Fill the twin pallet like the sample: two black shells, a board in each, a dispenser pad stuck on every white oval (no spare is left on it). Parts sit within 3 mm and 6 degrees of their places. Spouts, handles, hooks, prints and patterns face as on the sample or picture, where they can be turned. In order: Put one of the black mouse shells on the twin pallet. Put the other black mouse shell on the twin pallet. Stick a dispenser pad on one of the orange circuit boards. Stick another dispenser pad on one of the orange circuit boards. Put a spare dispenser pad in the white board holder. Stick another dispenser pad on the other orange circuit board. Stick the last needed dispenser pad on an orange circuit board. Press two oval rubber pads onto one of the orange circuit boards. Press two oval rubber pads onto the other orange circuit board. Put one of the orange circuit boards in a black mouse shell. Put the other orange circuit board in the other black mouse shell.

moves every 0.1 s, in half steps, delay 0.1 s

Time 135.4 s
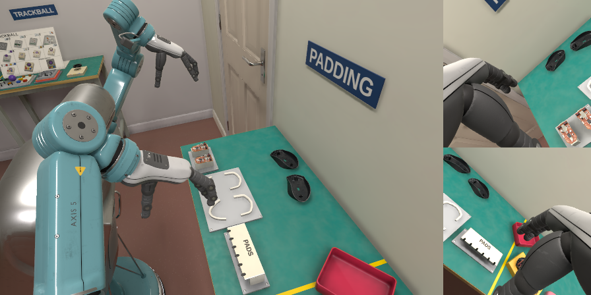C538 R471590324500600500597500526096t515488623i521606624m504606625e449590263 L458577434500600500403500474096t515512623i521394624m504394625e409574478

hold
B504497500
B516491499
B529483498
B538477497
B540475497
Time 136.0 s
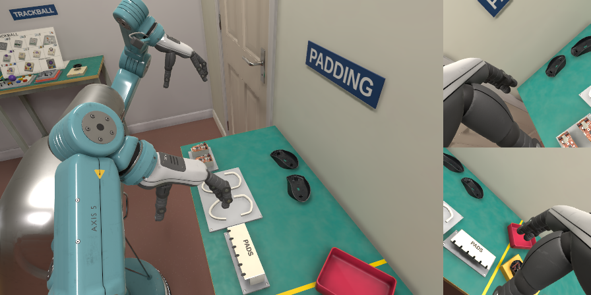C538 R480590321500600500597500525096t515488623i521606624m504606625e456590261 L468577431500600500403500474096t515512623i521394624m504394625e417574476

B535478498
B524485498
B510494499
hold
hold
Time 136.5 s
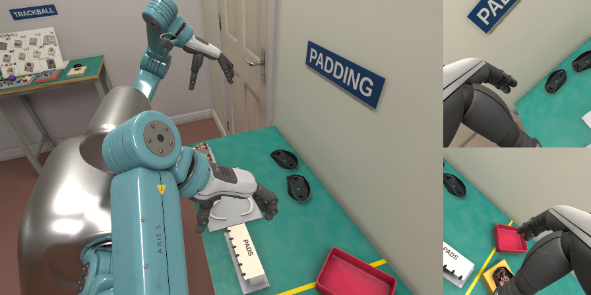C538 R496591315500600500597500525096t515488623i521606624m504606625e473590254 L485577425500600500403500475096t515512623i521394624m504394625e436574470

hold
hold
hold
hold
L514514501500498500500t500496501i500505501m500505500
L531532500500496502500
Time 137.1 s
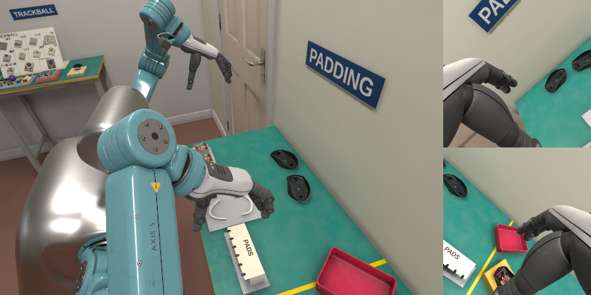C538 R495590315500600500597500525096t515488623i521606624m504606625e472590254 L484577425500600500403500475096t515512623i521395624m504394625e436575470

L549552499500494502500i500505501m500505500
L564566498500492502500t500494500i500505500m500505500
L573576500499490504500t500496500i500503500m500501500
L577580501499490504500t500495501i500502500m500501500
L578580499498490502500t500498500i500501500m500502500e535532497
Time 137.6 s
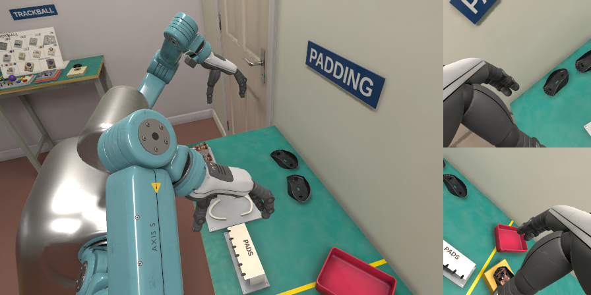C538 R495590315500600500597500525096t515488623i521606624m504606625e472590254 L497591425498600500405498469088t515504624i521403625m504401625e442580471

L578580499498490502500t500496500i500502500m500502500e536532493
L576580498498490502500t500492501i500505501m500503500e539534489
L578580499500490502500t500501500i500499500e542534482
L577580501500490502500i500498500m500501500e541534479
L577580501498490502500
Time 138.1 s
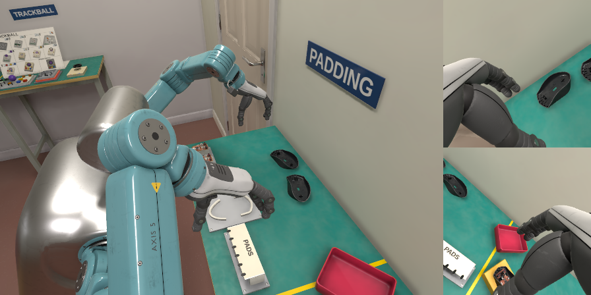C538 R495590315500600500597500525096t515488623i521606624m504606625e472590254 L518612425495600498408494460079t516498625i521406626m504403625e453589468

L577580501498490502500
L576580498498490502500
L572578497498492502500
L563574500500492502500
L541562500
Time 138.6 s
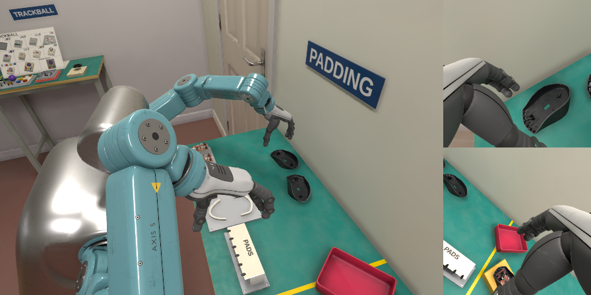C538 R495590315500600500597500525096t515488623i521606624m504606625e472590254 L538634424492600496413491452084t515502625i521403626m504404625e464600460

L518544499e507516495
L504522501
hold
hold
L500500500
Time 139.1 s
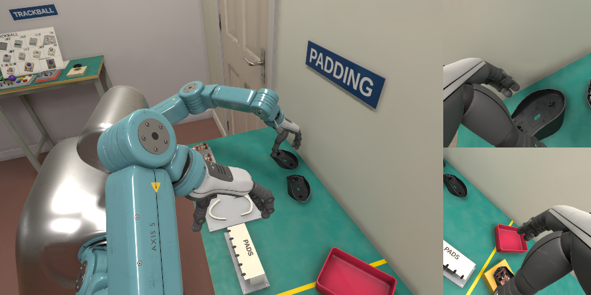C538 R495590315500600500597500525096t515488623i521606624m504606625e472590254 L544644424492600496414491451084t515502625i521403626m504404625e467604457

L500502500t500498500i500501500m500503500
L504510503t500496500i500504500m500505500
L509520504m500505500
L509530504t500496500i500503500m500505500
L506536501498500500500t500496500i500503500m500505500
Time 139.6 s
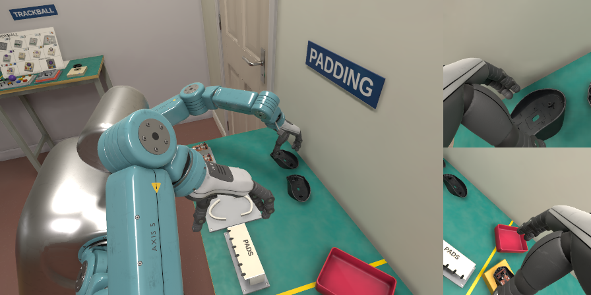C538 R495590315500600500597500525096t515488623i521606624m504606625e472590254 L545648425492600496414491451075t516498625i521407626m504409625e468607457

L504532501i500503500m500505500
L502524502t500496500i500503500m500505500
L500514500t500496500i500503500m500505500
Li500503500m500505500
Lt500497500i500503500m500505500
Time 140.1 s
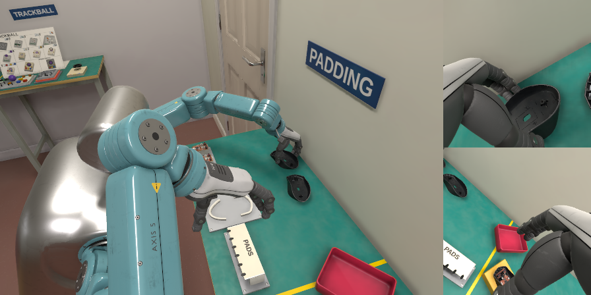C538 R495590315500600500597500525096t515488623i521606624m504606625e472590254 L545653425492600495414491451065t516493625i521411626m504416625e468610458

L500502500t500496500i500504500m500505500
Lm500505500
Lt500501500i500504500m499500500
L500502500i500504500m500499500
Li500504500
Li500504500
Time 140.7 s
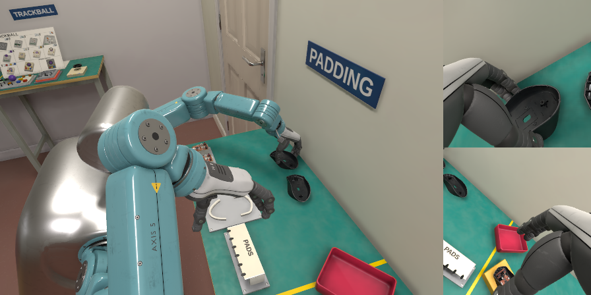C538 R495590315500600500597500525096t515488623i521606624m504606625e472590254 L545654425492600495414491451059t516492625i521418626m504419625e468610458

Li500505500
Li500500499
Lt500493500i500503500m500502500
Lt500487499i500505499m500504499
Lt500484499i500509499m500505499
hold
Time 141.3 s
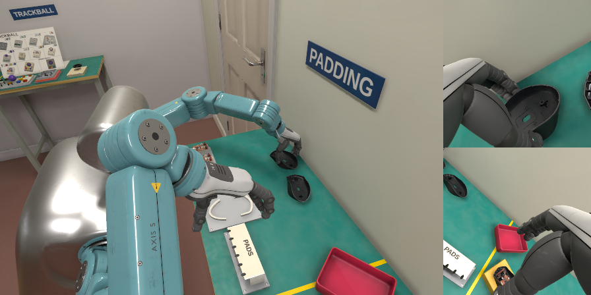C538 R495590315500600500597500525096t515488623i521606624m504606625e472590254 L545654425492600495414490451055t515490624i521420625m504420625e468610458

Lt501485499i500511499m500507499
L500498500
L500482500
L500462500t501484498
L500438500
L500422500e497458483
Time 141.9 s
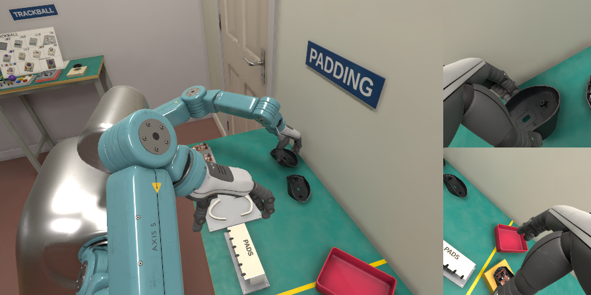C538 R495590315500600500597500525096t515488623i521606624m504606625e472590254 L545650425492600495414490451053t515490625i521422625m504422625e468608457

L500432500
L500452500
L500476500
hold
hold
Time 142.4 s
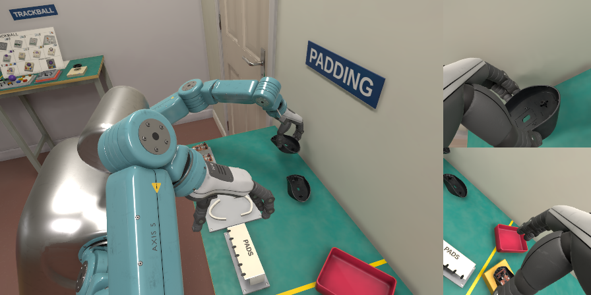C538 R495590315500600500597500525096t515488623i521606624m504606625e472590254 L545635425492600495414490451052t515489624i521422625m504422625e467601454

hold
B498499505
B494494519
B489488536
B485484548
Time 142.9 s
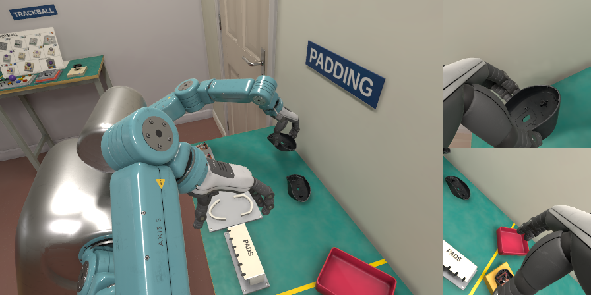C538 R495590318500600500596500529096t515488623i521606624m504606625e474590256 L541635430492600495416490447052t515489624i521422625m504422625e464601455

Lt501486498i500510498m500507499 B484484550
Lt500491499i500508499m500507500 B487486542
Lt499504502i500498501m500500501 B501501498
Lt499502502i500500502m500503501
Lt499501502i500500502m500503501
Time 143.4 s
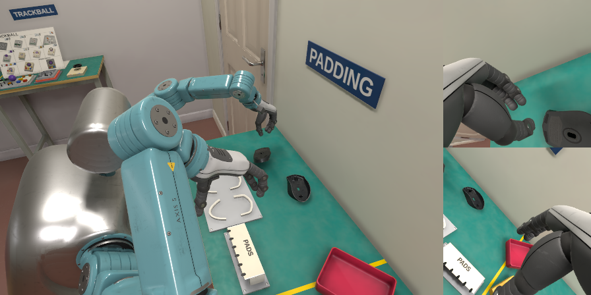C538 R495590324500600500593500538096t515488623i521606624m504606625e482590262 L530635439493600494421491439027t516474624i521434624m504430625e446601458

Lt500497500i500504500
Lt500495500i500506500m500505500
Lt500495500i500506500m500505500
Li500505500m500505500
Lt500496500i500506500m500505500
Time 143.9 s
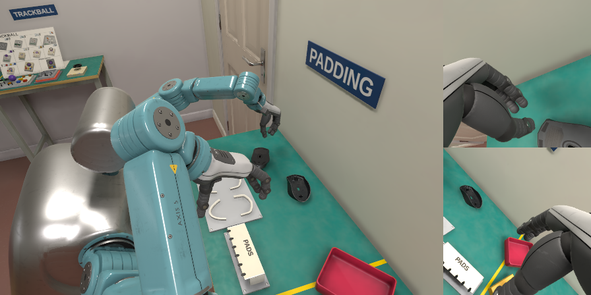C538 R495591324500600500593500537096t515488623i521606624m504606625e481590261 L531635440493600494421490439017t515470624i521439626m504437625e449601458

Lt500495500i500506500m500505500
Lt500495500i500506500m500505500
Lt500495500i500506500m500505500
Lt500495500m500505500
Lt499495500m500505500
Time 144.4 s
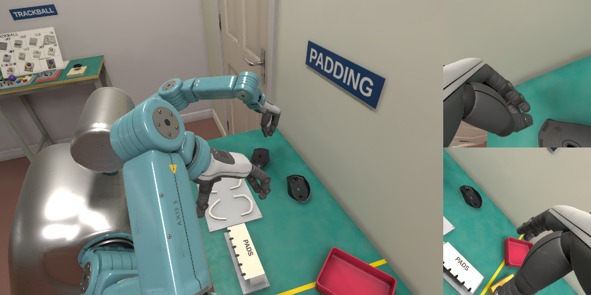C538 R495590324500600500593500537096t515488623i521606624m504606625e481590261 L531635440493600494421491439003t516463625i521447626m504444626e449601458

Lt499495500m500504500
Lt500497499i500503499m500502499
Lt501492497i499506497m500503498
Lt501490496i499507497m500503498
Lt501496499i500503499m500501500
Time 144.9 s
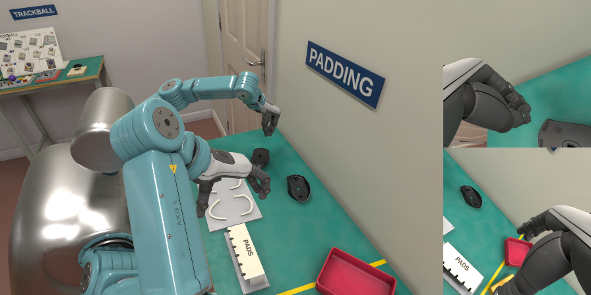C538 R495590324500600500593500537096t515488623i521606624m504606625e481590261 L531635440493600494421491439000t515459624i521450625m504450624e449601458

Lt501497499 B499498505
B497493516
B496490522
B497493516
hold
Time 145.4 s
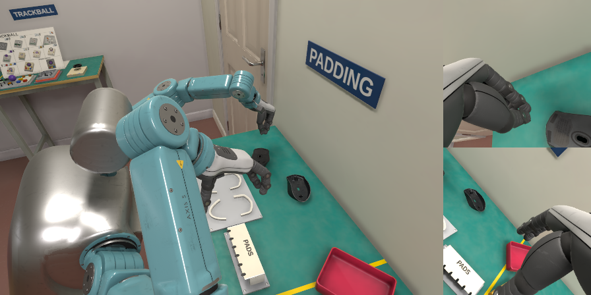C538 R496590327500600500591500542096t515488623i521606624m504606625e484590263 L526635444493600494424491436000t515459624i522449626m504450625e445601458

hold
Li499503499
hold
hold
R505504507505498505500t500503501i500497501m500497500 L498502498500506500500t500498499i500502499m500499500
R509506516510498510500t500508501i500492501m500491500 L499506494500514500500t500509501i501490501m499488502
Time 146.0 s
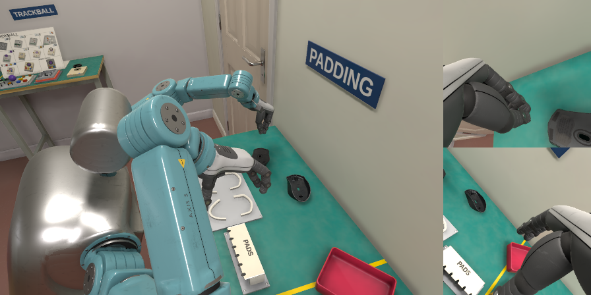C538 R496590327500600500591500542096t515488623i521606624m504606625e485590263 L526635444493600494424491436000t515459624i521449626m504450625e444601459

R517512528515498517500t500506501i500493501m500499500 L500510492500522500500t500527502i502470503m499476503
R521516539521496520500t500506502i500497501m500497500 L498510489500530498500t500537501i500466501m500466501
R524518543526496525500t500502500i500499500m500498500 L496512487500534498500t500530499i499470498m501475499
R526520546527496528500t500504500i500496500m500495500 L497514485500536498500m501482498
R528520546527496528500t500502499i500497499m500495500 L497514485500538498500m500491499
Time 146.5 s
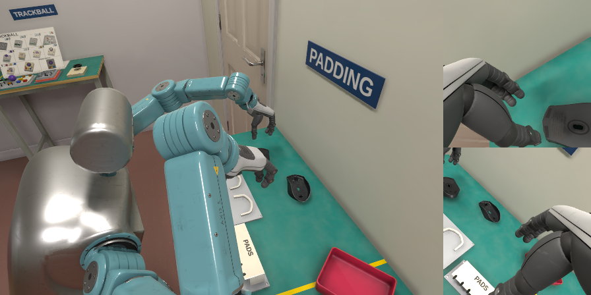C538 R500594336484597515589508545089t515496625i521599626m504601625e488594263 L525638442493600496412492454059t515491626i522417627m504418627e442603463

R528522546525498527500t500502500i500498500m500495500 L497514485500538500500
R526522548525498529500t500504500i500499500m500498500 L495514485500538500500
R526522548525500529500t500501500i500499500m500498500 L495514485500538498500e491512515
R526522548525502529500t500503500i500498500 L497516485500538498500e491512513
R526522548525502529500t500499500i500500499 L497514485500538498500
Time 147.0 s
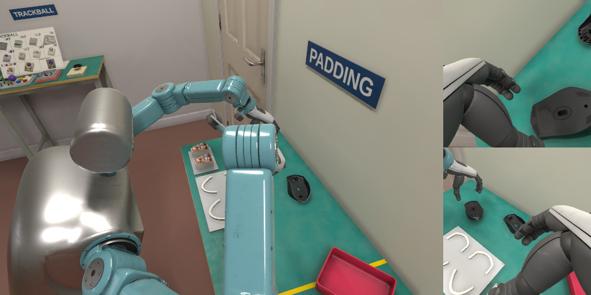C538 R506599349459584536584520550079t515501625i521594626m504595625e493601265 L524641438493600499401493487074t515498624i521409625m504409626e440608467

R526524548523502529500 L496514487500534498500
R526522548523502529500i500501500 L496512489498530500500
R524522547523504529500e513522509 L498508491498524500500
R526524548521506530500e512522510 L499506494500516500500
R526524548521506530500e515524515 L501504496500508500500
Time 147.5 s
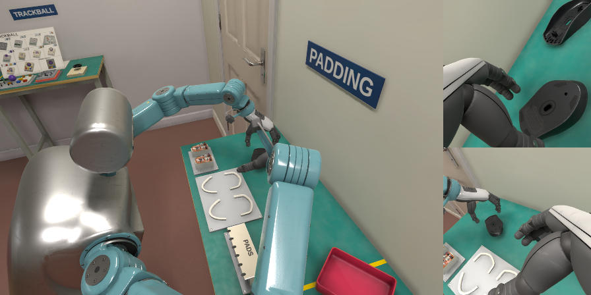C538 R512604363440560553578530554079t515500625i521595625m504594625e497608267 L523645434494600501402494517074t515498624i521409625m504409626e439612469

R523524549521506530500e515522517
R522524545519506528500e515524517
R519520540516506525500
R514516531512506521500
R510510522508506514500
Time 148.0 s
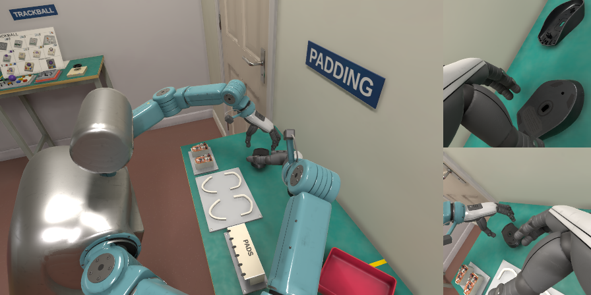C538 R518609375431532564571541557079t515500625i521594625m504594625e501614272 L523645434494600501402494520074t515498624i521409625m504409626e439613469

R504504511
hold
R500500500502500500500
hold
hold
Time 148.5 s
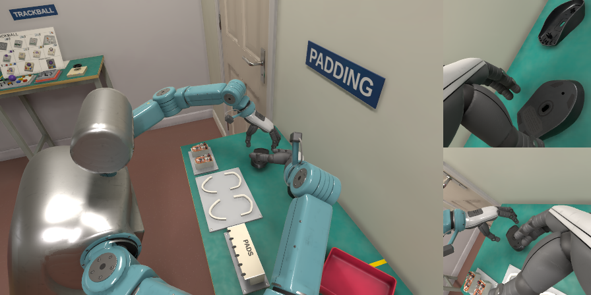C538 R519610378430525567570544556079t515500625i521594625m504594625e502616273 L523645434494600501402494520074t515498624i521409625m504409626e439612469

L498512500
L496522499500500498500
L498530502
L498530502502498498500
L500526500
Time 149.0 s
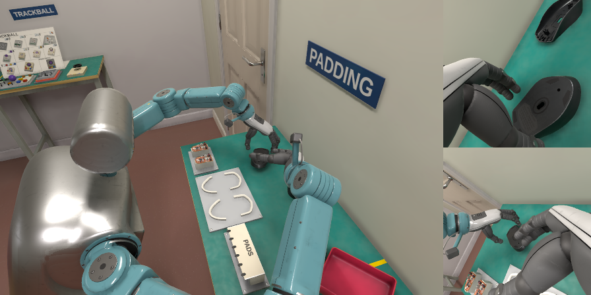C538 R519610378430525567570543557079t515500625i521594625m504594625e502616273 L523649434495600501402495520074t515498624i521409625m504409626e438615470

L500520498500500500500
L500512500
hold
L500500500
hold
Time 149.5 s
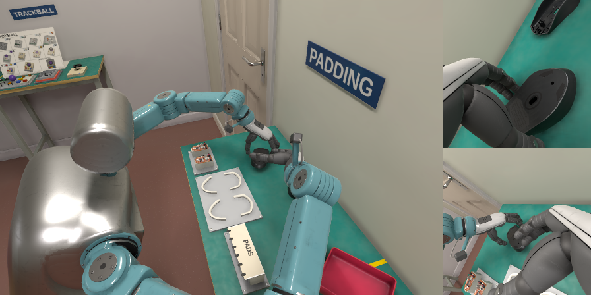C538 R519610378430525567570543557079t515500625i521594625m504594625e502616273 L523654434495600502402495520074t515498624i521409625m504409626e438617471

Lt501496500i500503500m500502499
Lt501494500i500505500m500505499
Lt500494500i500505500m500505500
Lt500494500i500505500m500505500
Lt500495500i500505500m500505500
Lt500495500i500505500m500505500
Lt500501500i500501500m500505500
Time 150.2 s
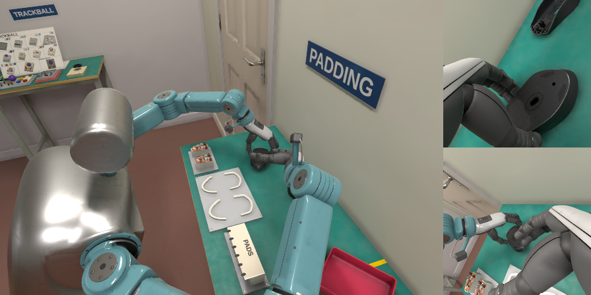C538 R519610378430525567570543557079t515500625i521594625m504594625e502616273 L523654434495600502402495520059t515490624i521416625m504417625e438617471

Lt500501500m500505500
Lt500496500i500502500m500499500
Lt500490500i500505500m500499500
Lt500488500i500506500m500501500
Lt500490500
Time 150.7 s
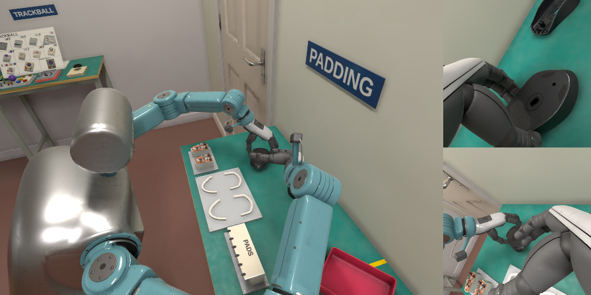C538 R519610378430525567570543557079t515500625i521594625m504594625e502616273 L523654434495600502402495520056t515489624i521417625m504418625e438617471

Lt501491499i500507499m500505499
hold
Lm500504499
L500498500i500506500
L500492500
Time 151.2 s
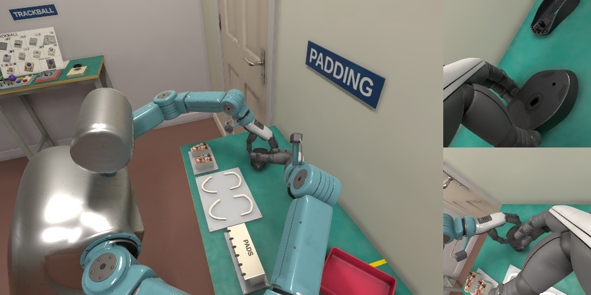C538 R519610378430525567570543557079t515500625i521594625m504594625e502616273 L523654434495600502402495520054t515488624i521418625m504419625e438617471

L500484500
L500482500
L500482500e501484496
hold
hold
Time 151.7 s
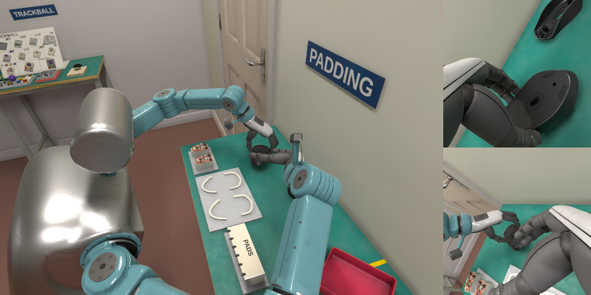C538 R519610378430525567570543557079t515500625i521594625m504594625e502616273 L523650434495600502402495520054t515488624i521418625m504419625e438615470

hold
L500500500
Rt500502500i500498500m500498500 L500496500
Rt500503500m500499500 L500480500
Rt500501500m500499500 L500464500498498502500
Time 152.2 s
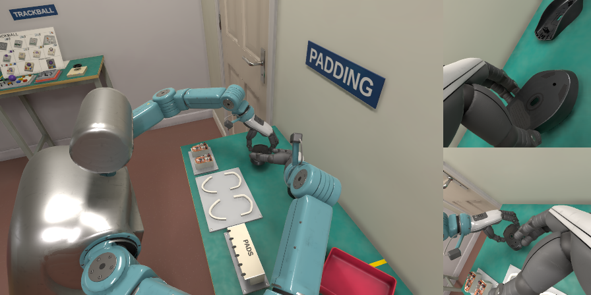C538 R519610378430525567570543557078t515500625i521593625m504593625e502616273 L523649434495600502402495520054t515488624i521418625m504419625e438614470

Rt500503500i500498500m500498500 L499458496493492505500
Rt500499500i500499500m500499500 L497462493486486510500
L496472491481480513500
Rt500499500 L496482489479478514500
L496486491479478512500
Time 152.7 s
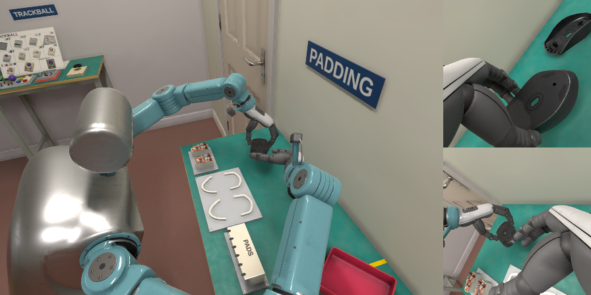C538 R519610378430525567570543557075t515501625i521592625m504592625e502616273 L522640432488599490401489509054t515488624i521418625m504419625e440610468

L496486491477476512500
L494486491478476510500
L494488491478476510500
L494488491476476510500
L494488491476476508500e492498509
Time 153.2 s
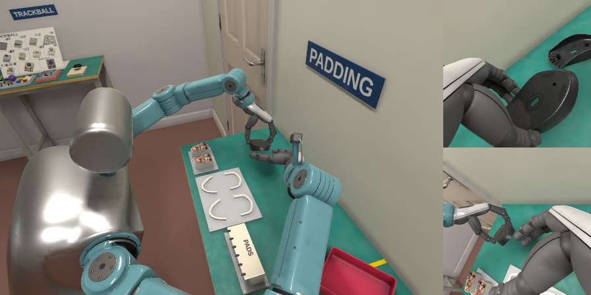C538 R519610378430525567570543557075t515501625i521592625m504592625e502616273 L520636428483592464403478489054t515488624i521418625m504419625e440610467

L494488491476474508500
L494486491477474506500
L494488491477474506500
L492488490477474506500
L492488490477472504500
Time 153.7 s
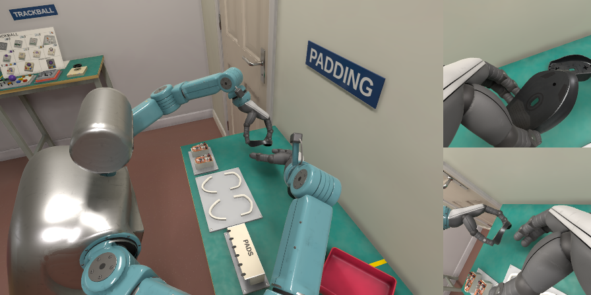C538 R519610378430525567570543557075t515501625i521592625m504592625e502616273 L519632425488582444409469474054t515488624i521418625m504419625e438610470

L492488490475472501500
L490488490475472501500
R500500502 L490488490475472501500
R502504509501502504500 L490490488477472502500e476502520
R505508517504502509500 L490490488477472502500
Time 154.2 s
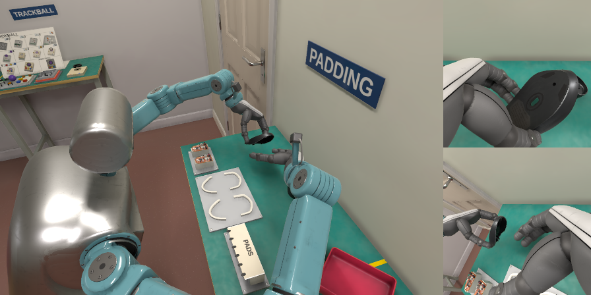C538 R519610379430524568570543557075t515501625i521592625m504592625e502616273 L517628422504567426418460459054t515488624i521418625m504419625e432613475

R507512530509506516500 L490488488476470499500
R509514540512508523500 L490488488476470497500
R511518549513510527500 L490488488478470498500
R513520551513512527500 L490490488478470498500
R512520553513514527500 L490490488476468495500
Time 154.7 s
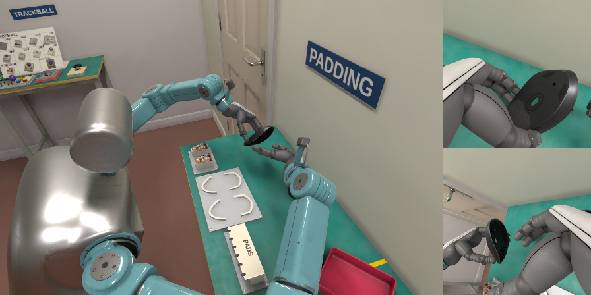C538 R522613389432505573565551557075t515501625i521592625m504592625e504620277 L515625418527550418431451447054t515488624i521418625m504419625e426614480

R510518553513514529500 L488490488476468495500
R511518551511512527500 L489490486478470496500
R510516543510512522500 L490490486482472497500e491492504
R506512532507510518500 L494492489486478497500
R504508521506508511500e502500509 L495494493490484498500
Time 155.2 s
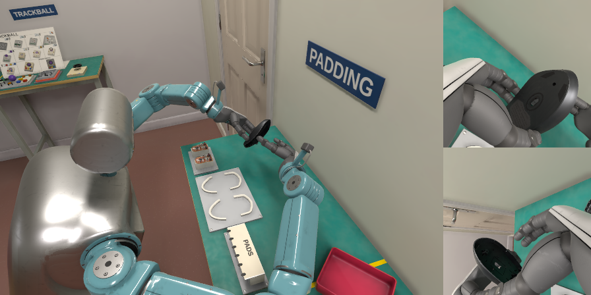C538 R525617402443481580558560555075t515501625i521592625m504592625e507626285 L513621414552533421445442440054t515488624i521418625m504419625e422613482

R502504511503504505500 L498496498494492499500
hold
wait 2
R500500500
R497498507500498500500i500499500
R492496521500494500500t500504500i500497500m500498500
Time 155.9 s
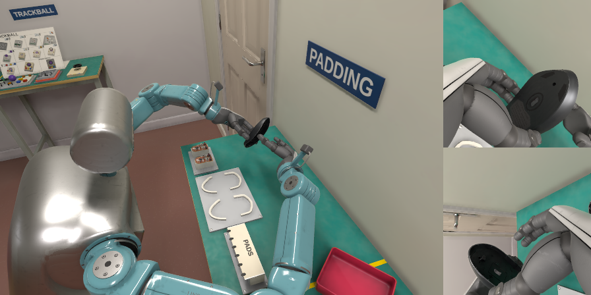C538 R526617404445479581558560555075t515501625i521592625m504592625e508626286 L513621414555530422447441439054t515488624i521418625m504419625e422613482

R487494528500492498500t500501500i500498500
R485494528t500502500i500498500
R483494523t500507500i500495500m500497500
R484494519t500501500i500501500m500499500
R489494514t500499500i500502500
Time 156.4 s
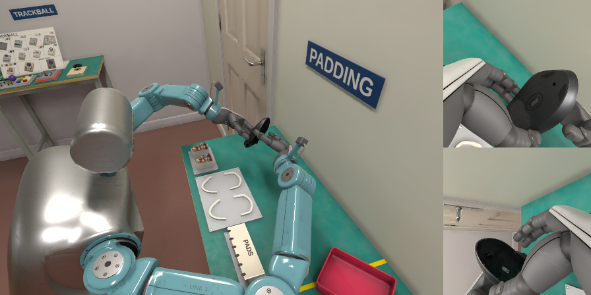C538 R522616410442479578556560558066t515506625i521587625m504589625e509625292 L513621414555530422447441439054t515488624i521418625m504419625e422613482

R495498507i500503500m500501500
hold
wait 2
Rt500504500i500495500m500495500
hold
Ri500495500m500495500
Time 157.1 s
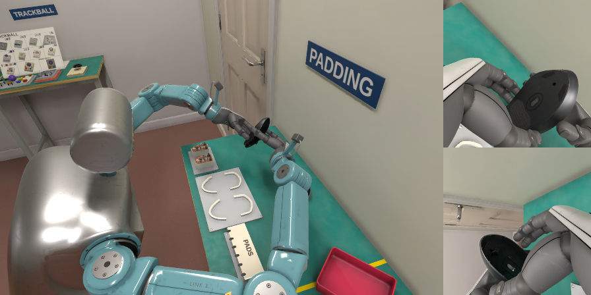C538 R521615412442479578556560558069t515505625i521589625m504589625e509624293 L513621414555530422447441439054t515488624i521418625m504419625e422613482

Rt500503500i500495500m500495500
Rt500503500i500495500m500495500
Rt500503500i500495500m500495500
Rt500504500i500495500m500495500
Rt499500500i500499500m500499500
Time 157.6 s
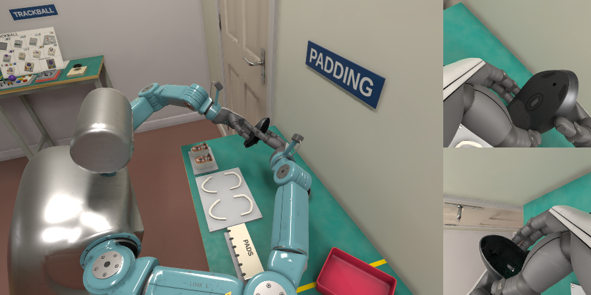C538 R521615412442479579556560557055t515510625i521580626m504580626e509624293 L513621414555530422447441439054t515488624i521418625m504420625e422613482

Rt500504500i500498500
Rt500509499i500496499m500498499
Ri500495499m500497499
Rt500509499i500493499m500495499
Rt501509499
Ri500493500
hold
Lt500495500i499503500m500501500
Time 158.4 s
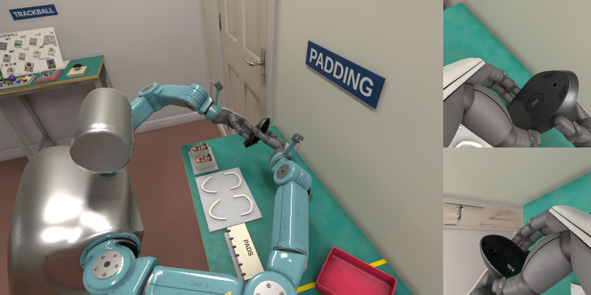C538 R521615412442479579556560557053t516512624i521579625m504580625e509624293 L513621414555530422447441439054t515488624i521419625m504420625e422613482

Lt500501500i500499500m500499500
hold
Lt500502500i500498500m500498500
Lt500502500i500498500m500497500
Lt500502500i500497500m500497500
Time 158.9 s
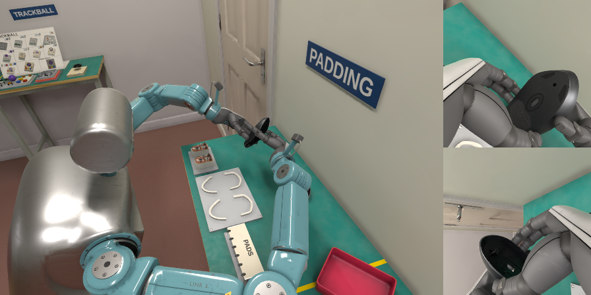C538 R521615412442479579556560557053t515511624i521579625m504580625e509624293 L513621414555530422447441439058t515491624i521417625m504418625e422613482

Lt500507500i500493500m500492500
Lt500506500
hold
hold
L495498507
L484492521
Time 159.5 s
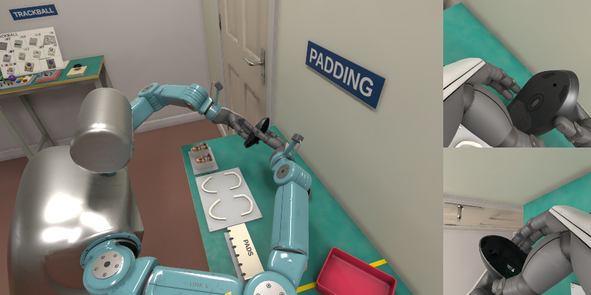C538 R521615412442479579556560558054t516511624i521579625m504580625e509624293 L513621414555530422447441439072t515497624i521410625m504410625e422613483

R505502493498498500500 L477488536502504500500
R514506480498498498500 L473488544506514501500
R515510474499492494500 L478494541510524502500
R503510482496482487500 L488502528514532503500
R491510492494474480500 L496506520514534503500
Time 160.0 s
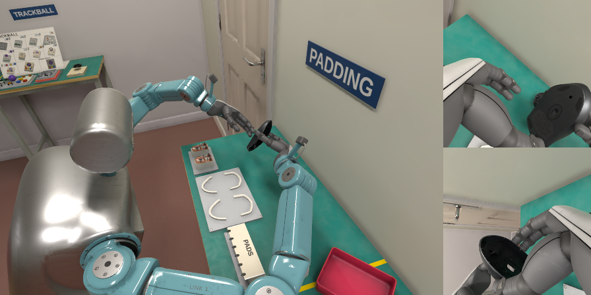C538 R523616408439481577556559558054t516511624i521579625m504580625e509626291 L507619423548534419442443442072t515497624i521410625m504410625e414614486

R486510497494470477500 L497508516514536501500
R484510497497470475500 L497508514514536501500
R482508499497472475500 L499508514514534501500e513498494
R482508499495472475500 L499508514516534499500
R482508499495472475500e504482533 L497508514517534497500
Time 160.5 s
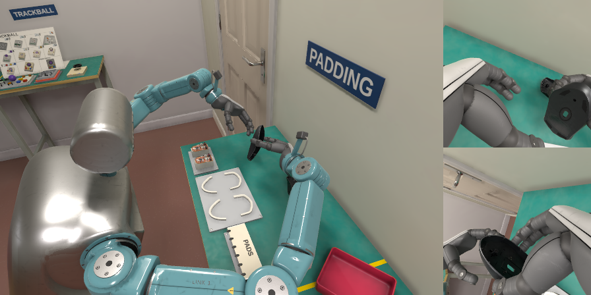C538 R519620406420499559551551570054t516511624i521579625m504580625e510627298 L506621427520545413426448457072t515497624i521410625m504410625e416616486

R482508499497474475500 L497508514515534499500
R482510501499474475500 L497508514515534499500
R482510501499474475500 L498510512515534497500
R482508501499474473500 L499508514515532495500
R480508498499474473500 L497506514515532495500
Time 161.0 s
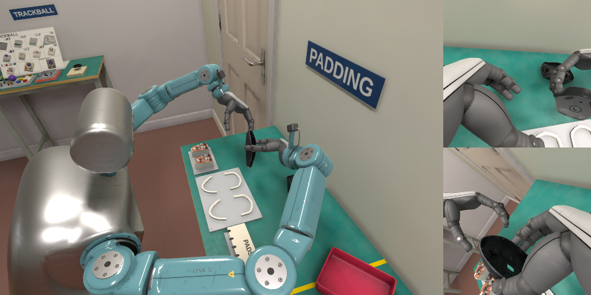C538 R513623405410521538543542580054t516511624i521579625m504580625e511624307 L504624431494557418414455475072t515497624i521410625m504410625e421616483

R480508498499476473500 L498508512515532495500
R480508498499476473500 L498508512515532495500
R480508500501476472500 L496508511516532493500
R480510500501478472500 L496508511514532492500
R478508498503478472500 L496508511514532492500
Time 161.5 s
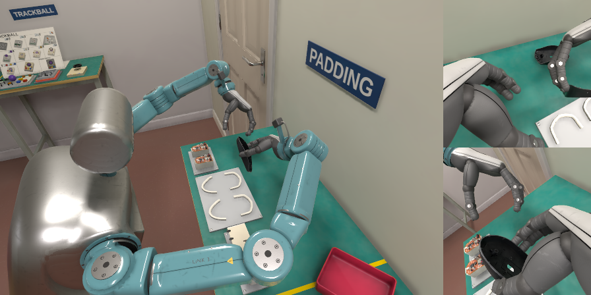C538 R508626404412544517533532589054t516511624i521579625m504580625e511621313 L502626435475568431408462496072t515497624i521410625m504410625e427616480

R478508498503478474500e498484508 L496508511514532492500
R478510498503478474500e498484508 L496508511514532490500
R476510497503478472500e497488504 L496508511512532490500
R476508497505480472500e498490500 L494508511512532490500
R478508498507480473500 L494508511512530488500
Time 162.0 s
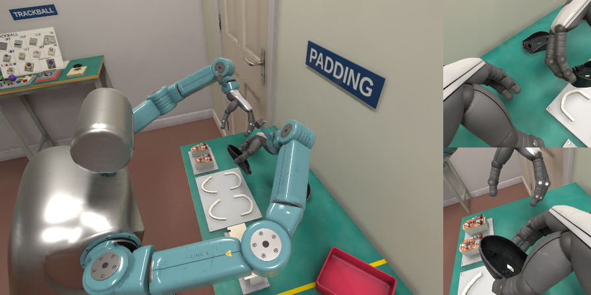C538 R503630403424565501521523595054t516511624i521579625m504580625e510617315 L501629439463578450407468520072t515497624i521410625m504410625e432615476

R478510496507480473500 L496510511510530488500
R476510495507482473500 L494508511510530488500
R476510495507482473500 L494508511510530488500
R476510495509482473500 L493508513509530487500
R476510495511482476500 L491510513509530487500e498496502
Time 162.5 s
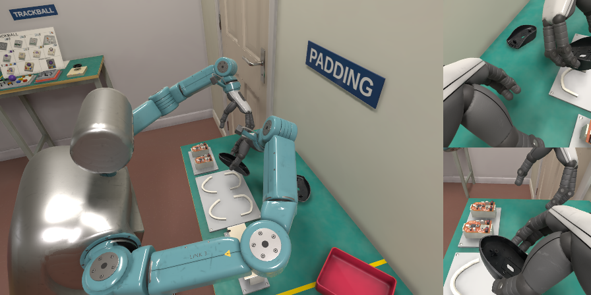C538 R497633402443582494509513599054t516511624i521579625m504580625e510616314 L499631442460587469413475543072t515497624i521410625m504410625e434614474

R476510495511484476500 L492510511509530485500
R476510495511484474500 L492508511507528485500
R477510494511484474500e499492484 L493508513507528485500
R477512494511484476500 L493508513507528485500
R477512494513486476500 L491508513505530485500
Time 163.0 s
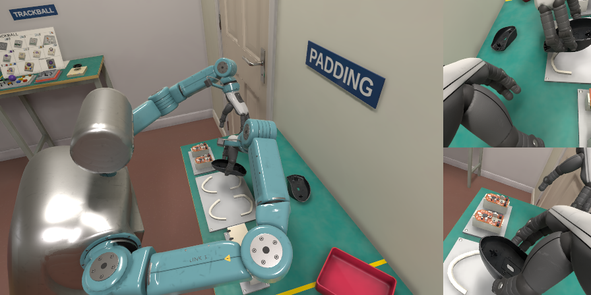C538 R492636401466594496495502600054t516511624i521579626m504580625e510615311 L497634446466593486425483563072t515497624i521410625m504410625e433615475

R476512495515486476500 L491510513505530485500
R477512494515486476500 L491510513503528484500
R477512494515488476500 L490508512503528484500
R477518494514488478500 L491508513503528484500
R479528494514490480500 L491510513501528484500
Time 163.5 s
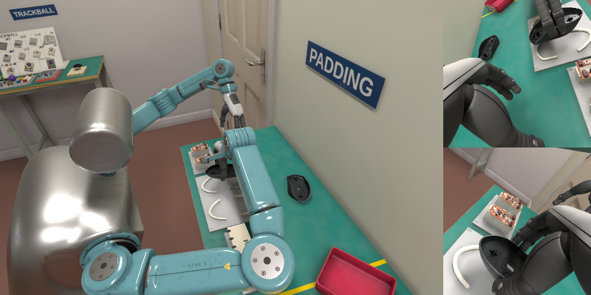C538 R486640399488599505482492598054t516511624i521579625m504580625e510616306 L495637450478598497442490581072t515497624i521410625m504410625e431617477

R485536495511492486500 L491510513501526486500
R493540497 L491510515499526485500
R498532498e502512492 L491508515499526484500
R500516500500500500500e501500496 L491510515499524485500
L494506511498520487500
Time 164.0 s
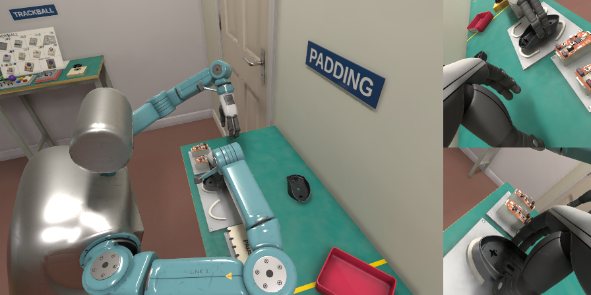C538 R483648399498599512475487596054t516511624i521579625m504580625e511620302 L494639454493600501463497593072t515497624i521410625m504410625e428621479

L495504507498516491500
L497504506499510496500
hold
hold
hold
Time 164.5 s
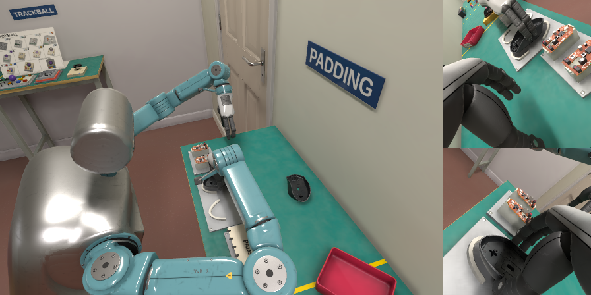C538 R483649399498599512475487596054t516511624i521579625m504580625e511620302 L493640456500600500475500597072t515497624i521410625m504410625e427623480

R500508502500502500500
R501514506498504500500
R499516504
R500514502
R500510500
hold
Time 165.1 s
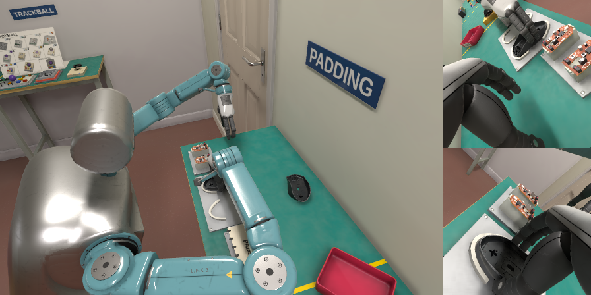C538 R484652399498599512477488597054t516511624i521579625m504580625e511621303 L493640456500600500475500597072t515497624i521410625m504410625e427623480

hold
Rt500505500i500497500m500498500
R500500498t501500500i500499500m500499500
Rt500499500i500501500m500501500
R500500498t500498500i500502500m500502500
R500498498t500498500i500502500m500503500
R501496496t500497500i500503500m500503500
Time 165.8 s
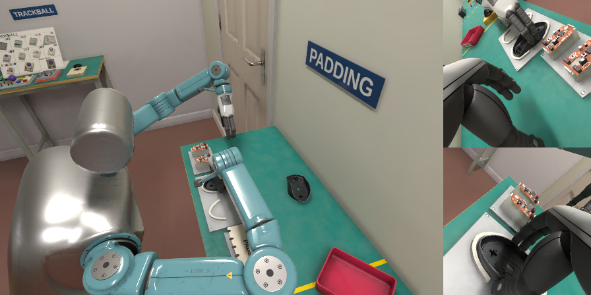C538 R484652399498599512477488597058t516509624i521582626m504582625e511621303 L493640456500600500475500597072t515497624i521410625m504410625e427623480

R500482498t500493500i500509500m500508500
R502462500t500488500i500514500m500513500
R508442500500506500500t499491500
R517436497498514500500
R527456497498524500500
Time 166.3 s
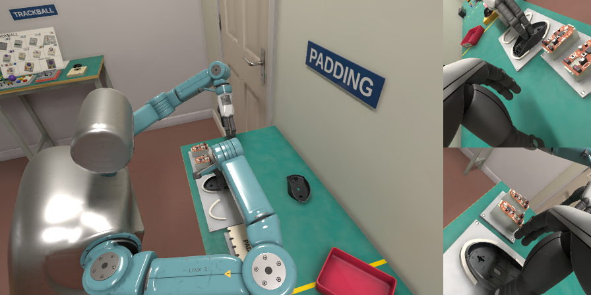C538 R485643398499599512480488597083t515497624i521596626m504595626e510617303 L493640456500600500475500597072t515497624i521410625m504410625e427623480

R537482497496532499500
R542498494496534499500e494476489
R542500494496534499500
R542500496496534499500
R542500496496534501500
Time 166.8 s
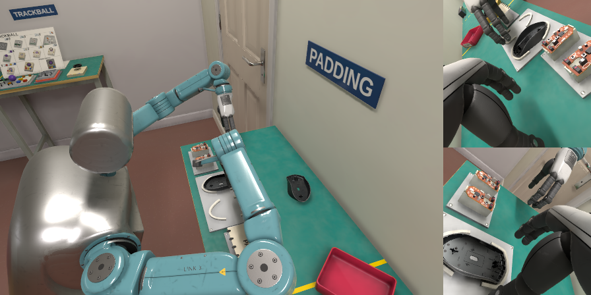C538 R496639397502600508512492599084t515497624i521596626m504596625e509610301 L493640456500600500475500597072t515497624i521410625m504410625e427622480

R542500496496534501500
R542500494496534499500
R542500496498534500500
R542500496498534502500
R542500496496534501500
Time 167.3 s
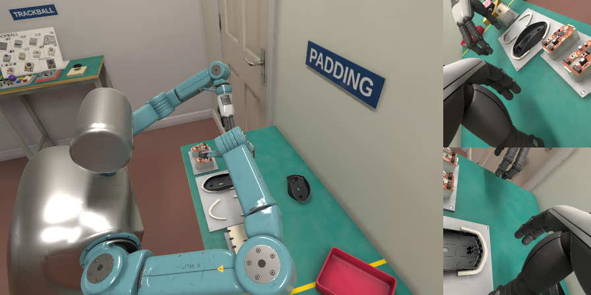C538 R506639396502600504539495592084t515497624i521596626m504596625e509608301 L493640456500600500475500597072t515497624i521410625m504410625e427622480

R542500496496532501500
R542500496498532502500
R542500494498534502500
R542500494498534502500e496482511
R542500496498534502500e497486516
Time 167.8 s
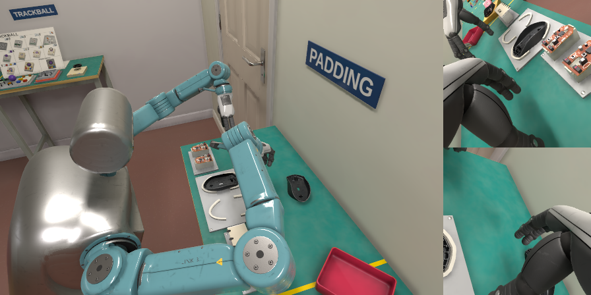C538 R517639394501600501566499576084t515497624i521596626m504596625e508606303 L493640456500600500475500597072t515497624i521410625m504410625e427622480

R542500496497534504500e498490520
R542502496497534504500
R542500494498534502500
R542498494498534502500
R542500494497532504500
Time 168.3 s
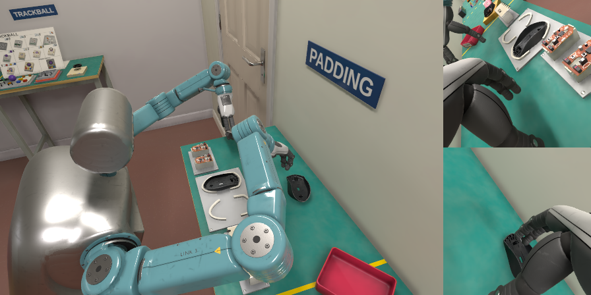C538 R529639392498600498586503551084t515497624i521596626m504596625e508603307 L493640456500600500475500597072t515497624i521410625m504410625e427622480

R542500496497532504500
R542500496500534502500
R542500494500534502500
R542500494499534504500
R542502494499534504500
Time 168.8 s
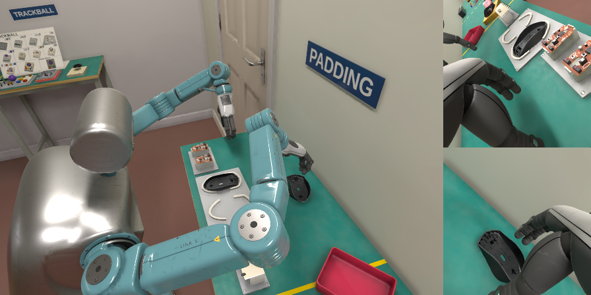C538 R540639391494600499597506522084t515497624i521596626m504596625e507602314 L493640456500600500475500597072t515497624i521410625m504410625e427622480

R540504495500532502500e495494528
R536508495500528502500
R525518497500518502500
R513530498500508500500
R504520501
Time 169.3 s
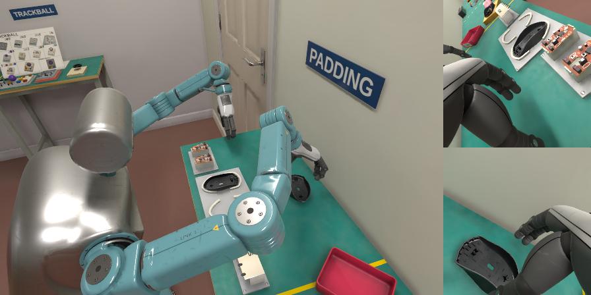C538 R548643390491600500600509499084t515497624i521596626m504596625e507603320 L493640456500600500475500597072t515497624i521410625m504410625e427622480

R500506500500502500500
hold
hold
hold
Lt500502500i499497500m500505499
Lt500506500i497492500m500525490
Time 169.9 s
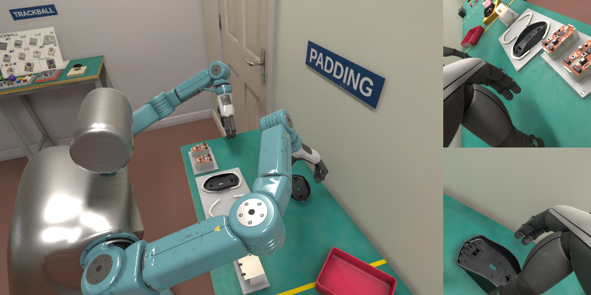C538 R548644390491600500600509498084t515497624i521596626m504596625e507604320 L493640456500600500475500597072t515497624i521410625m504410625e427622480

Lt500511500i495488499m501540473
Lt500513499i495488498m502537457
Lm502522465
hold
Lm500502493
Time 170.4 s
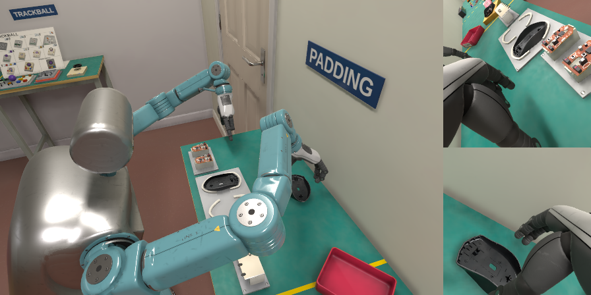C538 R548644390491600500600509498084t515497624i521596626m504596625e507604320 L493640456500600500475500597071t515511623i515395624m506456582e427622480

Lm500500494
hold
hold
R500512500t500503500i500499500m500499500 Lt500499500i500506501
R500524500t500506500i500496500m500495500 Lt500494501i500513502
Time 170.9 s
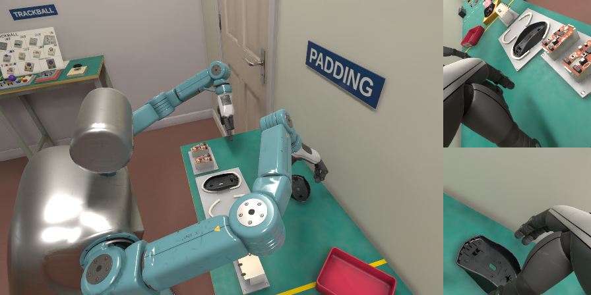C538 R548644390491600500600509498084t515497624i521596626m504596625e507604320 L493640456500600500475500597071t515512623i515395624m506456575e427622480

R500534500500502500500t500506500 Lt500488501i500517497
R500536500t500506500i500496500m500495500 Lt500486500i500514493
R500534498t500506500i500496500m500495500 Lt500488495i500512485
R500524500t500506500i500496500m500495500 Lt500488489i500508488
R498514500t500505500i500496500m500495500 Lt501488484i500503493
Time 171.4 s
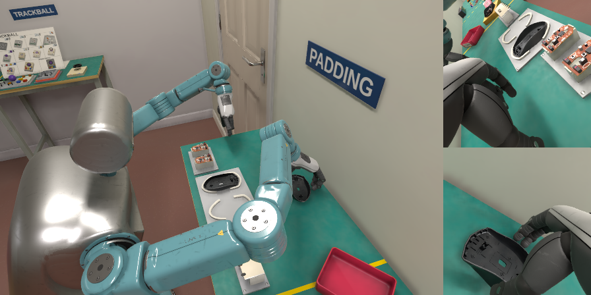C538 R549652389491600500600509497068t515506624i521590626m504589625e508608319 L493640456500600500475500597042t515495622i515419614m506456575e427622480

Rt500505500i500496500m500495500 Lt501491491i500501498
R500502500t500505500i500496500m500495500 Lt500498502i501505496m500500498
Rt500505500i500496500m500495500 Lt500499497i501502497m500500499
Rt500499500i500496500m500499500 Lt499499498i500501501
R500502500i500496500 Lt500494494i500503500m500500498
Ri500496500 Lt500501498i500499499m500500501
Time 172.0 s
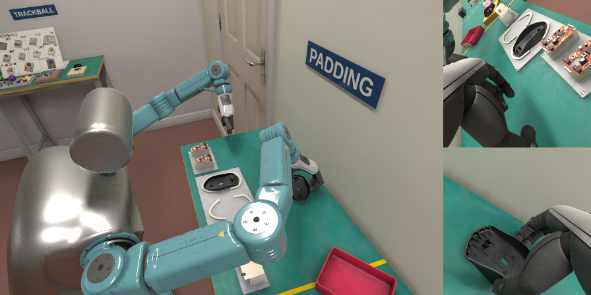C538 R548654389491600500600509497057t515511624i521584626m504583626e509609319 L493640456500600500475500597030t516484610i516423608m506456573e427622480

R500502500t500502500i500500499 Lt500500501i501502498m500500501
Rt500508500i500497500m500498500 Lt500502499i500497500
Rt501514499i500494499m500496499
Rt501516499i500491500m500495499
Rm500495499
Ri500491499m500494499 Lt500499499i500503500
Lt501493499i501505500
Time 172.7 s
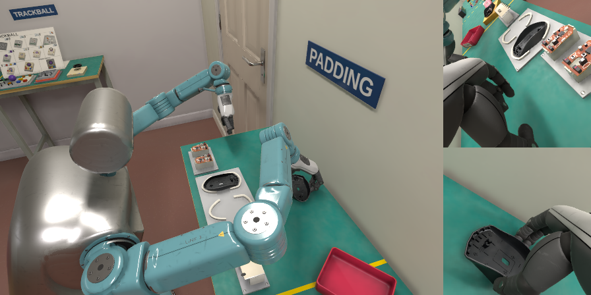C538 R548654389491600500600509497053t515513624i521581626m504582625e509609319 L493640456500600500475500597030t516484607i516422608m506456574e427622480

Rt501512499 Lt501494499
Ri499493500 Li500505500
Rt501511499m500496500 Li500505500
Lt500499500
Lt500499500
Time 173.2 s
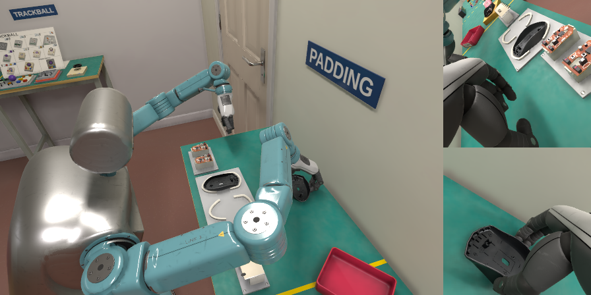C538 R548654389491600500600509497053t515513624i521581626m504581625e509609319 L493640456500600500475500597020t517477606i517430608m506456574e427622480

hold
R500498500 Li501503499
R500482500 Lt500499500i500500499
R500462500e493472503 Li500499500
R494434499500504500500 Lt500499500
R485420495500510500500
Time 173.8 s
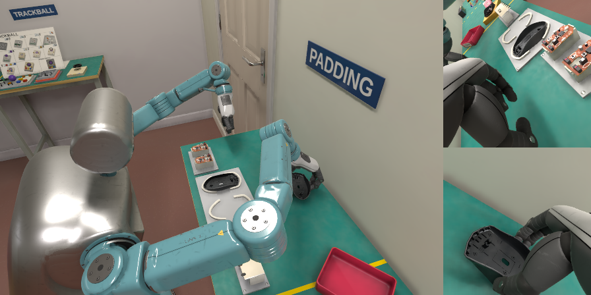C538 R548650389491600500600509497053t515513625i521581626m504581626e508607319 L493640456500600500475500597017t517476606i517432607m506456574e427622480

R469440490500520500500
R456472485500530500500
R448494484500534500500
R446498484500536500500e491476502
R446500484500536500500e487468502
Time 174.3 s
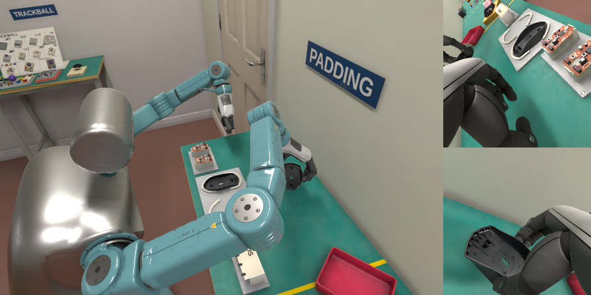C538 R539638387491600502597509477053t515513625i521581626m504581626e506600320 L493640456500600500475500597017t517475606i517431608m506456574e427622480

R448500484498534500500e487468506
R448500484498534500500t500510499i500493499m500496499e485468505 Le500502500
R448502484500534502500e485470505
R448498482500534502500e483468505
R446500482500536502500e480466508
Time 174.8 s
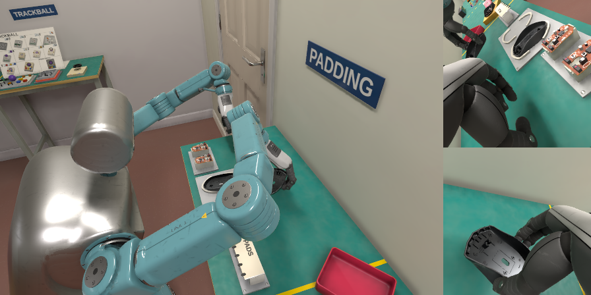C538 R525638383493600505584509447053t515513624i521581625m504581625e502591321 L493640456500600500475500597017t517475606i517431608m506456574e427622480

R448502484500536500500e480468508 L500502500
R448498484500534500500e476464508
R446498484500534500500e474464507
R448500484500534502500e474466509 Le495494503
R448500484500534502500e474468507
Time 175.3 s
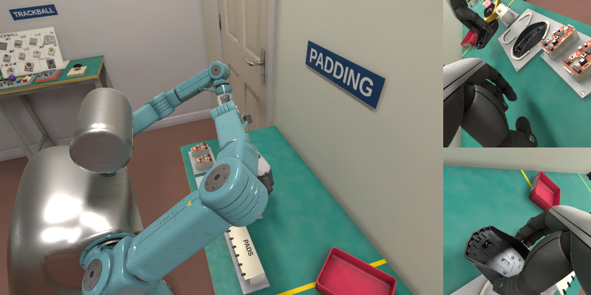C538 R511638378495600507563509423053t515512624i521580625m504581625e496582323 L493640456500600500475500597017t517475606i517431608m506456574e427623480

R446498484500536500500e478474506
R448500484500536500500e485482505
R450506484500534502500
R456524487500528502500e484486507
R463544491500522502500e464468518
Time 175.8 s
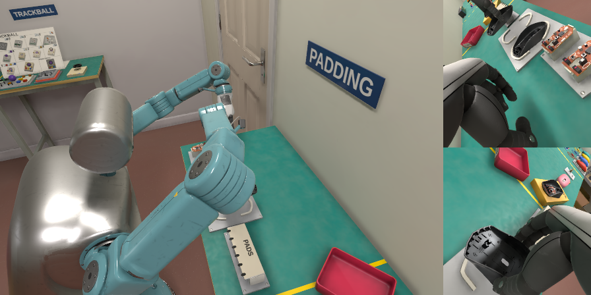C538 R497638374497600509535509407053t515512624i521580625m504581625e491576324 L493640456500600500475500597017t517475606i517431608m506456574e427621480

R481548494500514500500e464470520
R494538497e481486515
R500524498e497500507
Rt499511499i500494500e500500502
R500500500
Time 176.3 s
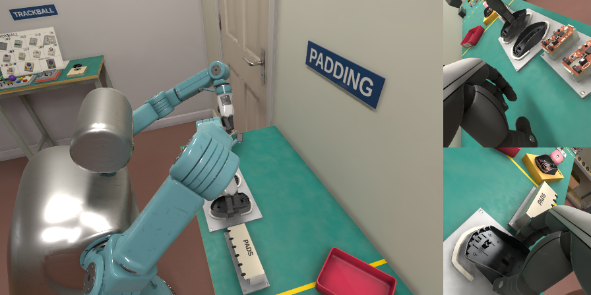C538 R492648373498600509525509404053t515512624i521580625m504581625e485571328 L493640456500600500475500597017t517475606i517431608m506456574e427622480

hold
R500502500
R500510500
R500518500502498502500
R500520500e502502502
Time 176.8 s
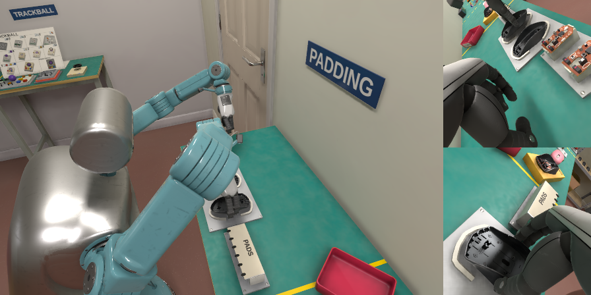C538 R492649373498600509525509404053t514513624i521581626m504581625e486571328 L493640456500600500475500597017t517475606i517431608m506456574e427622480

R502516500e497498504
hold
R500502500
hold
Rt502511499
Rt501508500i500495500m500497500 L500500502
Rt500503500i500498500m500499500 L495504505
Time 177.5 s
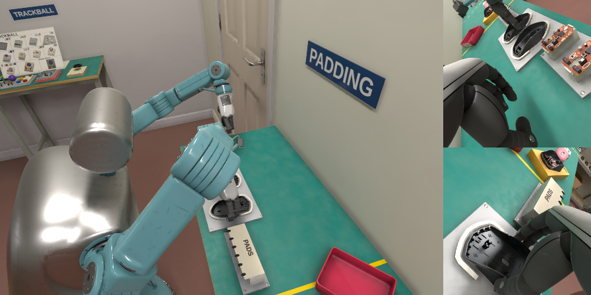C538 R492652373497599510526510404053t514513624i521581626m504581625e486572329 L493640456500600500475500597017t517475606i517431608m506456574e427621480

Rt500499500i500501500m500501500 L492510509
R500500500t500499500i500502500 L490512510
Rt500499500i500502500m500502500 L490512510
Rt500498500i500503500m500503500
R500496498t500495500i500506500m500506500
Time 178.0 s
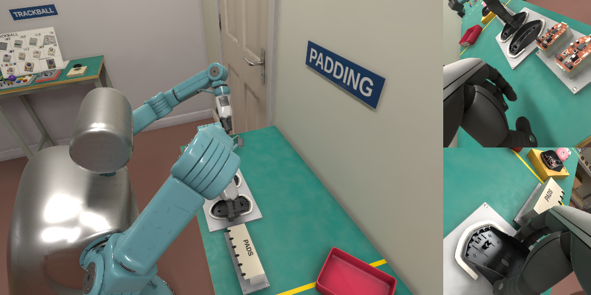C538 R492652372497599510526510404058t514510625i521583626m504583626e486572328 L491643458500600500475500597017t517475606i517431608m506456574e424623482

R500480498t501490500i500510500m500508500e502500490 L500500500
R500462500t501493500i500507500e503498482
R502444498500494500500
R503434494500484500500
R504454491498474498500e501492472
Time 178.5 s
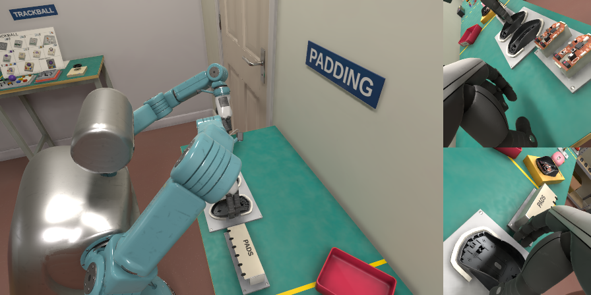C538 R493645372497599510527510404074t515502625i521592626m504591626e486571325 L491643458500600500475500597017t517475606i517431608m506456574e424623482

R506484489498468498500e518508471
R507500487498466498500e517510473
R507502487500466498500
R507500487500466498500
R506498489500466498500
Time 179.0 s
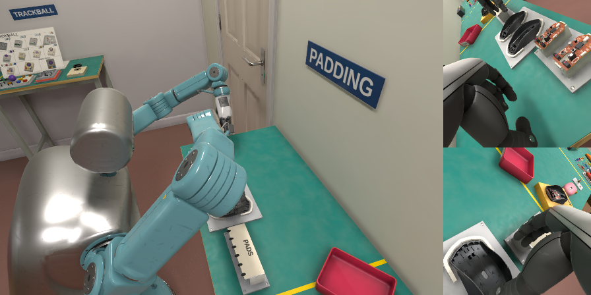C538 R494639369496600508556509418075t515502625i521592626m504592626e488571316 L491643458500600500475500597017t517475606i517431608m506456574e424623482

R506498489500464498500
R507500487500464498500
R507500487498466498500
R506500489500466498500e515514466
R507500487500466498500e521524463
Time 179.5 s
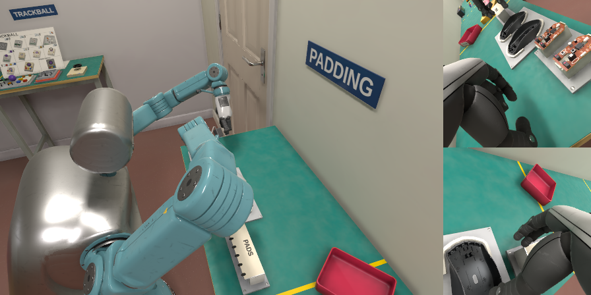C538 R496639366495600507578508437075t515502625i521592626m504592626e489572309 L491643458500600500475500597017t517475606i517431608m506456574e424623482

R507500485500466498500e518524461
R507500487500466498500e512518459
R504500489500464498500e516524460
R504498489500464498500e520532457
R507500487500466498500e516532456
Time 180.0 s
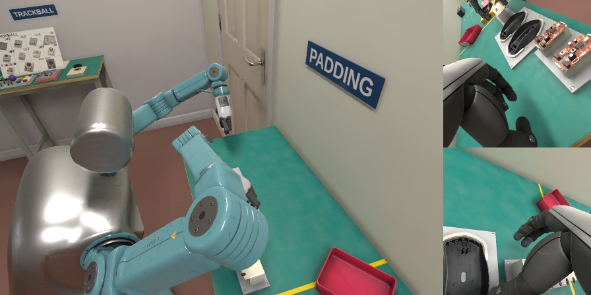C538 R497639362495600506594506466075t515502625i521592626m504592626e494577299 L491643458500600500475500597017t517475606i517431608m506456574e424623482

R509500487502466498500e507526452
R507500487502466500500e503524452
R505500487502466500500e507534454
R507500487500466498500e511542455
R507500487500466498500e506540456
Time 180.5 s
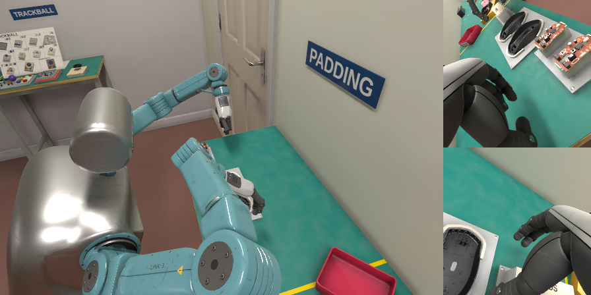C538 R499638359495600505600506497075t515502625i521592626m504592626e496586287 L491643458500600500475500597017t517475606i517431608m506456574e424623482

R507500487502466498500e498534449
R507500487502464500500
R507500487502464500500
R507498487502466498500
R507500487502466498500
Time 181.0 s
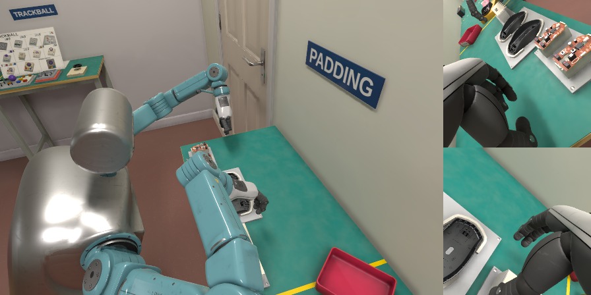C538 R501638355494600505595504530075t515502625i521592626m504592626e496595274 L491643458500600500475500597017t517475606i517431608m506456574e424624482

R506500489502466500500
R507500487502466500500
R507498487502464500500
R507498487502464500500
R507500487502466500500
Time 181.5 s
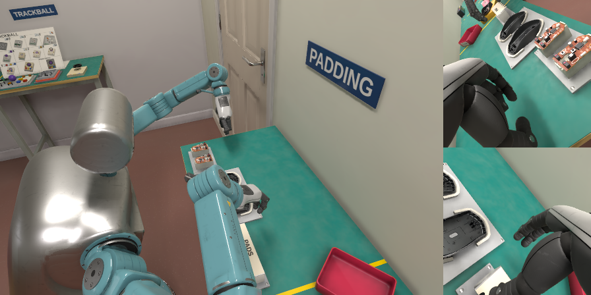C538 R502638352493600505581503558075t515502625i521592626m504592626e492604263 L491643458500600500475500597017t517475606i517431608m506456574e424624482

R507500487502466500500
R507500487502464500500
R507500487502464500500
R506500489502466500500
R506500489502466500500e488508488
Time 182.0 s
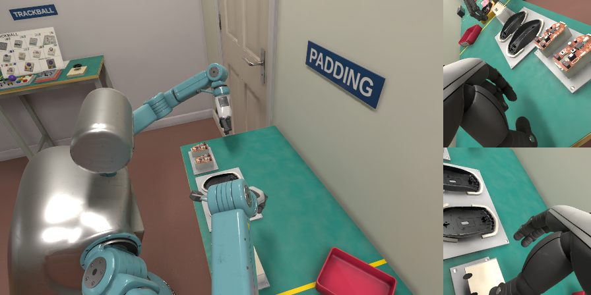C538 R504638349491600504558502581075t515502625i521592626m504592626e489610257 L491643458500600500475500597017t517475606i517431608m506456574e424624482

R507500487502464500500
R507498487502464500500
R507500487500464500500
R507500487500466500500
R507500487502466502500
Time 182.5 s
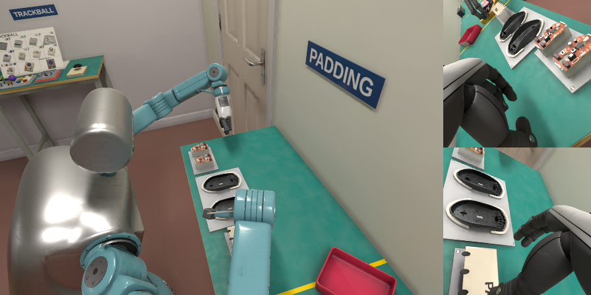C538 R506638345489599502526500597075t515502625i521592626m504592626e487613255 L491643458500600500475500597017t517475606i517431608m506456574e424623482

R506500489502464502500
R506500489502464502500
R506500489500464500500
R507500487500466500500
R507500487500466502500
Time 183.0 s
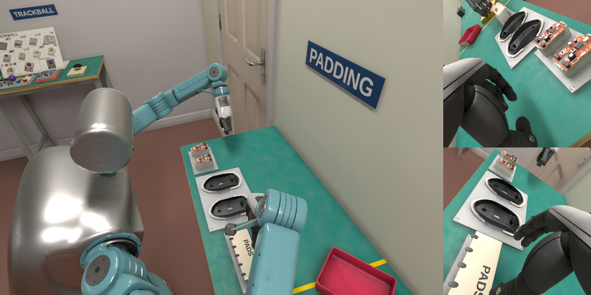C538 R507638342488599500496499600075t515502625i521592626m504592626e489614256 L491643458500600500475500597017t517475606i517431608m506456574e424623482

R506500489500468502500
R506500491500472502500e511492514
R503500493500478502500
R503500494502482500500
R503500496
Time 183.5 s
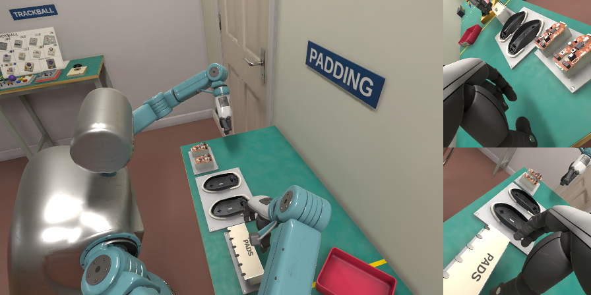C538 R508638339486599497470499595075t515502625i521592626m504592626e492613260 L491643458500600500475500597017t517475606i517431608m506456574e424623482

hold
R500500500498500500500
hold
hold
Rt500498500i499502500m500495499
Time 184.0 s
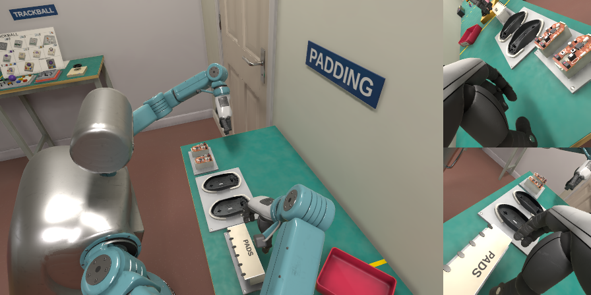C538 R509638339487599497465498594075t515502625i521592626m504592626e493613261 L491643458500600500475500597017t517475606i517431608m506456574e424623482

Rt500494500i497507500m500477491
Rt500490499i495511499m501457470
Rt500489499i495511498m502460455
Rt501492499
hold
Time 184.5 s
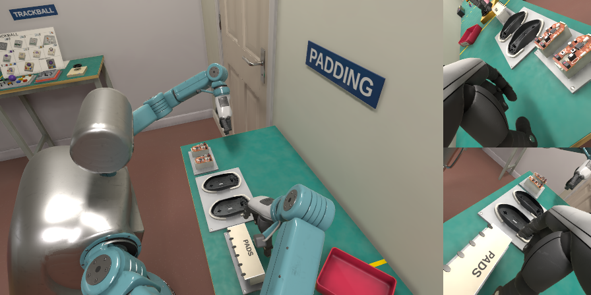C538 R509638339487599497466498594070t515490624i516604624m505546589e493613261 L491643458500600500475500597017t517475606i517431608m506456574e424623482

Rm500498493
Rt500499500m500500495
Rt500506501i500497501m500500496
Rt500511501i500492501
Rt500513501i500489501
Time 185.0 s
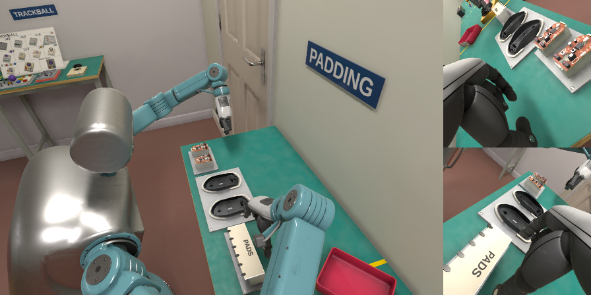C538 R509638339487599497466498594068t516490624i515604624m506544575e493613261 L491643458500600500475500597017t517475606i517431608m506456574e424623482

Rt500511501i500488500
Ri500487491
Rt500502497i500487485
Rt500505493i501489484
Rt500509486i501490490
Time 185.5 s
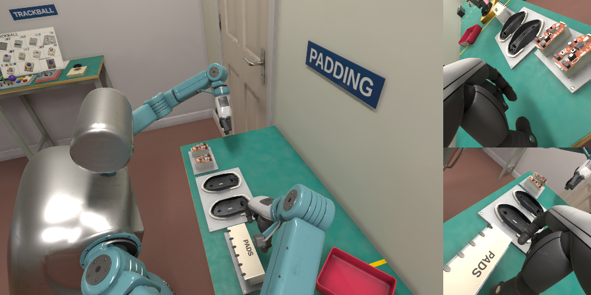C538 R509638339487599497466498594043t516504624i516581614m506544574e493613261 L491643458500600500475500597017t517475606i517431608m506456574e424623482

Rt500511484i501489496
Rt500510487i501490499
Rt501511494i502488500
Rt501510498i501488500
Rt501511499i500495500
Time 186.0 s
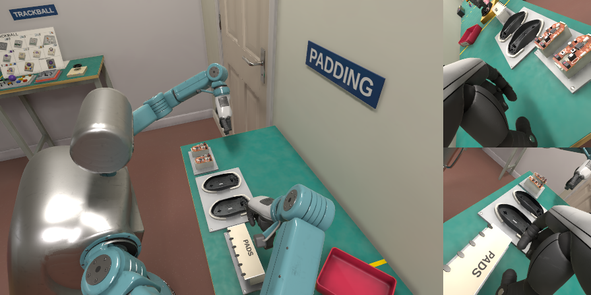C538 R509638339487599497466498594018t517521607i518565608m506543574e493613261 L491643458500600500475500597017t517475606i517431608m506456574e424623482

Ri501495500
Rt500507500i500497500
Rt500507500
Rt500498500i500498499
Rt501500498i501495498m500500498
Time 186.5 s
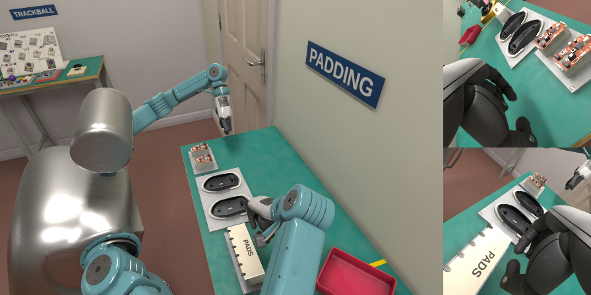C538 R509638339487599497466498594003t517533607i518558608m506543574e493613261 L491643458500600500475500597017t517475606i517431608m506456574e424623482

Rt500501500i500499500m500501500
Rm500500501
Rt500504501i500502501
Rt500501499i500499499m500499500
Rt501504498i501496498m500500497
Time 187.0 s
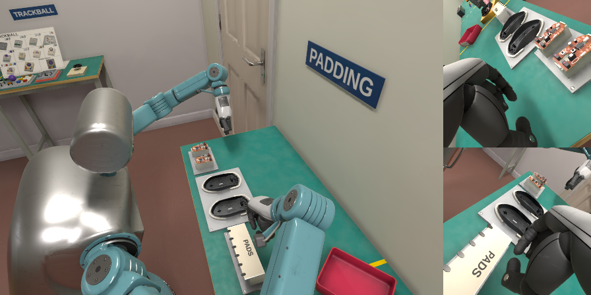C538 R509638339487599497466498594001t517535607i519557608m506543574e493613261 L491643458500600500475500597017t517475606i517431608m506456574e424623482

Rt500500499i499500500m500501500
Rt500501501i500502501m500501501
Rm500500502
R498500502
R491504506
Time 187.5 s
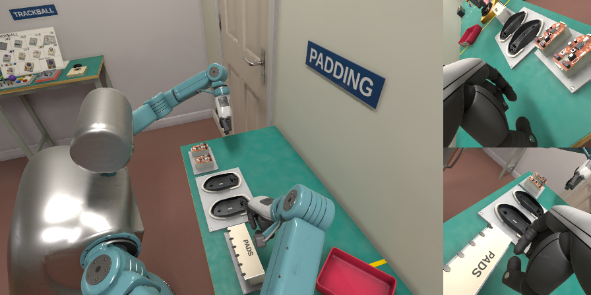C538 R509638339487599497466498594000t518536606i519558608m506544574e493613261 L491643458500600500475500597017t517475606i517431608m506456574e424623482

R479508514500500502500
R465514524497500504500
R453518534497500504500
R450522535497500504500
R455524532497500504500
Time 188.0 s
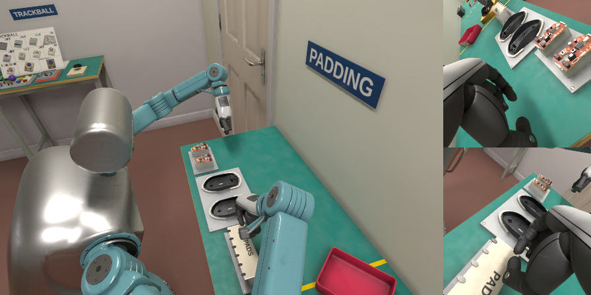C538 R499642345484599495466500594000t518536607i519558608m506543574e494613262 L491643458500600500475500597017t517475606i517431608m506456574e424623482

R470526521499500504500
R486524510
R496514501
hold
hold
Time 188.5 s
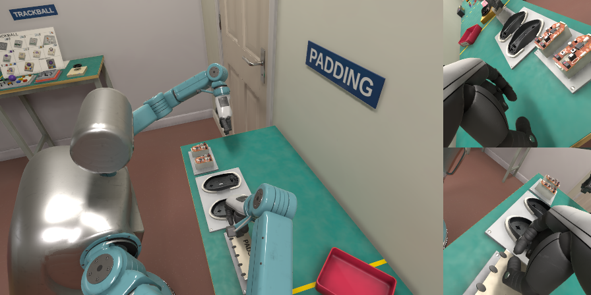C538 R495646348483598494466499594000t518536607i519558608m506543574e495615263 L491643458500600500475500597017t517475606i517431608m506456574e424623482

R494502499
R489506496
R485506493
R487506493
R491506496e495496495
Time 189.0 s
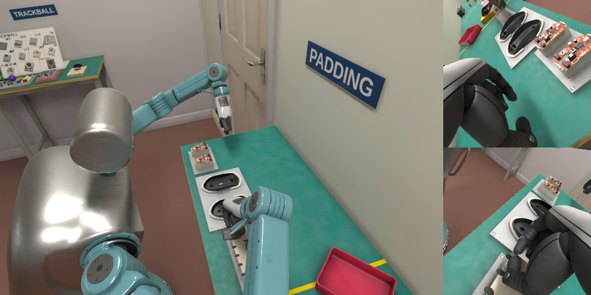C538 R492647347483598494466499594000t518536607i519558608m506543574e494615262 L491643458500600500475500597017t517475606i517431608m506456574e424623482

R496506499
R500506500
R502506500
hold
hold
Rt500502500i500497500
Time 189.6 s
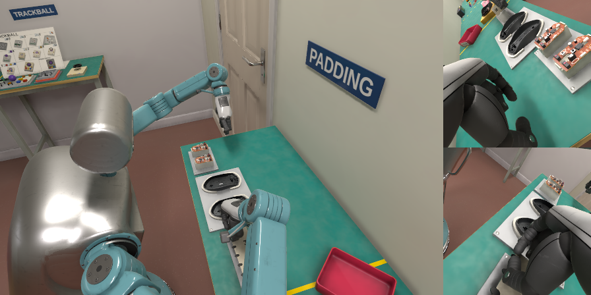C538 R492649347483598494466499594000t518537606i519558608m506543574e493615261 L491643458500600500475500597017t517475606i517431608m506456574e424623482

Rt500504500i500495500
hold
Rt500500501i500498500
Rt500501499i500498499m500500499
R500504500m500500497
hold
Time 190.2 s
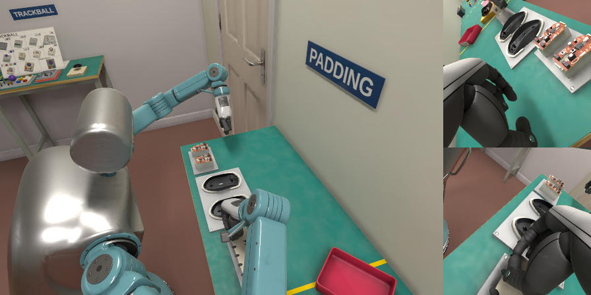C538 R492648347483598495466499594000t518538606i519555608m506543574e493615261 L491643458500600500475500597017t517475606i517431608m506456574e424623482

Rm500500497
Rm500500497
hold
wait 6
R500492500
R499480504
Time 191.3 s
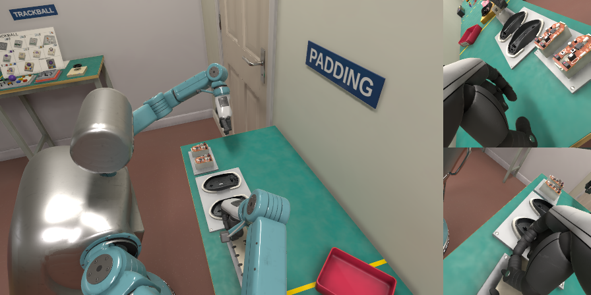C538 R492649347483598495466499594000t518538606i519555608m506543569e493615261 L491643458500600500475500597017t517475606i517431608m506456574e424623482

R495472526
R488472553
R483482580e537470564
R479492600502502498500e540468581
R477500608e538474589
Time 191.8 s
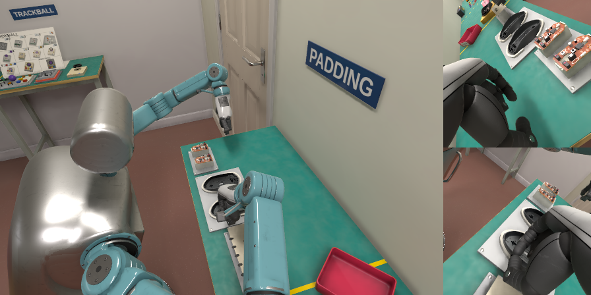C538 R489643357483598494465500594000t518538606i519555608m506543569e499610270 L491643458500600500475500597017t517475606i517431608m506456574e424623482

R477502610e534478598
R477500610502500498500e526476599
R477500610502502498500e517476601
R477500610502502498500
R477500610
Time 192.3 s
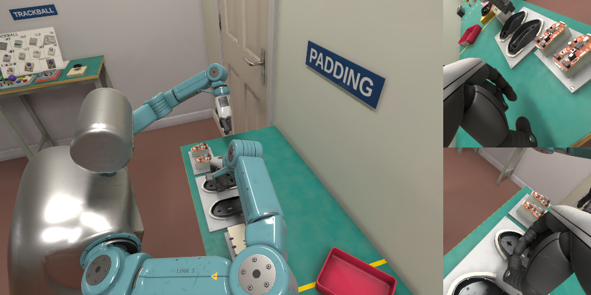C538 R484643386484599495466499594000t518538606i519555608m506543569e507603296 L491643458500600500475500597017t517475606i517431608m506456574e424623482

R479502608504502499500e496490605
R479502610e489492602
R477500610e480492604
R477500610502502498500e472494603
R479500608t500502499m500500499
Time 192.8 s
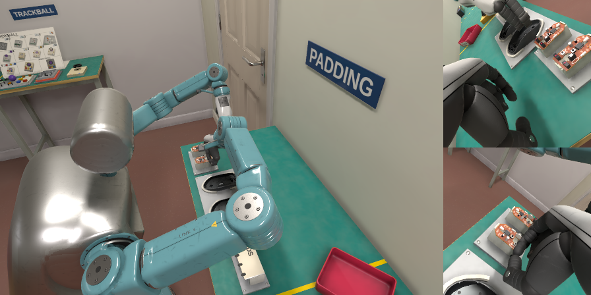C538 R478643416484599496467498594000t518538606i519555608m506543569e505601325 L491643458500600500475500597017t517475606i517431608m506456574e424623482

R479500608505502497500
R478502604
R480506592
R488514563e462512558
R496522534
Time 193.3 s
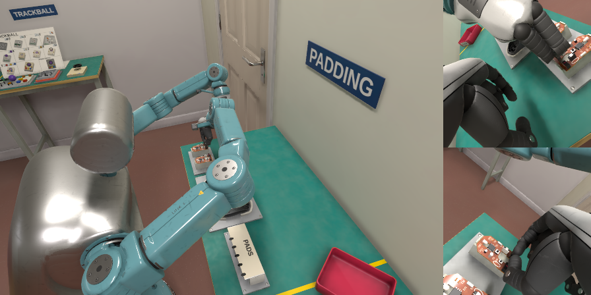C538 R472643443485599498468497595000t518538606i519555608m506543568e494604351 L491643458500600500475500597017t517475606i517431608m506456574e424623482

R501516515
hold
R500500500
hold
hold
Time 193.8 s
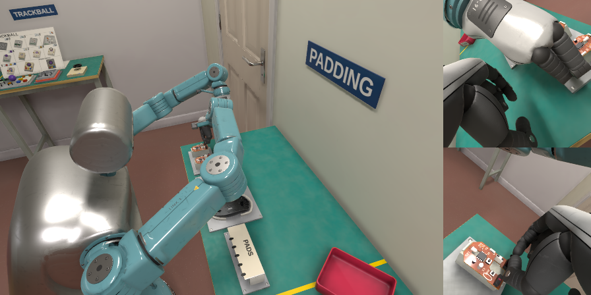C538 R471646448486599498468497595000t518538606i519555608m506543568e492605355 L491643458500600500475500597017t517475606i517431608m506456574e424623482

R494502497
R487504493
R485504493
R487504495
hold
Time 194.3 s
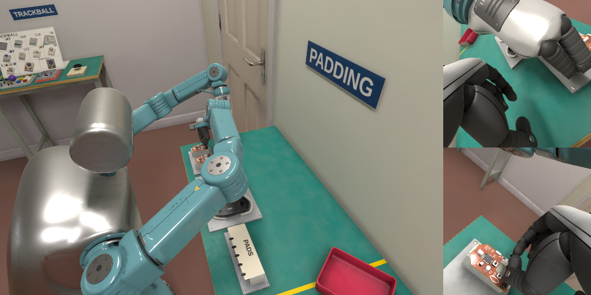C538 R469647447486599499468497595000t518538606i519555608m506543568e492605354 L491643458500600500475500597017t517475606i517431608m506456574e424623482

hold
R500500500
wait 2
Rt500501500i500499500
Rt500499500i500501500
Rt500498500i500502500
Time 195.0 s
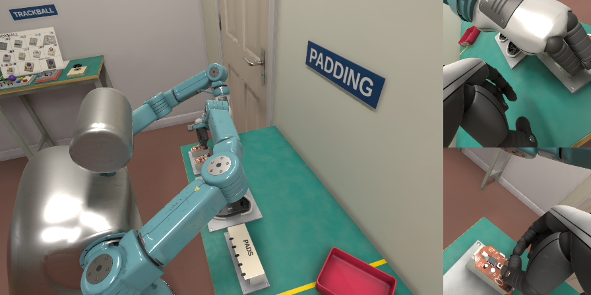C538 R468647446486599499468497595000t518538606i519555608m506543568e492604354 L491643458500600500475500597017t517475606i517431608m506456574e424623482

hold
Rt500499500i500503500m500500502
hold
Rm500500502
Rm500500504
hold
R500498498m500500503
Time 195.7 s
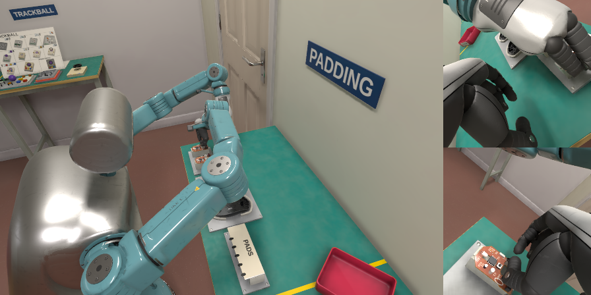C538 R468647446486599499468497595000t518536606i519558608m506543571e492605354 L491643458500600500475500597017t517475606i517431608m506456574e424623482

R501486494
R503476482
R511478455500498500500
R518488426e540482430
R524496407e545482413
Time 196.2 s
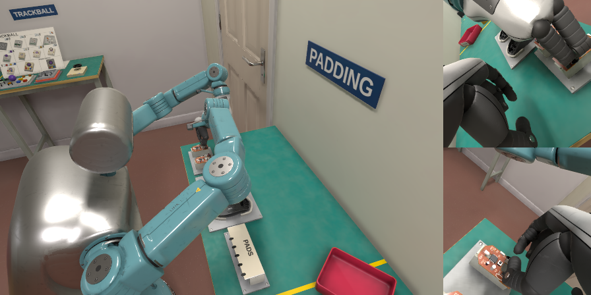C538 R469643442486599499468497595000t518536606i519558608m506543574e495602349 L491643458500600500475500597017t517475606i517431608m506456574e424623482

R525498401498500502500e542490406
R525500401e536498407
R525500401498498502500e528498406
R523500399498498502500
R525500399
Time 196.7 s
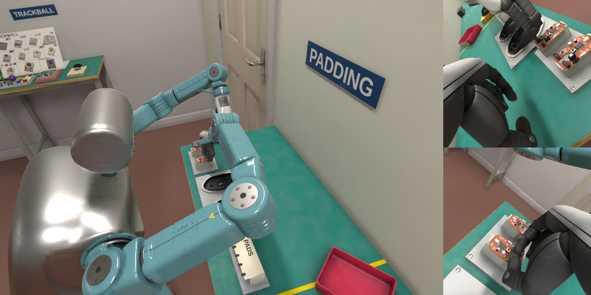C538 R475643416485599498467497594000t518536606i519558608m506543574e505600324 L491643458500600500475500597017t517475606i517431608m506456574e424624482

R525500399496498501500
R525500401e504512407
R525500401e496510406
R525500399498500502500e491518400
R525502399e485524408
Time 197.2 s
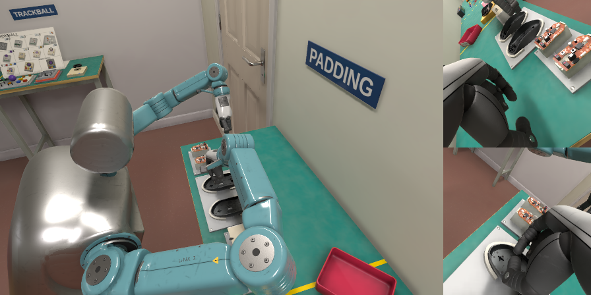C538 R482643389485599497467498594000t518536606i519558608m506543574e507603298 L491643458500600500475500597017t517475606i517431608m506456574e424623482

R525500401497498504500e479524408
R525500401e471520409
R525500401496498501500
R525500401
R525500403
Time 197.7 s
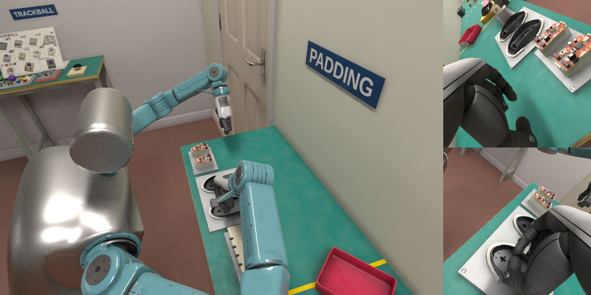C538 R488643360483599495466499594000t518536606i519558608m506543574e498610269 L491643458500600500475500597017t517475606i517431608m506456574e424623482

R523506411
R520512426498498502500
R513520456
R505526483
R503522496
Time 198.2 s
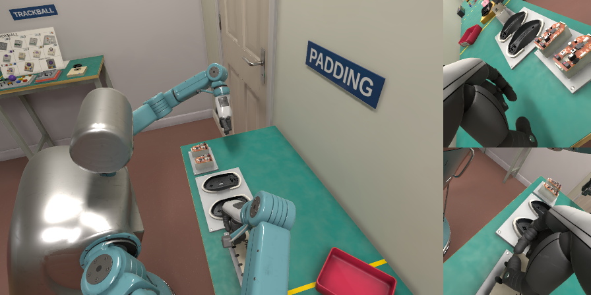C538 R493645342483598495465499594000t518536606i519558608m506543574e491616257 L491643458500600500475500597017t517475606i517431608m506456574e424623482

R502512500
R500506502
R500504502
R500504500
hold
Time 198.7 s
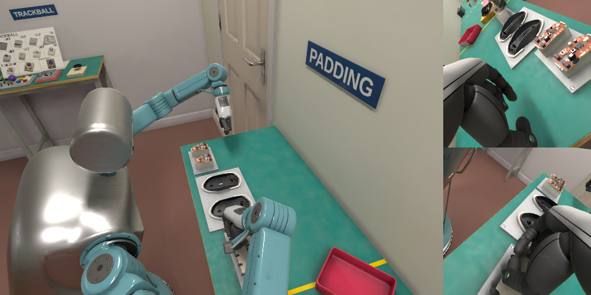C538 R493649341483598494465499594000t518536606i519558608m506543574e490617257 L491643458500600500475500597017t517475606i517431608m506456574e424623482

hold
Rt500504500i500495500
hold
Ri500495500
Rt500498500i500499500
Rt500500499i500498499m500500499
Rm500500497
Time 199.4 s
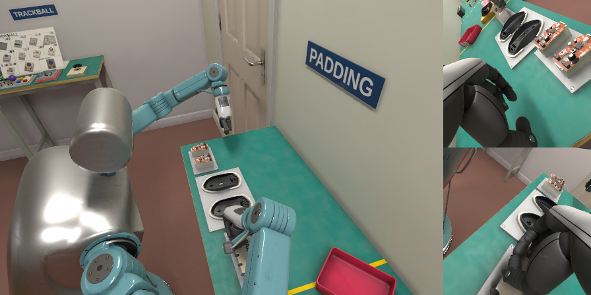C538 R493648341483598494465499594000t518538606i519555608m507543574e490617257 L491643458500600500475500597017t517475606i517431608m506456574e424623482

Rt500502499
Rm500500497
Rm500500497
hold
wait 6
R500492498
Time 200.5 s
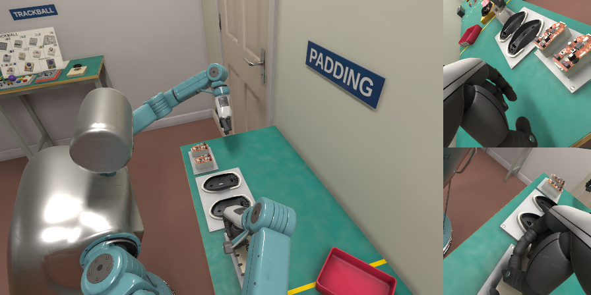C538 R493649341483598494465499594000t518538606i519555608m507543569e490617257 L491643458500600500475500597017t517475606i517431608m506456574e424623482

R499480504
R493472525e514476521
R488472553
R481482580502502498500
R477494599
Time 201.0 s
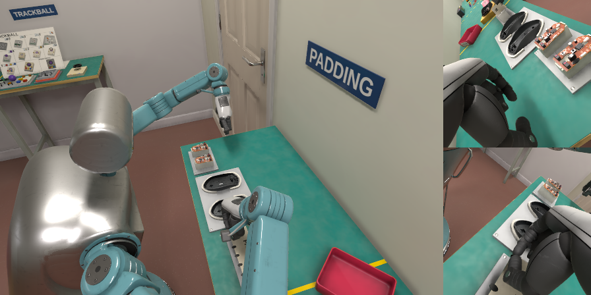C538 R492644347483598494465499594000t518538606i519555608m507543569e493613261 L491643458500600500475500597017t517475606i517431608m506456574e424623482

R473500607
R473500609e540472589
R473500609504502499500e531470593
R473500607e524474596
R473500607504502499500e518478597
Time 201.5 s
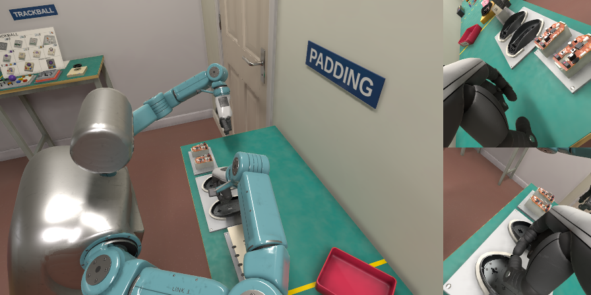C538 R485643375483599495466499594000t518538606i519555608m507543569e505606284 L491643458500600500475500597017t517475606i517431608m506456574e424623482

R473500609e511480600
R475500609504500499500e505484603
R475500609504500499500e497486601
R475500609504502499500
R473498607504502499500
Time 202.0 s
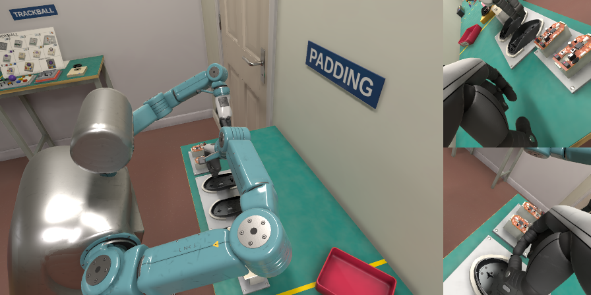C538 R478643406484599498467497594000t518538606i519555608m507543569e506601318 L491643458500600500475500597017t517475606i517431608m506456574e424623482

R473500607504502499500
R475502607504502499500e469500598
R477506597e465500589
R480510582
R490522553
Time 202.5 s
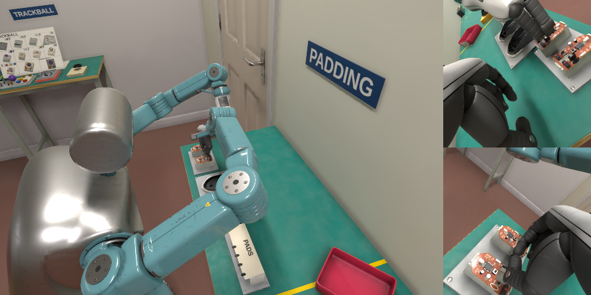C538 R471643431484599500467495594000t518538606i519555608m507543569e500601339 L491643458500600500475500597017t517475606i517431608m506456574e424623482

R497528524
R501520506
R500506500502500498500
hold
hold
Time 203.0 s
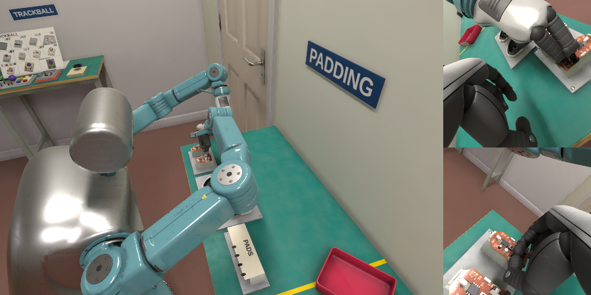C538 R470648439485599501468495594000t518538606i519555608m507543569e498604345 L491643458500600500475500597017t517475606i517431608m506456574e424623482

Rt500501500
R500500500i500499500
Rt500499500i500501500
Rt500498500i500502500
hold
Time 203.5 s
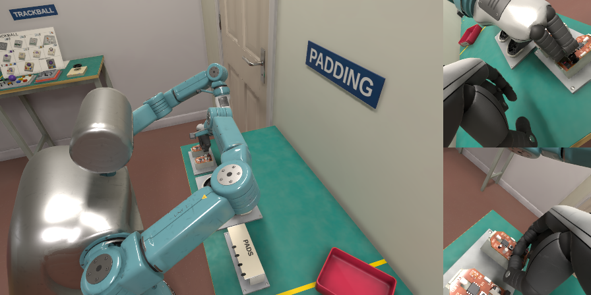C538 R470648438485599501468494594000t518538606i519555608m507543569e498604345 L491643458500600500475500597017t517475606i517431608m506456574e424623482

Rt500499500i500503500m500500502
R500498500
R501484494m500500504
R505472483m500500504
R514476450
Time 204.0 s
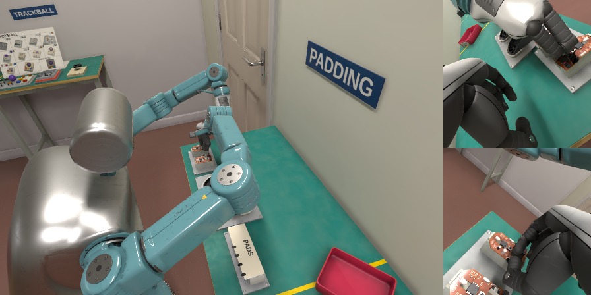C538 R470645437485599501468494594000t517536606i519558608m507543572e498602344 L491643458500600500475500597017t517475606i517431608m506456574e424623482

R520486418498500502500e531484422
R525494399e534490405
R527498393498498502500e532500398
R527500391e524502397
R527502391496498501500
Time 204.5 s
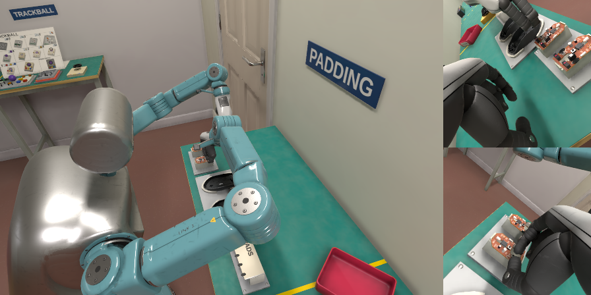C538 R476643414485599500467495594000t518536606i519558608m507543574e505601324 L491643458500600500475500597017t517475606i517431608m506456574e424623482

R527502391
R527502391496500501500
R527500391496500501500e495516397
R527500391496498501500e487514400
R527500391e479518398
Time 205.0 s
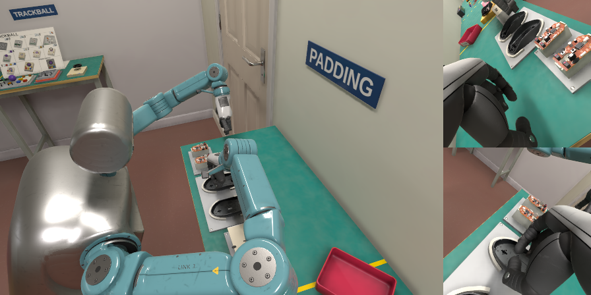C538 R483643385484599498467496594000t518536606i519558608m507543574e507604296 L491643458500600500475500597017t517475606i517431608m506456574e424623482

R527500391496498501500e472520401
R527500391
R527500391496498501500
R527500391
R527502393496498501500
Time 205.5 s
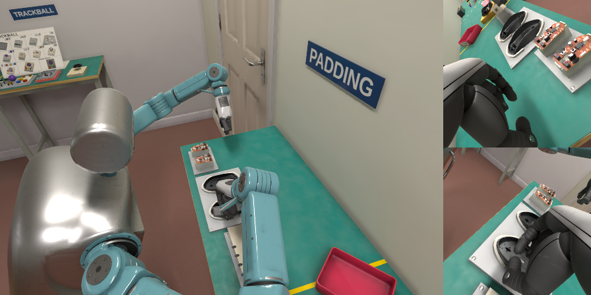C538 R490643353484599496466498594000t518536606i519558608m507543574e496612265 L491643458500600500475500597017t517475606i517431608m506456574e424624482

R525506403
R522510417
R514520446498500502500
R506528477
R501522494
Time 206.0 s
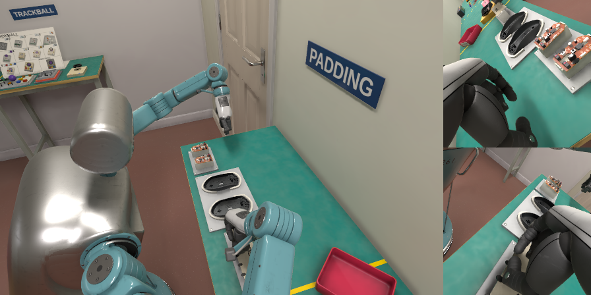C538 R494646336483598495466499594000t518536606i519558608m507543574e487617254 L491643458500600500475500597017t517475606i517431608m506456574e424624482

R500512498
R502506500
R502506500
hold
Rt500500501
R500502500i499499500
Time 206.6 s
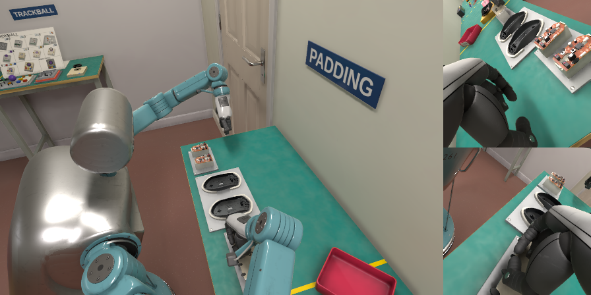C538 R495649336483598495466499594000t518536606i519558608m507543574e487618253 L491643458500600500475500597017t517475606i517431608m506456574e424623482

Re498492498
hold
hold
hold
Rt500501500i500497500
Rt500503500i500495500
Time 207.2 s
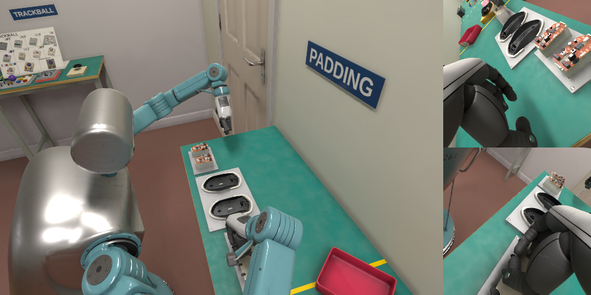C538 R495649336483598494466499594000t518536606i518558608m507543574e487617253 L491643458500600500475500597017t517475606i517431608m506456574e424624482

Ri501495500
Rt500503500i500498500
Rt500499500
Rt500501499i500498499m500500498
Rm500500497
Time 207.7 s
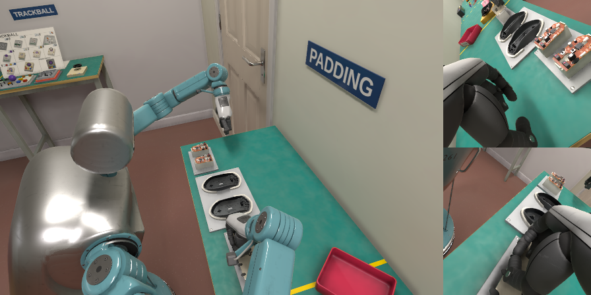C538 R495648336483598495466499594000t518538606i519555608m507543574e487617253 L491643458500600500475500597017t517475606i517431608m506456574e424624482

hold
Rm500500497
hold
Rm500501498
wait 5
R500492498
R500482502
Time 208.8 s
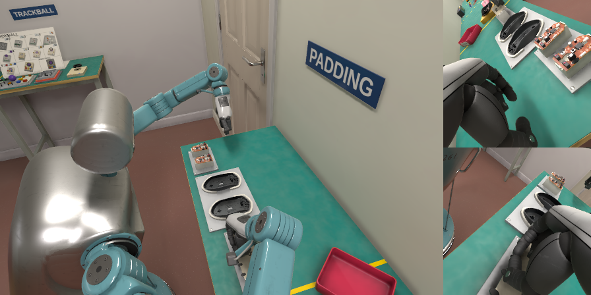C538 R495648336483598494466499594000t518538606i519555608m507544569e487617253 L491643458500600500475500597017t517475606i517431608m506456574e424624482

R496474522
R489472545
R484480572
R482492594502502498500
R480500604502504498500
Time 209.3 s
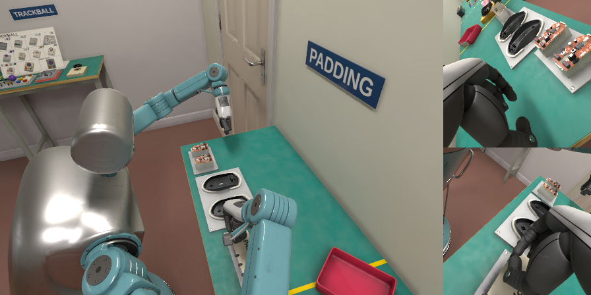C538 R493643344483598494466500594000t518538606i519554608m507544569e492614260 L491643458500600500475500597017t517475606i517431608m506456574e424624482

R478500604502504498500e543474575
R478500604502504498500e538472580
R478500604e533472586
R480502604502504500500e528476589
R480502604504504499500e520476596
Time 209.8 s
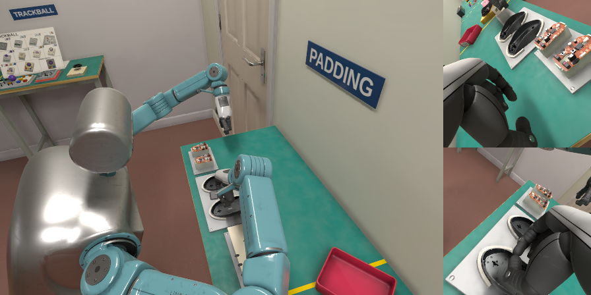C538 R487643372484599495468499595000t518538606i519554608m507544569e504607282 L491643458500600500475500597017t517475606i517431608m506456574e424623482

R480500604
R478498604502504498500
R478500604502504498500
R480502604e494484597
R480500604504504499500
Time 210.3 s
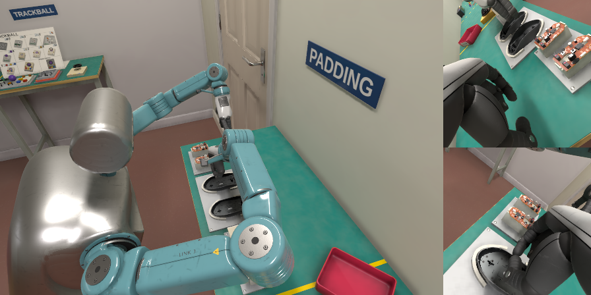C538 R482643400484599497471498596000t518538606i519554608m507544569e507602308 L491643458500600500475500597017t517475606i517431608m506456574e424623482

R480500604
R482504596502504498500
R484506584e474496581
R489514557502502498500e482500554
R496520532
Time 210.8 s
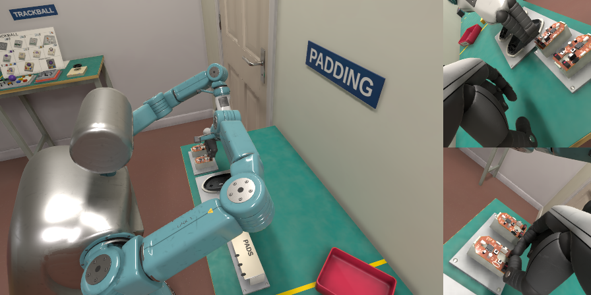C538 R477643426485599498473498596000t518538606i519554608m507544569e503600333 L491643458500600500475500597017t517475606i517431608m506456574e424623482

R500514512
hold
hold
hold
R494504497
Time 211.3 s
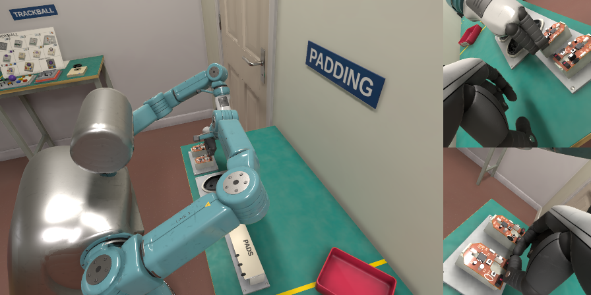C538 R476646430486599499474497596000t518538606i519554608m507544569e502601337 L491643458500600500475500597017t517475606i517431608m506456574e424623482

R489506496
R485506495500498500500
R485504495
hold
R498500500
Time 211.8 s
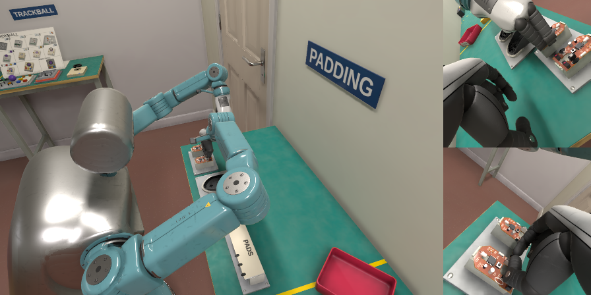C538 R473647429485599499473497596000t518538606i519554608m507544569e502601336 L491643458500600500475500597017t517475606i517431608m506456574e424623482

hold
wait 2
Rt500499500i500499500
Ri500501500
Rt500498500i500502500
Ri499504500m500500501
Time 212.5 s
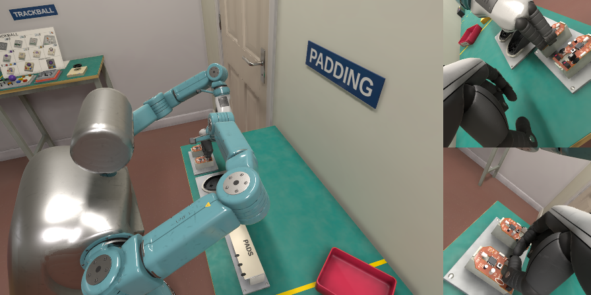C538 R473647429485599499473497596000t517536606i519555608m507544569e502601336 L491643458500600500475500597017t517475606i517431608m506456574e424623482

Rt500499500m500500502
Ri500502500
Rm499500502
Rm499500502
Rt500501500m500500502
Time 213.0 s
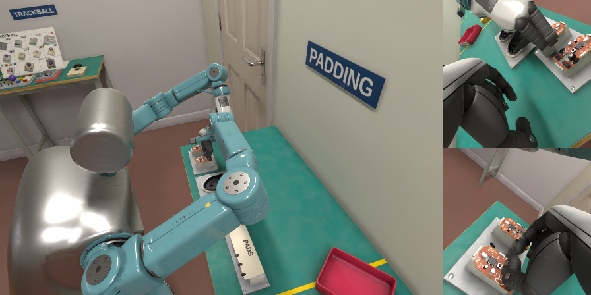C538 R473647429485599499473497596001t517535606i519558608m506544571e502601336 L491643458500600500475500597017t517475606i517431608m506456574e424623482

R501494496m500500502
R502480490m500500502
R508474469500498500500
R516482436
R523490411500498500500e523494411
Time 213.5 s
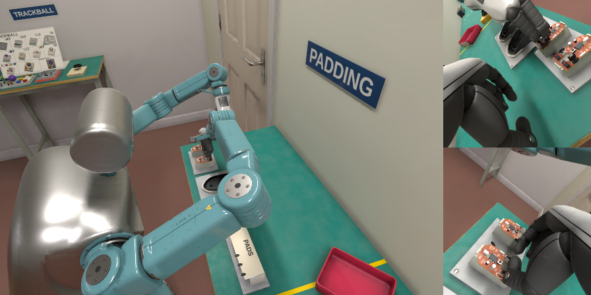C538 R474643422486599499472497596000t517536606i519558608m506544574e504600329 L491643458500600500475500597017t517475606i517431608m506456574e424623482

R525496399498498502500e520498404
R524500395e517510399
R526502395498496502500e511514398
R526500395498496502500e503514399
R524500395e497522398
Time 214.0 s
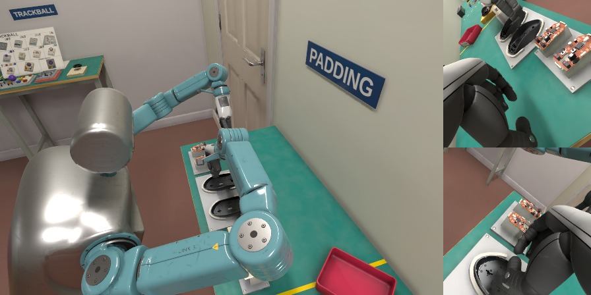C538 R480643397485599499470497595000t517536606i519558608m506544574e507601307 L491643458500600500475500597017t517475606i517431608m506456574e424623482

R526500395498498502500e489520400
R526500395498496502500
R526500397496496501500
R526500395
R526500395498498502500
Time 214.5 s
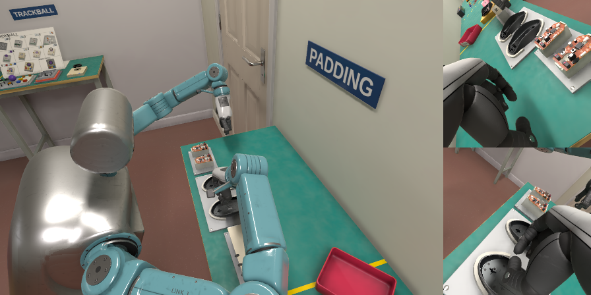C538 R487643369484599497468498595000t517536606i519558608m506544574e504607281 L491643458500600500475500597017t517475606i517431608m506456574e424624482

R526502395498498502500e455520416
R526500395498496502500
R526498395498496502500
R525502401496498501500
R523508413496498501500
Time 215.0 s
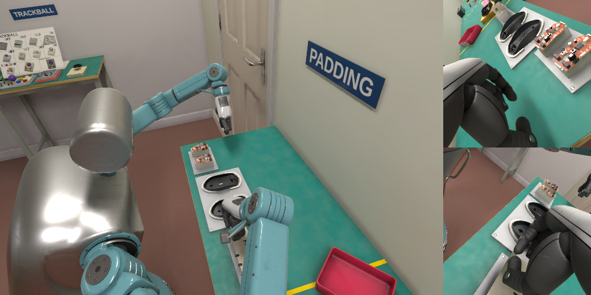C538 R493643341484599496467498594000t517536606i519558608m506544574e491614258 L491643458500600500475500597017t517475606i517431608m506456574e424623482

R516516436
R509526465
R504526489
R502516498
R500508500
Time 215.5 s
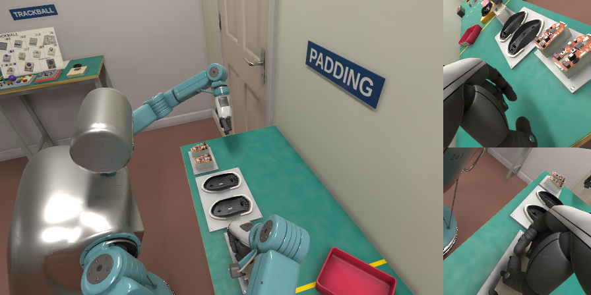C538 R496648330483598494466500594000t517536606i519558608m506544574e484619250 L491643458500600500475500597017t517475606i517431608m506456574e424623482

R500506500
R500504500
hold
hold
L505500483
Rt500499501 L511500463
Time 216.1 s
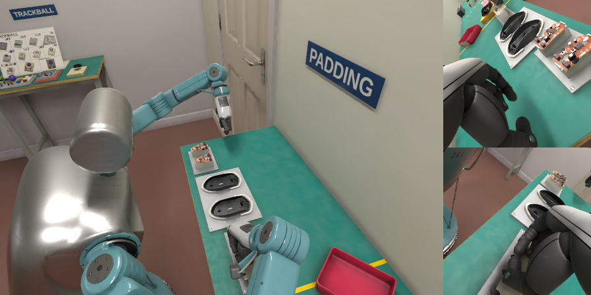C538 R496649330483598494466500594000t517536606i519558608m506544574e483619250 L491643458500600500474500597017t517475606i517431608m506456574e424623482

Ri499500500 L515500442
L520500428
L518500436
L513500456
L505500476
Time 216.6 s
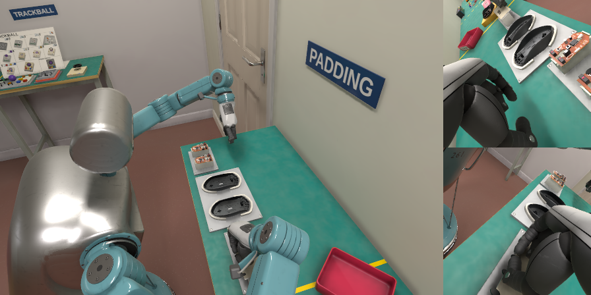C538 R496649330483598494466500594000t517537606i518558608m506544574e483619250 L495643443499600500475499597017t517475606i517431608m506456574e429624479

L502500492
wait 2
Rt500503500i500495500
hold
Ri501495500
Rt500499500i500499500
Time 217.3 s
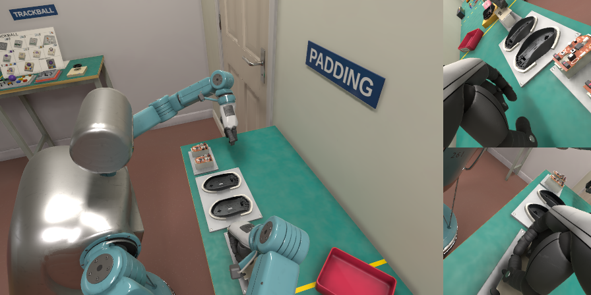C538 R496649330483598494466500594000t518538606i519555608m506544574e483619250 L495643441500600500475500597017t517475606i517431608m506456574e430624478

Rt500501499i500498499m500500499
Rm500500497
hold
Rm500500497
Rm500500497
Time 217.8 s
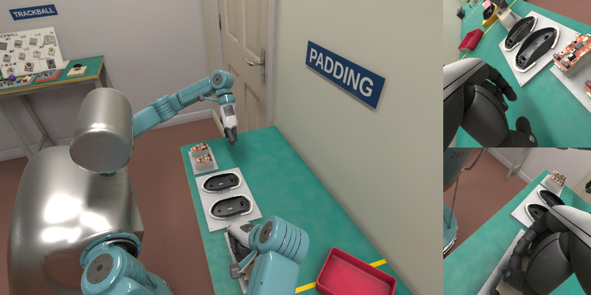C538 R496649330483598494466500594000t517538606i519555608m506544571e483619250 L495643441500600500475500597017t517475606i517431608m506456574e430624478

hold
hold
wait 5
R500492500
R499480504
R493472527
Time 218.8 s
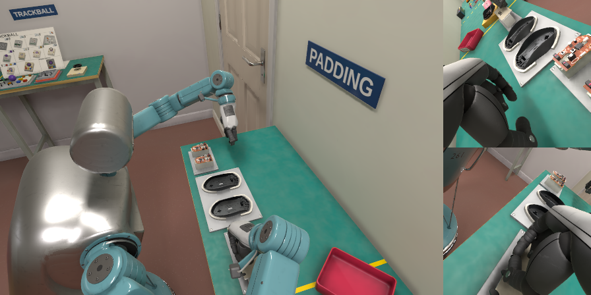C538 R496647330483598494466500594000t517538606i519555608m506544569e484619250 L495643441500600500475500597017t517475606i517431608m506456574e430624478

R488472555
R480482582e546472549
R477494599502500500500e550468560
R473500607502502498500
R473500609
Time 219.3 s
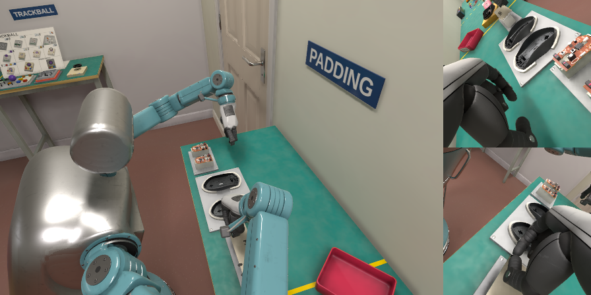C538 R492643349483598494466500594000t517538606i519555608m506544569e493613261 L495643441500600500475500597017t517475606i517431608m506456574e430625478

R473500611504502499500
R473500611e539474593
R473502609e531470593
R473500609
R475500611502502498500
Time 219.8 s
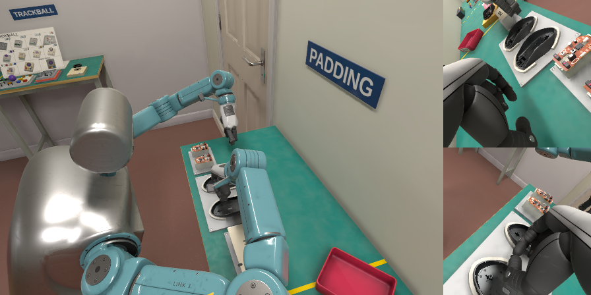C538 R484643378484599495467499594000t517538606i519555608m506544569e505606285 L495643441500600500475500597017t517475606i517431608m506456574e430624478

R475502611504502499500e511482602
R473500611504502499500e502482604
R473500609e494484605
R473500609502502498500e486486603
R475502609e480494602
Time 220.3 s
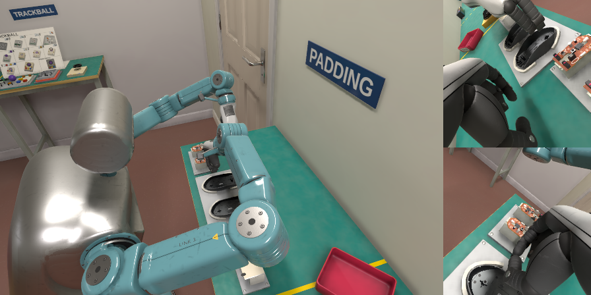C538 R477643407485599497468498595000t517538606i519555608m506544569e507601313 L495643441500600500475500597017t517475606i517431608m506456574e430624478

R478504604504502499500e477502597
R481508590e476506583
R487518559
R495524528
R500518508
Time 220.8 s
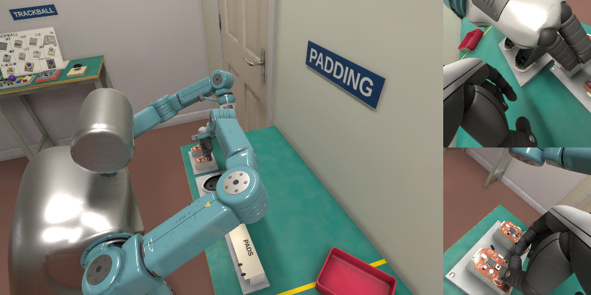C538 R472646429485599498468497595000t517538606i519555608m506544569e501602337 L495643441500600500475500597017t517475606i517431608m506456574e430625478

R500508502502500498500
hold
hold
R502498498
hold
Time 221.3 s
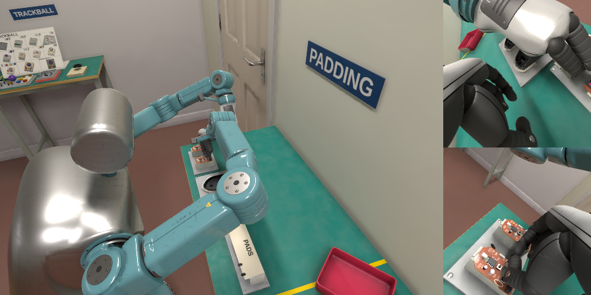C538 R472647429486599499468496595000t517538606i519555608m506544569e502602337 L495643441500600500475500597017t517475606i517431608m506456574e430625478

R500498498
hold
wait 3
Rt500499500i500499500
Ri500501500
Rt500498500i500502500
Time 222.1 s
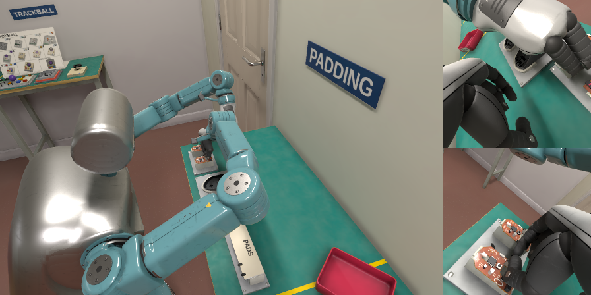C538 R473647429486599499468496595000t517537606i519554608m506544568e502602337 L495643441500600500475500597017t517475606i517431608m506456574e430625478

Ri499504500m500500501
Rt500499500m500500502
Ri500502500m500499504
hold
Rm500500503
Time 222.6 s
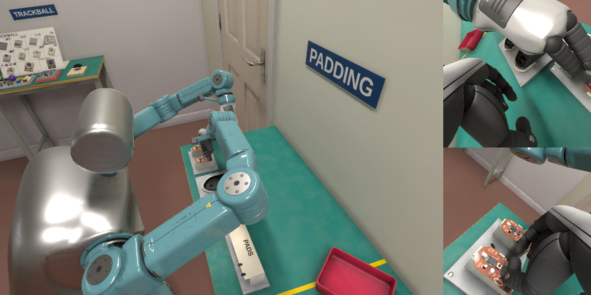C538 R473647429486599499468496595000t517536606i518558608m506543571e502602337 L495643441500600500475500597017t517475606i517431608m506456574e430625478

hold
R501494496m500500502
R504480491m500500501
R508476469
R516484440498500502500
R522492415e522492419
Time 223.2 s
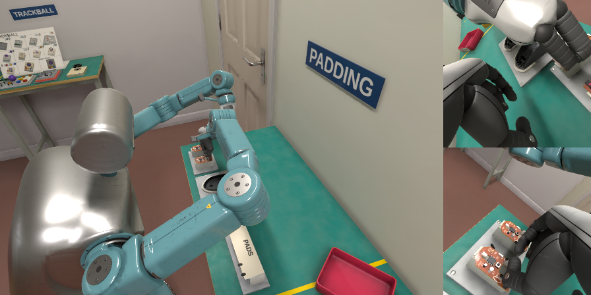C538 R473644426486599499468496595000t517536606i519558608m506543574e502601334 L495643441500600500475500597017t517475606i517431608m506456574e430625478

R524498405e520494408
R523500401
R523502399498498502500
R525500399
R525498401498498502500e498512406
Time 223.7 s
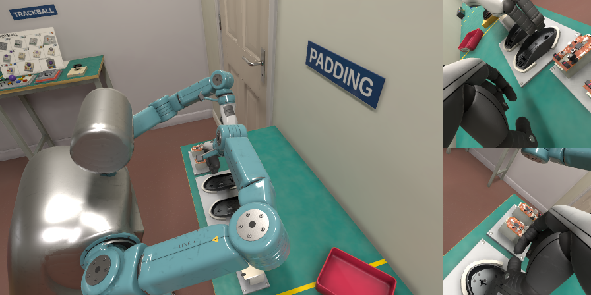C538 R479643401485599498468497595000t517536606i519558608m506543574e507601309 L495643441500600500475500597017t517475606i517431608m506456574e430625478

R525500401e490512402
R525500401498498502500e485518408
R525500399496498501500e479522406
R525500399e474526412
R523500401e467524414
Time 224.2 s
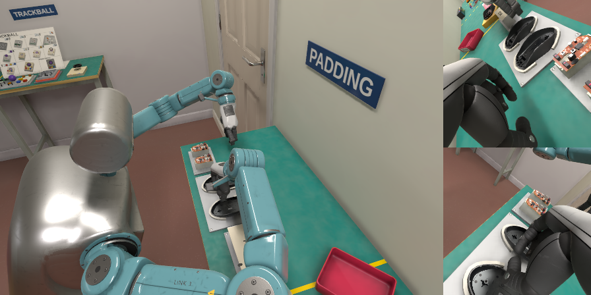C538 R486643374485599497467498594000t517536606i519558608m506543574e504606283 L495643441500600500475500597017t517475606i517431608m506456574e430624478

R525500401498498502500e463526418
R525500401e458526423
R525500399e453524428
R525500401498500502500e451520436
R525500401496498501500
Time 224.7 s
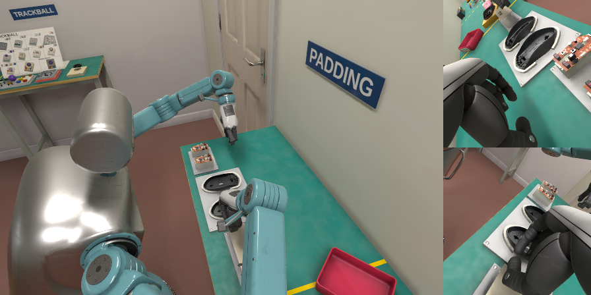C538 R492643348484599496466498594000t517536606i519558608m506543574e493613261 L495643441500600500475500597017t517475606i517431608m506456574e430624478

R524502407
R522508417498500502500
R517516442498500502500
R510524471
R504524491
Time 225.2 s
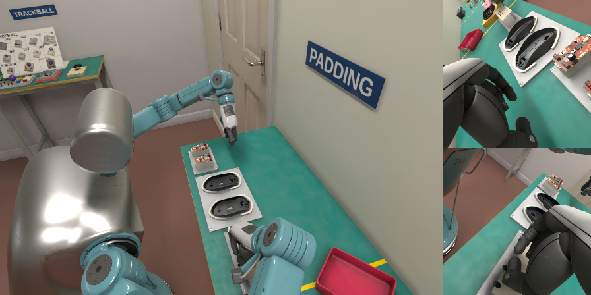C538 R497645325483598495466499594000t517536606i519558608m506543574e481619249 L495643441500600500475500597017t517475606i517431608m506456574e430625478

R500516498
R500508500
R500506502
hold
R500502500
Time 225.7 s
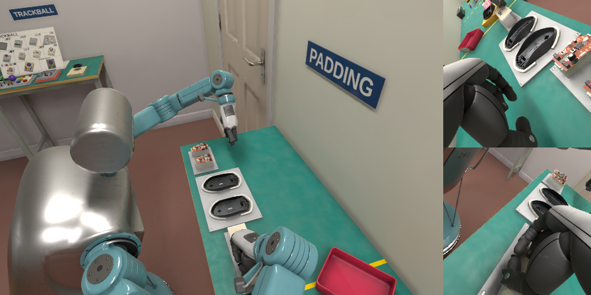C538 R497649324483598494466500594000t517536606i519558608m506543574e480620248 L495643441500600500475500597017t517475606i517431608m506456574e430625478

Rt500501501
hold
Ri499500500
Rt500503500i500495500
hold
Rt500503500i501495500
Rt500499500i500499500
Rt500501499i500498499m500500499
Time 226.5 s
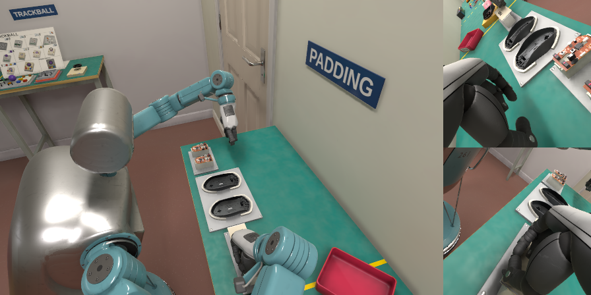C538 R498648324483598494466500594000t518538606i519555608m506543574e480620248 L495643441500600500475500597017t517475606i517431608m506456574e430625478

R500504500m500500497
hold
Rm500500497
Rm500500497
hold
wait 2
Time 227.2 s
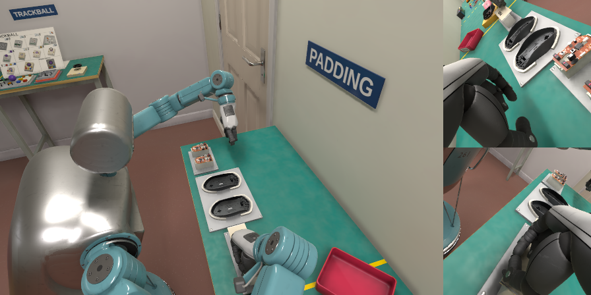C538 R497649324483598494466500594000t517538606i519555608m507543569e480620248 L495643441500600500475500597017t517475606i517431608m506456574e430625478

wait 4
R500492500
R499480504
R495472526
R488472553
R481482580502500500500e542474538
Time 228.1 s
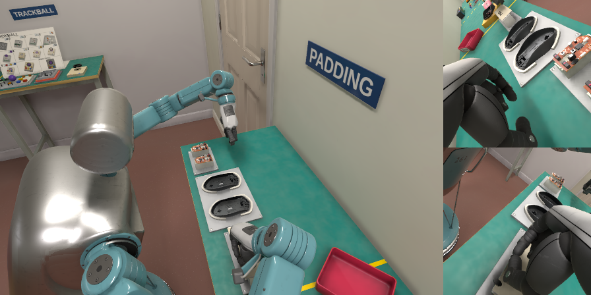C538 R497644327483598494466500594000t517538606i519555608m507543569e482619249 L495643441500600500475500597017t517475606i517431608m506456574e430625478

R475494599
R473500607502502498500
R475502609504502499500
R473500609e549474576
R473500609504502499500e544474580
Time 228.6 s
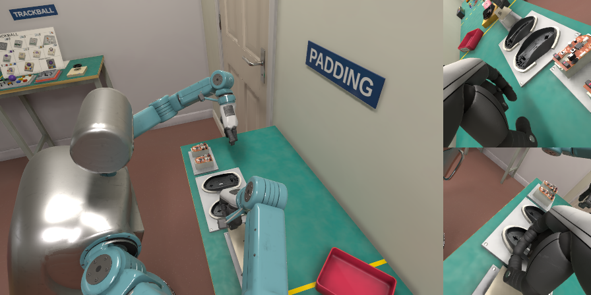C538 R490643354483598496466498594000t517538606i519555608m507543569e496612264 L495643441500600500475500597017t517475606i517431608m506456574e430624478

R473500609e540474589
R475502607504502501500e533476592
R475500609504502499500e526474599
R473498609e520478597
R475500609504502499500e513482602
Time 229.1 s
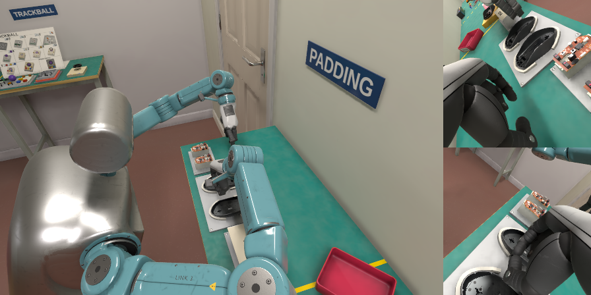C538 R483643383484599498467497594000t517538606i519555608m507543569e506605289 L495643441500600500475500597017t517475606i517431608m506456574e430624478

R477502610e505482603
R475500609504502499500
R473500607
R477506597504502499500
R482512582e485500577
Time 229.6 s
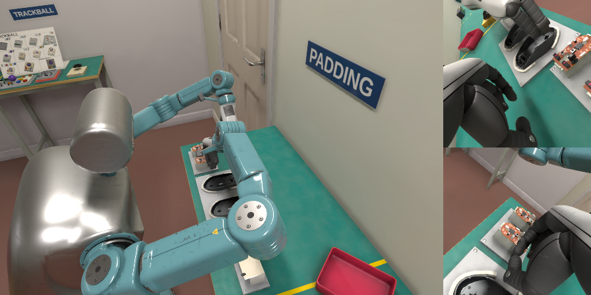C538 R477643412485599499468495595000t517538606i519555608m507543569e507601317 L495643441500600500475500597017t517475606i517431608m506456574e430624478

R490522553
R495528524
R499520506
R500506500
hold
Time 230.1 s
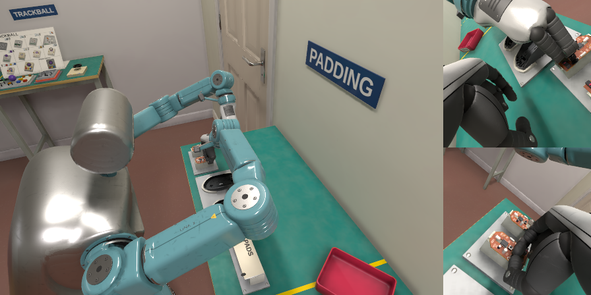C538 R475648421485599501469494595000t517538606i519555608m507543569e505603328 L495643441500600500475500597017t517475606i517431608m506456574e430625478

hold
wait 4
Rt500501500i500499500
Rt500499500i500501500
Rt500498500i500502500
hold
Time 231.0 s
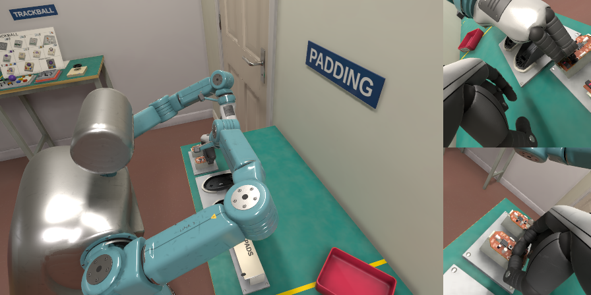C538 R475648421485599501469494595000t517537606i519555608m507543569e505603328 L495643441500600500475500597017t517475606i517431608m506456574e430625478

Rt500499500i499503500m500500502
hold
Ri500501500m500499503
Rm500500502
Rm500500502
R502492498m500500502
R505476493m500500502
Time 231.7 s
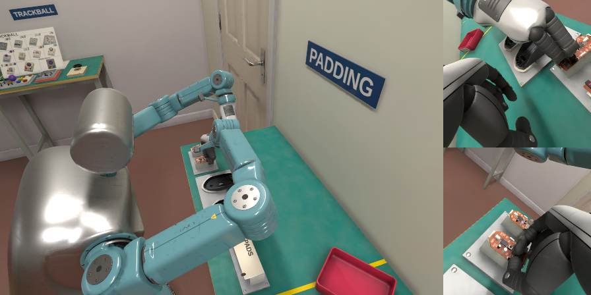C538 R475648421485599501469494595000t517536606i519558608m507543572e505603328 L495643441500600500475500597017t517475606i517431608m506456574e430625478

R517470475500502498500
R534474448501502496500e509488445
R551484424499504496500e511492419 L495506493
R559490416499504496500e510500414 L487518483
R560492412499504494500e507506412 L475534469
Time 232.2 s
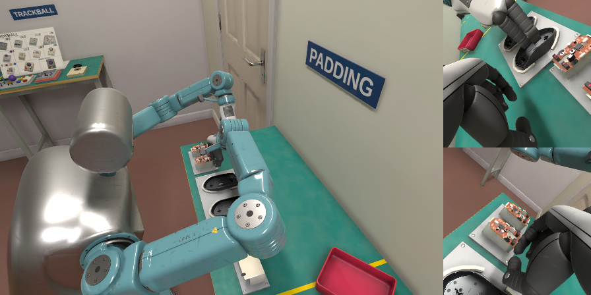C538 R485642406488599501471495596000t517536606i519558608m507543574e507601312 L494644439500600500475500597017t517475606i517431608m506456574e429626479

R560492412499504494500e503512411 L466548457
R560492412499504496500e498514416 L462548454
R559492414497502495500e492512423 L470536464
R561490414497502493500e488512424 L482522478
R562490412499504494500e484512426 L492510490
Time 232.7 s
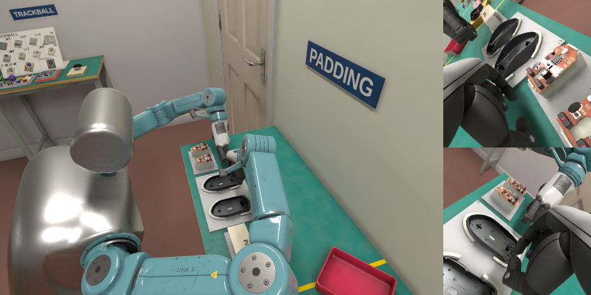C538 R499639385493600501473497596000t517536606i519558608m507543574e506603294 L486654430500600500475500597017t517475606i517431608m506456574e424632482

R562494412499504496500e481514429
R560492412497504495500e479514437
R557492415497504493500e480510447 L500498500
R556494419
R548494432499502496500
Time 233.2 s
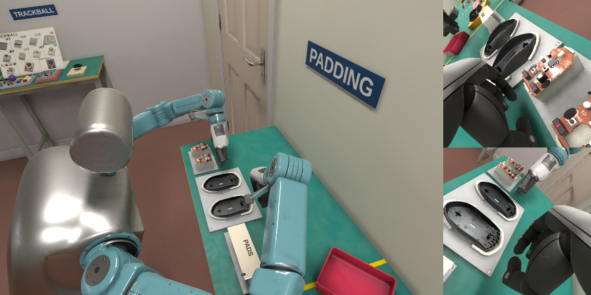C538 R515637362498600501477499597000t517536606i519558608m507543574e501607276 L486655429500600500475500597017t517475606i517431608m506456574e424633482

R534494451
R519496473498502498500
R508500489
hold
hold
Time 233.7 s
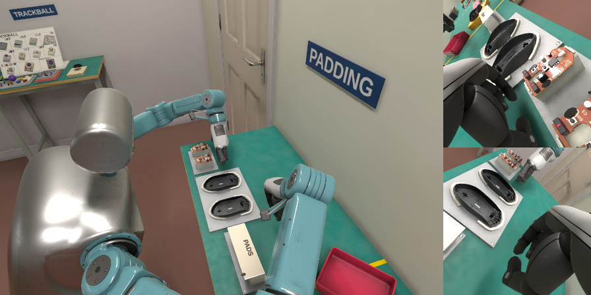C538 R522637352500600500478500598000t517536606i519558608m507543574e498609270 L486655429500600500475500597017t517475606i517431608m506456574e424633482

hold
L505498483
L509494463e518490489
L515490442
L517488430
L516490438
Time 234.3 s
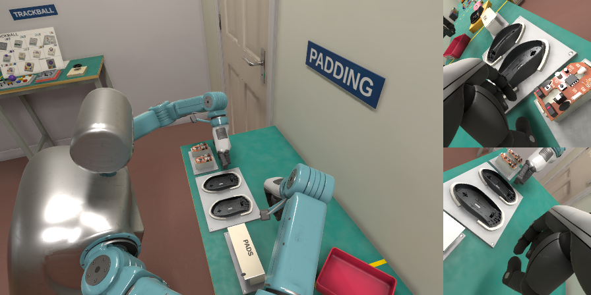C538 R522636352500600500478500598000t517536606i519558608m507543574e498609270 L488653420500600500475500597017t517475606i517431608m506456574e428631479

L511494455
L504496478
L502498492
hold
hold
L500482502
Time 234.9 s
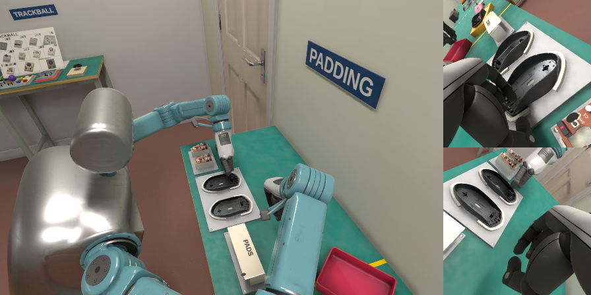C538 R522637352500600500478500598000t517536606i519558608m507543574e498609270 L490652412500600500475500597017t517475606i517431608m506456574e434630475

L495464505
L472462521
L447472543
L430486556498500500500e429498550
L430500556498500500500
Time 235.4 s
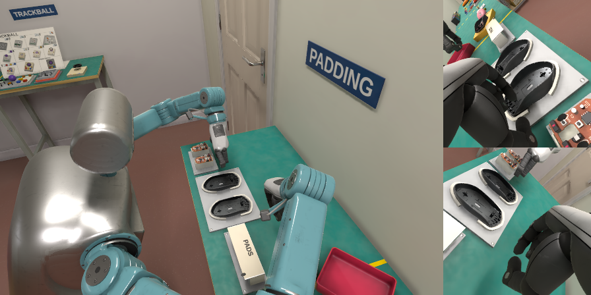C538 R522637352500600500478500598000t517536606i519558608m507543574e498609270 L483645418500600500474500597017t517475606i517431608m506456574e426628481

L452516538
L479526516
L495522505
L500514502
L500508500
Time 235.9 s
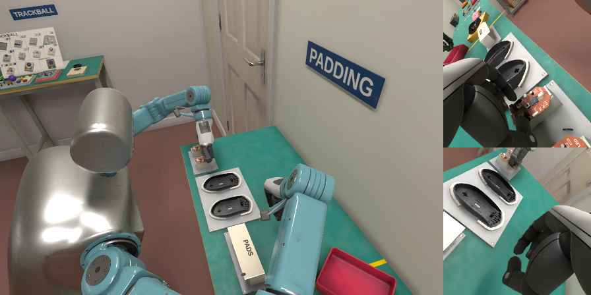C538 R522637352500600500478500598000t517536606i519558608m507543574e498609270 L474649425500600499475501597017t517475606i517431608m506456574e418630486

L500508500
hold
hold
Li500500501
hold
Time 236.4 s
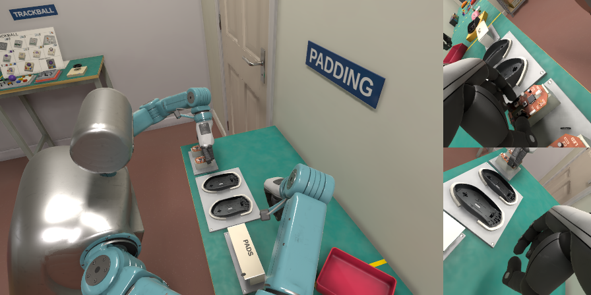C538 R522637352500600500478500598000t517536606i519558608m507543574e498609270 L474650425500600499475501597017t517475606i517431607m506456574e417631486

hold
hold
L500490500t500500501i499500501
L499478506
L492472531
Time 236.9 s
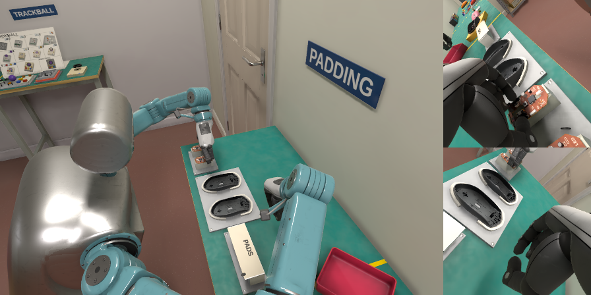C538 R522637352500600500478500598000t517536606i519558608m507543574e499609270 L474649425500600499475501597017t517475606i517431608m506456574e417631486

L483478558
L479490575t500500499i500500499
L479502575
L486516550
L494526521e476504508
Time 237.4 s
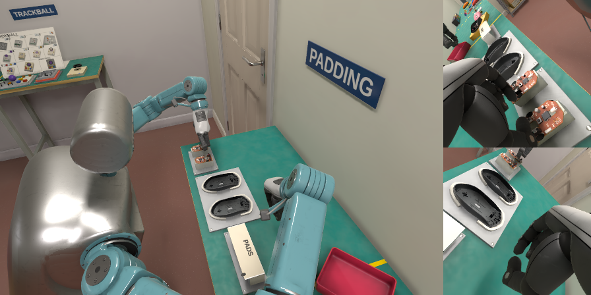C538 R522637352500600500478500598000t517536606i519558608m507543574e498609270 L470645440500600499474501597017t517475606i517431608m506456574e409630489

L499522504e487502504
L500512500
L500508500
L500508500
hold
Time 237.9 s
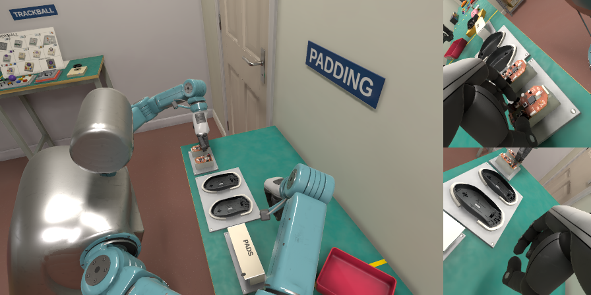C538 R522636352500600500478500598000t517536606i519558608m507543574e498609270 L469649443500600499475501597017t517475606i517431607m506456574e406631490

Li500500501
Lt500500501
hold
hold
Li500500501
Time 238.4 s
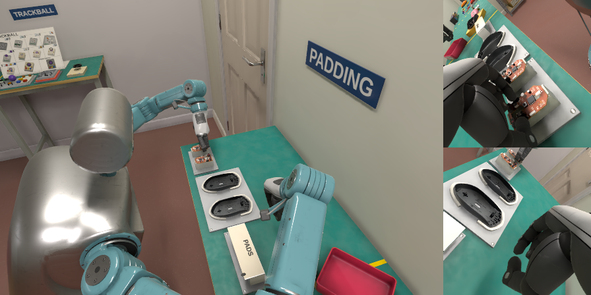C538 R522637352500600500478500598000t517536606i519558608m507543574e498609270 L469650442500600499475501597017t517475606i517431607m506456574e406631490

L500496500t501495500i501504501
L500482500
L500470498500494500500i500505500
L501466494500484500500i500505500
L502474492498476502500t500499500
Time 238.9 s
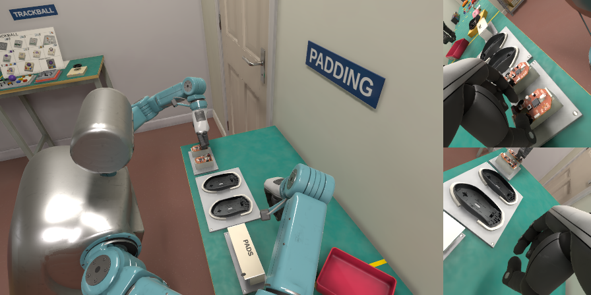C538 R522637352500600500478500598000t517536606i519558608m507543574e498609270 L469646442500600499473501596010t518471607i518435608m506456574e407629490

L503486493498470502500t500498500
L504496491498466502500t500497500
L502500490498466502500t500500499i500502499
L502500488498466500500t500498499i501505498m500500499
L502500490498466500500t500501500i500501500m500500501
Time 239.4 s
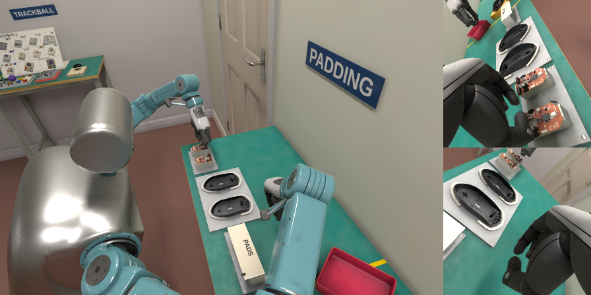C538 R522637352500600500478500598000t517536606i519558608m507543574e498609270 L470643440499600498448502585006t518468606i518439608m506456574e404627491

L502500490498466502500t500497499i500503499m500500499
L502502490498466502500t500499501i500498501m500500501
L502502488498466500500
L502500488498466500500e487488504
L502498490496466499500
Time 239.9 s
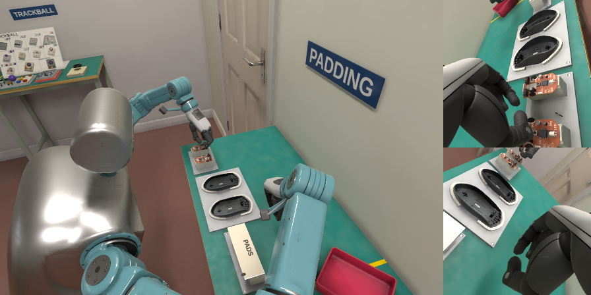C538 R522637352500600500478500598000t517536606i519558608m507543574e498609270 L471643437500600496424502565003t518467606i518440608m506456574e400626492

L502500490496466501500
L502500490498468502500
L504500491498468500500
L504500491498466500500
L502500488498466500500
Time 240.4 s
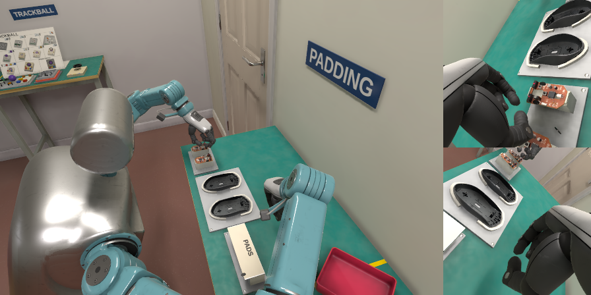C538 R522637352500600500478500598000t517536606i519558608m507543574e499609270 L471643434502600493406504535004t518467607i519440608m506456574e399623492

L502500488498466500500
L502500490496466499500
L502500490496466499500
L502500490498466500500
L502500488498466500500
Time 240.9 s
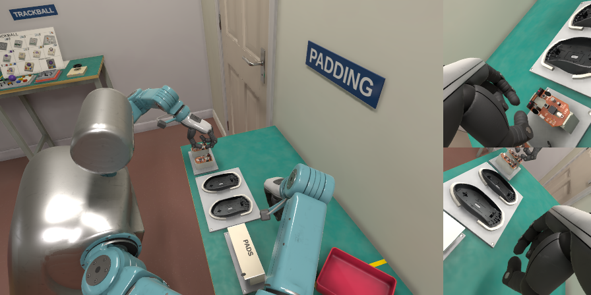C538 R522637352500600500478500598000t517536606i519558608m507543574e499609270 L472643431504600492400505507004t518467607i519440608m506456574e403622491

L502500488498466498500
L502500490498468498500e529482489
L502500490498468500500
L502502492498474500500
L501506494500482500500
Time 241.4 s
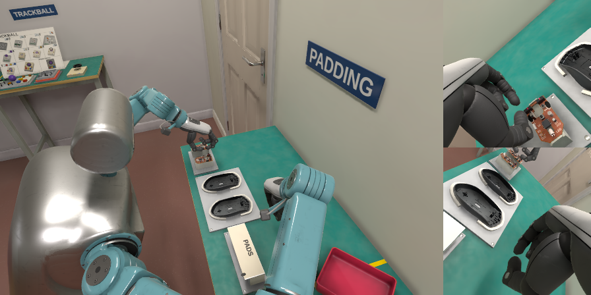C538 R522637352500600500478500598000t517536606i519558608m507543574e499609270 L473643429508599492403506477004t518467607i519440608m506456574e411618488

L501506496500490500500
hold
hold
hold
L498510500
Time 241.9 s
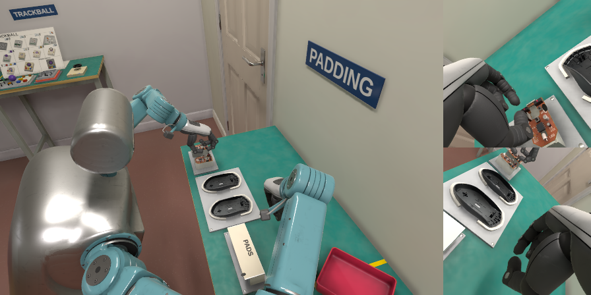C538 R522637352500600500478500598000t517536606i519558608m507543574e499609270 L473644428509599492405506468004t518467607i519440608m506456574e414617487

L498520500
L498522502
L500518502
L500510500
hold
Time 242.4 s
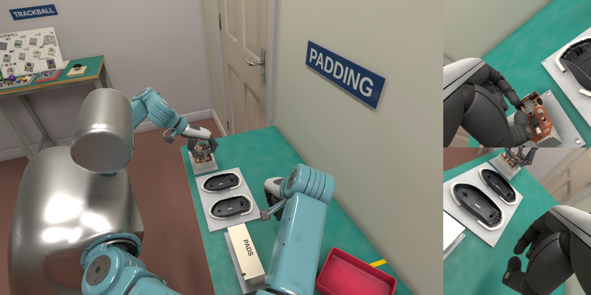C538 R522637352500600500478500598000t517536606i519558608m507543574e499609270 L473648428509599492405506468004t518467607i519440608m506456574e413620488

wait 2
Lt500495500i500505500
hold
Li500505500
Lt500502499i500501499
Lt501500498i501503498m500500499
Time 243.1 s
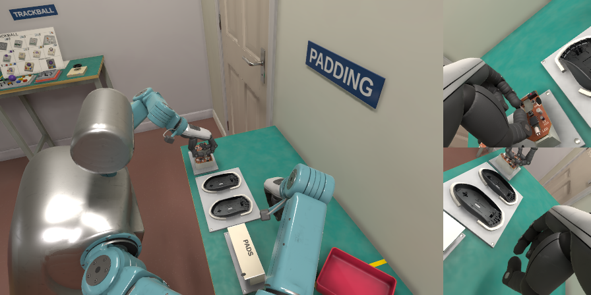C538 R522637352500600500478500598000t517536606i519558608m507543574e499609270 L473648428509599492405506468000t517463607i518443609m506456574e413620488

Lt501499498m500500497
Li500503499
Lt500498499m500500497
Li500502499m500500497
Lm500500497
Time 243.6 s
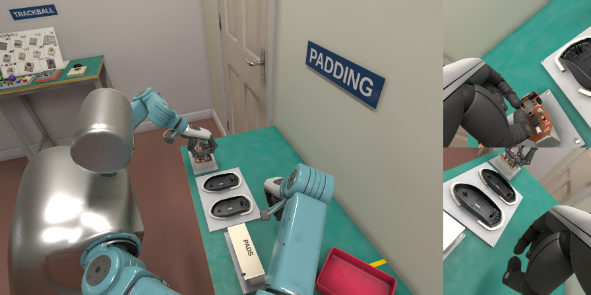C538 R522637352500600500478500598000t517536606i519558608m507543574e499609270 L473648428509599492405506468000t518465606i519444608m506456571e413620488

hold
L500492500
L500478500
L512472482
L528478448
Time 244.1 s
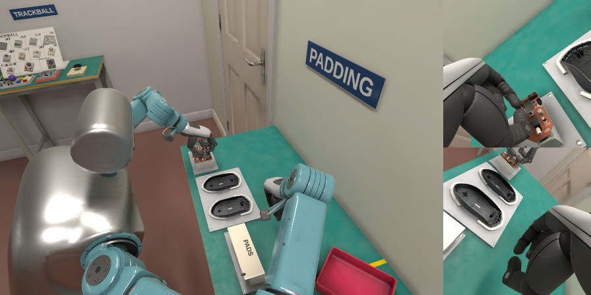C538 R522637352500600500478500598000t517536606i519558608m507543574e499609270 L473645428509599492405506468000t518465606i519444608m506456568e413619487

L542490418e591474448
L549498405
L551502402
L554504400
L554502400
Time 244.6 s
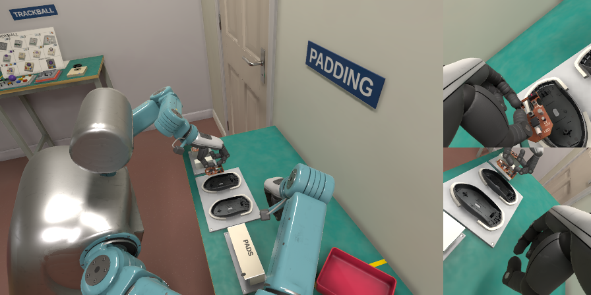C538 R522637352500600500478500598000t517536606i519558608m507543574e498609270 L486644402508599492405505468000t518465606i519444608m506456568e440613468

L552502400i501503499m500500499e559468414
L549508405t500497499m500500498e547464415
L545516413e540480420
L535526435i500503498
L516534468m500499499
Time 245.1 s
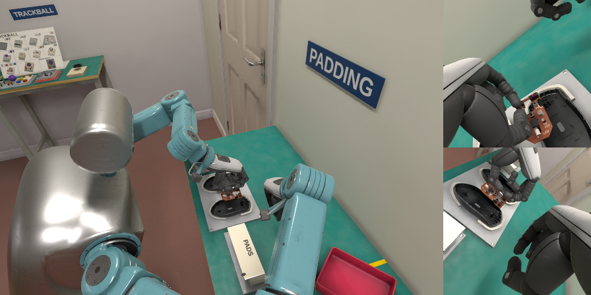C538 R522637352500600500478500598000t517536606i519558608m507543574e499609270 L498647379508599493405505468000t518465606i519444608m506456567e453608446

L503530494t500496498
L500518502t500497499i500502499
Lm500500501
hold
Lm500501502
L500502500496500499500
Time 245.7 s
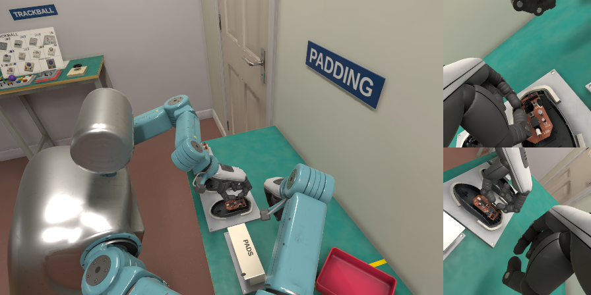C538 R522636352500600500478500598000t517536606i519558608m507543574e499609270 L499651378509599492405506468000t518465607i519444608m506456566e454610445

L500504502494498501500
L502508502489498502500
L502510502487500504500
L502512502489500504500
L502514500
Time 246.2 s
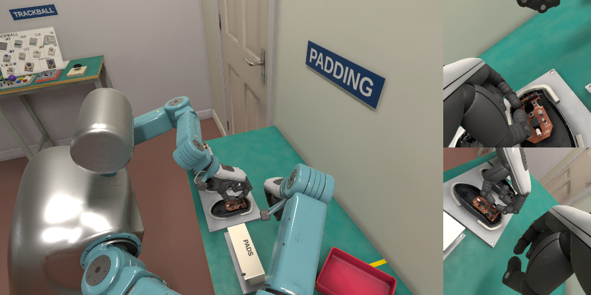C538 R522637352500600500478500598000t517536606i519558608m507543574e499609270 L499653378507599484406502467000t518464607i519444608m506457568e453614449

L500514500498500500500
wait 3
Lt500498499
Lt500499500i500501500
Lt500501500i500499500
Lt500502500i500498500
Lt500503500i500497500
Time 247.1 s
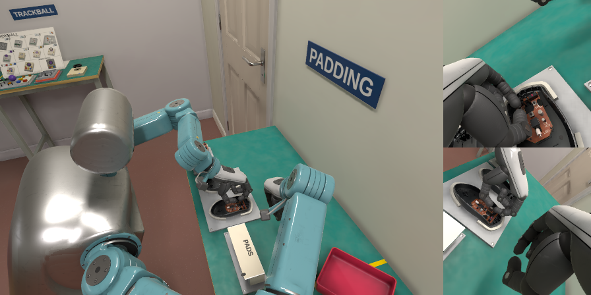C538 R522637352500600500478500598000t517536606i519558608m507543574e499609270 L499655378507598483406501467000t518465607i519444608m506457568e453615449

Li499496500m500500501
Lt500501500m500500502
Lm500501503
Lm500501503
Lm500500502
Lm500500502
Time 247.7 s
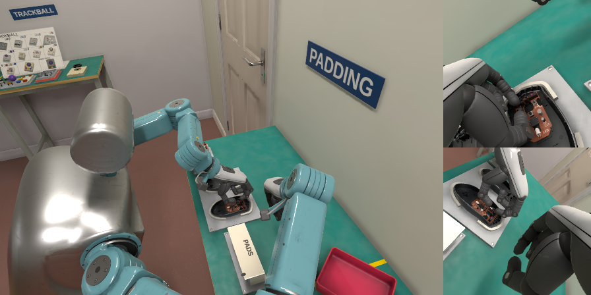C538 R522637352500600500478500598000t517536606i519558608m507543574e499609270 L499655378507598483406501467004t517467607i518439608m506457571e453615449

hold
L502498500m500499502
L502486500
L500468502
L494446511m500500501
L487436526e482460519
L475456554502500500500
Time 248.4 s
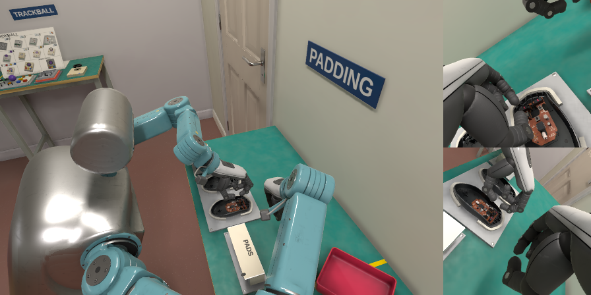C538 R522637352500600500478500598000t517536606i519558608m507543574e499609270 L498649379507598483406501467004t518467607i518439608m507457574e452612450

L462482580504500501500
L455500595504500499500
L455502595504500499500
L455502595504500501500e428508578
L455500595504500501500e421508574
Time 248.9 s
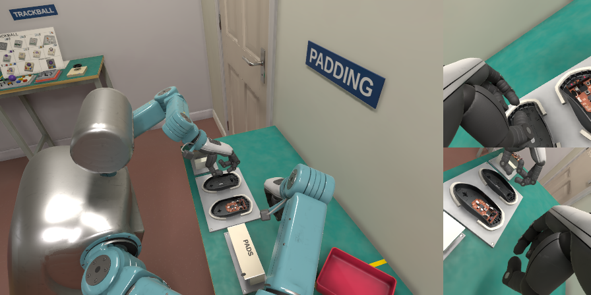C538 R522637352500600500478500598000t517536606i519558608m507543574e498609270 L489643400508599485406503467004t518467607i518439608m507457574e440611467

L455500595504500501500e414512569
L455502595506500501500e406514566
L455500595506500499500
L458502594
L458502590504500501500
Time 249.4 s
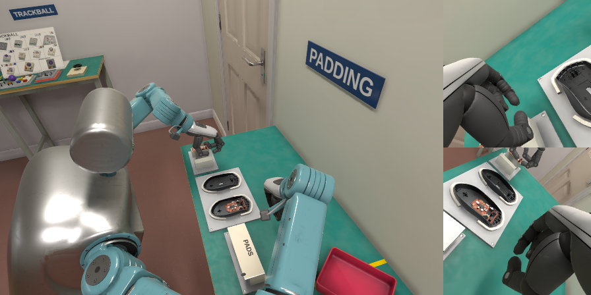C538 R522637352500600500478500598000t517536606i519558608m507543574e498609270 L477643425509599489406505467004t518467607i518439608m507457574e416614486

L462500582
L470500563504500501500
L480502543
L492500521
L499500506500500500500
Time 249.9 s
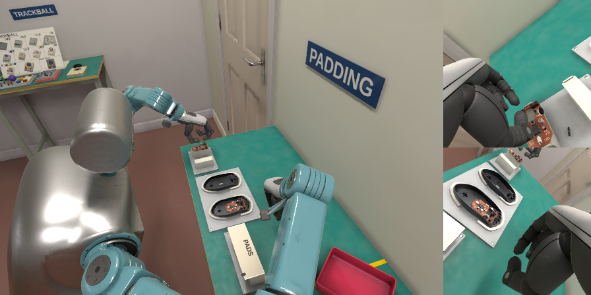C538 R522637352500600500478500598000t517536606i519558608m507543574e498609270 L468643444509599492406506468004t518467607i518439608m507457574e393619493

hold
hold
L500510500
L498520502500502500500
L498522502
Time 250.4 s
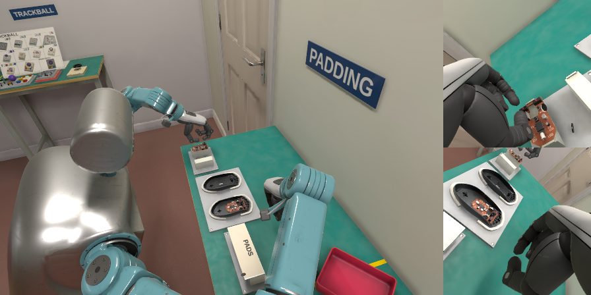C538 R522637352500600500478500598000t517536606i519558608m507543574e498609270 L468646445508599492405506468004t518467607i518439608m507457574e392620493

L500518500
hold
L500504500
hold
hold
Lt500497500i500503500
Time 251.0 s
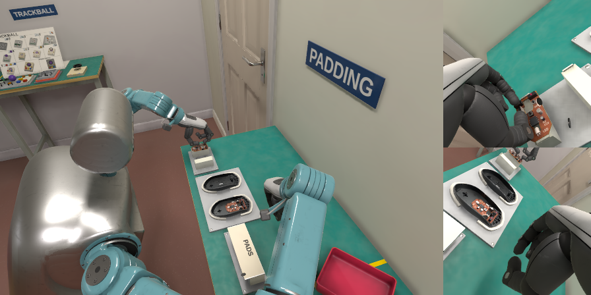C538 R522637352500600500478500598000t517536606i519558608m507543574e498609270 L468648445509599492405506469004t518467607i518439608m507457574e391621493

Lt500495500i501505500
Li501505500
Li501506500
Lt500502499i500501499
Lt500500498i500503497m500500498
Lm500500497
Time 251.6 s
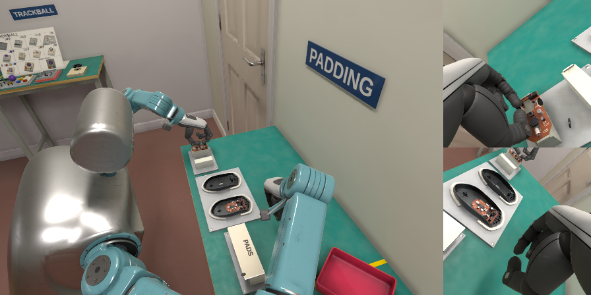C538 R522637352500600500478500598000t517536606i519558608m507543574e498609270 L468648445509599492405506469000t517464607i519444609m507457574e391621493

Lt501497499i501504499m500500497
Lt500498499i500503499m500500497
L500500500t500499500m500500497
Li500502499m500500497
L500498500
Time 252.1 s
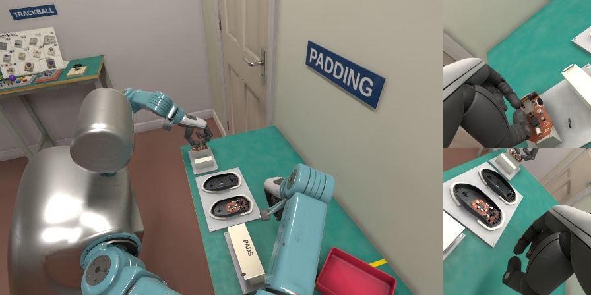C538 R522637352500600500478500598000t517536606i519558608m507543574e498609270 L468648445509599492405506469000t517465606i519444608m507457570e391621493

L500488500t500498499
L503476496e509484498
L517474475e540478493
L530482449
L542492429
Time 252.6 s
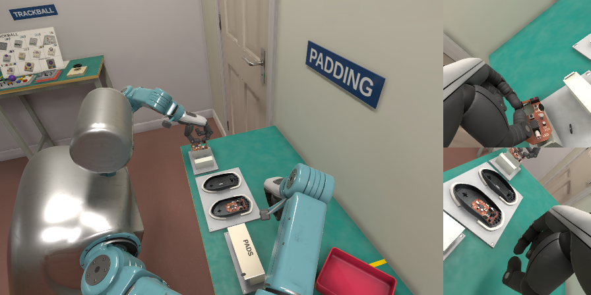C538 R522636352500600500478500598000t517536606i519558608m507543574e498609270 L469644443509599492405506469000t517465606i519445608m507457568e394618492

L548498420
L551502414
L551504412e604480447
L549502412
L549504416t500497499i500503499
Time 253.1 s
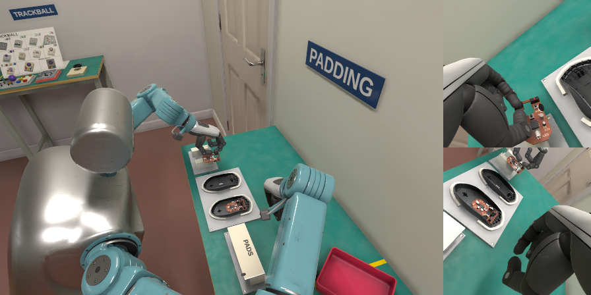C538 R522637352500600500478500598000t517536606i519558608m507543574e499609270 L482644422508599492405505469000t517465606i519445608m507457568e422614482

L543516425m500499499
L536526440
L521532465t501496499i501504498m500499498
L507532487t501497499i501503498
L500520500m499500500
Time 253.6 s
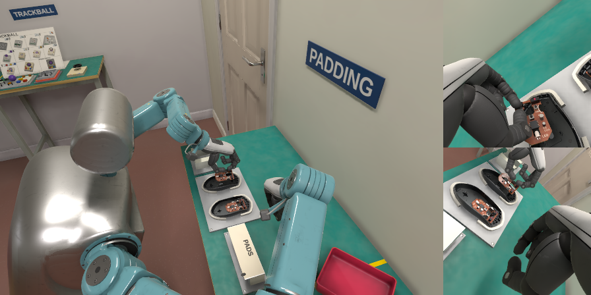C538 R522637352500600500478500598000t517536606i519558608m507543574e499609270 L492648405508599492405506469000t517465606i519445608m507456567e439614469

Lm500501501
hold
L498500500m500500501
hold
L500502500496500499500
L502504502490500498500
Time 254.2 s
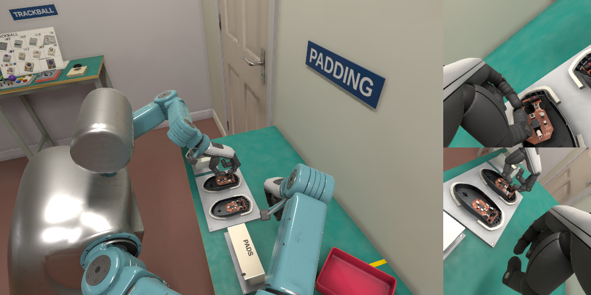C538 R522637352500600500478500598000t517536606i519558608m507543574e498609270 L492651404509599492405506469000t518465607i519445608m506456567e439616469

L501504504488498498500e485508515
L500502502488498498500
L500504500486500497500
L502506502486500499500
L501504504486500499500
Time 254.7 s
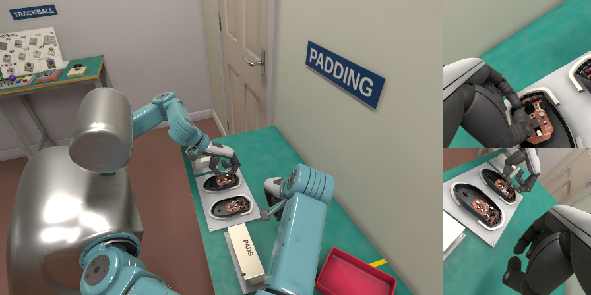C538 R522637352500600500478500598000t517536606i519558608m507543574e498609270 L492652405511597480406504467000t518465607i519445608m506456567e436619473

L500504502486498497500
L500504502486498497500
L500504502486498497500
L500504502486500497500
L502506502488500498500
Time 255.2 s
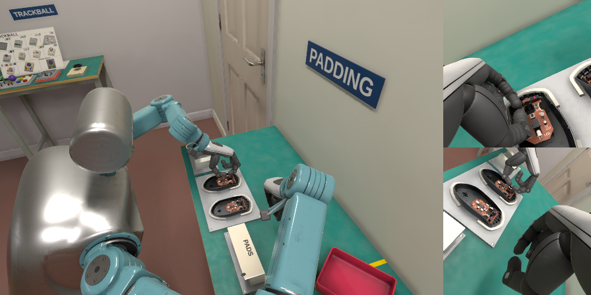C538 R522637352500600500478500598000t517536606i519558608m507543574e498609270 L492653405513594468406501466000t518465607i519445608m506456567e432623476

L502512502492500498500
L500514500
L498510500
hold
L500504500
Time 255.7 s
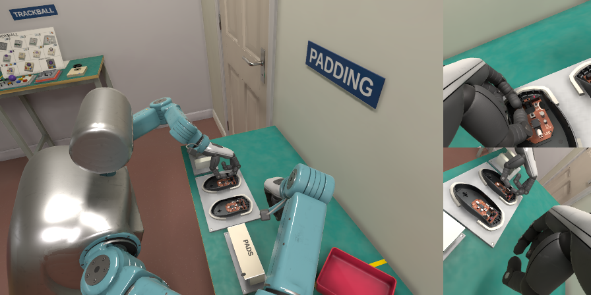C538 R522637352500600500478500598000t517536606i519558608m507543574e498609270 L492655405514592464406501466000t518465607i519445608m506456567e430627478

hold
Lt500498499i500502499
Lt500499500i500501500
Lt500501500i500499500
Lt500502500i500498500
Lt500503500i500497500
Lt500503500i500497500
Lt500503500i500497500
hold
Lt499502500i499497501
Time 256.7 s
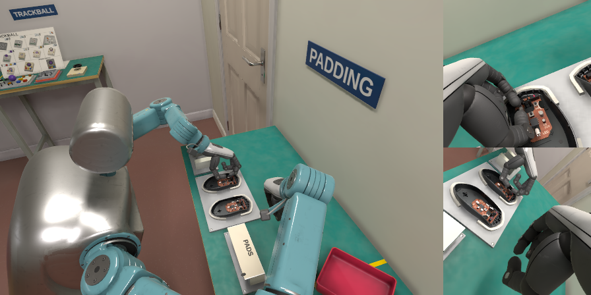C538 R522637352500600500478500598000t517536606i519558608m507543574e498609270 L492655405514592464406501466004t518467606i519442607m506456567e430627478

Lt499502501
hold
Li500498502
L500500500
L500488500
L500474500
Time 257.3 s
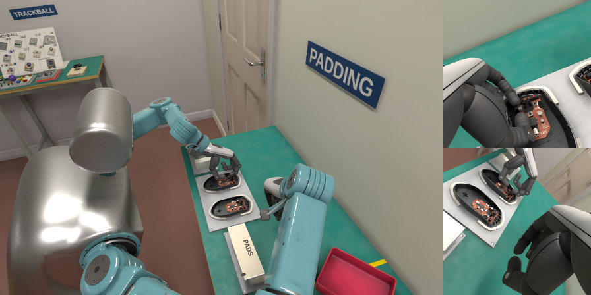C538 R522637352500600500478500598000t517536606i519558608m507543574e498609270 L492655405513592464406500466007t518470607i519440608m506456567e430627478

L501454504504500503500t500498500i499499500m500500502
L500444510509500504500t500497499i499500499m500501504e507452493
L499454516517500505500m500501505
L497474524525500509500m500500502
L497484528528498512500t500499500m500500502
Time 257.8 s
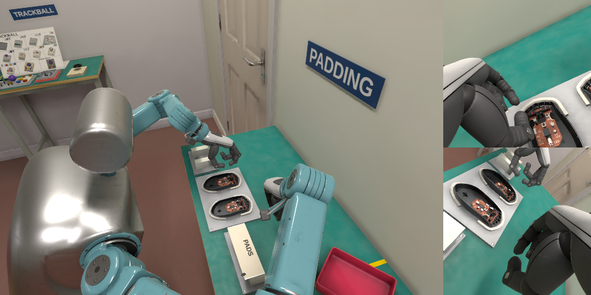C538 R522637352500600500478500598000t517536606i519558608m507543574e498609270 L492644408510596473406501466005t518467606i518439608m506457572e432618477

L497486528528498512500m500500502
L497488524526500511500
L497488524523500508500
L499490518517500505500m500499501
L498494512513500505500
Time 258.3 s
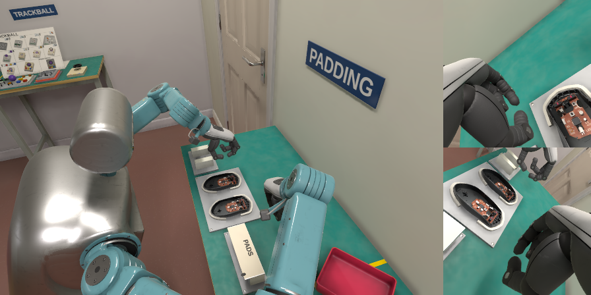C538 R522637352500600500478500598000t517536606i519558608m507543574e498609270 L491641415502600496406500465004t518467606i518439608m506457573e434610473

hold
hold
hold
L503506486496504497500
L506514469493508493500
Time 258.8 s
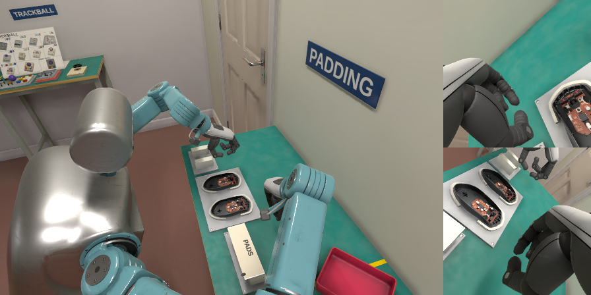C538 R522637352500600500478500598000t517536606i519558608m507543574e498609270 L491640416500600500406500466004t518466606i518439608m506456574e435608472

L509526453490512488500
L509534445488514488500e516524491
L506538460491508492500e511522494
L503534482497504495500
L499522494
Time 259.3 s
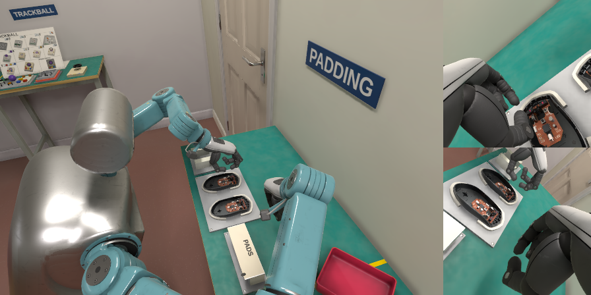C538 R522636352500600500478500598000t517536606i519558608m507543574e498609270 L493649405508599492404506474004t518466606i518439608m506456574e438614470

hold
hold
hold
L502510502
L502520502
L502524502
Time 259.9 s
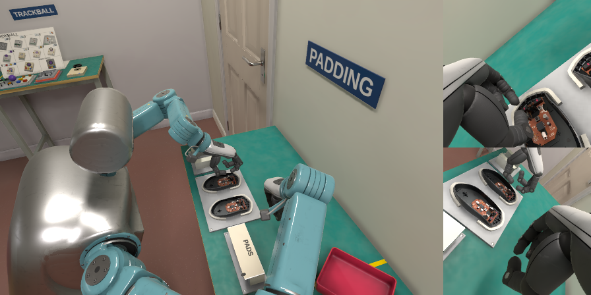C538 R522637352500600500478500598000t517536606i519558608m507543574e498609270 L493651405509599492404506474004t518466606i518439608m506456574e438615471

L502518500
L500510500
hold
hold
hold
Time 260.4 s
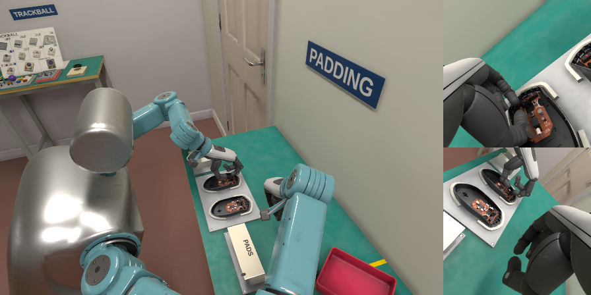C538 R522637352500600500478500598000t517536606i519558608m507543574e498609270 L493655405509599492404506474004t518466606i518439608m506456574e438618471

Lt500496500i501505500
hold
Li501505500
Lt500498500i501505500
Lt500502499i500502499
Lt500500498i500503497m500500498
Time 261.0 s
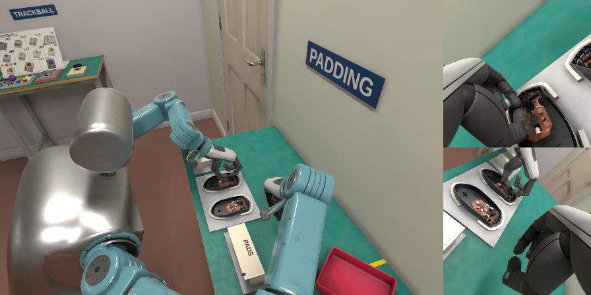C538 R522637352500600500478500598000t517536606i519558608m507543574e498609270 L493655405509599492404506474000t518464607i519444609m506456574e438618471

Lt500499498m500500497
Lt500496499i500503499m500500497
Lm500500497
Lm500500497
Lm500500497
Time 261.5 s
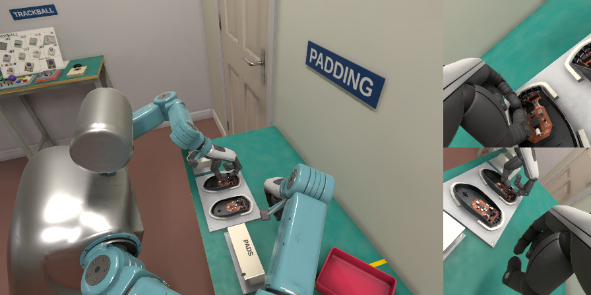C538 R522637352500600500478500598000t517536606i519558608m507543574e498609270 L493655405508599492404506474000t517464607i519444608m506456570e438618471

Lt501497498m500500497
L500498500
Lm500500497
hold
hold
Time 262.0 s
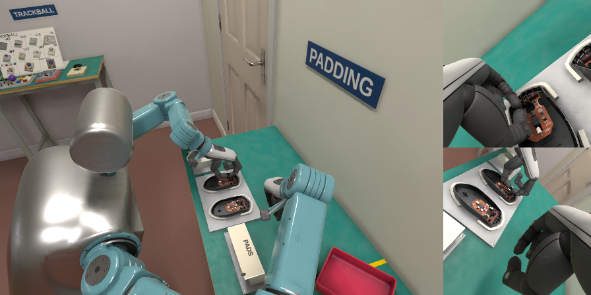C538 R522637352500600500478500598000t517536606i519558608m507543574e498609270 L493654405509599492404506474000t518464606i519444609m507456566e438618471

L500500500500498500500t500498499m500500501
hold
L500500500500498500500m500500502
hold
L498500500500498500500
hold
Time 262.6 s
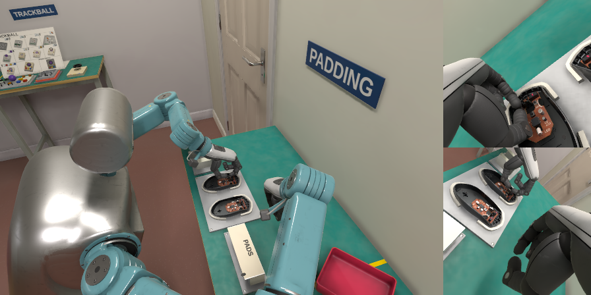C538 R522637352500600500478500598000t517536606i519558608m507543574e498609270 L493654405509599492404506473000t518465606i519445608m507456567e438618471

L500500500500498500500
L500500500
L500500500500498500500
hold
L500500500500498500500
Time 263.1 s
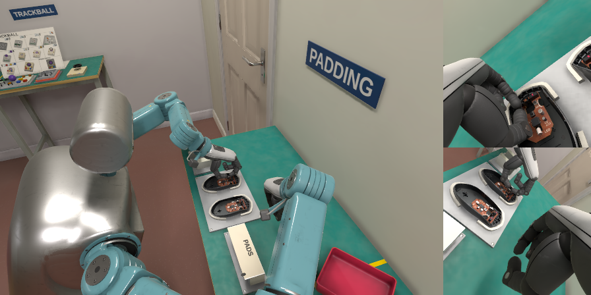C538 R522637352500600500478500598000t517536606i519558608m507543574e498609270 L493654405509599492404506471000t518465606i519445608m507456567e439618470

hold
L498500500500498500500
hold
L500500500500498500500
L500500500
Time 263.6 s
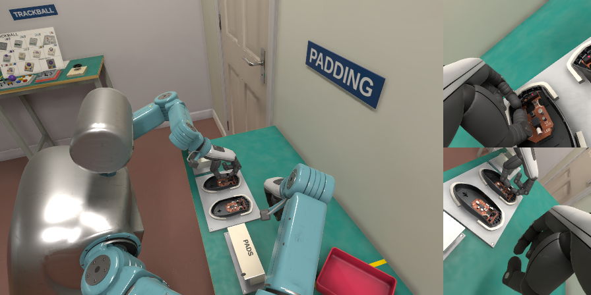C538 R522637352500600500478500598000t517536606i519558608m507543574e498609270 L492654405509599492405506470000t518465606i519445608m507456567e439617470

L500500500500498500500
hold
L500500500500498500500
hold
L498500500500498500500
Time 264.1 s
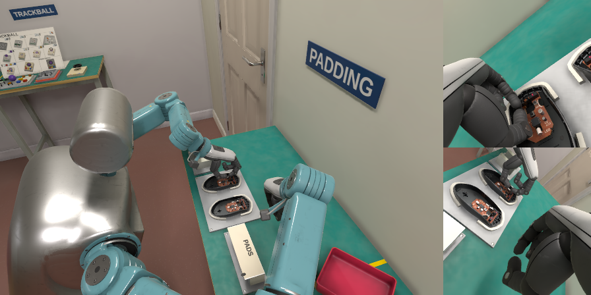C538 R522637352500600500478500598000t517536606i519558608m507543574e498609270 L492654405509599492405506468000t518465606i519445608m507456567e439617470

hold
L500500500500498500500
L500500500
L500500500500498500500
hold
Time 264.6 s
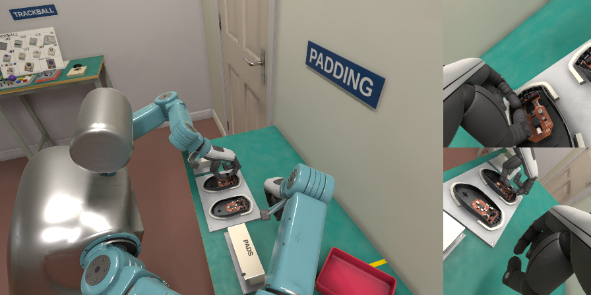C538 R522637352500600500478500598000t517536606i519558608m507543574e498609270 L492654405509599492406506467000t518465606i519445608m507456567e439617469

L500500500500498500500
hold
L498502500
hold
hold
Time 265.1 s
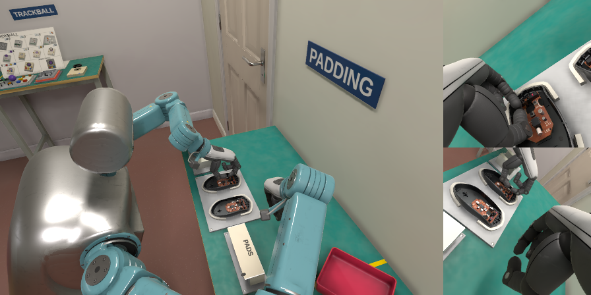C538 R522637352500600500478500598000t517536606i519558608m507543574e498609270 L492655405509599493406506466000t518465606i519445608m507456567e440617469

hold
Lt500499499i500501499
Lt500499500i500501500
Lt500501500i500499500
Lt500502500i500498500
Lt500503500i500497500
Li499495500m500500502
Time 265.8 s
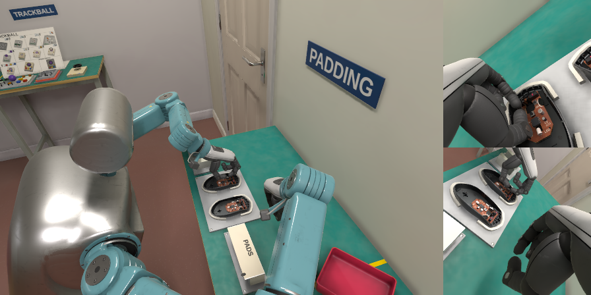C538 R522637352500600500478500598000t517536606i519558608m507543574e498609270 L492655405509599493406506466000t518465606i519444608m507456567e440617469

Lt500501500m500500505
Lt500499500m500500505
Lt500499500m500500502
Li500500499m500500502
Lm500500502
hold
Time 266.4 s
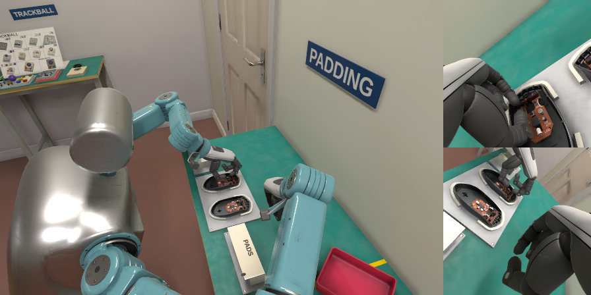C538 R522637352500600500478500598000t517536606i519558608m507543574e498609270 L492655405509599493406506466004t518467606i518439608m507456573e440617469

L500494500
L500482500
L502466502500500502500
L500450508502500502500e494464499
L500446522505500505500
L498450540508500510500
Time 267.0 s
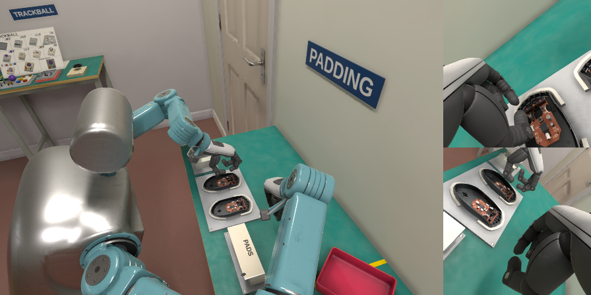C538 R522637352500600500478500598000t517536606i519558608m507543574e498609270 L492648406508599493406505466004t518467606i518439608m507456574e439613469

L497464546510500512500
L497476536508500510500
L498486522505500507500
hold
hold
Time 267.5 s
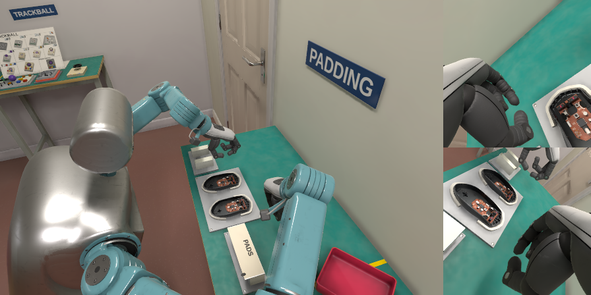C538 R522637352500600500478500598000t517536606i519558608m507543574e498609270 L491639415500600500406500466004t518467606i518439608m507456574e436608471

hold
hold
L500500500
hold
hold
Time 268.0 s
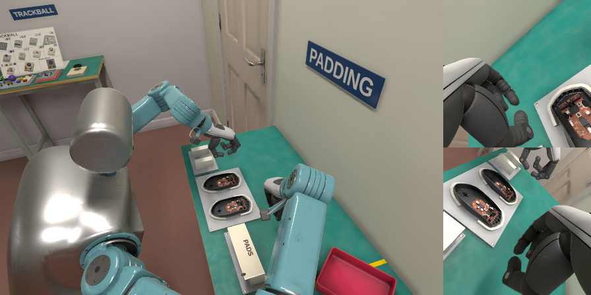C538 R522637352500600500478500598000t517536606i519558608m507543574e498609270 L491639415500600500406500466004t518467606i518439608m507456574e435607471

hold
hold
hold
hold
hold
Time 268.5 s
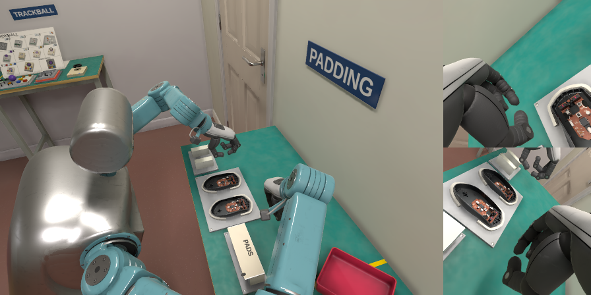C538 R522637352500600500478500598000t517536606i519558608m507543574e498609270 L491639415500600500406500466004t518467606i518439608m507456574e435607471

done
